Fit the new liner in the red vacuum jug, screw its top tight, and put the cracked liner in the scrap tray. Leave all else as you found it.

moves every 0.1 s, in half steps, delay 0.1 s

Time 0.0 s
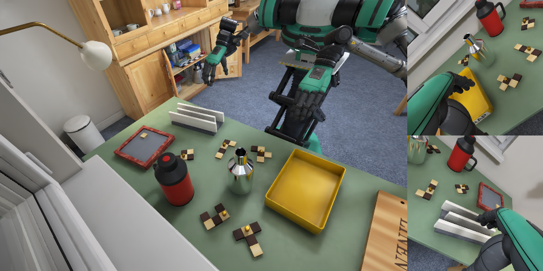C543 R504609463500600501431501428096t515488623i521606624m504606625r487607622l472604602e521606552 L574608394500600500569500572096t515512623i521394624m504394625r487393622l472396602e667594393

hold
Lt500501499i500498499
Lt500508497i500491496m500495498r500498499
Lt499515492i500484491m500490494r500492495l499495497
Lt500520487i500479485m500482487r500485490l499489492
Lt500516487i500484488m500482486r500483488l498483485
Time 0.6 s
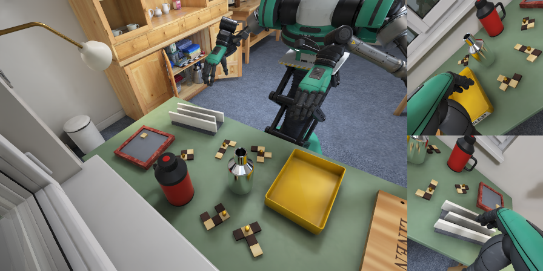C543 R504609463500600501431501428096t515488623i521606624m504606625r487607622l472604602e521606552 L574608394500600500569500572096t515523618i521385620m504387621r487388619l471393600e667594393

Li500490490
Lt500504495i500495494m500493494r500492494
Lm500497498r500494495l500496495
Ll499496495
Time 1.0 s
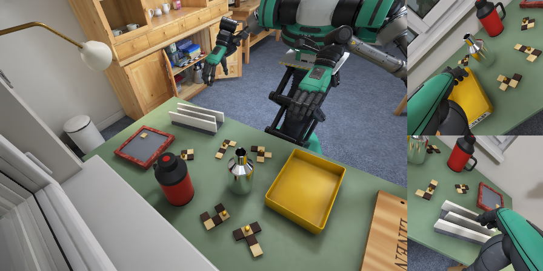C543 R504609463500600501431501428096t515488623i521606624m504606625r487607622l472604602e521606552 L574608394500600500569500572096t515536607i521371608m504370608r487372607l470379588e667594393

Rt500499499i500502499
Rt500492497i500509496m500505498r500503499
Rt498485492i500517490m500513492r500510495l499505497
Rt499480487i500521485m500518487r500513492l499511492
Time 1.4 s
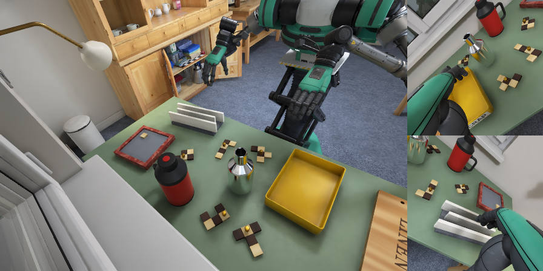C543 R504609463500600501431501428096t515483621i521609623m504609624r487608621l472605602e521606552 L574608394500600500569500572096t515536606i521370607m504369608r487369604l469376585e667594393

Rt499484487i500514488m500518486r500519485l498517485
Ri500510490
Rt501496495m500506495r500510492
Ri500503497r500504497l500504495
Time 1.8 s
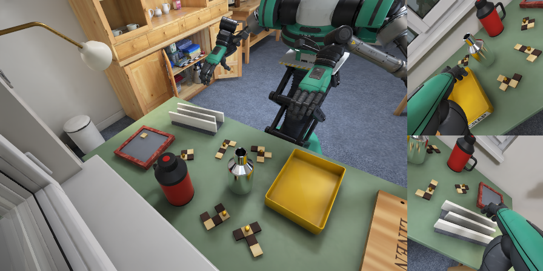C543 R504609463500600501431501428096t514465608i521628609m504629609r487628606l470620589e521606552 L574608394500600500569500572096t515536606i521370607m504369608r487369604l469376585e667594393

Rl499504495
B502499501
B506498503
B513496505
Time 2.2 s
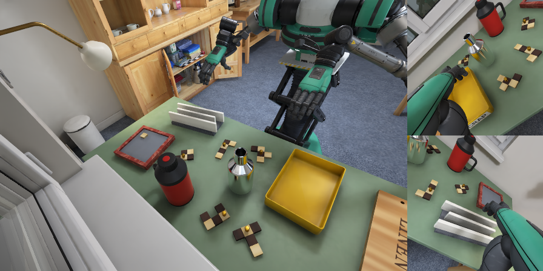C543 R504609463500600501431500427096t515464606i521629607m504630608r487631605l470624585e520606552 L573608394500600500569500572096t515536606i521370607m504370608r487369604l469376585e666594393

B521494508
B528492510
B533490513
B537489514
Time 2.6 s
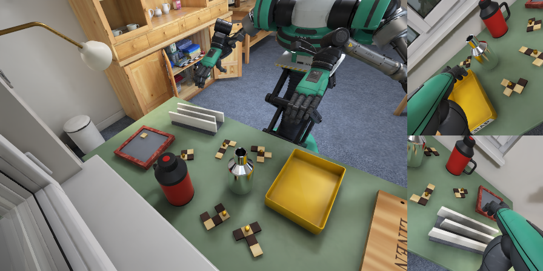C543 R496609454500600501433501426096t515464606i521629607m504630608r487631605l469624585e510606544 L567608387500600500567500574096t515536606i521370607m504370608r487369604l469376585e660594389

B540488516
B542487517
B543487518
B543487517
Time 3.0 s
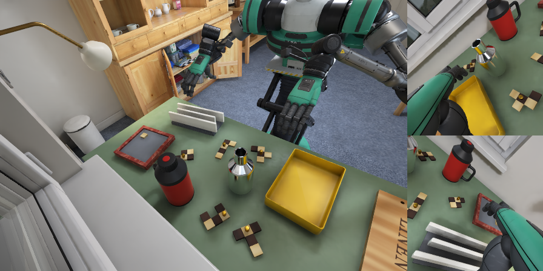C543 R483609439500600501437501423096t515464606i521629607m504630608r487631605l469624585e493606530 L558608376500600500564500577096t515536606i521370607m504370608r487369604l469376585e651594382

B542488516
B539488515
B535490514
B530491512
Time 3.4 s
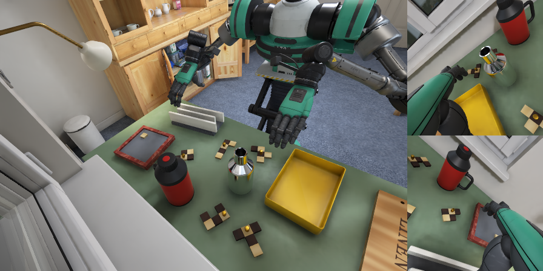C543 R472610425500600501440501420096t515464606i521629607m504630608r487631605l469624585e478606516 L549608364500600500560500580096t515536606i521370607m504369608r487369604l469376585e642594375

B524493510
B518494507
B511496505
hold
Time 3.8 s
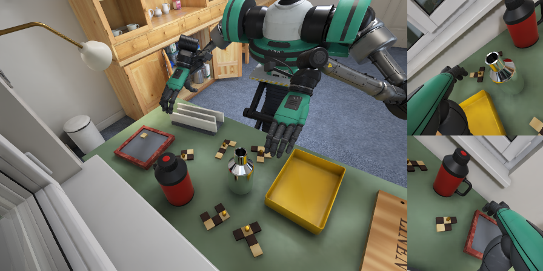C543 R466610417500600501442501419096t515464606i521629607m504630608r487631605l469624585e471606508 L545608359500600500559500581096t515536606i521370607m504369608r487369604l469376585e637594371

L503498503
hold
hold
hold
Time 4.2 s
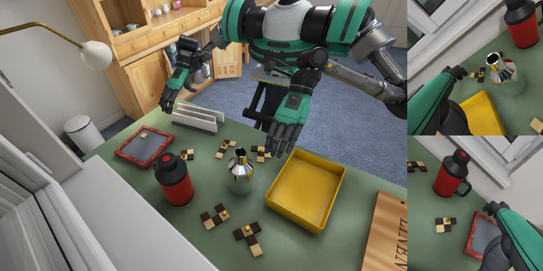C543 R467609418500600501442501418096t515464606i521629607m504630608r487631605l469624585e470606508 L545608359500600500558500581096t515536606i521370607m504370608r487369604l469376585e638594371

R497498484500502500500t500501501i500499501m500499501r500498501l501498502
R496496464500506500500t500506506i500494506m500493506r500493506l502494507
R493490436500510500500t500512510i500489510m500488510r500488510
R491488411500512500500t500511509i500488510m500488510r500489509l501495505
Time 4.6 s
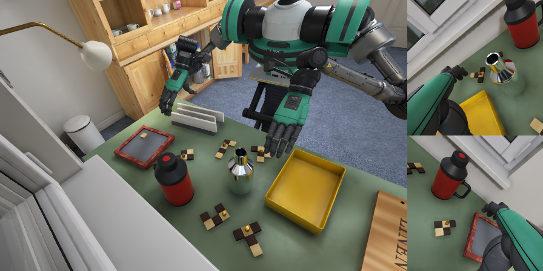C543 R466609411500600501439501421096t515469612i521624613m504624614r487624610l471618591e470606501 L545608359500600500558500581096t515536606i521370607m504370608r487369604l469376585e637594371

R488486395500514500500t500508506i500493505m500495504r500494504l500496504
R488488390498516501500i500496502m500499500r500497502
R487486388498518501500t501507503i500491504m500496501
R488486387498518501500t500496497i500499500m500498501
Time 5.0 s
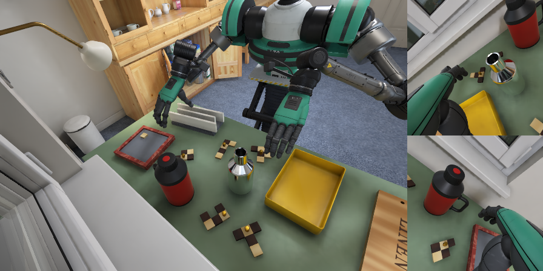C543 R463606390500600501431501428096t515479618i521614619m504618618r487617615l471614595e471603478 L545608359500600500558500581096t515536606i521370607m504369608r487369604l469376585e637594371

R488486387498518501500t500498499
R488486387497516500500t500506502i500498501m500499501
R487486385497516500500t501521507i500489504m500494501
R487488385497518500500t500499499i500502499m500501500
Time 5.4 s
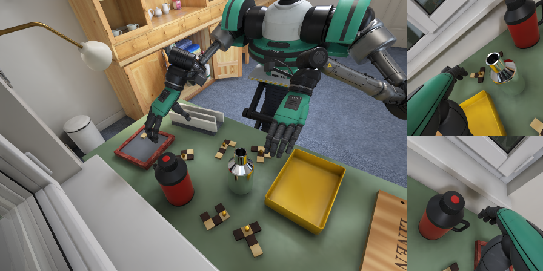C543 R461604367501600501423501436096t515485621i521610621m504614620r487617616l471614595e477595457 L545608359500600500558500581096t515536606i521370607m504369608r487369604l469376585e637594371

R489488391498518501500t500492497
R489488400498516501500
R492492423498512501500m500501500
R495496447
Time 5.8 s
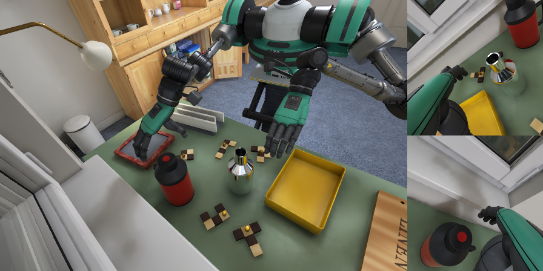C543 R459601346500600502416501446096t515478618i521616618m504617619r487617616l471614595e487581441 L545608359500600500558500581096t515536606i521370607m504370608r487369604l469376585e637594371

R497498474
R498498491498502501500
hold
hold
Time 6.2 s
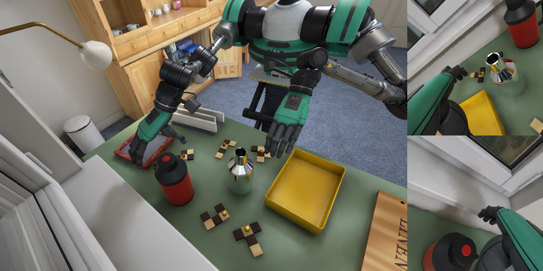C543 R458601344500600501415500447096t515478618i521616618m504617620r487617616l471614595e489577438 L545608359500600500558500581096t515536606i521370607m504370608r487369604l469376585e637594371

R498502501
hold
hold
hold
R500500500
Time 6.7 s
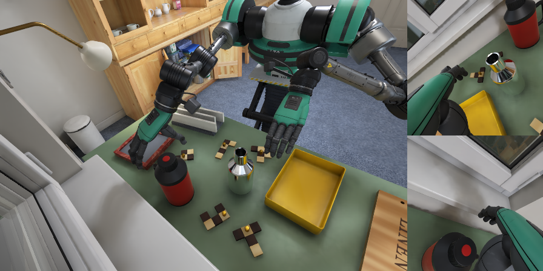C543 R458601344500600501415500447096t515478618i521616618m504617620r487617616l471614595e489578438 L545608359500600500558500581096t515536606i521370607m504369608r487369604l469376585e637594371

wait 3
R500508503t500505503i500496503m500495503r500495503l501495504
R500522503
R500542506i500495503l500496503
R501556507t500508502i500496501m500498500
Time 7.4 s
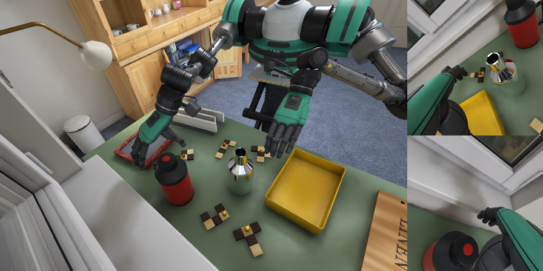C543 R458605344500600501415500447096t515482620i521612621m504612622r487612618l472609599e489580439 L545608359500600500558500581096t515536606i521370607m504369608r487369604l469376585e637594371

R501564507t500501500i500499500m500499500
R502562506l500502498
R501554504i500501500
R500546503
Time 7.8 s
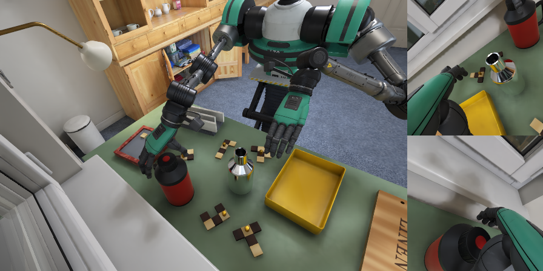C543 R458618346500600501416500446096t515484620i521611621m504611622r487612619l473607600e489587442 L545608359500600500558500581096t515536606i521370607m504369608r487369604l469376585e637594371

R500532500
R500522500l499504498
hold
R500504500l499502499
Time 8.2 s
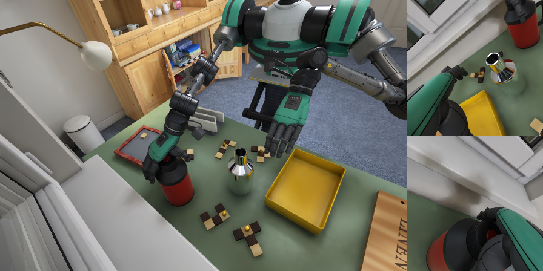C543 R458623346500600501416500446096t515483620i521611621m504611622r487612619l472610598e489589442 L545608359500600500558500581096t515536606i521370607m504369608r487369604l469376585e637594371

Rl500499500
Rl500499501
hold
hold
hold
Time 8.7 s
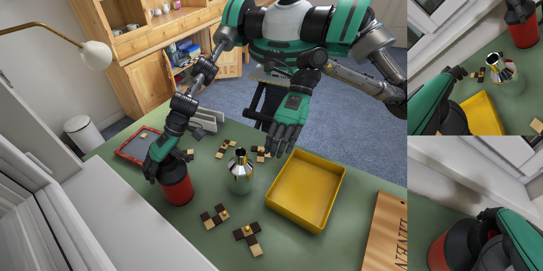C543 R458623346500600501416500446096t515483620i521611621m504611622r487612619l472609599e490589442 L545608359500600500558500581096t515536606i521370607m504369608r487369604l469376585e637594371

R501496502
hold
hold
hold
Rt500505503i500495503m500495503r500495503l500492505
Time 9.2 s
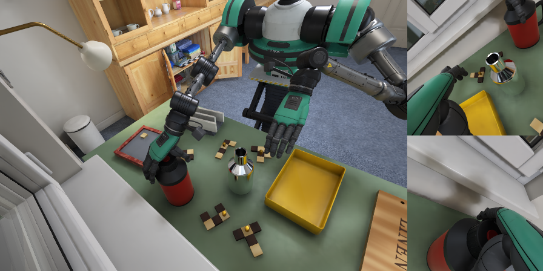C543 R459623346500600501416500446096t515483620i521611621m504611622r487612619l472609599e489589442 L545608359500600500558500581096t515536606i521370607m504369608r487369604l469376585e637594371

Rt500510504i500490504m500490503r500489503l500488507
Rt500512503i500488503m500489502r500488502
Rt500504501i500495501m500501500r500496501l500499500
Rt500516503i500495501m500501500
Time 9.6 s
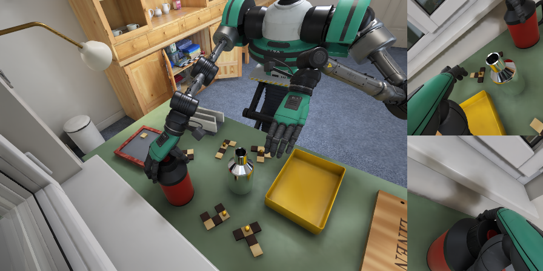C543 R459623346500600501416500446096t515488623i521604624m504603625r488601622l472598605e489589442 L545608359500600500558500581096t515536606i521370607m504369608r487369604l469376585e637594371

Rt501534504i499487504m500495501r500502500
Rt502548501i499478504m500489501
Rt502545501i499476504
Rt502548501i499469505m500483501r500496500l501498502
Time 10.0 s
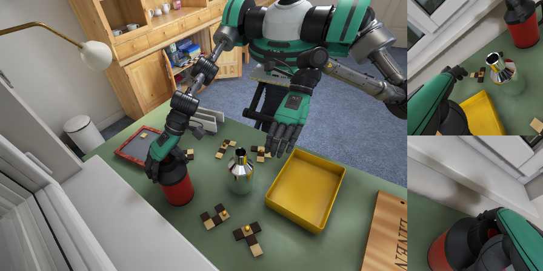C543 R459622346500600501416501446096t515492624i521606624m504605625r487603622l472601604e490589442 L545608359500600500558500581096t515536606i521370607m504369608r487369604l469376585e638594371

R496500498498500501500r500495500l501497502
Rm501484501
R497502500i499471504m501486500
hold
L498500501t500497503i500503503m500503503r500503503l501503504
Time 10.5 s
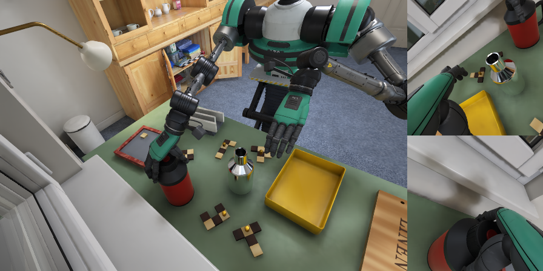C543 R459622346500600500416501446096t515490624i521604625m504603626r487599622l473598606e489589442 L545608359500600500558500581096t515536606i521370607m504369608r487369604l469376585e637594371

R499496498 L492498506502498506500t500492507i500508507m500509507r500509507l502505506
R499488498 L486496514506498510500t500491508i500503503m500502501r500506505l501503503
R499470498 L475494526510496518500t500489507i500506503m500503501r500505504l501502502
R501450502498500501500i498472504r500493501 L464492538513494525500t500501500i500503502m500504503r500503502l501503503
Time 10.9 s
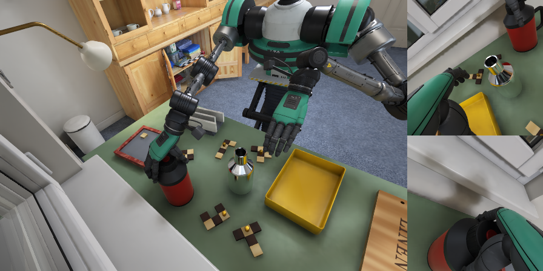C543 R458621346500600501415501447096t515491624i522605625m504603625r487599621l473598606e489589442 L542608361494600503557501582096t515527614i521376612m504374612r487376610l471382591e637596372

R506438510e484482503 L458490546514492532500t500501499i500503503m500504504r500504503
R511436525 L458488549516492534500t500502499m500504504l500501501
R519452544 L456490550516492534500t500498501i500503503
R526472562 L454490551518492534500m500502502
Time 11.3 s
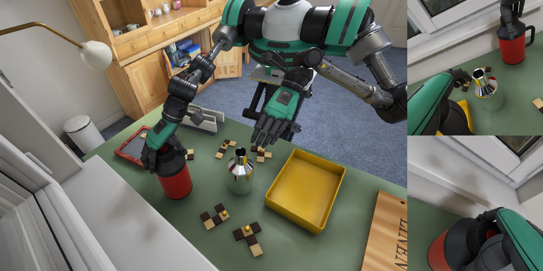C543 R460610350500600500415500447096t516491624i521605624m504603625r487597622l473598606e486588444 L532606371471595512552505585096t515527614i521379615m504379616r487380613l472384593e634602375

R531490574500500500500e462538558 L454492551518492534500t500497502i500502501m500502501
R533492579e459530563 L454490551517492536500t500486506i500509504m500506502
R536496583t500549500i499471504e467530560 L454492551517492536500t500500501i501500500m500501500
R537496581e477534556 L456494550517492536500t500503498i500498499m500498499
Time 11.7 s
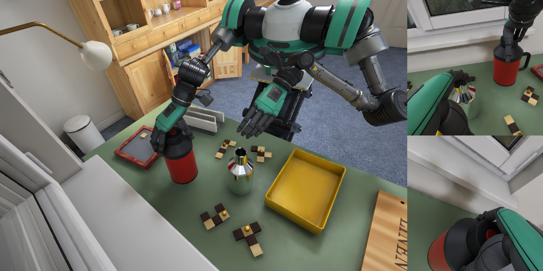C543 R468610367499600499416499446096t516491624i521605624m504603625r487597622l473598606e478596456 L520603382446581522545506589096t515520618i521384618m504383618r487380613l472384593e631610380

R537498581e483532554 L458502546517492533500t500507497m500497499
R534496581 L461510543516492534500
R536496583t499549500r501495501 L467528538517492536500
R536496583 L474548535517492536500
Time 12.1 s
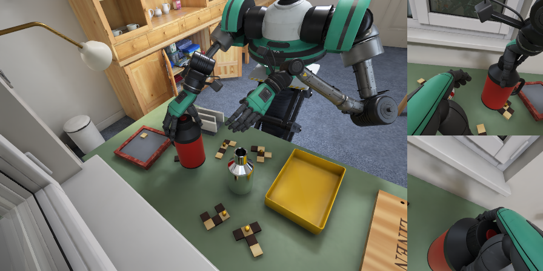C543 R473610381500600499416499446096t516491624i521605624m504603625r487598622l473598606e475602467 L513605389429566526539506592096t515525616i521381616m504381617r487380613l472384593e630618389

R537496581 L479560528518492534500
R536496580e489516552 L481566527518492534500e539538577
R533500577e474494556 L479568525517492536500
R530506569e465478558 L481568527516492534500
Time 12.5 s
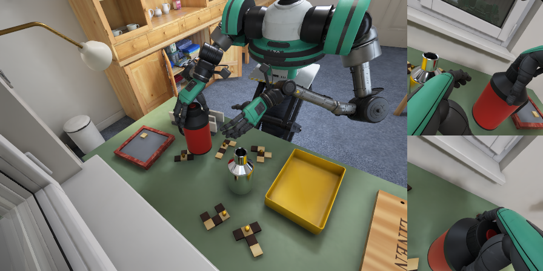C543 R480610397500600499416500446096t515491624i521605624m504603625r487598622l473598606e472605478 L507617394415544528533504594096t515525616i521381616m504381617r487380613l472384593e637626404

R523520552e474484550 L481566527516492534500
R514534532e491502539 L482560525516494531500
R506542513e500512528 L487548519512494524500
R503542503e504512523 L491530511509496516500
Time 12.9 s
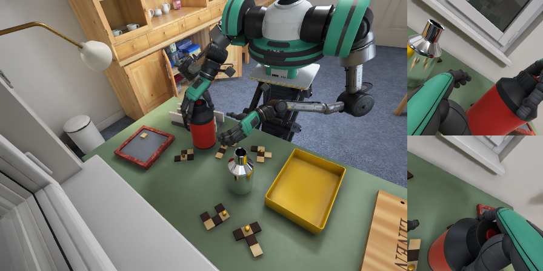C543 R484617405500600500416500446096t515491624i521605624m504603625r487598622l473598606e469604487 L503628398407523527528501596096t515525616i521381616m504381617r487380613l472384593e638632423

R500532500t499548501m501485501e503508516 L495514507
R500522500
R500512500 L501500502
R501506502
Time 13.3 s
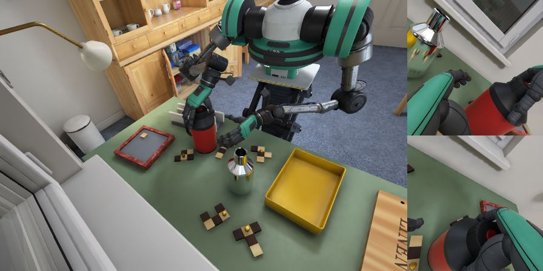C543 R483622404500600500416500446096t514490624i521604625m504603626r487598622l473598606e470605489 L503630399406519527527500596096t515525616i521381616m504381617r487380613l472384593e637632428

hold
R501502502
hold
Rt502548501i498471504
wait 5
L490500501t500495502i500504503m500505503r500504503l500505504
L479500502t500495503
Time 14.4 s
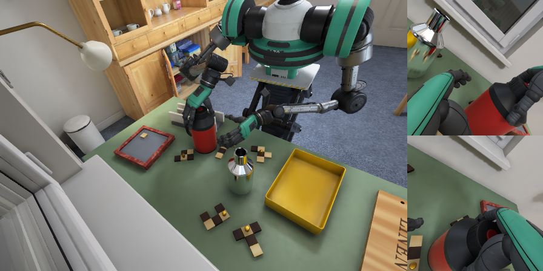C543 R483622404500600500416500446096t514491624i521604625m504603626r487598622l473598606e470605489 L503630399406519527527500596096t515525616i521382616m504381617r487380613l472384593e636633428

L461504504i500505503m500505503r500505503l500505504
Rt503548501i497471504 L451506504i500504502m500503502r500504503
L445510507i500503502m500502502
L447510511t500498501
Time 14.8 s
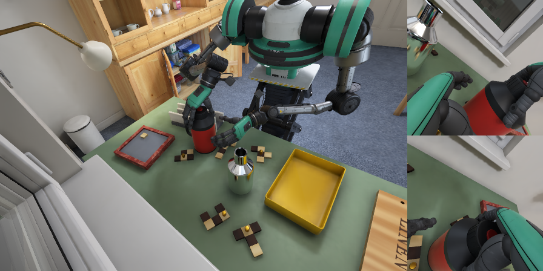C543 R483622404500600500416500446096t514491624i521605624m504603626r487598622l473598606e470605489 L495631400406519527527500596096t515520619i521387620m504387621r488386618l472390598e627634429

L452512514t500494502i500503502m500502501
L456510513t500499501i501500500m500501500
L468510511
L480506507i500499499m500499500
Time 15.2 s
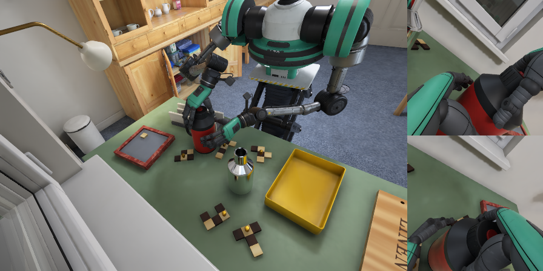C543 R483622405500600500416501446096t515491624i520605624m504603626r487598622l473598606e470605489 L484634402406519527527500596096t515518620i521389621m504388622r488387618l472390598e618635432

R503502500 L491502502
L497500500
hold
hold
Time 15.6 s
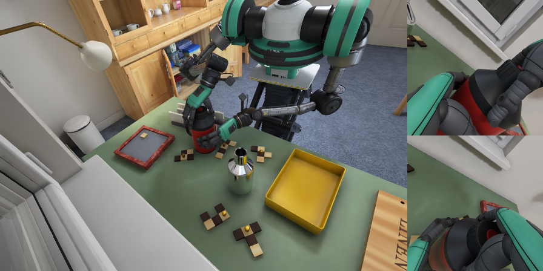C543 R483622405500600500416501446096t515491624i520605624m504603626r487598622l473598606e470605489 L483635402406519527527500596096t515519620i521388621m504387622r488387618l472390598e617635433

hold
Lt500493503i500504503m500506503r500507503l500505504
Lt500487504i500509505m500512503r500512503l500509506
Lt500487503i500512504m500513502r500513502l500509506
Lt500501500i500502501m500511501r500507501l501509505
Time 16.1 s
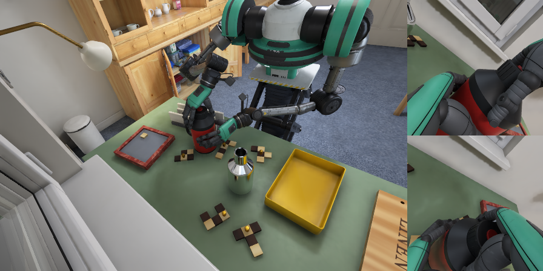C543 R483622405500600500416501446096t515491624i520605624m503603626r487598622l473598606e470605489 L483635402406519527527500596096t515511623i521393623m504397625r488398621l472398604e617635433

Lt500497501i500504502m500502501r500502501l500503501
Lt500478503i500511503m500506501r500504501
Lt501458503i499522505m500510501
Lt501455501i499524505m500513501r500505501
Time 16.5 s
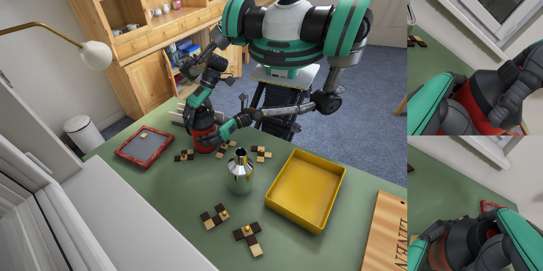C543 R483622405500600500416501446096t515491624i520605624m503603626r487598622l473598606e470605489 L483635402406519527527500596096t515510623i521395624m504398625r488398621l472402606e617635433

R502502499498498501500t501547501i499470504r502495500 Lr500507501l500499500
R500502497498494501500 Lm500514500
R499502498498488501500
R502500499498478501500 Ll500503501
R502500499498468501500t499547501r501494501
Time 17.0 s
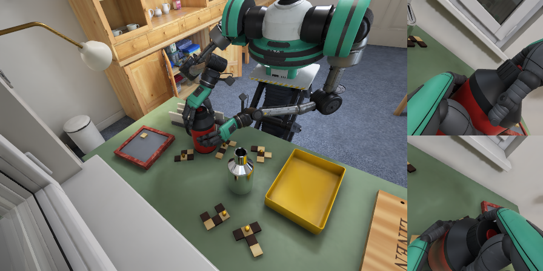C543 R483622404501600500419501441096t519491624i520605624m503603626r487597622l473598606e469605491 L483635402405519526526500596096t516509623i520393624m504397625r487397621l472402606e617635434

R502500499500458503500 Lt500459500i500525505l500501501
R502500499500450503500t492547501r502497500 Ll500495498
R504500499498446501500
R504500499497432500500t490547500i501470504m503487500r502496500 Lr501508501l500499500
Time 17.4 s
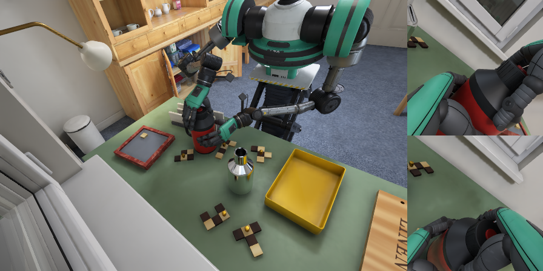C543 R483622404500600502437501423096t520491624i519605624m502602626r487596622l473598606e466602498 L483635402405519525525500597096t516509623i520395624m504397625r487398621l472400605e617635435

R503500500498412501500e479460565 Lt500459500l500498499
R501498502497396503500 Ll500502501
R500496500497392503500 Ll500503501
R500494500497392500500t502547501i499472504r501493501 Ll500502501
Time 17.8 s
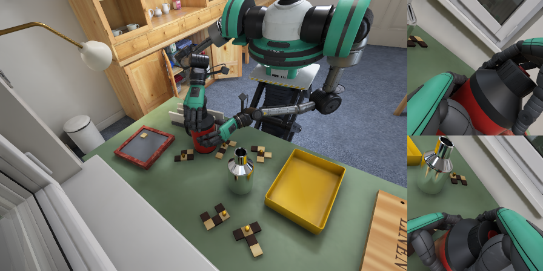C543 R484622405500600501492501400096t510490623i521603625m504603626r488598622l473598606e463594507 L483635402405519526526500596096t515509623i520395624m504397625r487398621l472399604e617635433

R499494498497392500500 Li500522505r501508502l500496498
R500494497497392500500t504548502
R502494499498392501500
R504494499498392501500 Lt500459500i500525505r500507501l500502501
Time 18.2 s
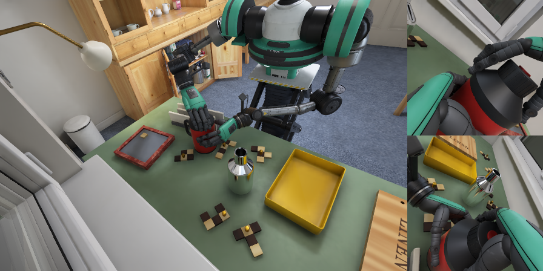C543 R483622405500600501561501420096t512489623i522603625m505602626r488597622l473598606e462594500 L483635402405519526527500596096t515509623i521392623m504397625r487398622l472397603e617635433

R504494499498392501500
R504496499499390498500t503549502i498474504m500488500r500495501
R504496499500390500500e510484403 Ll499498499
R507496499500390500500e501454411
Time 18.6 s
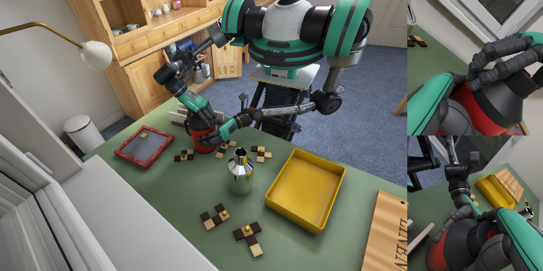C543 R483622405500600500598500482096t515489623i521603625m504601626r488596622l473598606e464593483 L483635402405519526527500596096t515509623i521395624m504397625r487398621l473399604e617635433

R507496499500390500500i498473504r500497500e495428420
R506496500500390500500e497414424
R504496499500390503500e503410429 Lt499459500m501516501r501509502
R504496499500390503500e510410434
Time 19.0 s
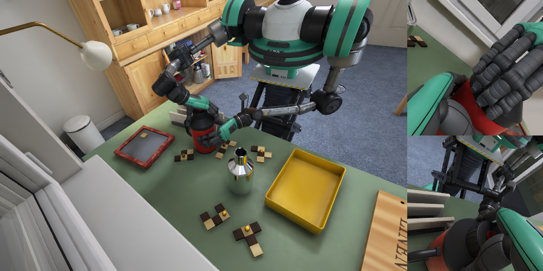C543 R483622405500600499585500553096t518488623i521603625m504601626r488595622l473598606e463578468 L483635402405519526527500596096t515509623i521395624m504397625r487398621l472397603e617635433

R504496499501390502500t496550502e517410439
R504496499501402502500t494549501e518416453
R503496500501422502500e517432465 Li500522505r500507501
R503498500500448503500e513454476
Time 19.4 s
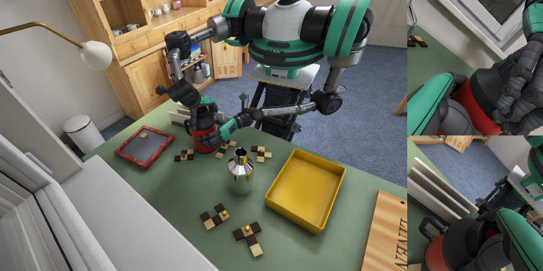C543 R483622405501600500532500595096t519490624i521604625m504602626r488596622l473598606e466562459 L484635402405519526527500596096t515509623i521395624m504397625r488398622l472397603e618635433

R503498500500474503500t492548501m501488500r501496500
hold
Lt500458500m500514500
hold
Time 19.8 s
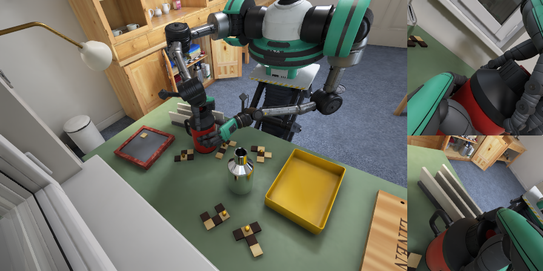C543 R483622405500600500516500599096t518490624i521604625m504602626r488596622l473598606e467559458 L484635402405519526527500596096t514509623i521393624m504398625r487398622l472397603e618635433

R504500499t494536503i499478504m501490500r500496500
R502500499500502500500t497512502i499493502m500497500r500499500e502492499
R499498498500508500500t500499500i500501500m500501500r500501500e502488499
R499496498501512502500t500499500i499501500r500501500l500501499e501486502
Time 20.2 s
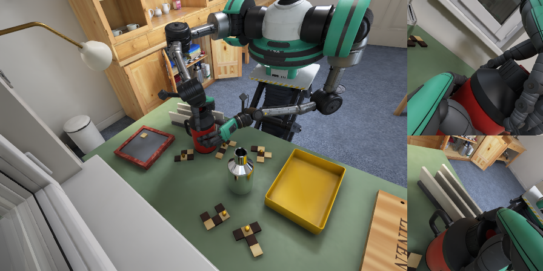C543 R483622405501600500519500598096t518489623i522606624m505604625r488597622l473598606e467558458 L484635402405519527527500596096t515508623i521392623m504397625r487397621l472397603e618635433

R500496500500514503500t500499499i499501499m500501500r500502500l500502499
R500498500500516503500t500498499i499501499m500502500r500502500l500503499
R498498501500520500500t499495497i499506497m499507498r500506500l500507496
R500500500500534500500t498492495i499508494m499509495r500515496l500507496e495496510
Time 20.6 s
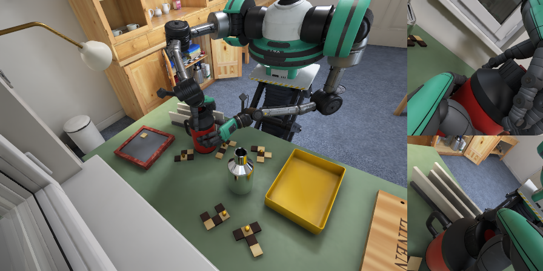C543 R483621405501600500529500596096t518486622i522607624m505607625r488601622l473602604e467558459 L483635402406519527527500596096t515508623i521392623m504397625r487397621l472397603e617635432

R500500500500552500500t498494496i499509493r500514495l500507495
R498498501500578500500t500496498i500505496
R497498503500598500500t498499500i500501500l500504497
R497498503502610499500m500501500l499504497
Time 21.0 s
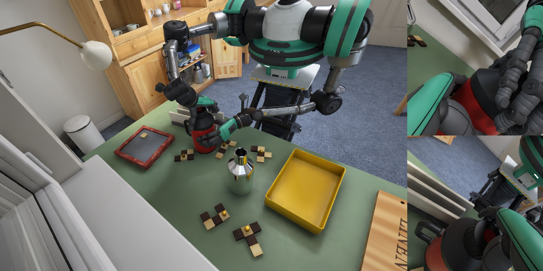C543 R483621405500600500571501571096t517480619i521615618m504614621r488614617l473606601e463559465 L483635402406519527527500596096t515508623i521392623m504397625r487397621l472397603e617635433

R497498500500614497500t500500499
R497498500499614498500t501500499e468502595
R498498501499614498500t500500499l499504497
R500498503499614498500t499500500e480490606 Lt500460500r501509502
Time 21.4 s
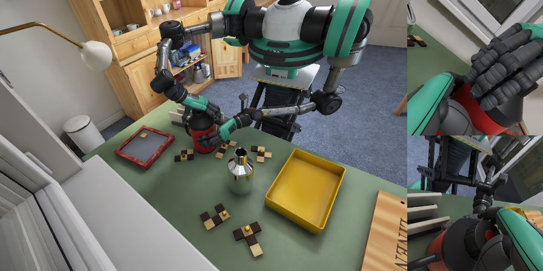C543 R482621404499600500600501500096t516480618i521614620m504615621r488615617l473607600e457560482 L483635402406519527527500596096t515508623i521392623m504397625r487397621l472397603e617636433

R500498503499614498500
R498498501497614500500l499504497
R500500503499612498500e501482588
R501498502497602500500
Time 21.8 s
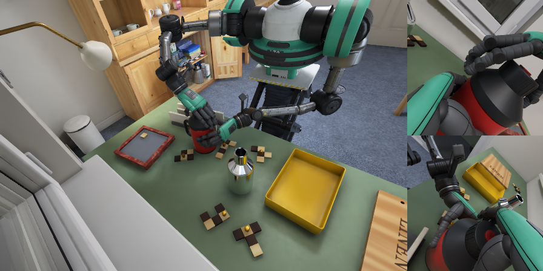C543 R482622405500600501571501429096t515480618i521614620m504615621r488615617l472609599e455558500 L483635402406519527527500596096t515508623i521392623m504397625r487397622l472397603e617635433

R503498500497592500500l499504497
R503500500499586498500
R503500500499582498500
R500498500500582500500l500501499e502484496
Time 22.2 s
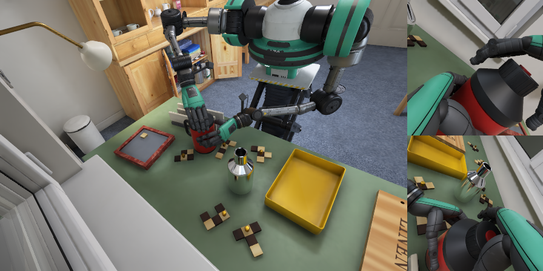C543 R482622405500600501518501402096t515480618i521614620m504615621r488615617l472611597e456555508 L483635402406519527527500596096t515508623i521392623m504397625r487397622l472397603e617635433

R502498499500586500500
R502498499500594500500l500501499
R502500499499604498500
R502500499499610498500l499503498e500486413
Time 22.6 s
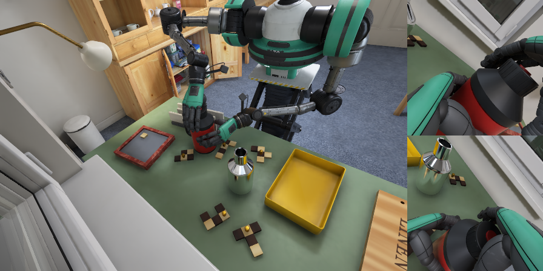C543 R482621405501600501456501410096t515480618i521614620m504615621r488615617l473609599e455553501 L483635402406519527527500596096t515508623i521392623m504397625r487397622l472397603e617635433

R502500499500614500500 Le500500494
R502498499500614500500
R503502500503606500500e519500390
R503500500503586500500
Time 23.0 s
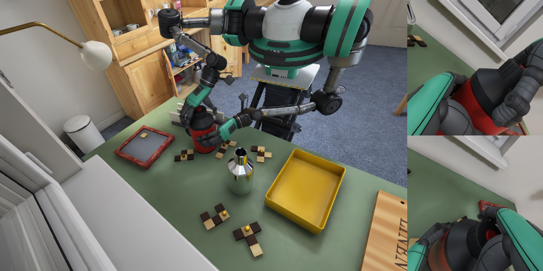C543 R482621404501600499406500465096t515480618i521614620m504615621r488615617l472612597e458551481 L483635402406519527527500596096t515508623i521392623m504397625r488397622l472397603e617635432

R501500502503560500500
R501500502502532499500
R501500502
hold
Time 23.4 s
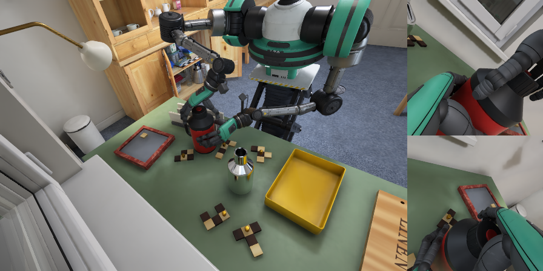C543 R482621405500600500400500493096t515480618i521614620m504615621r488615617l471612597e460552474 L483635402406519527527500596096t515508623i521392623m504397625r488397622l472397603e617635432

hold
R500500500501496502500i500498501m500498501r499499501l500499501
R500502500501488502500t500506504i500493504m500493504r499493504l500494504
R500502500500472500500t500510506i500488506m500488505r500488505l501490507e494488524
R500500500500450500500t500511505i500488504m500488503r500488503l501488508
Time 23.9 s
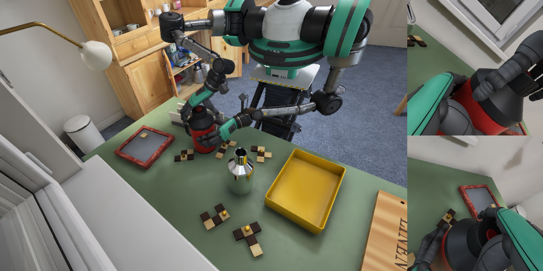C543 R482622405500600501401500487096t515483620i521610622m504610623r487611619l472608600e459552475 L483635402406519527527500596096t515508623i521392623m504397625r488397622l472397603e617635432

R498498501500422500500t500512503i500491502m500489501r500490501
R501498502500398500500t500508502i500497501m500500501r500498500l500498501
R501498502498384501500t500526504i500489503m500496501e486506614
R501498502498382501500t500543503i500479505m500491502
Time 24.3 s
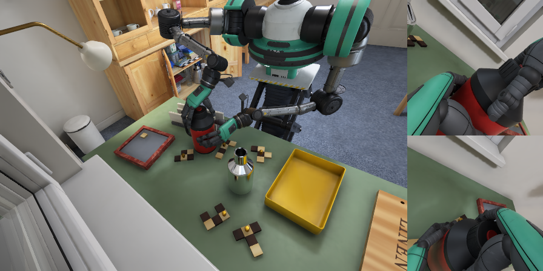C543 R482622405500600501423501437096t515490623i521605624m504604625r487600621l473598606e456552492 L483635402405519526527500596096t515508623i521392623m504397625r488397622l472397603e617635432

R498498501498390501500t501547501i500475505m501487501
R497500500500398500500t502548501i500471505m501484501r500499500l500501499e503502563 Lt499461500i501526505m500516501r501508501
R497500500500406500500m501484500r500497500l499500500
R499500498498414501500
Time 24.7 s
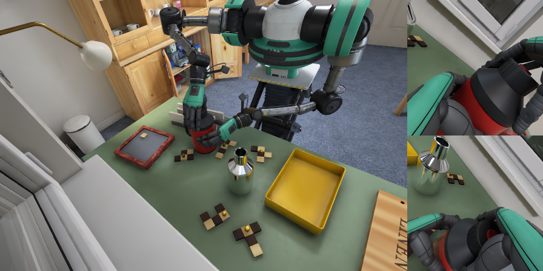C543 R483621405500600501486501401096t515492624i521605624m504604626r488601621l473598606e456552506 L483635402405519526527500596096t515508624i521393624m504396625r488397622l472397603e617635433

R499500498498418501500
R499500498500418500500r500493501l500502499
R499500498500414500500e495532478
R500500497499412498500e493546467 Li500523505m500517501r500510502
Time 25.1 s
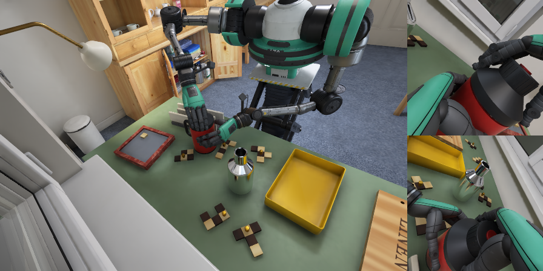C543 R482621405499600501541501409096t517491624i521604625m504603626r487598622l472597606e455555505 L483635402405519526527500596096t515508623i521395624m504397625r488397621l472397603e617635432

R502500499499402498500t498549500i499472504r501496500
R502500499500390500500
R503500497500382500500
R503500497500380500500t497549500r500499500e511508392
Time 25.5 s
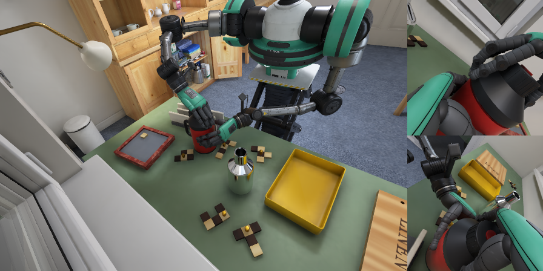C543 R482621405499600500590501456096t517491624i521604625m504603626r488597622l473597606e455561492 L483635402405519526527499596096t515509623i521395624m504397626r487398622l472397603e617635432

R504500499500382500500
R504500499501382502500e526496392
R504502499501380502500e533490396
R504502499501380502500
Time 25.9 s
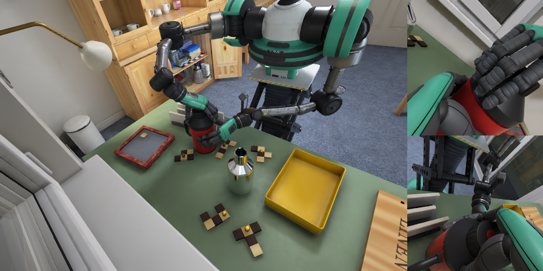C543 R482621405500600499594501534096t517491624i521604625m504603626r487598621l473597606e460560472 L483635402405519526527500596096t515509623i521395624m504398626r487398622l472397603e617635432

R504502499501380502500t496548500r501497501e536492422
R504502499501384502500
R504502499501402502500e526482457
R506502498501426502500r501495501e521472469
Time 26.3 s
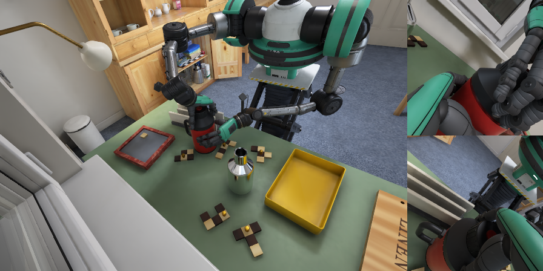C543 R482621405501600500541500591096t516491624i522604625m504603625r488598622l473597606e466558459 L483635402405519526527500596096t515509623i521395624m504398626r487398622l472397603e617635432

R504502499501456502500
hold
hold
hold
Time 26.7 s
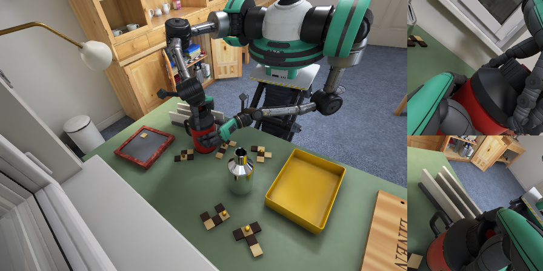C543 R482621405500600500516500599096t516492624i522604625m504603625r488598622l473597606e468555457 L483635402405519526527500596096t515509623i521395624m504398626r487398622l472397603e617635432

hold
R503500500500504500500t497526504i499484504m500492501r500497500l500501500
R501500502500508500500t500502500i500499500m500499500r500499500
R500500500500512500500t500499500i500501500m500501500r500501500
R500500500498514501500t501500500i500503499m500502500r500502500l500501499
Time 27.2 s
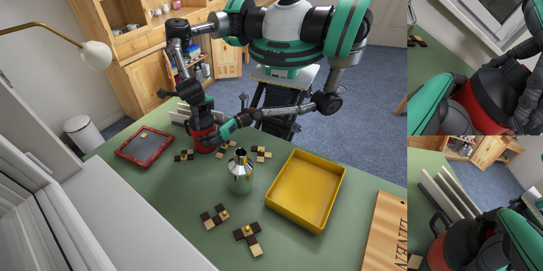C543 R482621405500600501519499598096t516489623i522605624m505604625r488598622l473598606e467556458 L483635402405519527527499596096t515509623i521395624m504398626r487398622l472397603e617635432

R500500500498516501500t500500501i500505498m500502500r500503500l500502499
R501500502499522498500t500499500i499505497m500502499r500503500e497496505 Lt500459500i500521504m500515500r501507501
R500500500499534498500t500490495i499510494m500507496r500512497l500508495
R500498500500552500500t500490494i499509495r500512496l500508495
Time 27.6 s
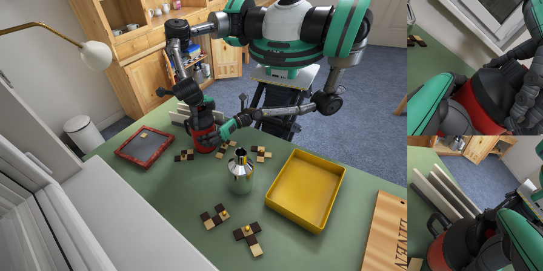C543 R482621405500600500535500594096t516486622i522610623m505608624r488605621l472601604e467555459 L483635402406519527527500596096t515509623i521395624m504397626r488398622l472397603e617635432

R498500501500578500500t500494496i500507495l500508495
R498498501499600498500i500503498l499506496e470510554
R498498501499610498500t500502501i500498500
R498498501500614497500e467496582
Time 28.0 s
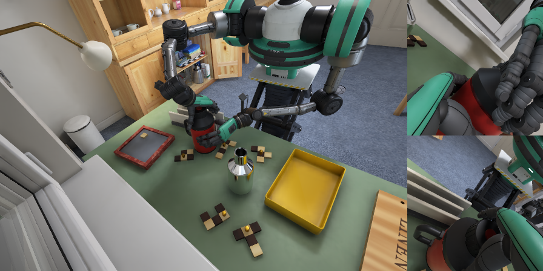C543 R482621405499600500578501563096t515480620i521615619m505613622r488613618l472610598e461558468 L483635402406519527527499596096t515509623i521396624m504398626r488398622l472397603e617635432

R498498501500614497500
R498496501499614498500
R498498501499614498500e480494606
R498498501497614500500
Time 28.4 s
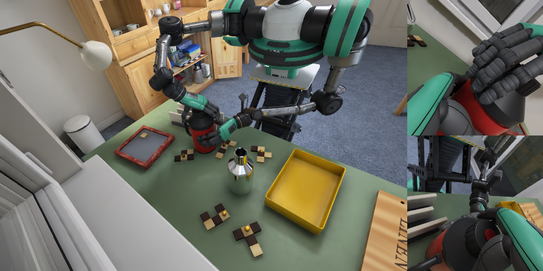C543 R482621405499600501600501490096t515481619i521613620m505613622r488613618l471611597e456557487 L483635402406519527527500596096t515509623i521396624m504398626r488398622l472397603e617635432

R500498500497614500500
R501498502497612500500e501482588
R501498502499602498500
R501498502497590500500
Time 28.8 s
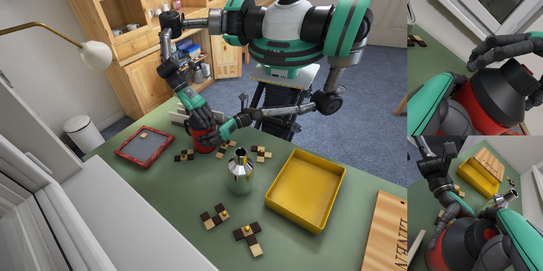C543 R482621405499600501564501423096t515481619i521613620m505613622r488613618l471611597e455553503 L483635402406519527527500596096t515509623i521396624m504398626r488398622l472397603e617635432

R503500500499582498500e504494533 Lt501459500i500519504r500508501
R503498500499580498500e502510521
R503498500499580498500
R500498500500586500500
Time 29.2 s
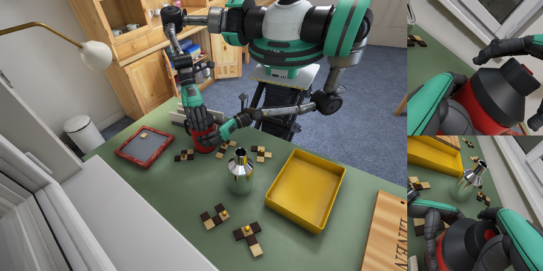C543 R482621405500600501505501400096t515481619i521613620m505613622r488613618l471611597e456554508 L483635402406519527527500596096t515509623i521395624m504398626r487398622l472397603e617636432

R502498499500594500500 L500498500
R502500499500602500500e497486440
R502500499497610500500
R500500497498614501500e505480394
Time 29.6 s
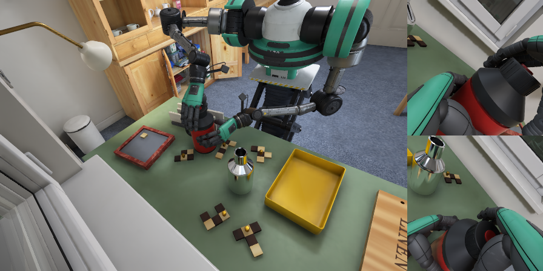C543 R482620405501600501449501414096t515481619i521613620m505613622r488613618l471611597e455552498 L483635403406519527527500596096t515509623i521395624m504398625r487398622l472397603e617635432

R502502499500614500500
R502500499502608499500
R503500500502590499500e520502409
R503500500503564500500m499500500
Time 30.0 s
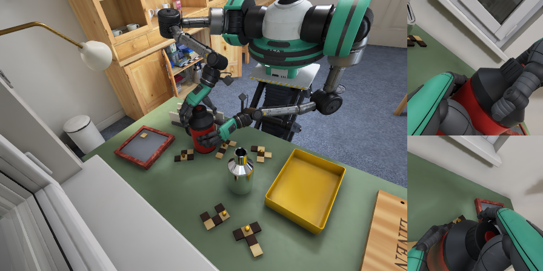C543 R482621405500600499402500478096t515481619i521613620m505613622r488613618l471611597e458551478 L483635402406519527527500596096t515509623i521395624m504398625r487398622l472397603e617635432

R501500502503532500500
hold
hold
R501500502500500500500 Lt500459500r501509502
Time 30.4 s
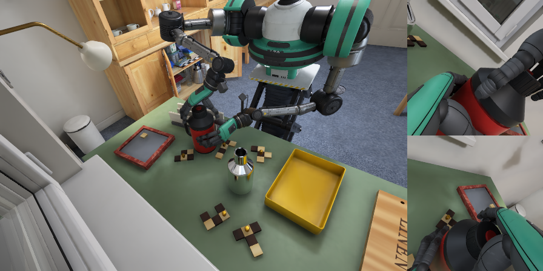C543 R482621405500600500400500492096t515481619i521613620m504613622r488613618l471611597e460551474 L483635402406519527527500596096t515509623i521395624m504398626r487398622l472397603e617635432

hold
hold
R500500500500496500500i500498501m500499501r500499501l500498501
R500502500500490500500t500506504i500493504m500494504r500494504l500493505
R500502500500472500500t500511505i500488505m500488503r500488504l501490507
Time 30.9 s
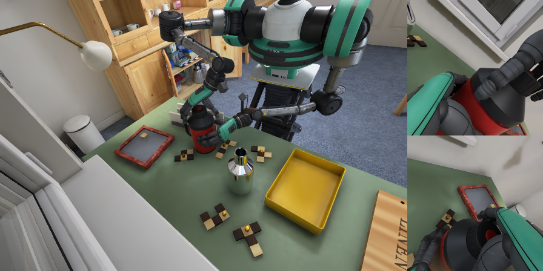C543 R482621405500600500401500490096t515482620i521611622m504611623r488612619l471608599e459551475 L483635402406519527527500596096t515509623i521396624m504398626r487398622l472397603e617635432

R500500500501450502500t500512505i500487504m500487503r500487502l501490506
R498498501501420502500t500507502i500494502m500501500r500495500l500496502e482496575
R498498501501398502500t499511502m501501500
R498498501500386500500t499530504i500489503m501496501l500502499e486502617
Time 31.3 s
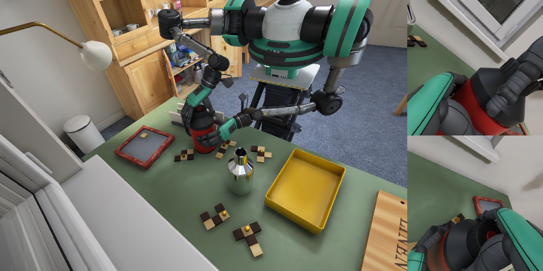C543 R482621405500600501417501444096t516489623i521604625m504605625r488601621l472600604e456551487 L483635402405519526527500596096t515509623i521395624m504398626r487398622l472397603e617635432

R498498501498384501500t500546501i499478504m500489501
R496498501498390501500i499476504m500489501
R497500500498396501500t500548500i499471504m500484500r500498500l500498501
R496500498498404501500r500495500l500496502
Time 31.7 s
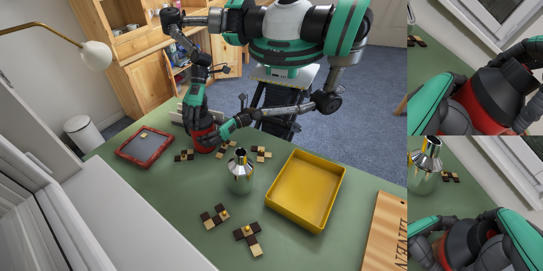C543 R483621405500600501479501402096t517492624i521605624m504604625r488602621l472601604e456553505 L483635402405519526527500596096t515509623i521395624m504397625r487398622l472397603e617635432

R496500498500410500500t499548500
R496500498500416500500t498548500e498500501
R496500498497416500500r500493501
R497500497497414500500e495530478
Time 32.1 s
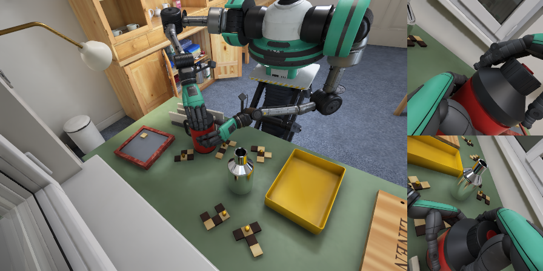C543 R482621405499600501537501407096t517492624i521604625m504603625r488598621l472598606e456554506 L483635402405519526527500596096t515508623i521395624m504397625r488398622l472397603e617636432

R497500497499410498500
R499500498500400497500
R500500497500390500500t496549500r500495501
R500500497500382500500
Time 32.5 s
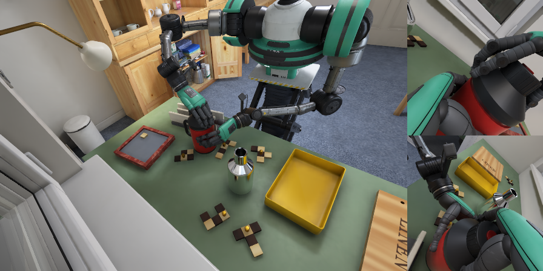C543 R482620405499600500587501451096t517491624i521604625m504603625r487598621l472598606e455560496 L483635402405519526527500596096t515508623i521395624m504397625r487398622l472397603e617635432

R500500497500382500500
R503500497502382499500e521506391
R503500497502382499500t495548500m501485501r501495501e528494390
R503500497501380502500e534486398
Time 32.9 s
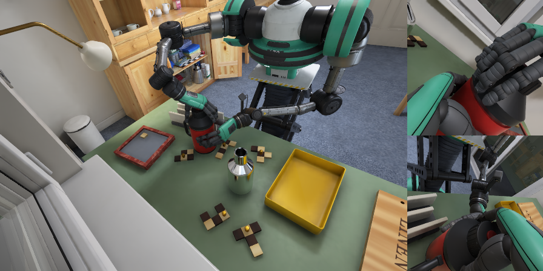C543 R482620405500600499596500529096t517491624i521604625m504603625r487598622l472598606e458561476 L483635402405519526527500596096t515509623i521395624m504397625r487398622l472397603e617635432

R504500499501380502500
R504500499501380502500e536488422
R504502499501386502500
R506502498501406502500e526472457 Lt499459500i501518504r500508501
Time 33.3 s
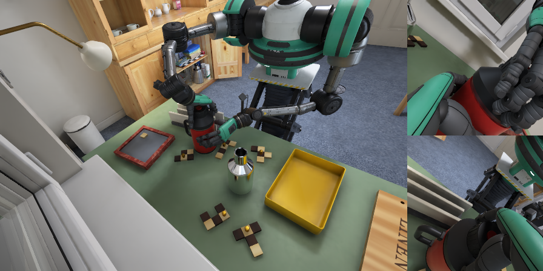C543 R481620405501600499546501589096t516491624i521604625m504603625r488598622l472598606e465559461 L483635402405519526527500596096t515509623i521395624m504397625r488398622l472397603e617635432

R504500499501432502500
R504498499501462502500
R504494499
R504490499
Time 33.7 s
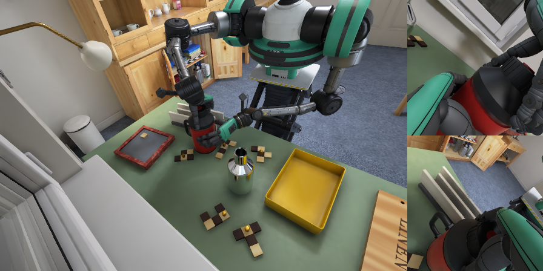C543 R482620405501600500516500599096t516492624i522604625m504603625r488598622l472598606e467555458 L483635402405519526527500596096t515509623i521395624m504397625r487398622l472397603e617635432

R503488500
hold
hold
R506490500
hold
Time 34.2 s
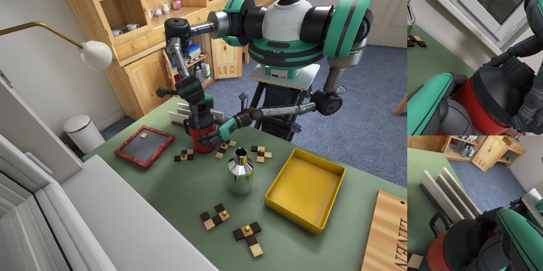C543 R481619405500600500516500599096t515492624i522604625m504603626r488598622l472598606e467555458 L483634402405519527527500596096t515509623i521395624m504397625r487398622l472397603e617635432

Rt496545501i499474504
R502490499500502500500t498521503i499487503m500493500r500498500
R500490500500508500500t501500500i499500500m500501500r500501500
R502492499500512500500t500499500i500501500l500501499e502492499
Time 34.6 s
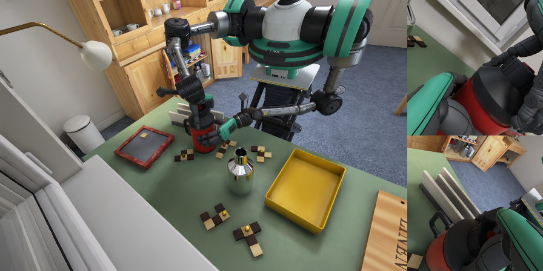C543 R481619405500600500517500599096t515491624i522604625m505604625r488599622l472598606e467555458 L483634402405519527527500596096t515509623i521395624m504397625r488398622l472397603e617635432

R503496500500514500500t500499500i500501500m500502500r500502500l500502499
R502504499500514500500t500498499i500502499m500502499r500503500l500503498
R498510501500518500500t500497499i500503499m500503499r500504500l500504498
R498508501500528500500t500491496i500509495m500508496r500512496l500511494
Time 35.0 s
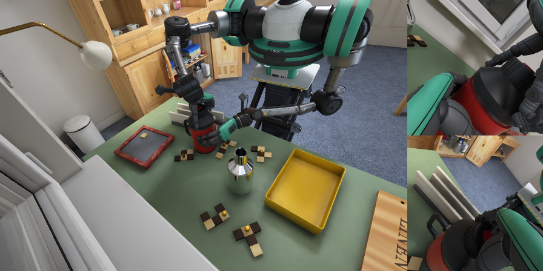C543 R482619405500600500526500597096t515490623i522606624m505607625r488602622l472600604e467555458 L483635402406519527527499596096t515509623i521395624m504397625r487398622l472397603e617635432

R500504500500544500500i499510494m500506497l500511493
R500502500499568498500t500495497i499505496e484508524
R498500501499592498500i500502498l500502498
R498500501499608498500r500501500l500499501e468506564 Lt500459500i500518504r500509502
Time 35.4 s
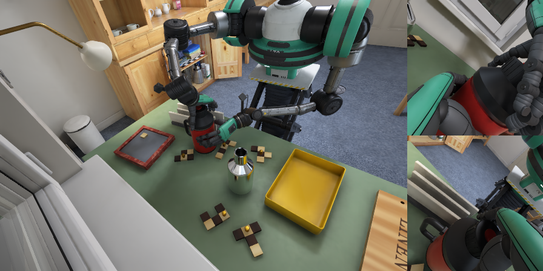C543 R482620405500600500559500581096t515482620i521613621m505613622r488612618l472611597e464557463 L483635402406519527527499596096t515509623i521395624m504397625r487398622l472397603e617635432

R498498501500614497500l500499501
R498496501500616497500e467500591
R498498501499616498500
R500498503499602498500e479492593
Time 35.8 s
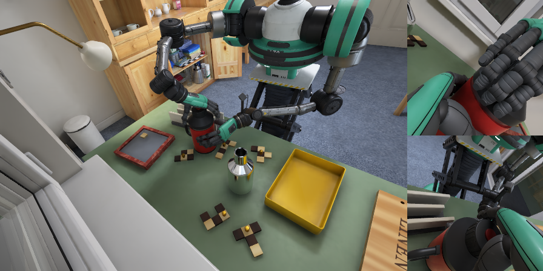C543 R482620405500600500599500516096t515482620i521613620m505613622r488613618l472610598e457557480 L483635402406519527527500596096t515509623i521395624m504398625r487398622l472397603e617636432

R500498503499580498500
R501496502499550498500
R503500500499522498500
hold
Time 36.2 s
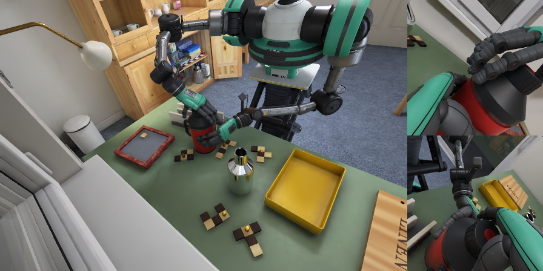C543 R482620405500600500594500467096t515482620i521613620m505613622r488613618l472610598e455556490 L483635402406519527527500596096t515509623i521395624m504398625r487398622l472397603e617635432

hold
hold
R500500500500496500500t500503502i500497502m499496502r500496502l500497502
R500502500500490500500t500508504i500492504m499491503r500491503l500492505
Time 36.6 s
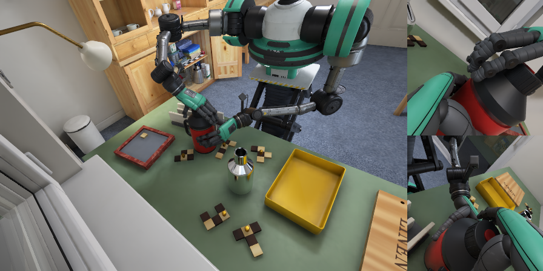C543 R482620405500600500595500468096t515482620i521612621m504612622r488612619l472609599e455557490 L483635402406519527527500596096t515508623i521395624m504397625r487398622l472397603e617635432

R500502500500474500500t500511505i500488505m500488503r500488503l500490506
R500500500501458502500t500511503i500488503m500489502r500490502l500492505
R500500500500434503500t500509501i500502499r500493501e510502437
R501502502500414503500t499513503i500496501r500499500l500499501
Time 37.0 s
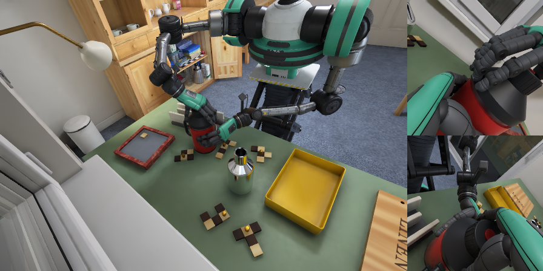C543 R482620405500600500600500495096t515490623i521605624m504603625r488599622l472599605e456557483 L483635403405519527527500596096t515509623i521395624m504397625r487398622l472397603e617635432

R501500502500402500500t500531504i499486504m500490501e523498415
R503500500501400502500t501545501i499476505m501485501
R502502499501400502500
R503502500501402502500t502546500i499472505m501481500r500497500l500498501e531494435
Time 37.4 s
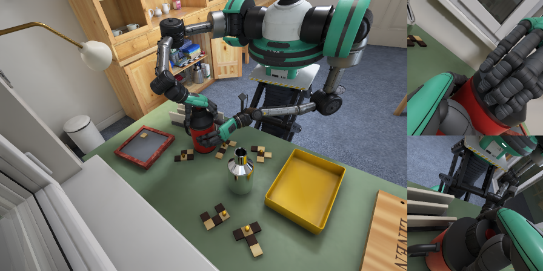C543 R482620405500600499581500559096t515494625i521606624m503604625r488600621l472599605e462558468 L483635403405519526527500596096t515509623i521395624m504398625r487398622l472397603e617635432

R501504502501402502500m501480500 Li500517504m501515501r501508501
R501504502500404503500
R501504502500418503500r500493501e518490472
R500504500500440503500
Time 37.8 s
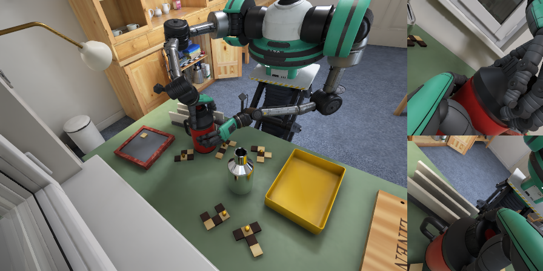C543 R482620405501600500530500595096t515493624i521605624m503603625r487598621l472597606e467556459 L483635403405519526527500596096t515509623i521395624m504398626r487398622l472397603e617635432

R498500501500466503500
R498496501
R498494501
R497490500
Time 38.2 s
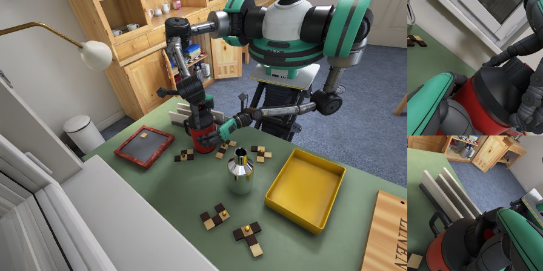C543 R482619405500600500515500599096t515492624i521604625m503603625r487597622l472597606e467555458 L483635402406519527527500596096t515509623i521395624m504398626r487398622l472397603e617635432

R500492500
hold
hold
hold
R500482500e503480500 Lt500479503i500509503m500508501r500504501
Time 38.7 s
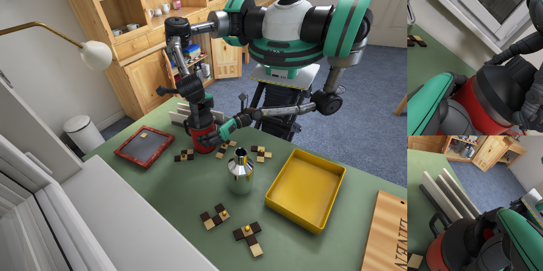C543 R482618405500600500516500599096t515492624i521604625m503602625r487596622l472597606e467554458 L483635402406519527527500596096t515509623i521395624m504397626r487398622l472397603e617635432

R500462500e506462500 Lt500500501i500500501m500499500r500499500
R498438504500504500500e504454507 Lt500501500i500500499l500499499
R494426508500508500500e502454514 L501498502i500500499m500498500r500498500l500498499
R482434515500518500500e497458524 L510496499t500498501i500499499m500497500r500497500l500497498
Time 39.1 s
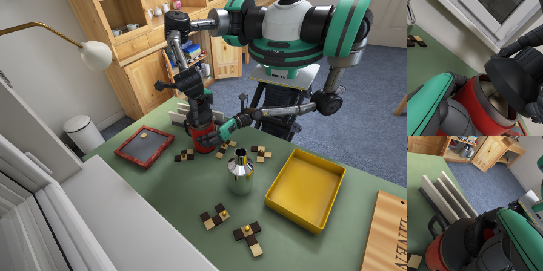C543 R481610405500600500517500598096t515492624i521604625m503602625r487596622l472597606e468546459 L483635402405519527527500596096t514513622i521392623m504397626r487397622l472397603e617635432

R471454522502526499500e492468528 L523492496t500500501i500496498m500497499r500497500l500497498
R462476529502534499500 L547484487t501506497i500491494m500493496r500493497l501496497
R458486530500540500500t500547500i500474504 L564478480t501506497i501488492m500495497
R455492533500542500500 L570474478497502497500t501503498i501493495l500497498
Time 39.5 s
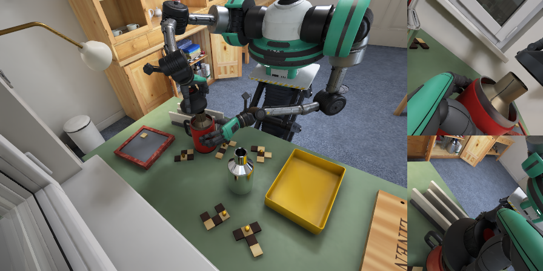C543 R475602410500600500536500593096t515492624i521604625m503602625r487596622l472597606e465543466 L489632401406519527527500596096t515517621i520387621m504391624r487391620l473394601e625635429

R455492533500542500500 L563472481495502494500i500501500l499498498
R455492533500542500500e482500547 L538468486491506486500i500505504m500499500e539482431
R455492533500542500500e483498545 L513466494488508479500i500506504e512480414
R455492533500542500500e486500546 L493466498482510473500t499500500e497488440
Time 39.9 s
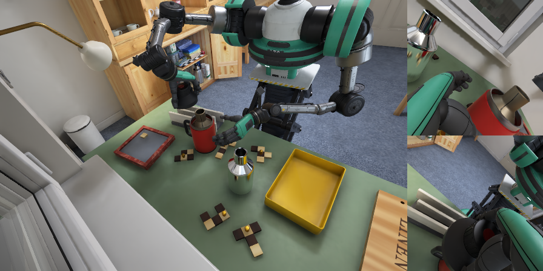C543 R466600416500600500561500579096t515492624i522604625m503602625r487596622l472597606e461543475 L500627398408527528530502596096t515518620i521386620m504389623r487389619l473394601e634631417

R455494533500542500500 L483468501480512467500l499498498e463478413
R456492535500540500500 L478466505479514466500t500499500e450474406
R455494533500540500500 L480468504479512466500e442472410
R458492530500540500500 L480466504480512467500
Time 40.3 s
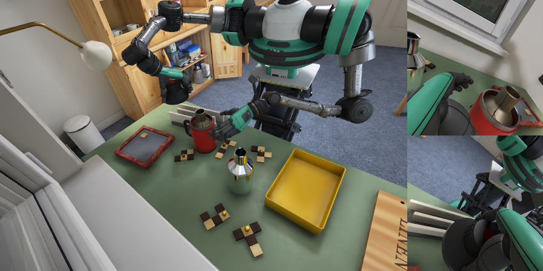C543 R457599422500600500581500559096t515492624i522604625m503602625r487596622l472597606e458544485 L497621398419550530538507592096t515517620i521389621m504389623r487389619l473395602e625627401

R460492531500538500500 L478464505479512466500l500498498
R469492526500528500500 L477466507479514466500
R479494515500518500500 L477466507477514467500
R490498506500510500500 L477466504479512468500
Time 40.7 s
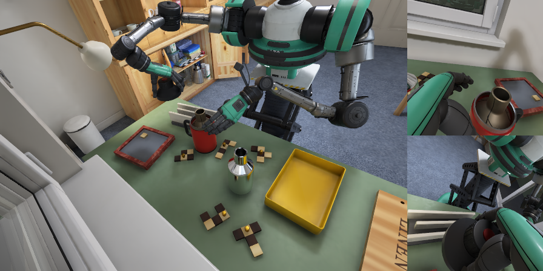C543 R450598428500600500592500538096t515492624i522604625m503602625r487596622l472597606e457546491 L493616400435571528548509587096t515517620i521389621m504389623r487389619l474396602e610621391

L477466504480512467500l499497498
L477468507480512467500
L477468507479512466500e418446477
L478468508479512466500e419440482
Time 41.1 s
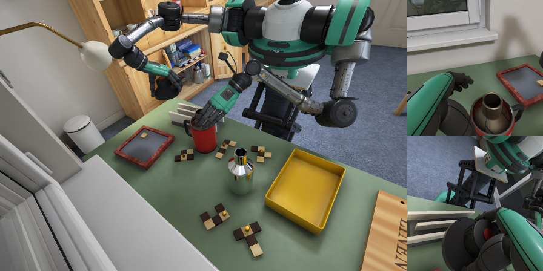C543 R449598428500600500594500535096t515492624i522604625m503602625r487596622l472597606e457546491 L490610400456587522557509582096t515517620i521389621m504389623r487389619l473396602e594612386

L477468507480512467500e424428478
L475468508479512468500e430412473
Ri498475504m501482500 L477470507479512468500e437400472
L477470507479512468500e440400482
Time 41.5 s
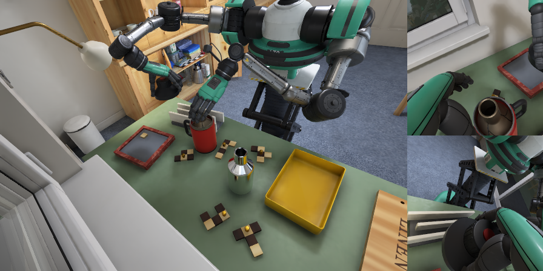C543 R449598428500600500593500536096t515492624i522604625m504602625r487596622l472597606e457546491 L486604402479597511566505575096t515517620i521389621m504389623r487389619l473396602e580596381

L480472507483510470500e448410494
L484478506486508478500e462432501
L490484503491506486500e476452502
L496494501496502493500
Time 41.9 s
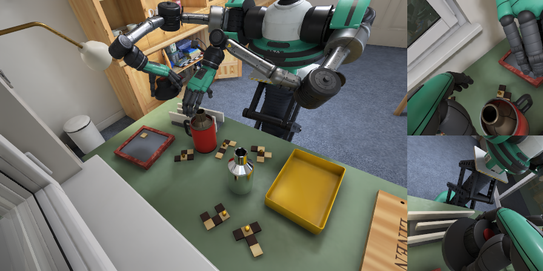C543 R449598428500600500593500536096t515492624i521604625m503602625r487596622l472597606e457546491 L483600403498600501571500570096t515517620i521389621m504389623r487389619l473396602e572581381

hold
L502500499500500500500
hold
hold
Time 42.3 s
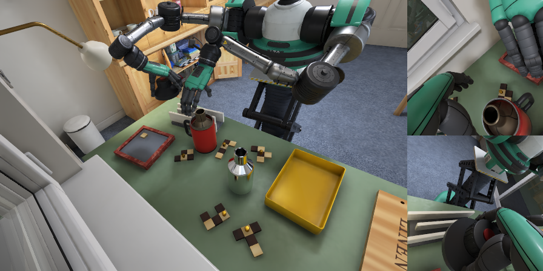C543 R449598428500600500593500536096t515492624i521604625m503602625r487596622l472597606e457546491 L482599402500600500572500570096t515517620i521389621m504389623r487389619l473395602e571580381

L500508506t500496502i500506503m500506502r500505503l499505503
L499520508t500491504i500512504m500512502r500511503l499510505e503496497
L499538511t500490504i500513503m500512502r500512502l499510505e505494493
L499548511t500492503i500509502m500509501r500511500l500508504e506502495
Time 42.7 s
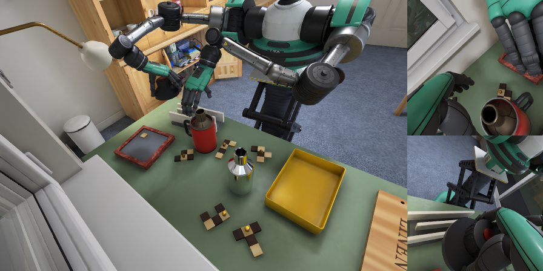C543 R449598428500600500593500536096t515492624i521604625m503602625r487596622l472597606e457546491 L482602403500600500572500570096t515511623i521398625m504397625r487397622l472403606e572579380

L501554510t500494501i500509500m500510500r500511500l500507503
L500546506t500495500i500512500m500512500r500512500l500510502
L501536502t500494500i500511500m500512500r500512500l500512501
L500524500t500490500i500512500m500512500r500512500l500510500
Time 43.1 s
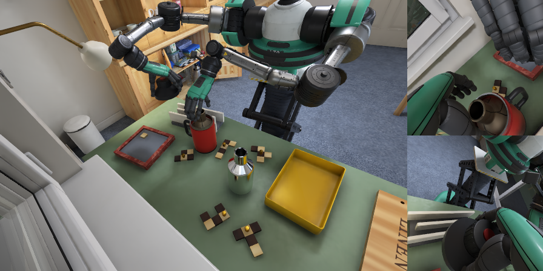C543 R449598428500600500593500536096t515492624i521604625m503602625r487596622l472597606e457546491 L482612405500600500572500570077t515503625i521412625m504411625r487411622l473415610e573583380

Lt500489500i500512500m500512500r500512500l500509499
Rt502547501 Lt500489500i500512500m500512500r500512500l500509499
Lt500490500i500512500m500512500r500512500l500511500
Lt500489500i500512500m500512500r500512500l500512500
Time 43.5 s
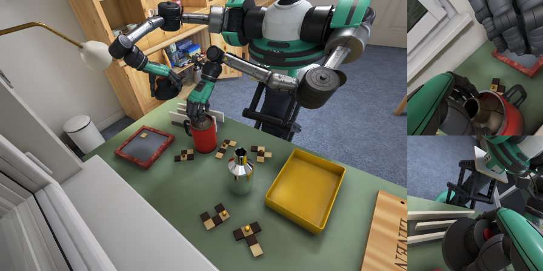C543 R449598428500600500593500536096t515492624i521604625m503602625r487596622l472597606e457546491 L482614405500600500572500570049t515490625i521426626m504426625r487427622l473428609e573584381

Lt500489500i500513500m500512500r500511500l500505500
Lt500488500i500501500m500498500r500506500l500504500
Lt500497499i500502499m500501499r500504500
Lt500492498i500505498m500503498
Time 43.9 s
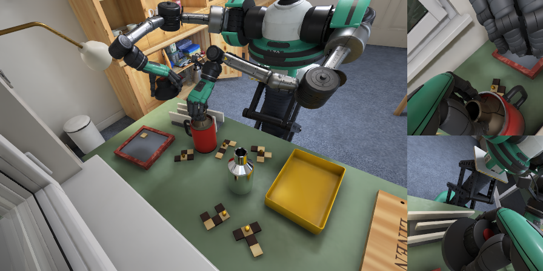C543 R449598428500600500593500536096t516492624i521604625m503602625r487596622l472597606e457546491 L482614405500600500572500570035t515481625i521433626m504431626r487438622l473436609e573584380

Lt501490498i499511497m500508498
Rt500546501r501496500 Lt501491499i499508498m500505499
L501496502
L501488502t500490498
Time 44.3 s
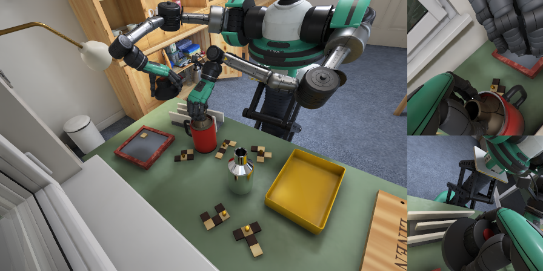C543 R449598428500600500593500536096t515492624i521604625m503602625r487596622l472597606e457546491 L482614405500600500572500570033t515482624i521434626m504433626r487440622l473438609e573584381

Rr501498500 L501480502
L500458500
L500432500t500488498i500508498m501505498
L500404500t501487498e485440494
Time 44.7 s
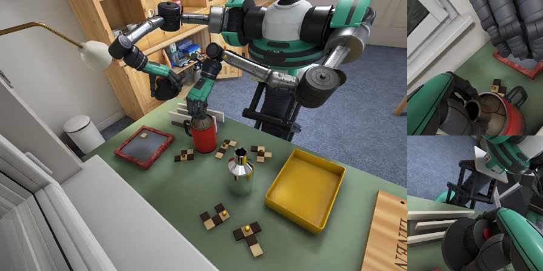C543 R449598428500600500593500536096t515492624i521604625m503602625r488596621l472597606e457546491 L482609405500600500572500570033t515482624i521434626m504433626r487440622l473438609e572581380

L500386500t501486498i500509498e488404489
L500376500e491378489
Re502492499 L500372500e499370496
L505380493e504388502
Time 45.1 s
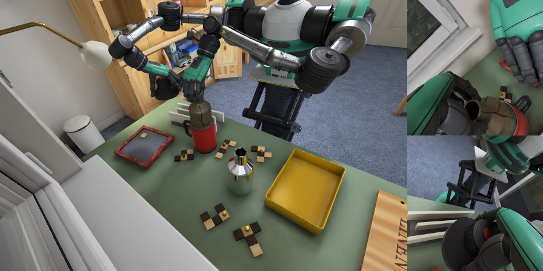C543 R449598428500600500593500536096t515492624i521604625m503602625r488596621l472597606e457546491 L482587405500600500572500570033t515482624i521435626m504433626r487440622l473438609e570560379

L510390481e518400500
L523418459e535432486
L537448435
L550478413
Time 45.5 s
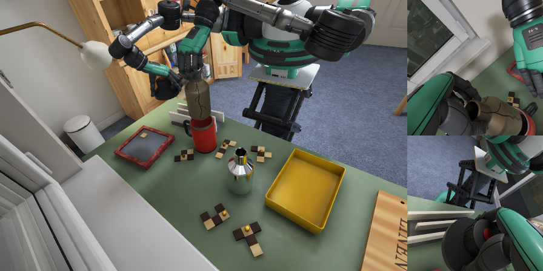C543 R449598428500600500593500536096t515492624i521604625m503602625r488596621l472597606e457545491 L485567400500600500572500570033t515482624i521435626m504433626r487440622l473438609e576545376

L558490399
L560496392
L563498392
L562498393e578512466
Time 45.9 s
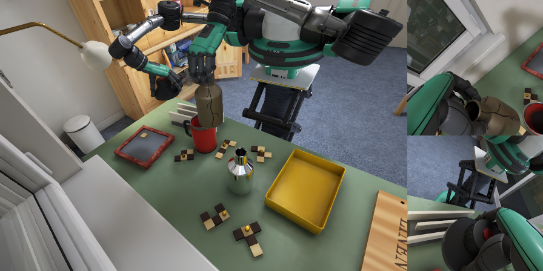C543 R449598428500600500593500536096t515492624i521604625m503602625r488596621l472597606e457545491 L496566380500600500572500570033t515482624i521435626m504433626r487440622l473438609e591549367

L562500393
L562498393
L563500395
L562498393
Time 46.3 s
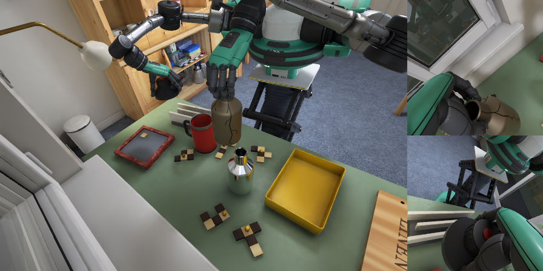C543 R449598428500600500593500536096t515492624i521604625m503602625r488596621l472597606e457545491 L509566359500600500572500569033t515482624i521435626m504433626r487440622l473438609e606552362

L562498393499498498500
L562498393
L561498396
L560506397
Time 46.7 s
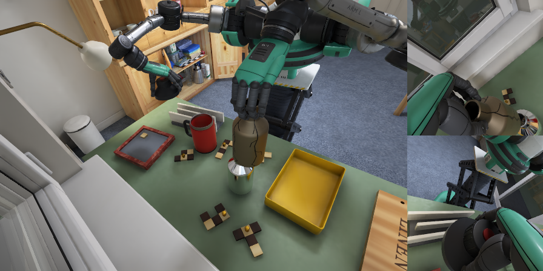C543 R449598428500600500593500536096t515492624i521604625m503602625r488596621l472597606e457545491 L521566338500600500571500570033t515482624i521435626m504433626r487440622l473438609e616555361

L557520403500500500500
L553544411
L548564420
L545580426t502486497
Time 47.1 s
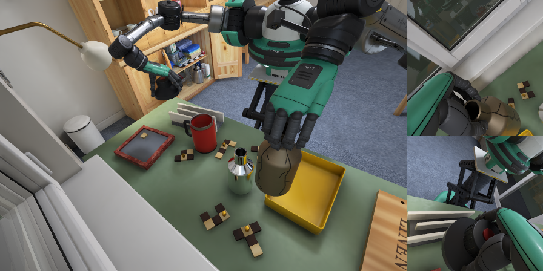C543 R449598428500600500593500536096t515492624i521604625m503602625r488596621l472597606e457545491 L532572319500600500572500570033t515482624i521435626m504433626r487440622l473438609e624560361

L543586427
Rt499545501i498476504m502482500r500497501 L543588430
L540588432e521526503
Rr500496501 L536588441e517524504
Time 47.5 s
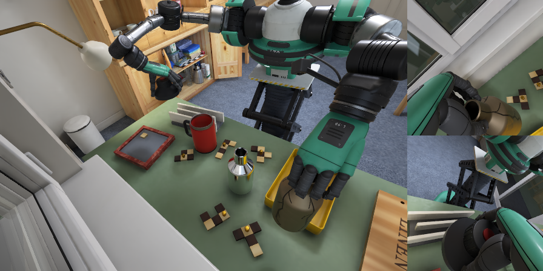C543 R449598428500600500593500536096t515492624i521604625m504602625r487597622l472597606e457545491 L541589304500600500571500570033t516481624i521434626m504433626r487440622l473438609e629567362

Rr500495501 L528590453e511526504
L518586472
L511578488
L503560497
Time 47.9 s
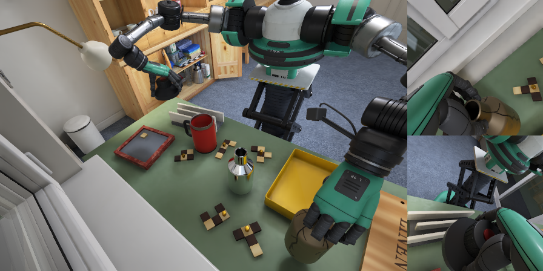C543 R449598428500600500593500536096t514492624i521604625m504602625r487596622l472597606e457545491 L546607296500600500571500570033t516481624i521434626m504433626r487440622l473438609e630572362

L501542502
Rt501545501 L500524503
L500512503
L498504501
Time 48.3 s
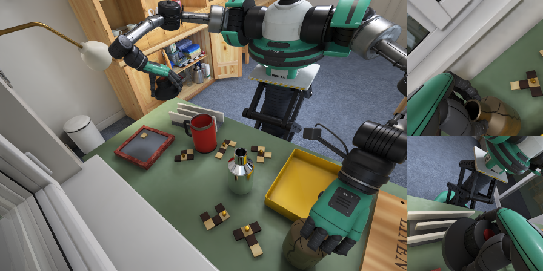C543 R449598428500600500593500536096t514492624i521604625m504602625r487596622l472597606e457545491 L546616295500600500571500570033t516481624i522434626m504433625r487440622l473438609e631575363

L500504500t500487498i499509497
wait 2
Lt500493499i500504499m500503499
L503498500t500499500i500500501m500500501
L503484500t500501500i500499500m500499500r500499500l500499500
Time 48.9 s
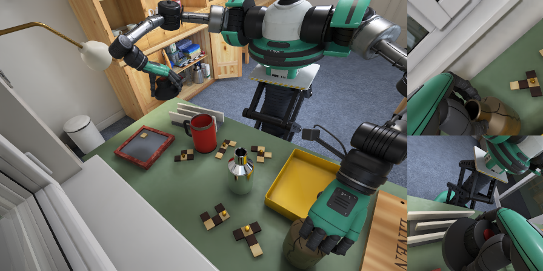C543 R449598428500600500593500536096t514492624i521604625m504602625r487596622l472597606e457545491 L546616296500600500571500570033t516482624i521434626m504433625r487440622l473438609e631575363

L501466502t500501500i500499500m500498500r500498500l500498500
L493444511t500502499i500498499m500498499r500497500l500497500
L485432526500498500500t500503500i500497500m500497500r500496500l500496500
Rt502545501m501482500r501496500 L470442554500496500500t500507500i500488500m500490500r500490500l500489500
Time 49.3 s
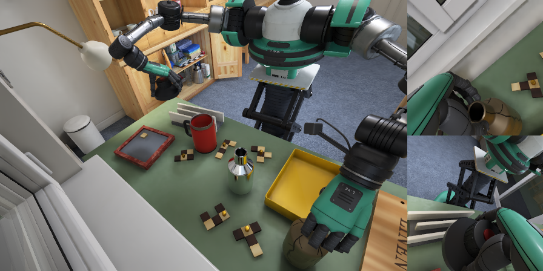C543 R449598428500600500593500536096t514492624i521604625m504602625r487596622l472597606e457545491 L545609297500600500571500570038t516484624i522432626m504430625r487438622l473435609e631572362

L458462577500494500500t499511501i500484500m500485500r500478500l500479500e500484497
L448480596500492500500t499514500i500482499m500483499r500480500l499478499
L444486602500492500500t499516500i500483499m500483499r500478500l500481497
L441490604500492500500t500516499i499486500m500483500r500482499l500485495
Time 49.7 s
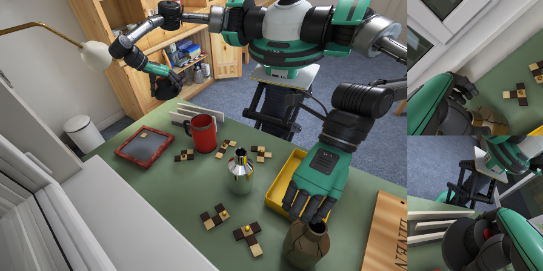C543 R449598428500600500593500536096t516492624i521604625m504602625r487596622l472597606e457545491 L535601315500600500567501574075t515500624i522410625m504410625r487413622l472409608e630570362

L443492606502492499500t500509499m500489500r500486499l500490496
L443492606502490499500t500502500i500494500
L443492606501490502500i500497500e452494496
L444490602501492502500
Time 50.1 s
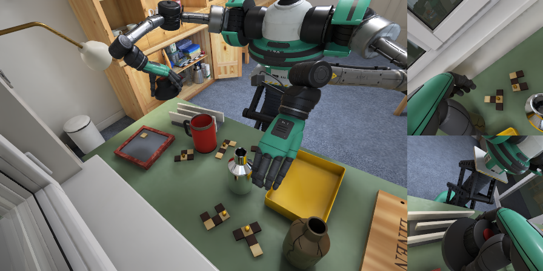C543 R449598428500600500593500536096t516492624i521604625m504602625r487596622l472597606e457545491 L525600333500600500563500578094t515509624i521400625m504400625r487399621l472400605e622570361

L448490594500492500500t500499500
L460492573500494500500
L473496549
L488500523502498499500
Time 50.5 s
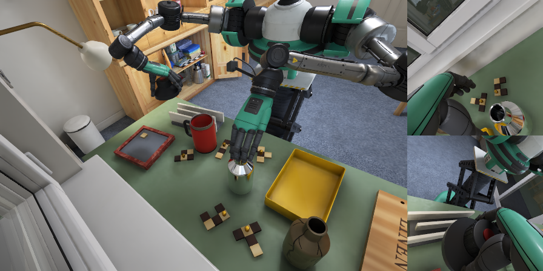C543 R449598428500600500593500536096t516492624i521604625m504602625r487596622l472597606e457545491 L515598350500600499559501581093t515507624i521399625m504399625r487399621l472399604e613570361

L496500508
hold
hold
L500510500t500496500i500503500m500503500r500504500l500502501
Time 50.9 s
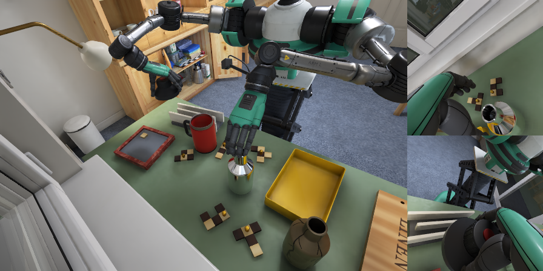C543 R449598428500600500593500536096t516492624i521604625m504602625r487596622l472597606e457545491 L514598351500600500558500581093t515507624i521399625m504399625r487399621l472399604e612570361

L500524500t500490500i500508500m500509500r500509500l500507503
L497544500t500487500i500511500m500513500r500513500l500509504
L497556500t500488500i500511500m500512500r500513500l500508503
Rt500545501i499476504r501495501 L497560500t500487500i500511500m500512500r500513500l500508502e505520503
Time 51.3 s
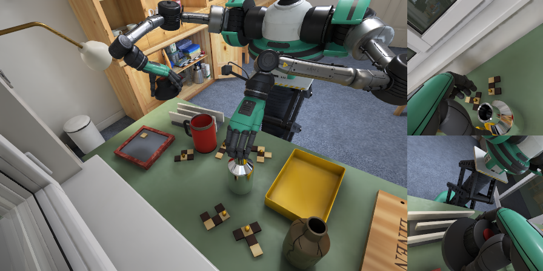C543 R449598428500600500593500536096t516492624i521604625m504602625r487596622l472597606e457545491 L514606351500600500558500581068t515494624i521411626m504412625r487412621l472408608e612573362

L500556500t500487500i500511500m500512500r500512500l500512501e508516504
L500540500t500489500i500511500m500512500r500512500l500513500
L501528502t500490500i500511500m500512500r500512500l500511500
Rr501496500 Lt500491500i500513500m500512500r500512500l500511500
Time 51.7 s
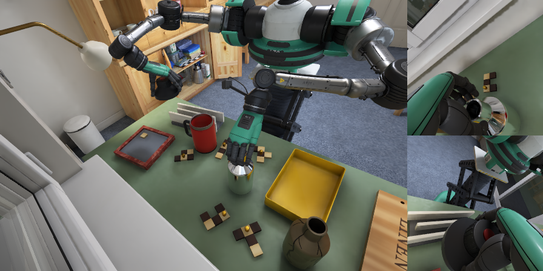C543 R449598428500600500593500536096t515492624i521604625m504602625r487596622l472597606e457545491 L514615351500600500558500581039t515480624i521425626m504427625r487428621l472423609e613576362

L500504500t500491500i500513500r500512500l500512500
Lt500501500i500505500m500501500r500503500l500506500
Lt500494499i500500499m500501499
Lt500487497i500502498m500502498
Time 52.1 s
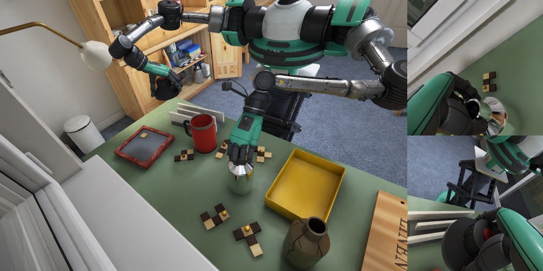C543 R449598428500600500593500536096t515492624i521604625m504602625r488596622l472597606e457545491 L513615351500600500558500581035t515480625i521431626m504429626r487436621l472433609e613576362

L501500502i500503498
L500496500t500491498i500503499
R500498500 L500488500t501490498i500506499m500507499r500502500l500503500
L500480500
L498462501t501489498i499507499l500502500
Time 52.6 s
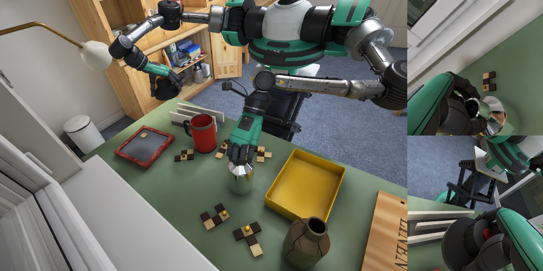C543 R449598428500600500593500536096t515492624i521604625m504602625r488596622l472597606e457545491 L514614351500600500558500581033t516478624i521431625m503429626r487436621l472434609e613576362

L497440505t500487497m501507498
L488420520500502500500t500486497i499507499
L478412539500504500500t500485497i500508498
L467416560500506500500e454462502
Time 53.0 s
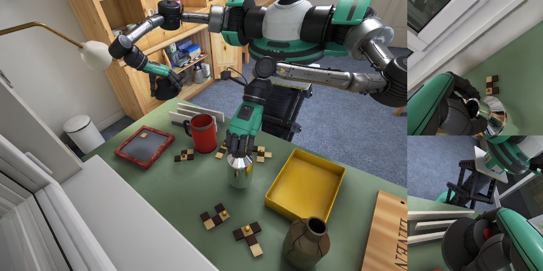C543 R449598428500600500593500536096t515492624i521604625m504602625r488596622l472597606e457545491 L512603354500600500559500581033t516478624i521431626m504429626r487437621l472435609e609571362

L458422574500508500500e441460508
L452428582500508500500e432462513
L452430585500508500500e427464519
L453430584500508500500e428462524
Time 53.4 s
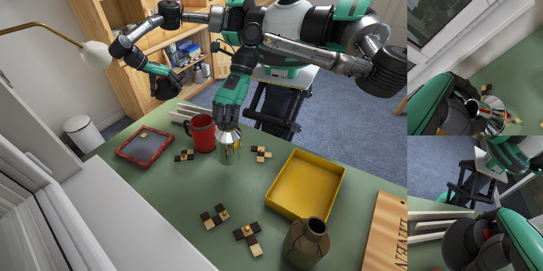C543 R449598428500600500593500536096t515492624i521604625m504602625r488596622l472597606e457545491 L504588368500600500563500578032t515478624i521432625m504429626r487437621l472435609e596564364

L453428584500508500500e431458530
L453432587500508500500e432454534
L451438588501508502500e439436539
L451452588501508502500e453424540
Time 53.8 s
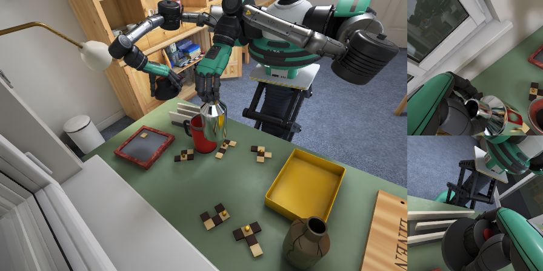C543 R449598428500600500593500536096t515492624i521604625m504602625r488596622l472597606e457545491 L494574385500600500567500574032t515478624i521432625m504429626r487437621l472435609e582554370

L451468588498508501500e452434546
L458484577498506501500
L468494558500506500500
L481496534
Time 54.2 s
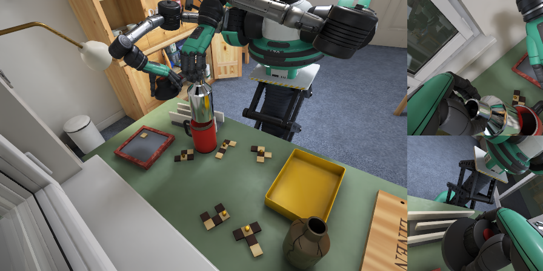C543 R449598428500600500593500536096t515492624i521604625m504602625r488596622l472597606e457545491 L484569401500600500571500571032t515478624i521432625m504429626r487437621l472435609e573545379

L493498514
hold
hold
Rt499545501r500495501
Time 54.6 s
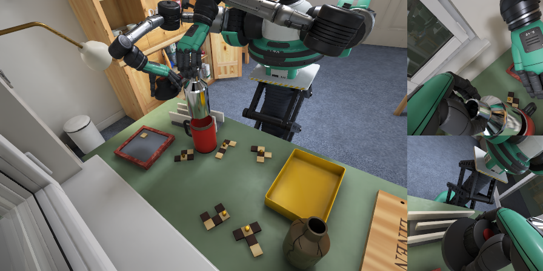C543 R449598428500600500593500536096t515492624i521604625m504602625r488596622l472597606e457545491 L483569404500600500572500570032t515478624i521432625m504429626r487437621l472435609e572545380

L501500502
L500506503
L500516503
L498530504497500500500
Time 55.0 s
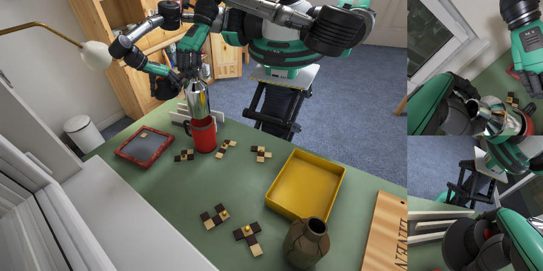C543 R449598428500600500593500536096t515492624i521604625m504602625r487596622l472597606e457545491 L483570404500600500572500570032t515478624i521432625m504429626r487437621l472435609e571546380

L498540504
L500544503t501485496i499507498m500508497
L501544502
L500548500
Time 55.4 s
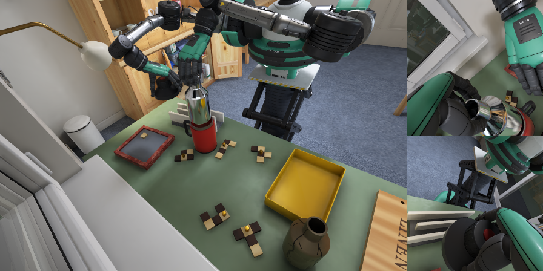C543 R449598428500600500593500536096t515492624i521604625m504602625r487596622l472597606e457545491 L482578405501600499572501570032t515478624i521432625m504429626r487437621l472435609e571550379

L501558502e500524494
L501572502e502530493
L501582502e502536493
L503588500e505538493
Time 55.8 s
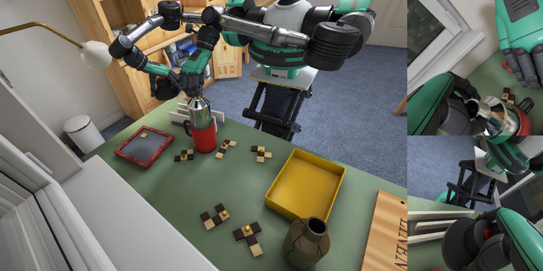C543 R449598428500600500593500536096t515492624i521604625m504602625r487596622l472597606e457545491 L482591405501600499572500570032t516478624i521432625m503429626r487437621l472435609e572556377

L503586500e503536495
L501576502
L501564502
L500542500500500500500
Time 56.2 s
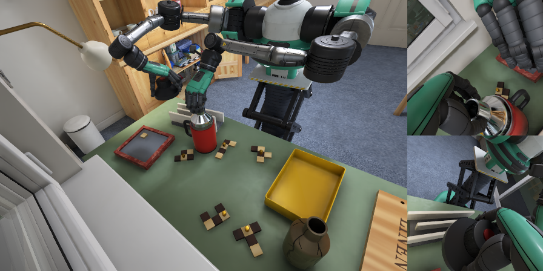C543 R449598428500600500593500536096t515492624i521604625m504602625r487596622l472597606e457545491 L482608405500600499571500570032t516478624i521432625m503429626r487437621l472435609e572563377

L503528500
L502512499
L502508499
hold
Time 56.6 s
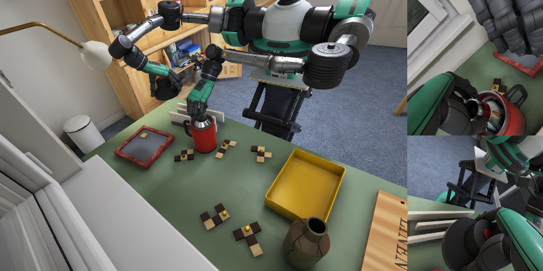C543 R449598428500600500593500536096t515492624i521604625m504602625r487596622l472597606e457545491 L482613405500600499572500570032t516478624i521432625m503429625r487437621l472435609e572565377

Rt501544501r501496500
hold
hold
R509500495500494500500 Lt500493499i500503500m501504499
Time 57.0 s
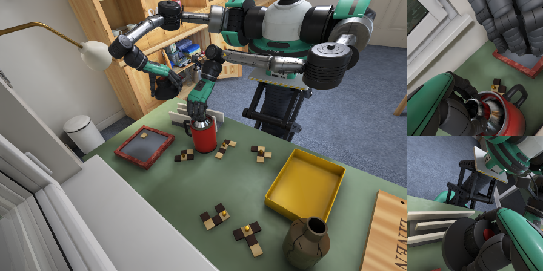C543 R449598428500600500593500535096t515492624i521604625m504602625r487596622l472597606e457545491 L482613405500600499572500570032t516478624i521432625m503430625r487437621l472435609e572565377

R518502490500488500500 L502498499t499500500i500500501m500500501
R530504480500478500500 L502484499t500501500i500499500m500499500r500499500l500499500
R542506472500472500500 L502468499t500501500i500499500m500498500r500498500l500498500
R551506467500464500500 L504452499502498506500t500501500i500498499m500498499r500497500l500497500
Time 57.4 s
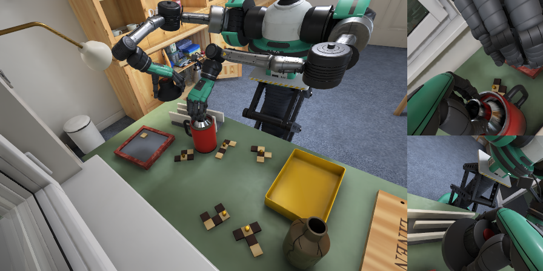C543 R456599424500600500587500550096t515492624i521604625m504602625r487596622l472597606e458545487 L482610405501600499571500570036t516480624i521430626m504428626r487436621l473434609e572564377

R554508468500462500500e509492455 L509450498505496512500t500502500i500497500m500497500r500496500l500496500e520480486
R555506466500462500500e511492451 L516470497510490521500t499508500i500491500m500492500r500488500l500488500
R555508466500462500500e513494453 L521496498515488527500t499513500i500486500m500487500r500485501l499479500
R553510466500462500500e515494453 L524520498517486530500t499516500i500482500m500484500r500480500l499478498
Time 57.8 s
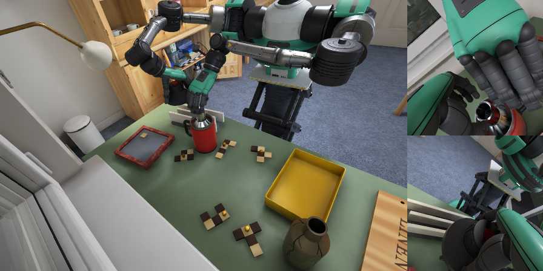C543 R465601418500600500573500569096t515492624i521604625m504602625r487596622l472597606e460544478 L484605405488599504567505574052t515487624i521421626m504420626r487424622l472420610e578564373

R553508466500462500500 L525522495517486533500t500517500i500482500m500483500r500482501l500482496
R553508466500462500500 L526528497518484534500t500517500i500482500m500483500r500482499l500486494
R554506468500462500500 L527528498518484534500t500517497i500484497m500483498r500483499l501490495
R551506467500464500500 L526528499518484534500t500517494i500484494m500483495r500479495l500486491
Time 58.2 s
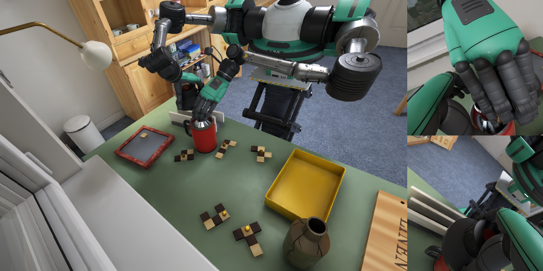C543 R475602412500600500552500585096t515492624i521604625m504602625r487596622l472597606e464543469 L488610404464593513557510582096t515509624i521397625m504397625r487401622l472401605e589573368

R548506470500468500500 L524528498518484534500t500516492i500484491m500485493r501483494l499483488e555546488
R538506476500474500500 L524530498518484534500t498511494m500489494r501489494e556546492
R526502484500482500500 L524528498517484536500t497505496r500493495
R512500493 L526530499517486536500t500502498l500496497
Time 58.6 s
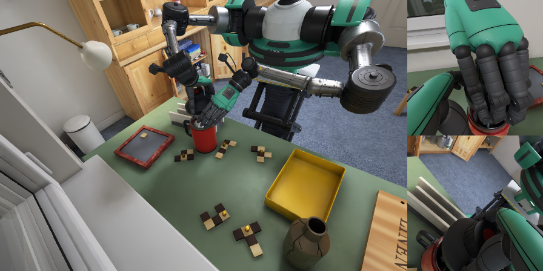C543 R483603407500600500535500594096t515492624i521604625m504602625r487596622l472597606e467543461 L492615404441579518544513589096t514525616i521382616m503382618r488383615l472387596e600583366

R504500499 L526530499518486534500l499496497
L524530498518484534500r500499500
L523530499518484534500t501500500e544552515
L523532499517484536500e541548518
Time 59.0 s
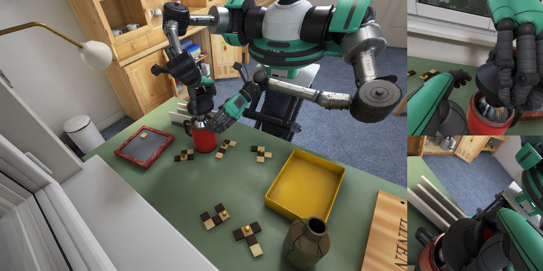C543 R484604406500600500534500594096t515492624i521604625m504602625r487596622l472597606e468543461 L496621403421558519530511595096t515525615i521381616m503381618r487380614l472384594e610594369

L521530500517484536500e541552523
L523530502517484536500e548566538
L523528502518484534500e554576551
L521528500517484533500e552574558
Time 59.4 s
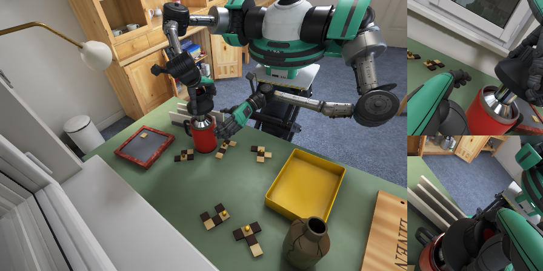C543 R484604406500600500534500594096t515492624i521604625m504602625r487596622l472597606e468543461 L500625403409538515519506598096t515525615i521381616m503381618r488380614l472384594e619606376

L518526500516486531500e543562558
Rt502544501i498477504r501495501 L513520500511490525500e532546547
L510514499507492518500e521530534
Le510516518
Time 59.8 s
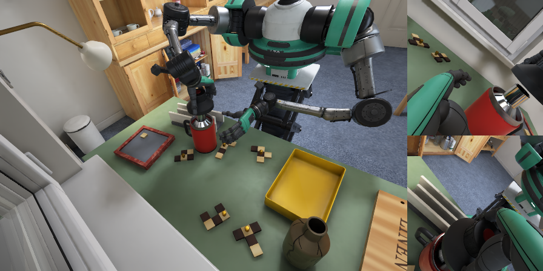C543 R484604406500600500534500594096t516492624i521604625m504602625r488596622l472597606e468544461 L503629402403520510511501599096t515525615i521381616m503381618r488380614l472384594e626616385

hold
hold
hold
R499508498 L493500498t500499501i500502501m501503502r500503502l500503502
R496520495 L483502496t500496503i500504503m501505503r500505503l500505504e492510512
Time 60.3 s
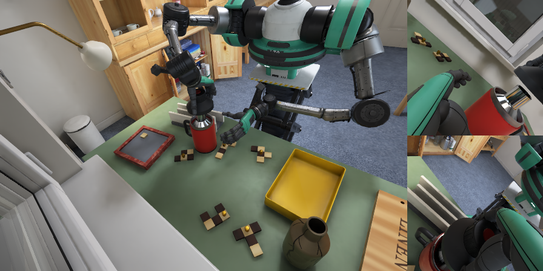C543 R484604406500600500534500594096t516492624i521604625m504602625r488596622l472597606e468544461 L502629402402519510510500600096t515525615i521382616m504382618r488381614l472385594e626617386

R493540495 L468508496m500505503r500505503l500505504e484522524
R493552495t499544501r501496500 L455512499t500496502i500503503m500505503r500505503e474530535
R495556497 L446514504i500504503e465532540
R497552497 L443514506t500498501i500504502l500499499e461530543
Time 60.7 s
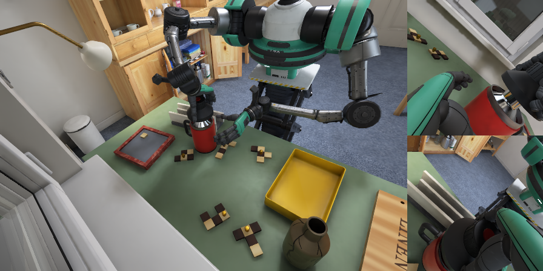C543 R482613405500600500534499594096t516492624i521604625m504602625r488596622l472597606e468548459 L494631402402519510510500600096t515520619i521386620m504388622r488387618l472392600e621622392

R500540500 L445514507t500498502r500501501e462528545
R500528500 L450514508t500498500i500504501m500501500e464526544
R500516500 L461510507t500489503i500507503m500504501e471520537
R500510500 L474508503t500499500i500499500m500500501e481514527
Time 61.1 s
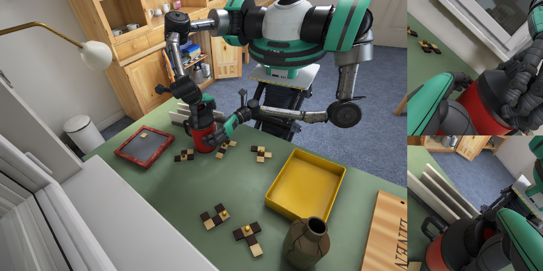C543 R482620405500600500534499594096t515492624i521604625m504602625r488596622l472597606e468551458 L484634403402519510510500600096t515516620i521392622m504390623r488388619l473393601e614627400

R500508500 L487504500t500502500i500497499m500499500l499498498
hold
hold
Ll499498498
hold
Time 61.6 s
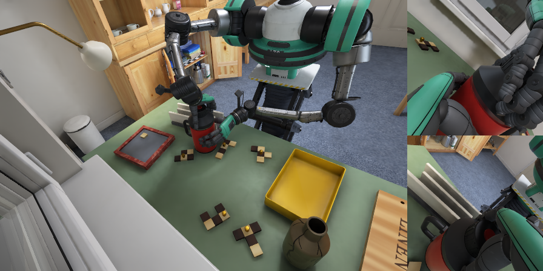C543 R482620405500600500534499594096t515492624i521604625m503602625r488596622l472597606e468551458 L483635403402519510510500600096t515517620i521389621m504389623r488388619l473396602e613628402

hold
Ll499498498
L499500498
Rt499543501m501481500r501495501
Ll500498498
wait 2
R500506500498504501500 Lt500498501i500502501m500502501r500503502l499503502
R500506500498508501500 Lt500492504i500507504m500508503r500509503l499505503
R500506500499514498500 Lt500489504i500511504m500512502r500513502
R499506498499518498500e497500505 Lt500493502i500512503m500511501r500512501l500504502
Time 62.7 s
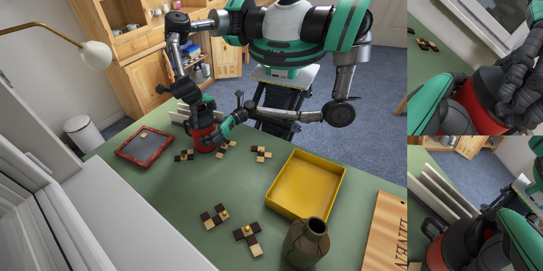C543 R482620405500600500539500592096t515492624i521604625m504602625r488596622l472597606e467551459 L483635403402519510510500600096t515515622i521393624m504396625r488397622l473401605e613628402

R499506498500528500500 Lt500501499i500499499m500506500r500505500
R499506498498536501500 Lt500484504i500503501m500504501l500499499
R499506498497548500500 Lt501465505i499511503m500507501r500503501
R499506498499560498500e482506531 Lt501450502i499522504m500512501r500505501
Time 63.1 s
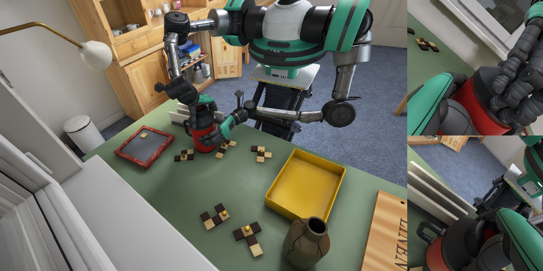C543 R482620405500600500555500584096t515492624i521604625m504602625r488596622l472597606e466552461 L482635403402519510510500600096t515512623i521396624m504398625r488399621l473402605e613627402

R497506497499582498500 Lt502454501i499523504m500515500r500509501
R497506497500604500500i499477504r500496500e469500568 Lr500509502
R497506497499618498500
R495506497499622498500e469492600 Lt501456501
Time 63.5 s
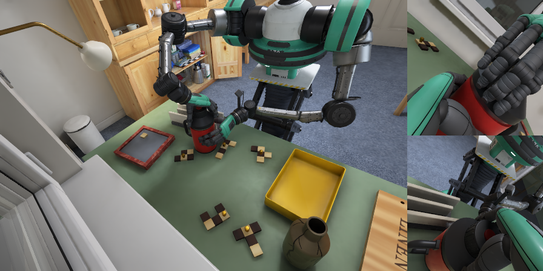C543 R482620405500600500592500539096t514492624i521604625m504602625r487596622l472597606e460552473 L483635403402519510510501600096t515509623i521396624m504397625r487398621l473401604e613628402

R495504497499620498500
R493502498500620500500e484482605
R494502500499618498500
R494502500497616500500e495494596
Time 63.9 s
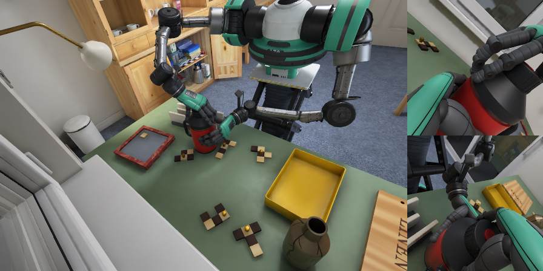C543 R482620405500600501592501460096t515492624i522604625m504602625r487596622l472597606e456549493 L482635403402519510510500600096t515509623i521396624m504397625r487398622l473401604e613627402

R494504500497602500500t501544501r501495501
R494502500497588500500
R494502500500578500500
R497504500499576498500r500497500e507480523
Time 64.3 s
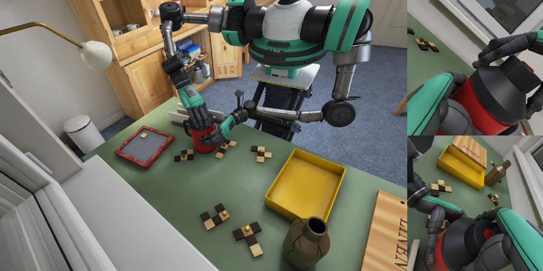C543 R481620405500600501547501412096t516492624i522604625m504602625r488595623l472597606e457546504 L482635403402519510510500600096t515509623i521396624m504397625r487398622l473401604e612627402

R498504501499574498500e501502520
R497504503497574500500e496530514 Lt500457501i500523504r501509501
R496504501500582500500e493540501 Le500500503
R496504501498596501500e490536479 Le503502503
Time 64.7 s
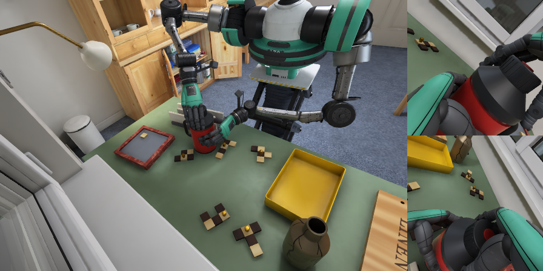C543 R481620405500600501499501400096t516491624i522604625m504602625r487595622l472597606e456549506 L482635403402519510510501599096t515509623i521396624m504397625r487398622l473401604e613628402

R496504501497608500500
R497504500497616500500
R497504500499620498500e503488395
R500504500500622500500
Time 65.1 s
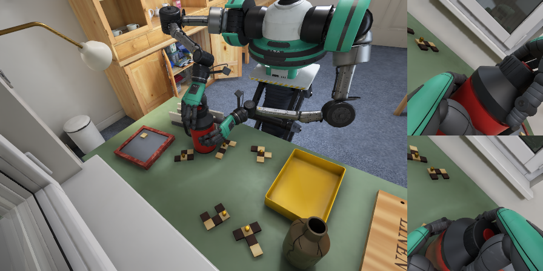C543 R481620406501600500432501426096t516491624i522603625m504601625r487595622l472597606e456551493 L482635403402519510510500600096t515509623i521396624m504397625r488398621l473401604e612628402

R500504500501612502500e523484381
R501504502501592502500
R498504501501564502500
R498504501500534500500
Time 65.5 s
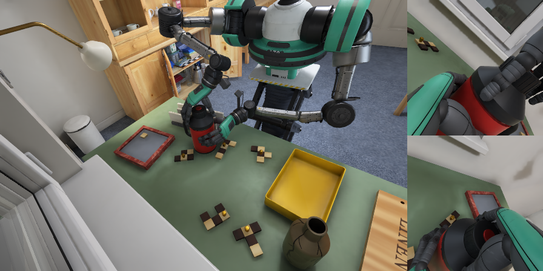C543 R482620406500600500401500487096t514491624i522603625m504601625r487595622l472597606e460549475 L482635403402519510510500599096t515509623i521396624m504397625r488398621l473401604e612628402

hold
Ri498478504m500483500r501496500
hold
Rt501538503i498481504m500485501r501497500
R499502498501498502500t500516503i499492502m500494501r500499500
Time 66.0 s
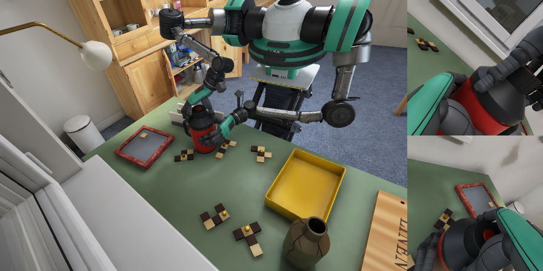C543 R482620406500600500400500496096t514491624i521604625m503601625r487595622l472597606e460550474 L482635403402519510510500600096t515509623i521396624m504397625r488398621l473401604e612628402

R500502497501492502500t500499500i501500500m501500500r500501500
R502500496500488500500i501501500m501501500l500501499
R502500499500488500500t500499500i501501500m501502500r500502500l500502499e498490510
R502500499500486500500t500499500i500502500m500502500r500503500l500503499 Lt499458501
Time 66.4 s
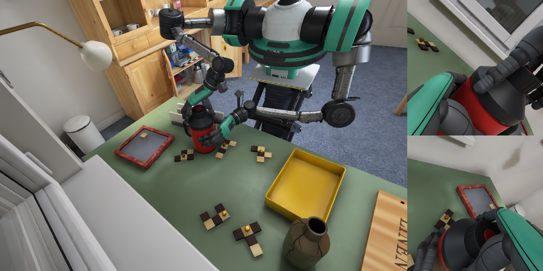C543 R482620405500600500401500489096t514488623i522605624m504604626r487597622l472598605e460549475 L482635403402519509510500600096t515509623i521396624m504397625r488398621l473401604e613628402

R502500499500480500500t500497499i500504498m500505499r500506500l500504498
R500500500500468500500t501492496i500508495m500510496r501515497l501506496
R498498501500454500500t501494496i500509494m500508496r501513496l501507496
R498498501500432500500t501497498i500507496m500504498
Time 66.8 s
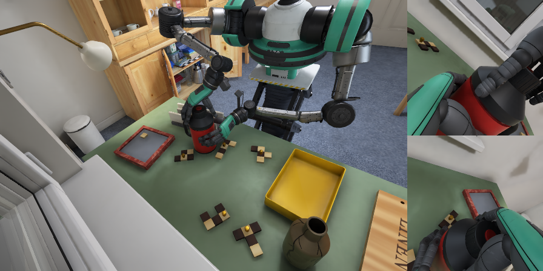C543 R482621405500600500404500473096t515482621i521609623m504611623r487608621l473602604e458548480 L482635403402519509510500600096t515509623i521396624m504397625r488398621l473401604e613628402

R498498501500408500500i500501499e485506591
R498500501501394502500l499504497
R498498501500390503500l499504497e494512602
R498498501498396501500
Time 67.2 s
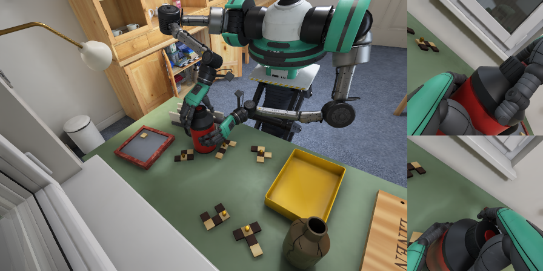C543 R482621405500600501438501422096t515482620i521613621m504613622r488612618l473607601e456550498 L482635403402519509510500600096t515509623i521396624m504397625r488398621l473401604e613628402

R498498501499402498500
R498500501500408500500l499504497
R499500498500414500500e500500518
R497498497500418500500
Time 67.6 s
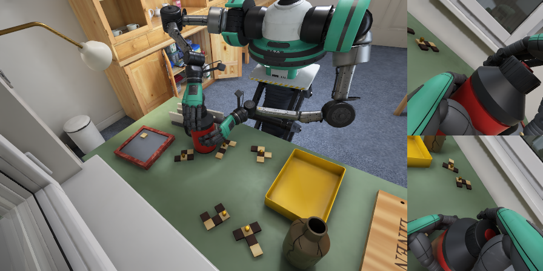C543 R482621405499600501500501400096t515481620i521612621m504613622r488613618l472608600e456552508 L482635403402519509510500600096t515509623i521396624m504397625r488398621l473401604e613628402

R497498497499418498500
R500500500499416498500
R500500500500414500500
R502500499500404500500
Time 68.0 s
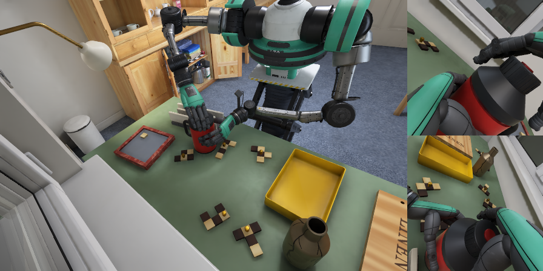C543 R482621405500600500553500416096t515481620i521612621m504613622r488613618l472609599e455554503 L482635403402519509510500600096t515509623i521396624m504397625r488398621l473401604e613628402

R502500499500396500500
R502500499500390500500e502512412
R503500500498388501500
R503500500498388501500e516500401 Lt500459502m500516501r500510502
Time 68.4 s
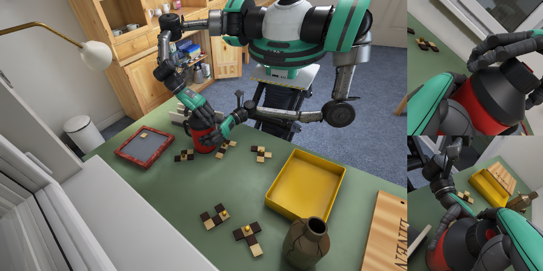C543 R482620405500600500596500471096t515481620i521612621m504613622r488613618l472609599e456557488 L482635403402519509510500600096t515509623i521396624m504397625r488398621l473401604e613628402

R503500500501390502500
R502500499503390503500
R500502500501390504500e532500410
R500502500500390503500
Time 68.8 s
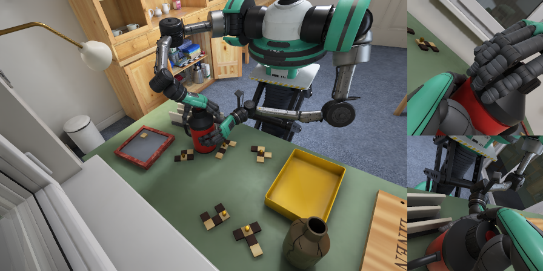C543 R482620405501600499589499545096t515481620i521612621m504613622r488613618l472609599e461558469 L482635403402519509510500600096t515510623i521396624m504398625r488398622l473401604e613628402

R500500500500394503500e531490437
R500500500501412504500
R498500501501436504500
R498500501501466504500
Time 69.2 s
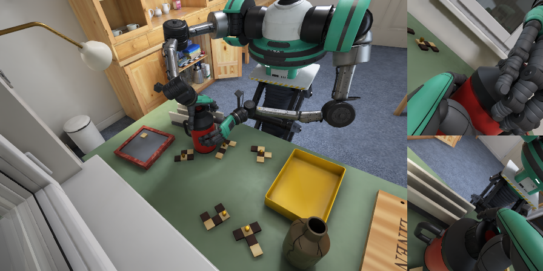C543 R482620405501600500543500590096t515481620i521612621m504613622r488613618l472609599e466557460 L482635403402519509510500600096t515510623i521396624m504398625r488398622l473401604e613628402

hold
hold
R498500501500500500500
hold
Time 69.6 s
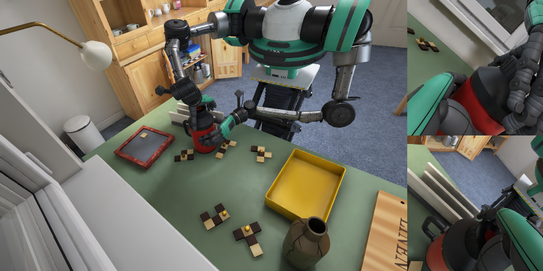C543 R482620405500600500534500594096t515481620i521612621m504613622r488613618l472609599e466557459 L482635403402519509510500600096t515510623i521396624m504398625r488398622l473401604e613628402

Rt500504502i500494503m500496502r500498502l500494504
R500500500500504500500t500510504i500489504m500490503r500492503l500492505
R500502500500512500500t500512505i500486504m500487503r500488503l500494504
R500502500500530500500t500510503i500490502m500488501r500488502l500497502e495500510
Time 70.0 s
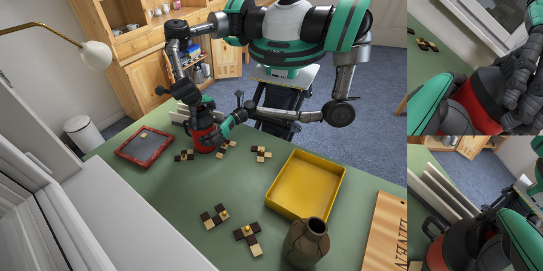C543 R482621405500600500537500593096t515488623i522604624m504604625r488605621l472602604e466557460 L482635403402519509510500600096t515510623i521396624m504398625r488398622l473401604e613628402

R500502500500552500500t500505501i499492502m500498501r500492501l500496502
R499502498500580500500t501523503i498484503m500495501
R499502498499600498500t502540501i498475503m500490501e471506556
R497500500499612498500t503544501i498472503m500488501
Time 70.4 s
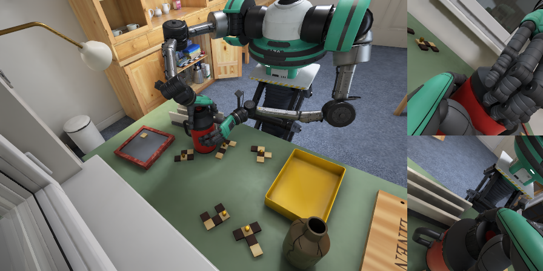C543 R482621405499600500576501565096t515490623i522603625m504602625r488598622l472598606e462558466 L482635403402519510510500600096t515510623i521396624m504398625r487398622l473401604e613628402

R497500500500614497500t503546501i498466500m501481499r500494500l500498501e467502585
R498500501500614497500t503549501i498465500l500494502
R497500500499614498500l500495502e477492603
R497500500499614498500i498469500m500484500r500495500
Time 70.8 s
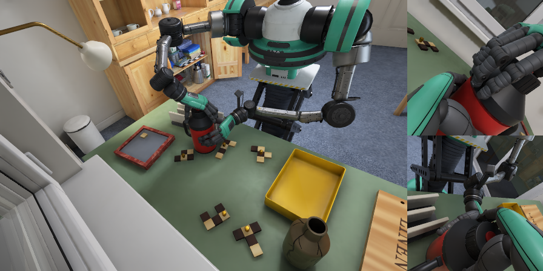C543 R482621405499600500600501493096t515489623i522600624m504600625r488595622l472593608e456558484 L482635403402519510510500600096t515510623i521396624m504398625r488398622l473401604e612628402

R496502501497614497500t503549502i498470501m500485500
R496502501497612497500t502551501r500495500e496492595
R496502501497608497500
R498502501497598497500
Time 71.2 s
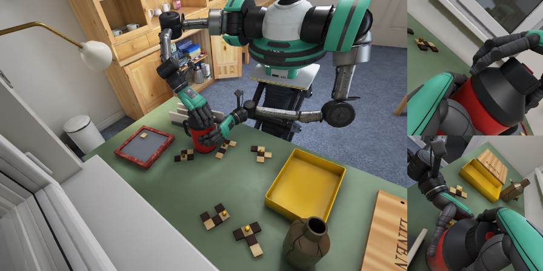C543 R482621405499600501567502426096t516489623i521601624m503600625r487595621l472592608e455555501 L482635403402519510510501600096t515510623i522396624m504398626r488398622l473401604e612628402

R498502501496590498500e506480545
R498502501496584498500t501549502i499469501m501485500r501494501
R500502503496582498500t501551501
R500502500496582498500
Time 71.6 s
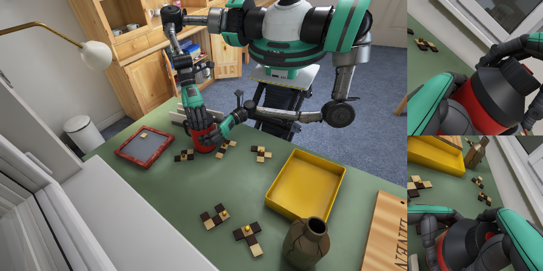C543 R482621405500600502514502401096t516489623i522600624m504600625r487594622l472592608e456552507 L482635403402519510510501599096t514510623i522397624m504398626r488398622l473401604e612628402

R500502500497588500500r501496500
R500502500497596500500
R500502500496602501500 Lt501460502i498522504
R500502500496608501500
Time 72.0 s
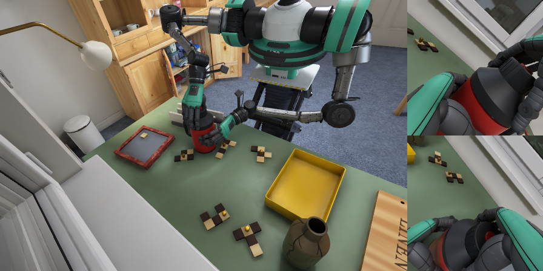C543 R482621405501600502452502412096t515489623i522600624m504600625r488595622l472592608e456551500 L482635403402519510510501599096t514510623i521397624m504398626r488398622l473401604e613628402

R502502499496612501500
R502502499498614501500e515492385
R502502499498606501500t503550502i497469501r500495500
R503502500500586503500
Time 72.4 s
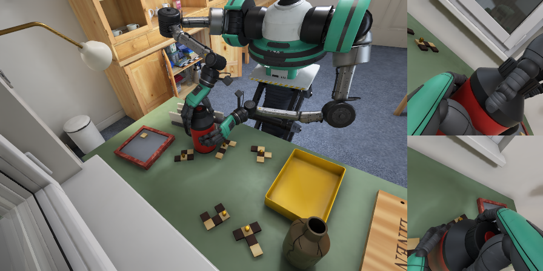C543 R482621405502600501405502469096t514489623i522600624m504600625r488595622l472592608e458550480 L483635403402519510510501599096t514510623i521396624m504398626r487398622l473401604e613628402

R504502502498560504500
R504500502501530504500
hold
R501502502
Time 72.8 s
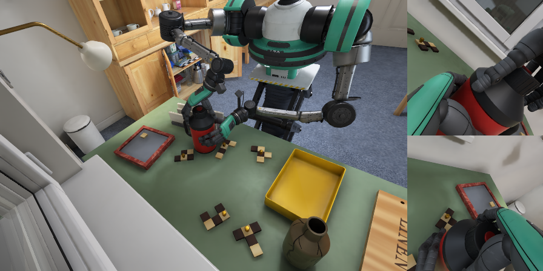C543 R482621405501600500400501496096t515489623i521600624m503600625r487595621l472592608e460551474 L483635403402519510510501599096t515510623i521396624m504398626r487398622l473401604e613628402

R501502502500500503500
hold
hold
R500500500501496504500t503543503i498473501m501487500
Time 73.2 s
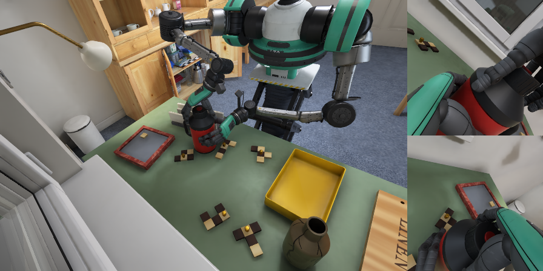C543 R482621405501600500400501496096t515489623i521600624m503600625r487595621l472592608e460551474 L483635403402519510510501599096t515510623i521396624m504398626r487398622l473401604e613628402

R500498500501490504500t501517504i499489502m501495501r500498500
R500498500500486503500t499500500i500501500m500501500r500501500
R500498500500486503500t499499499r500502500l500501500
R500498500500484503500t499498499i500501500m500502500r500502500l500502500e499490508
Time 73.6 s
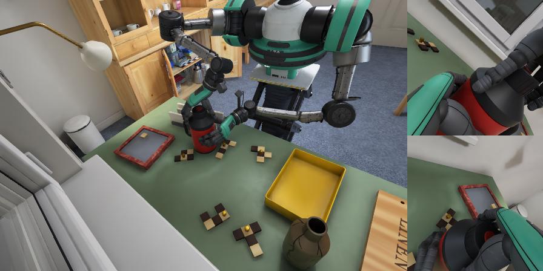C543 R481621405501600500401501488096t516487623i521602624m503602625r487596621l472593608e459551476 L482635403402519509510501600096t515510623i521396624m504398626r487398622l473401604e613628402

R501498502500480503500t499498498i500501500m500502500r500502500l500503499
R500498500500466503500t499496497i500504500m500505500r500505500l500504498
R500498500501450502500t500492495i500512495m501510496r500514498l500508496
R498498501501426502500t500494497i500509496r501515497l500510494e484500574
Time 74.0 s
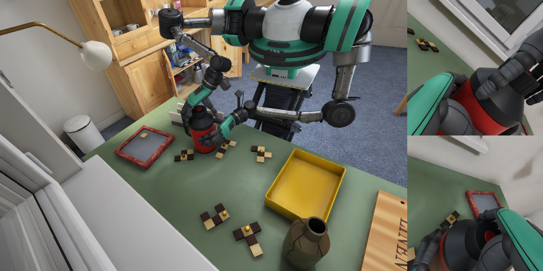C543 R482621405500600500406500467096t515482619i521610623m503608624r487603621l473596607e458550481 L482635403402519509510501600096t515510623i521396624m504398626r487398622l473401604e613628402

R497500503500406500500t500498499i500504497l500513492
R498500501498394501500t500502502i500504498m500501500e490508606
R498500501498392501500t501502501r500501499l499507496
R498498501498396501500t500501501
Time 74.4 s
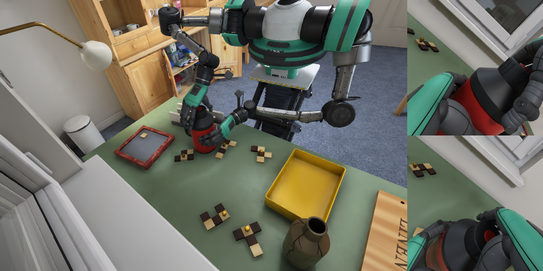C543 R482621405500600501448501414096t515481619i521612622m504613622r488613618l473606601e455551499 L482635403402519509510501600096t515510623i521396624m504398626r487398622l473401604e613628402

R497498500500402500500i500503498l499504497
R498500501500410500500e503500537
R497498500500416500500l500502498
R497498500499418498500
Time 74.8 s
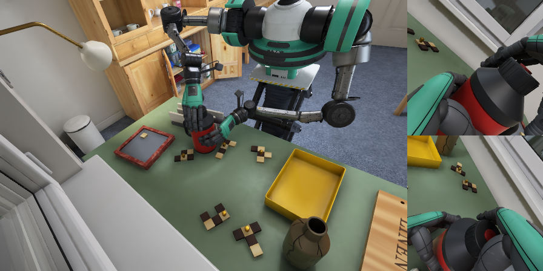C543 R482621405499600501509501400096t515481620i521611622m504612622r488613618l473607600e456552508 L482635403402519509510501600096t515510623i521396624m504398626r487398622l473401604e613628402

R499498498499418498500l499503498
R500500497499416498500
R500500497500412500500 Li500523504
R502500499500402500500
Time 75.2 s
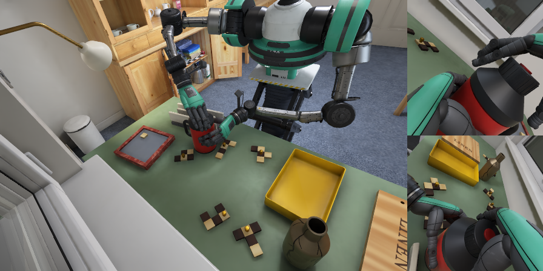C543 R481621405500600500562500422096t515481620i521611622m504612622r488613618l472609599e455555503 L482635403402519509510501600096t515510623i521396624m504398626r487398622l473401604e613628402

R502500499500394500500
R502500499500390500500e503510411
R502500499500388500500
R502498499500388503500
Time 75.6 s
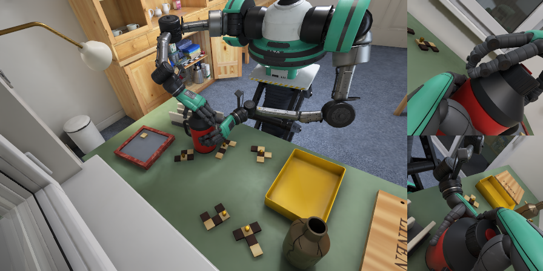C543 R481621405500600500599500484096t515481620i521611622m504612622r488613618l472609599e456558486 L482635403402519509510500600096t515510623i521396624m504398626r487398622l473401604e613628402

R503502500500390503500e523504400
R501502502500390503500
R500500500501390504500e533492415
R500502500501390504500
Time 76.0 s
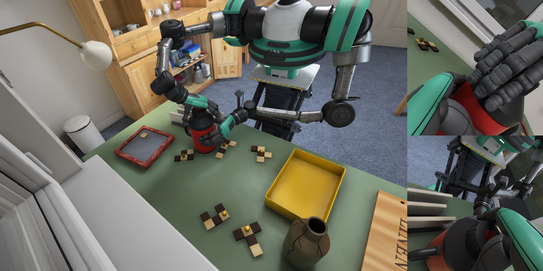C543 R482621405501600499583500556096t515481620i521611622m504612622r488613618l472609599e461559469 L482635403402519509510500600096t515510623i521396624m504398626r487398622l473401604e613628402

R500500500501398504500
R500502503503416503500e524490457
R497498500501442504500
R497498500500470503500
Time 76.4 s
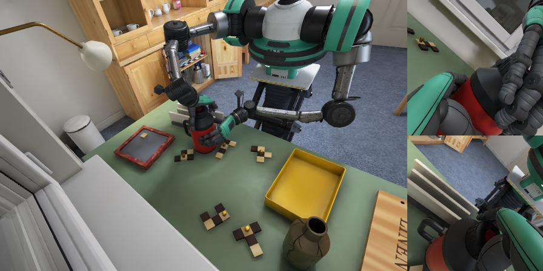C543 R482621405501600500538500593096t515481620i521611622m504612622r488613618l472609599e466557460 L482635403402519509510500600096t515510623i521396624m504398626r487398622l473401604e613628402

hold
Lt499461502
hold
Rt500503501i500498501m500498501r500499501l500496503
R500502500500504500500t500509504i500491503m500492503r500493504l500491506
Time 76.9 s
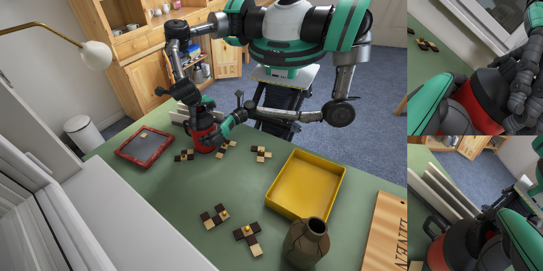C543 R482621405500600500534500594096t515481620i521611622m504612622r488613618l472609599e466557459 L482635403402519509510500600096t515510623i521396624m504398626r487398622l473401604e613628402

R500504500500508500500t500513505m500488503r500488503l500489506
R500502500500524500500t500511503i500490502m500489502r500487502
R500500500500544500500i500501500m500498501r500494500l500499500
R499500498500574500500t501518503i499492502m500495501e481508534
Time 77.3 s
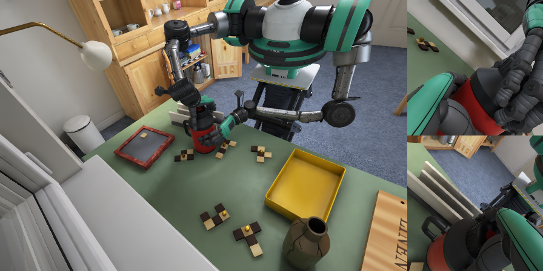C543 R482621405500600500548500588096t515490623i521605624m504604625r488600621l472598605e465558461 L482635403402519510510500600096t515510623i521396624m504398626r487398622l473401604e613628402

R499500498499598498500t502536503i499482504m500490501
R498500501499612498500t502544501i499475504m500485501l500501500e467502572
R498500501499616498500i499475504
R498500501499616498500t503547501i499471505m500481500r500496500l500497502e469498594
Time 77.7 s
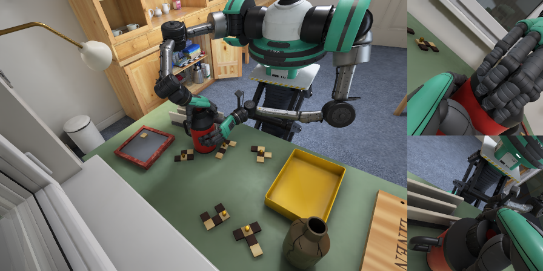C543 R481621405499600500590501544096t514493624i521605624m504604625r488600621l472600604e459559473 L482635403402519510510500600096t514510623i521396624m504398626r487398622l473401604e613628402

R498502501499616498500
R498502501499616498500i498470505e482490606
R497502500499616496500r500492501
R497502500497614497500
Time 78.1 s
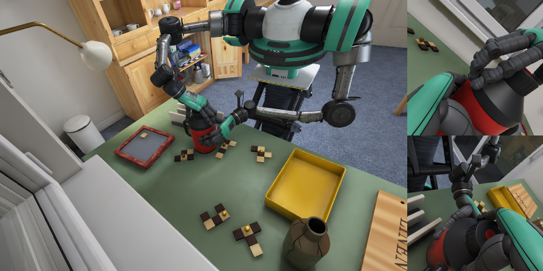C543 R482621405498600501594502466096t515492624i522605625m504603625r487598621l472597606e455557493 L482635403402519510510500600096t514510623i521396624m504398626r487398622l473401604e613627402

R497504500497610497500
R497504503497600500500t500548500i498472504r501498500e504484564
R497504503497592500500
R498504501497584500500
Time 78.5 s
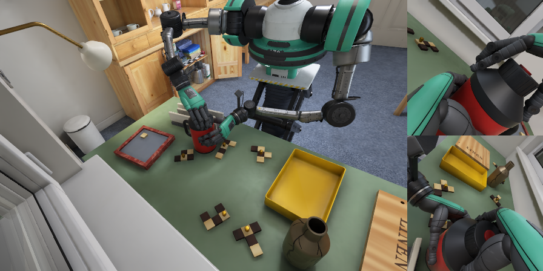C543 R482622405499600501541502409096t517492624i521604625m503602626r487596621l472597606e455554506 L482635403402519510510500600096t515510623i521396624m504398626r488398622l473401604e612628402

R500504500497584500500e503510519
R498504501497584500500
R497504500497588500500
R499504498497596500500t499549500m501484499
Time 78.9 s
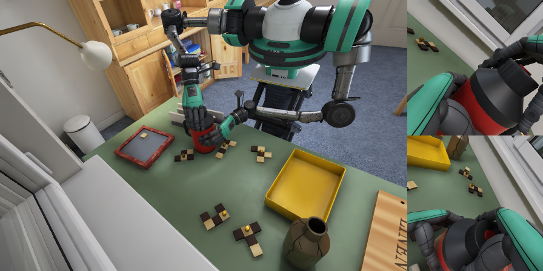C543 R482622405501600502484502401096t516491624i521604625m503602626r487596621l472597606e455556507 L482635403402519510510501600096t514510623i521396624m504398626r488398622l473401604e613628402

R499504498497602503500
R499502498497592503500e498494429
R497502500497572503500
R497504500498550504500
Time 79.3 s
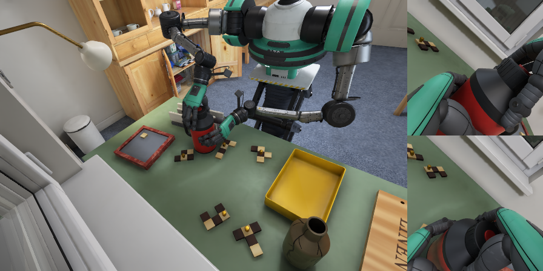C543 R482622405502600501434502425096t514491624i521603625m504602625r487597621l472597606e455555495 L482635403402519510510500600096t514510623i521396624m504398626r488398622l473401604e613628402

R497506500500538503500
R497506500500532503500 Lt501461502i499523504
R497508500500532503500t503549501m501484500r501496501
R497508500501530504500e504496465
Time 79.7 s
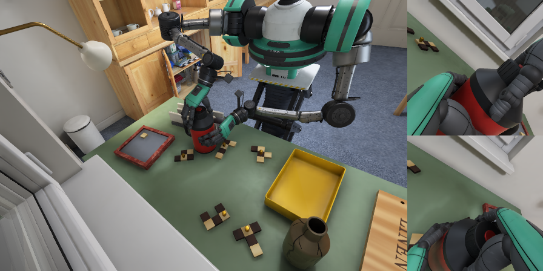C543 R482622405502600500417502445096t512491624i522603625m504602625r487597621l472597606e456555488 L482635403402519510510500599096t514510623i521396624m504398626r488398622l473401604e613628402

R497508500501530504500t506549501i498474504r501495501e506496464
R498508501501532504500e506498464
R498508501500532503500t510550501r500495501
R498508501501532502500
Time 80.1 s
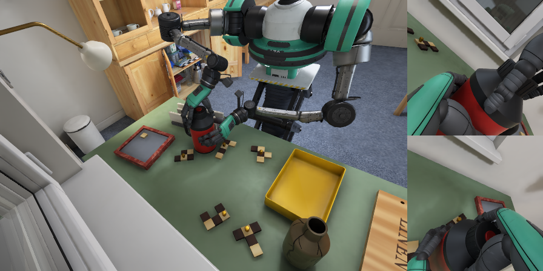C543 R482622405501600500407501463096t510491623i522603625m505602625r488597621l472597606e457554482 L482635403402519510510500599096t515510623i521396624m504398626r487398622l473401604e613628402

R498508501501532502500t512549502i496474504m499484500
R498508501503526503500t513550501
R498508501503518503500
R498508501501514502500t514550502
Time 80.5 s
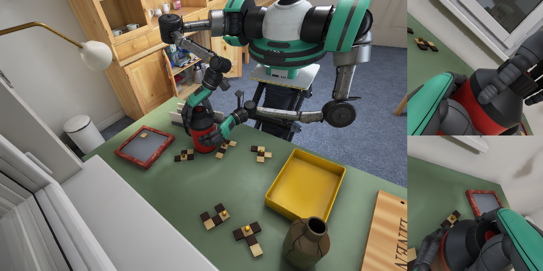C543 R482622405501600499402501480096t510490623i522602625m504601625r487596622l472597606e458555478 L482635403402519511511500599096t515510623i521396624m504398626r487398622l473401604e613628402

R498508501501514502500t515550502r500496500
R500508500501514502500
R500508500503514500500t515551501i496475504
R500508500503514500500
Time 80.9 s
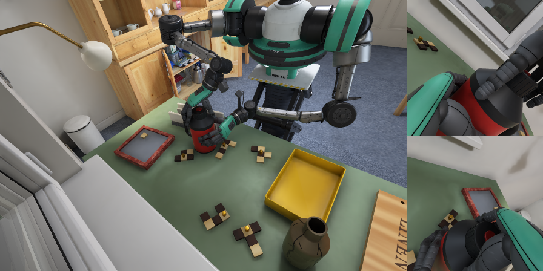C543 R482622405501600499401501486096t512490623i521602625m504601625r487596622l472597606e458556477 L482635403402519511511500599096t514510623i521396624m504398626r487398622l473401604e613628402

R500510500501514502500
R500500500500500500500t517550501m499485500 L500500500500500500500
hold
Rt518550501r501495501
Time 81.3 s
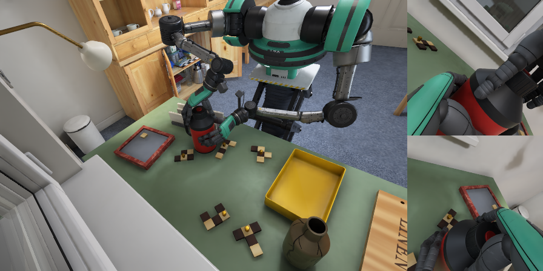C543 R482622405502600499401501486096t513490624i521603625m503601626r487596621l472597606e458556477 L483635403403519513514501599096t515510623i521396624m504398626r488398622l473401604e614627401

R499502498501504502500r501497501
hold
Rt512540503i497480504m500488500 L498500501
R497500497t504515503i499493502m500495500r500499500
R499498498t500499500i500501500m500501500r500501500
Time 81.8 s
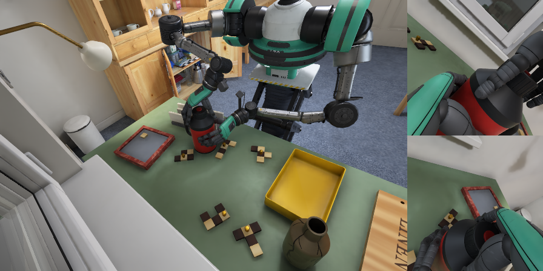C543 R482622405502600499401501486096t514490624i521603625m503601626r487596622l472597606e458556477 L483635403403519514514500599096t515510623i521396624m504398626r487398622l473401604e614627400

Rl500501499
Rt501499500i500502499m500502500r500502500l500502499
R500494500t501499500i500503499m500502500r500503500l500503499
R500486500t501496499i500507497m500506499r500506500l499507497
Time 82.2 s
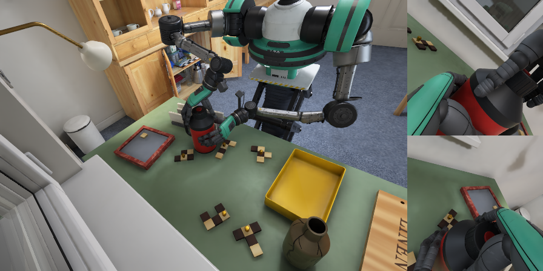C543 R482621405501600499401501487096t514487623i521604625m503604626r487598622l472598606e458556477 L482635403403519512512501599096t515510623i521396624m504398626r487398622l473401604e613627401

R500462500t501492496i500511494m500508497r500514496l500512492
R500438500501500502500t501494497i500508496m501507497
R501414502r501508497l500508494e505464503 L500494500
R503400500501500502500r501503499l499506496e510444505 L500486500e501504510
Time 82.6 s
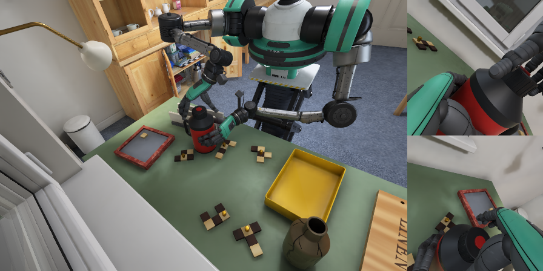C543 R482610405501600500401500487096t515480619i521610623m504612623r487612618l473607601e458552478 L482635403403519512512501599096t515510623i521396624m504398626r487398622l473401604e613628401

R506396500501500502500l499504497e517420504 L497468497e502508514
R510400499e522416505 L496450493e498504507
R511422501t500501500e522432505 L491446476e491494489
R510446499t500501500e518450503 L485454458e485486476
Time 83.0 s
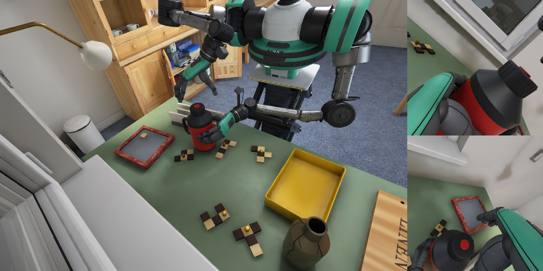C543 R483591405500600500401500488096t515481620i521610623m504612622r488613618l472610598e462537479 L481628401403519512512500599096t513510623i520397624m503398626r487398622l473401604e613628402

R504474499e511472501 L474472435e481482469
L467486421e478486477
L465496415e475490489
R501500502 L465498415e474488488
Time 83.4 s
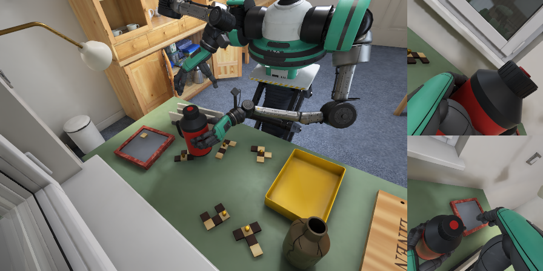C543 R483588404500600500401500488096t515482620i521610623m504612622r488613618l472611598e463533479 L476625387403519512512500599096t513510623i520397624m503398626r487398622l473401604e609625398

L465496415e469480479
L466498413e467476473
L466496413e463482487
L465496412
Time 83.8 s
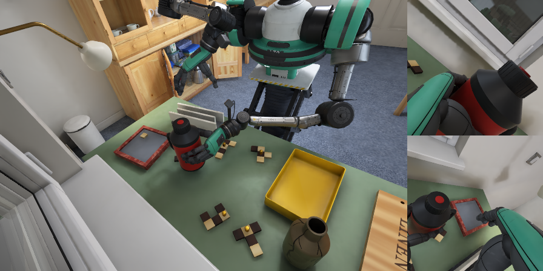C543 R483588404500600500401500488096t515482620i521610623m504612622r488613618l472611598e463533479 L469624369403519512512500599096t513510623i520397624m503398626r487398622l473401604e602621394

L466498413t503461503r501511502
L466498413
L470504421
L473510431
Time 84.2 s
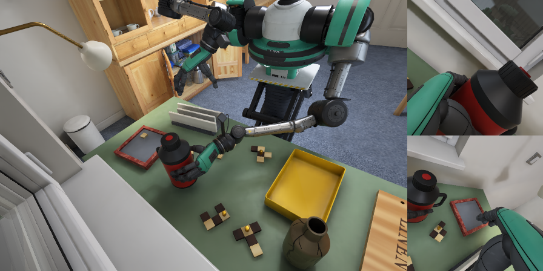C543 R483588404500600500401500488096t515482620i521610623m504612622r488613618l472611598e463533479 L462625352402518512512500599096t513511623i520397625m503399626r487399622l473401604e593616391

L481526453t504460503m500514500r501509502
L488536473e469498519
L496542493e478508524
L500534500
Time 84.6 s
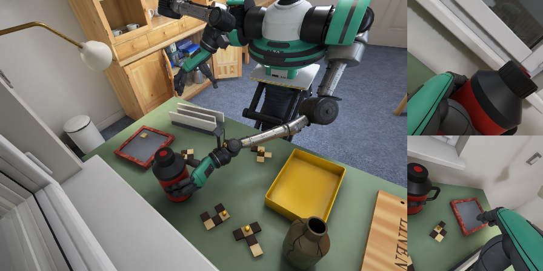C543 R483588404500600500401500488096t515482620i521610623m504612622r488613618l472611598e463533479 L459632345402519512512500599096t513511623i520397625m502399626r487399623l473401604e587615394

L501522502
L501510502
Lr501507501
L500506503
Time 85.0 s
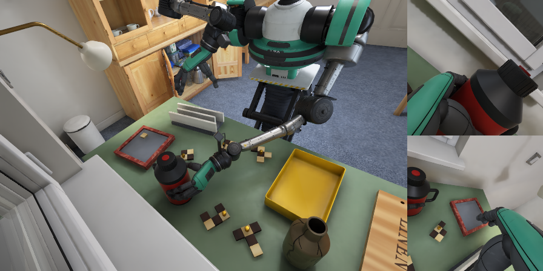C543 R484588405500600500401500488096t515482620i521610623m504612622r488613618l472611598e463533479 L459634345402518511512501599096t515511623i520397625m503399626r487399623l473401604e586617397

hold
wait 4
R497500500 Lt501460503m501514500
hold
hold
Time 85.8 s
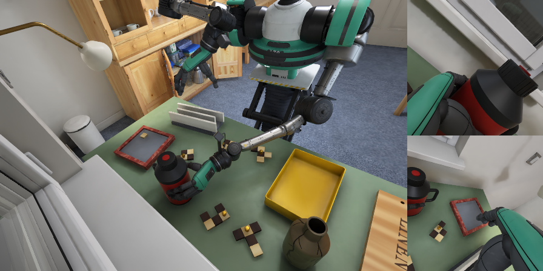C543 R483588405500600500401500488096t515482620i521610623m504612622r488613618l472611598e463533479 L459634345402518511512501599096t515511623i521397625m504399626r487399623l473401604e586617397

L498504501500500497500
hold
hold
R505500512 Lt500478504i500512503m500508501r500504501
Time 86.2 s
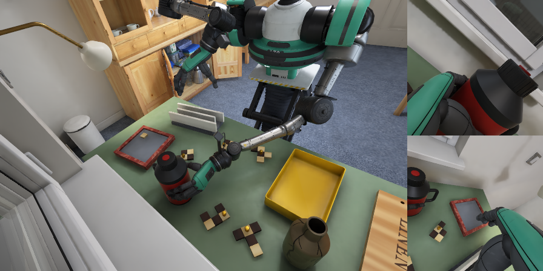C543 R483588405500600500401500488096t515482620i521610623m504612622r488613618l472611598e463533480 L459634345402519511511501599096t515511623i521397625m504399626r487399623l473401604e586616397

R511500525 Lt500498500i500501500m500501500r500501500
R523500546501500502500e502480527 Lt500501500i500499500m500499500r500499500l500499499
R529498559e504472536 L500502503t500501500i500499500m500498500r500498500l500498499
R528498558e503478534 L511498501t500501500i500499500m500498500r500497500l500497498
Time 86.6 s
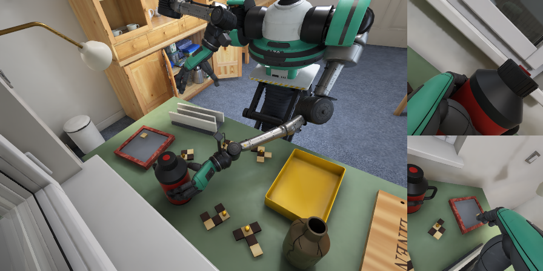C543 R486588411499600500401499487096t515482620i521610623m504612622r488613618l472611598e463530484 L459634345402519511512501599096t515514622i521394624m504398626r487398623l473400604e586616397

R520500543e501488526 L527494498t500501500i500499500m500497500r500497499l500496498
R512500524e503488516 L552486493t501505498i500496498m500492497r500492496l500490494
L573482491t500504497i500495497m500492496r500491496l500490494
L585474483499500496500t500502498i500497498m500495497r500494497l499492495e598500454
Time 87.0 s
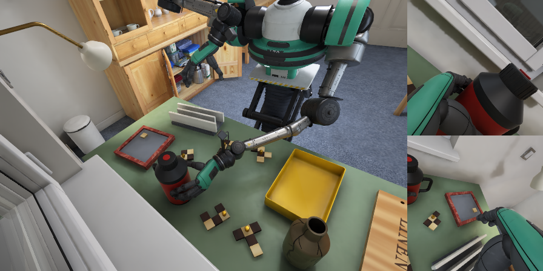C543 R489588418499600500401499488096t515482620i521610623m504612622r488613618l472611598e464528488 L466632345403519511511501599096t515518621i521392623m504392624r487392620l473392599e597618391

L587470476499500490500t500499500r500499499l499497498
L582466467498500479500t500498501l499500500
L577466458497502469500l500501501
L574464448496502461500l500503502
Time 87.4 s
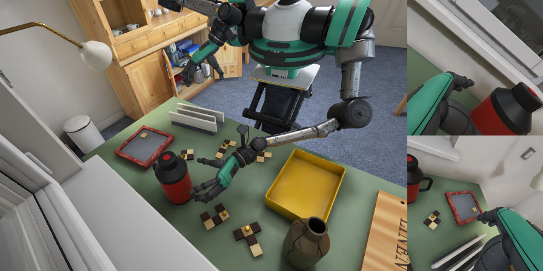C543 R490588418499600501401499488096t515482620i521610623m504612622r488613618l472611598e464528488 L483627340405529510511500599096t515517621i521393623m504389622r487389619l472388597e615609378

L573464444495500460500l500503502e554390428
R500500500 L572464442495500457500
L572462442494500455500
L570462444494500455500
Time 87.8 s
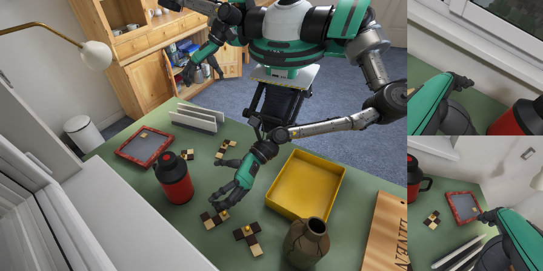C543 R490588418499600501401499488096t515482620i521610623m504612622r488613618l472611598e464528488 L497621330416554510511499599096t515518620i521393623m504389622r487389619l472391599e624589366

L569462445495500457500
L567464446495500457500
L567464446495500457500
L566464447495500457500e505448490
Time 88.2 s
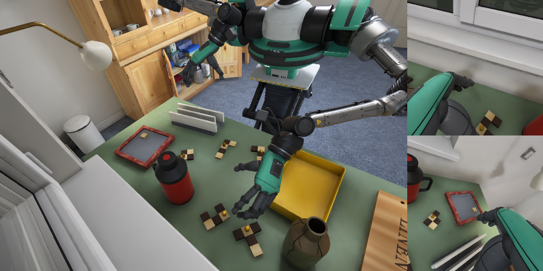C543 R490588418499600501401499488096t515482620i521610623m504612622r488613618l472611598e464528488 L512615319436576508511499599096t515518620i521393624m504389622r487389619l472391599e629577363

L566464447495500457500e501450492
L566464447495500457500i501497498
L566466447495500457500
L566466447495500457500i500496498
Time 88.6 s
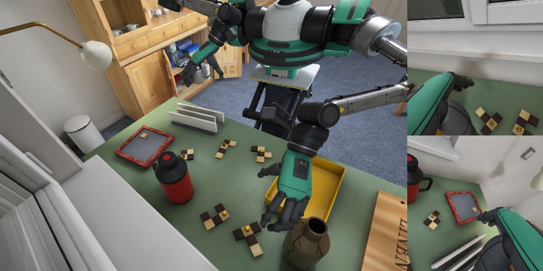C543 R490588418499600501401499488096t515482620i521610623m504612622r488613618l472611598e464528488 L528608308464593505511499599096t515518620i521393624m504389622r487389619l472391599e628568362

L564466449495500457500
L562468450495500460500
L558470454495500463500
L546478464495500470500
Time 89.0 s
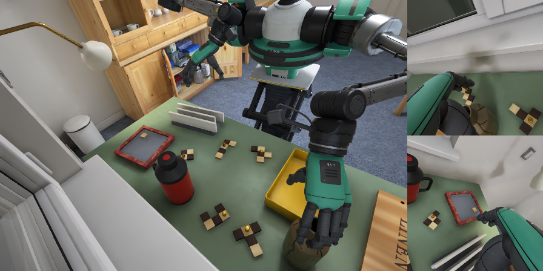C543 R490588418499600501401499488096t515482620i521610623m504612622r488613618l472611598e464528488 L540602299487599503511498599096t515518620i521393624m504389622r487389619l472391599e625563361

L529484476498500479500e487480500
L514492488
L505496496
hold
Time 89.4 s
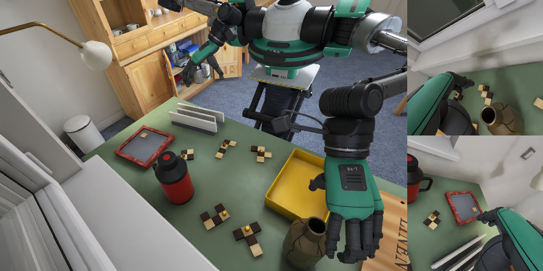C543 R490588418499600501401499488096t515482620i521610623m504612622r488613618l472611598e464528488 L546600295500600502511498599096t515518620i520393624m504389622r487389619l472391599e623560361

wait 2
L500510503t500497502i501504502m500503502r500501501l500503502
L498524504t500491504i501509502m500508503r500506503l500507505
L497542505t500487503i500512501m500512502r500510503l500510506
L495552504t500487502i500511500m500512501r500511502
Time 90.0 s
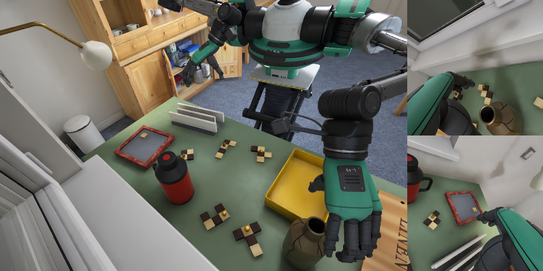C543 R490588418499600501401499488096t515482620i521610623m504612622r488613618l472611598e464528488 L546603295500600502511498599096t515512623i521401626m504394625r487392621l472395602e623562361

L497556503i500510500m500511501r500511500l501506503
L498548501t500491500i500512500m500513500r500512500
L501536502t500488500i500512500m500512500r500512500
L501524502t500488500i500511500m500512500r500513500l500504502
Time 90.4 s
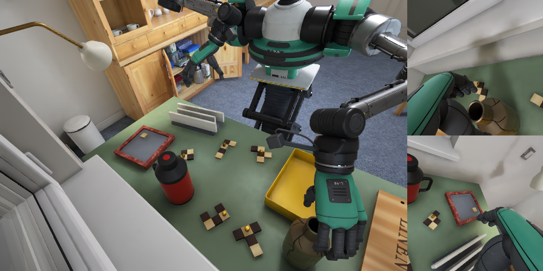C543 R490588418499600501401499488096t515482620i521610623m504612622r488613618l472611598e464528488 L545613296500600502510498599071t515498624i521416626m504410625r487408621l473403606e623566361

Lt500489500i500512500m500512500r500512500l500508503
Lt500489500i500512500m500512500r500512500l500509503
Lt500490500i500513500m500512500r500512500l500510501
L500500500t500490500i500512500m500512500r500512500l500512500
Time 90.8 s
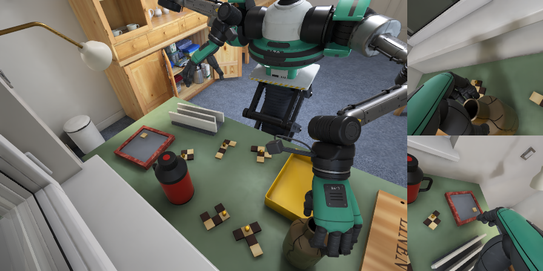C543 R490588418499600501401499488096t515482620i521610623m504612622r488613618l472611598e464528488 L545615296500600502510498599041t515484624i521430626m504425625r487423622l473412609e624567361

Lt500491500i500500499m500512500r500512500l500511500
Lt500499500i500503499m500500499r500509500l500512500
Lt501493498i500505498m500499498l500514500
Lt501488497i499509498m501502498
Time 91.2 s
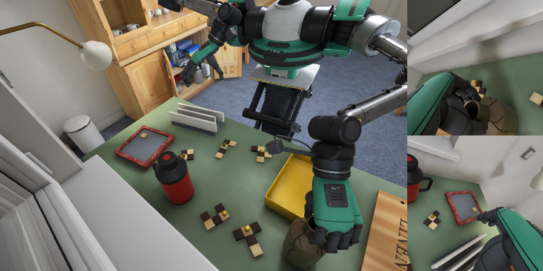C543 R490588418499600501401499488096t515482620i521610623m504612622r488613618l472611598e464528488 L545615296500600502510498599034t515482625i521434626m504430626r487437622l473428609e623567361

Lt501487498
L500498500t500487498i499510498m500506499r500502500l500504500
L500494500i500510498
L500488500
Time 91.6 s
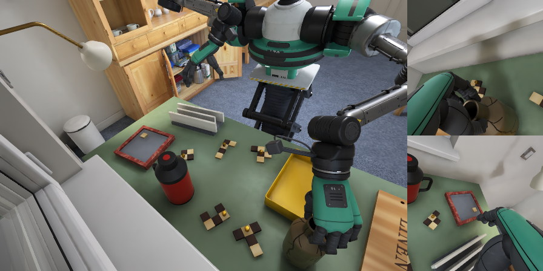C543 R490588418499600501401499488096t515482620i521610623m504612622r488613618l472611598e464528488 L545615296500600502510498599031t515479624i521436626m504431625r487439622l472437609e623567361

L500482500t500486497r500502499
L500466503
L502448506500502500500e504476499
L508434519500506500500e518472500
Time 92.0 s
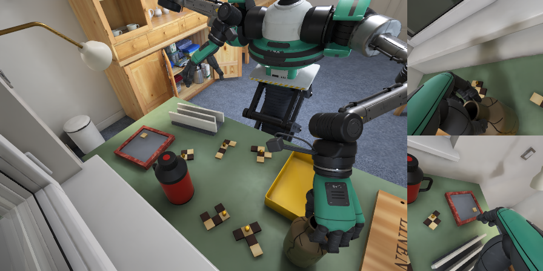C543 R490588418499600501401499488096t515482620i521610623m504612622r488613618l472611598e464528488 L545611296500600502510498599031t515480624i522436626m504431626r487440621l472438609e624564361

L519438539500512500500e539476503
L529454562500518500500e566486510
L539472580500524500500
L545484593502530499500
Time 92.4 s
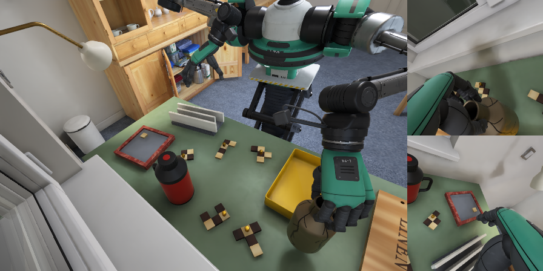C543 R490588418499600501401499488096t515482620i521610623m504612622r488613618l472611598e464528488 L549601305500600501520499598031t515480624i522436626m504431626r487440621l472438609e635561363

L546486598502532499500
L546488598503532500500
L544490599503532500500
L544488596503530500500
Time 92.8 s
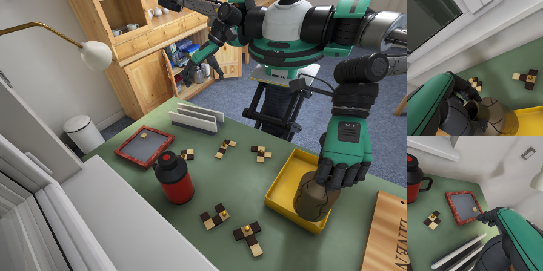C543 R490588418499600501401500488096t515482620i521610623m504612622r488613618l472611598e464528488 L558599324500600501540499592031t515480624i522436626m504431626r487440621l472438609e652562369

L543486592502528499500
L537488578502524499500
L526492559502520499500
L514496535503512500500
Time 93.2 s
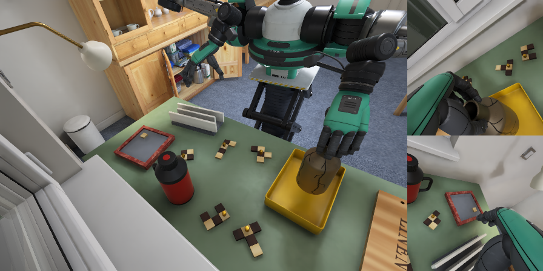C543 R490588418499600501401499488096t515482620i521610623m504612622r488613618l472611598e464528488 L566597341501600501556499583031t515480624i522436626m504431626r487440621l472438609e663561376

hold
hold
L500498500
hold
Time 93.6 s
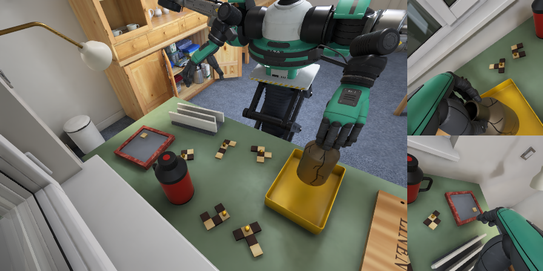C543 R490588418499600501401499488096t515482620i521610623m504612622r488613618l472611598e464528488 L567597344501600502559498581031t515480624i522436626m504431626r487440621l472438609e664561377

hold
hold
L500510500
L500524500
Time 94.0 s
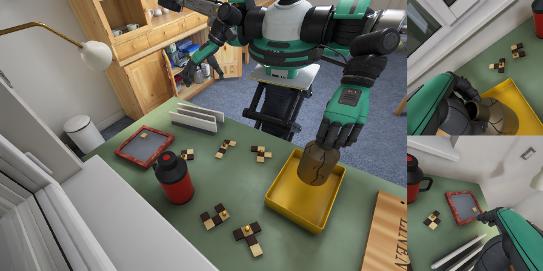C543 R490588418499600501401499488096t515482620i521610623m504612622r488613618l472611598e464528488 L567597344501600502559498581031t515480624i522436626m504431626r487440621l472438609e665561377

L501548502
L501560502
L501564502
L501554502
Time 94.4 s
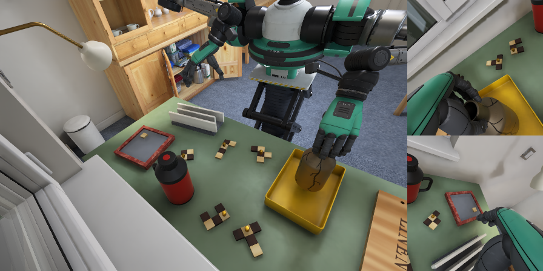C543 R490588418499600501401499488096t515482620i521610623m504612622r488613618l472611598e464528488 L567608344501600502559498581031t515480624i522436626m504431626r487440621l472438609e665563378

L501538502
L501524502
L500514500
L498506501
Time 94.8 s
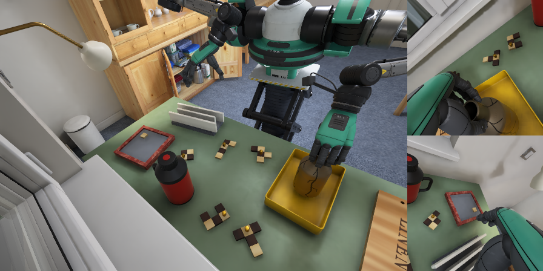C543 R490588418499600501401499488096t515482620i521610623m504612622r488613618l472611598e464528488 L567615344501600502559498581031t515480624i522436626m504431626r487440621l472438609e666564378

L500502500
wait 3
Lt500493499i499505499m500503499r501500500
L500496500t500501500i500501500m500501500r500500501
L500484500i500499500m500499500r500499500l500499500
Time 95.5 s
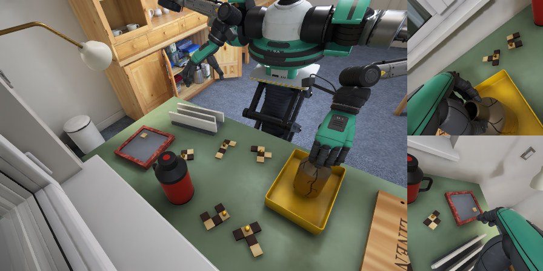C543 R490588418499600501401499488096t515482620i521610623m504612622r488613618l472611598e464528488 L567615344501600502559498581032t515481624i521436626m504431626r488440621l472438609e666564378

L498466501t500501500i500498500m500498500r500498500l500498500
L501440504t500501500i500497500m500497500r500497499l500497500
L505420509t500502500i500497500m500497500r500497500l500496500
L510412518t500507500i500488500m500492500r500489500l500489500
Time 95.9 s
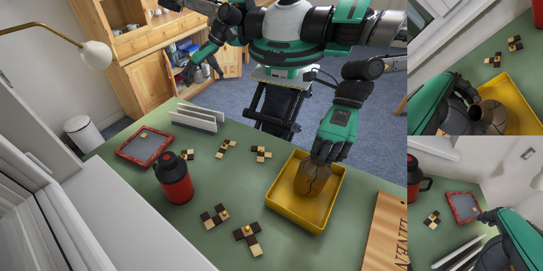C543 R490588418499600501401499488096t515482620i521610623m504612622r488613618l472611598e464528488 L567607344501600502559498581036t515482624i521434626m503429626r487437621l472436609e666563378

L512416524t500511500i500482500m500488500r500482501l499482501
L514434522t500515500i500480499m500484499r500477500l500477499
L511454517t500515500i500482499m500484499r500482501l500480497
L505478509t500509500r500486499l501488497
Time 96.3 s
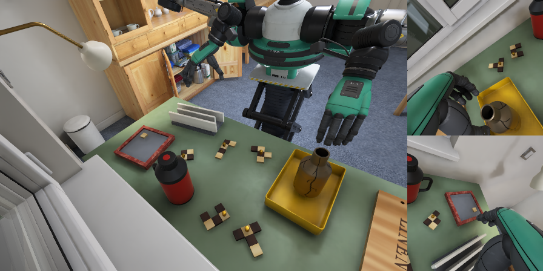C543 R490588418499600501401499488096t515482620i521610623m504612622r488613618l472611598e464528488 L570591349501600501559498581073t515498625i521411626m503411625r487413622l472410609e667560380

L501492504t500502500i500495500
Lt500499500
Lr500499500
hold
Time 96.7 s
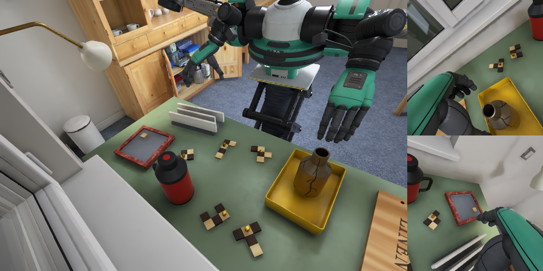C543 R490588418499600501401499488096t515482620i521610623m504612622r488613618l472611598e464528488 L570590349501600502559498581080t515501624i521406626m503406625r487405621l473405607e667560379

hold
hold
hold
hold
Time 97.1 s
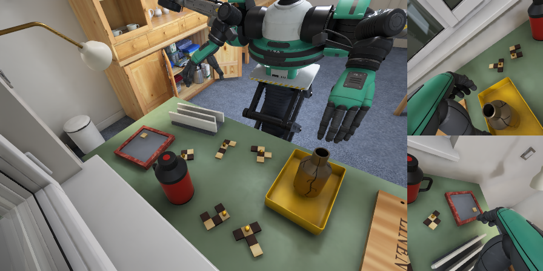C543 R490588418499600501401499488096t515482620i521610623m504612622r488613618l472611598e464528488 L570590349501600502559498581080t515501624i521406626m503406625r487405621l473405607e667560379

hold
hold
hold
hold
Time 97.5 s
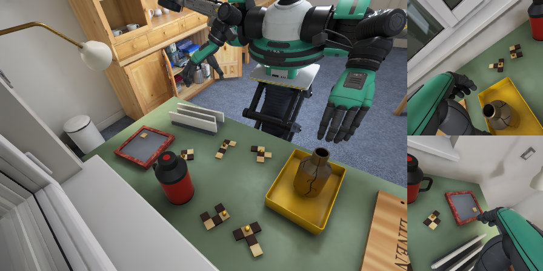C543 R490588418499600501401499488096t515482620i521610623m504612622r488613618l472611598e464528488 L570590349501600502559498581080t515501624i521406626m503406625r487405621l473405607e667560379

done
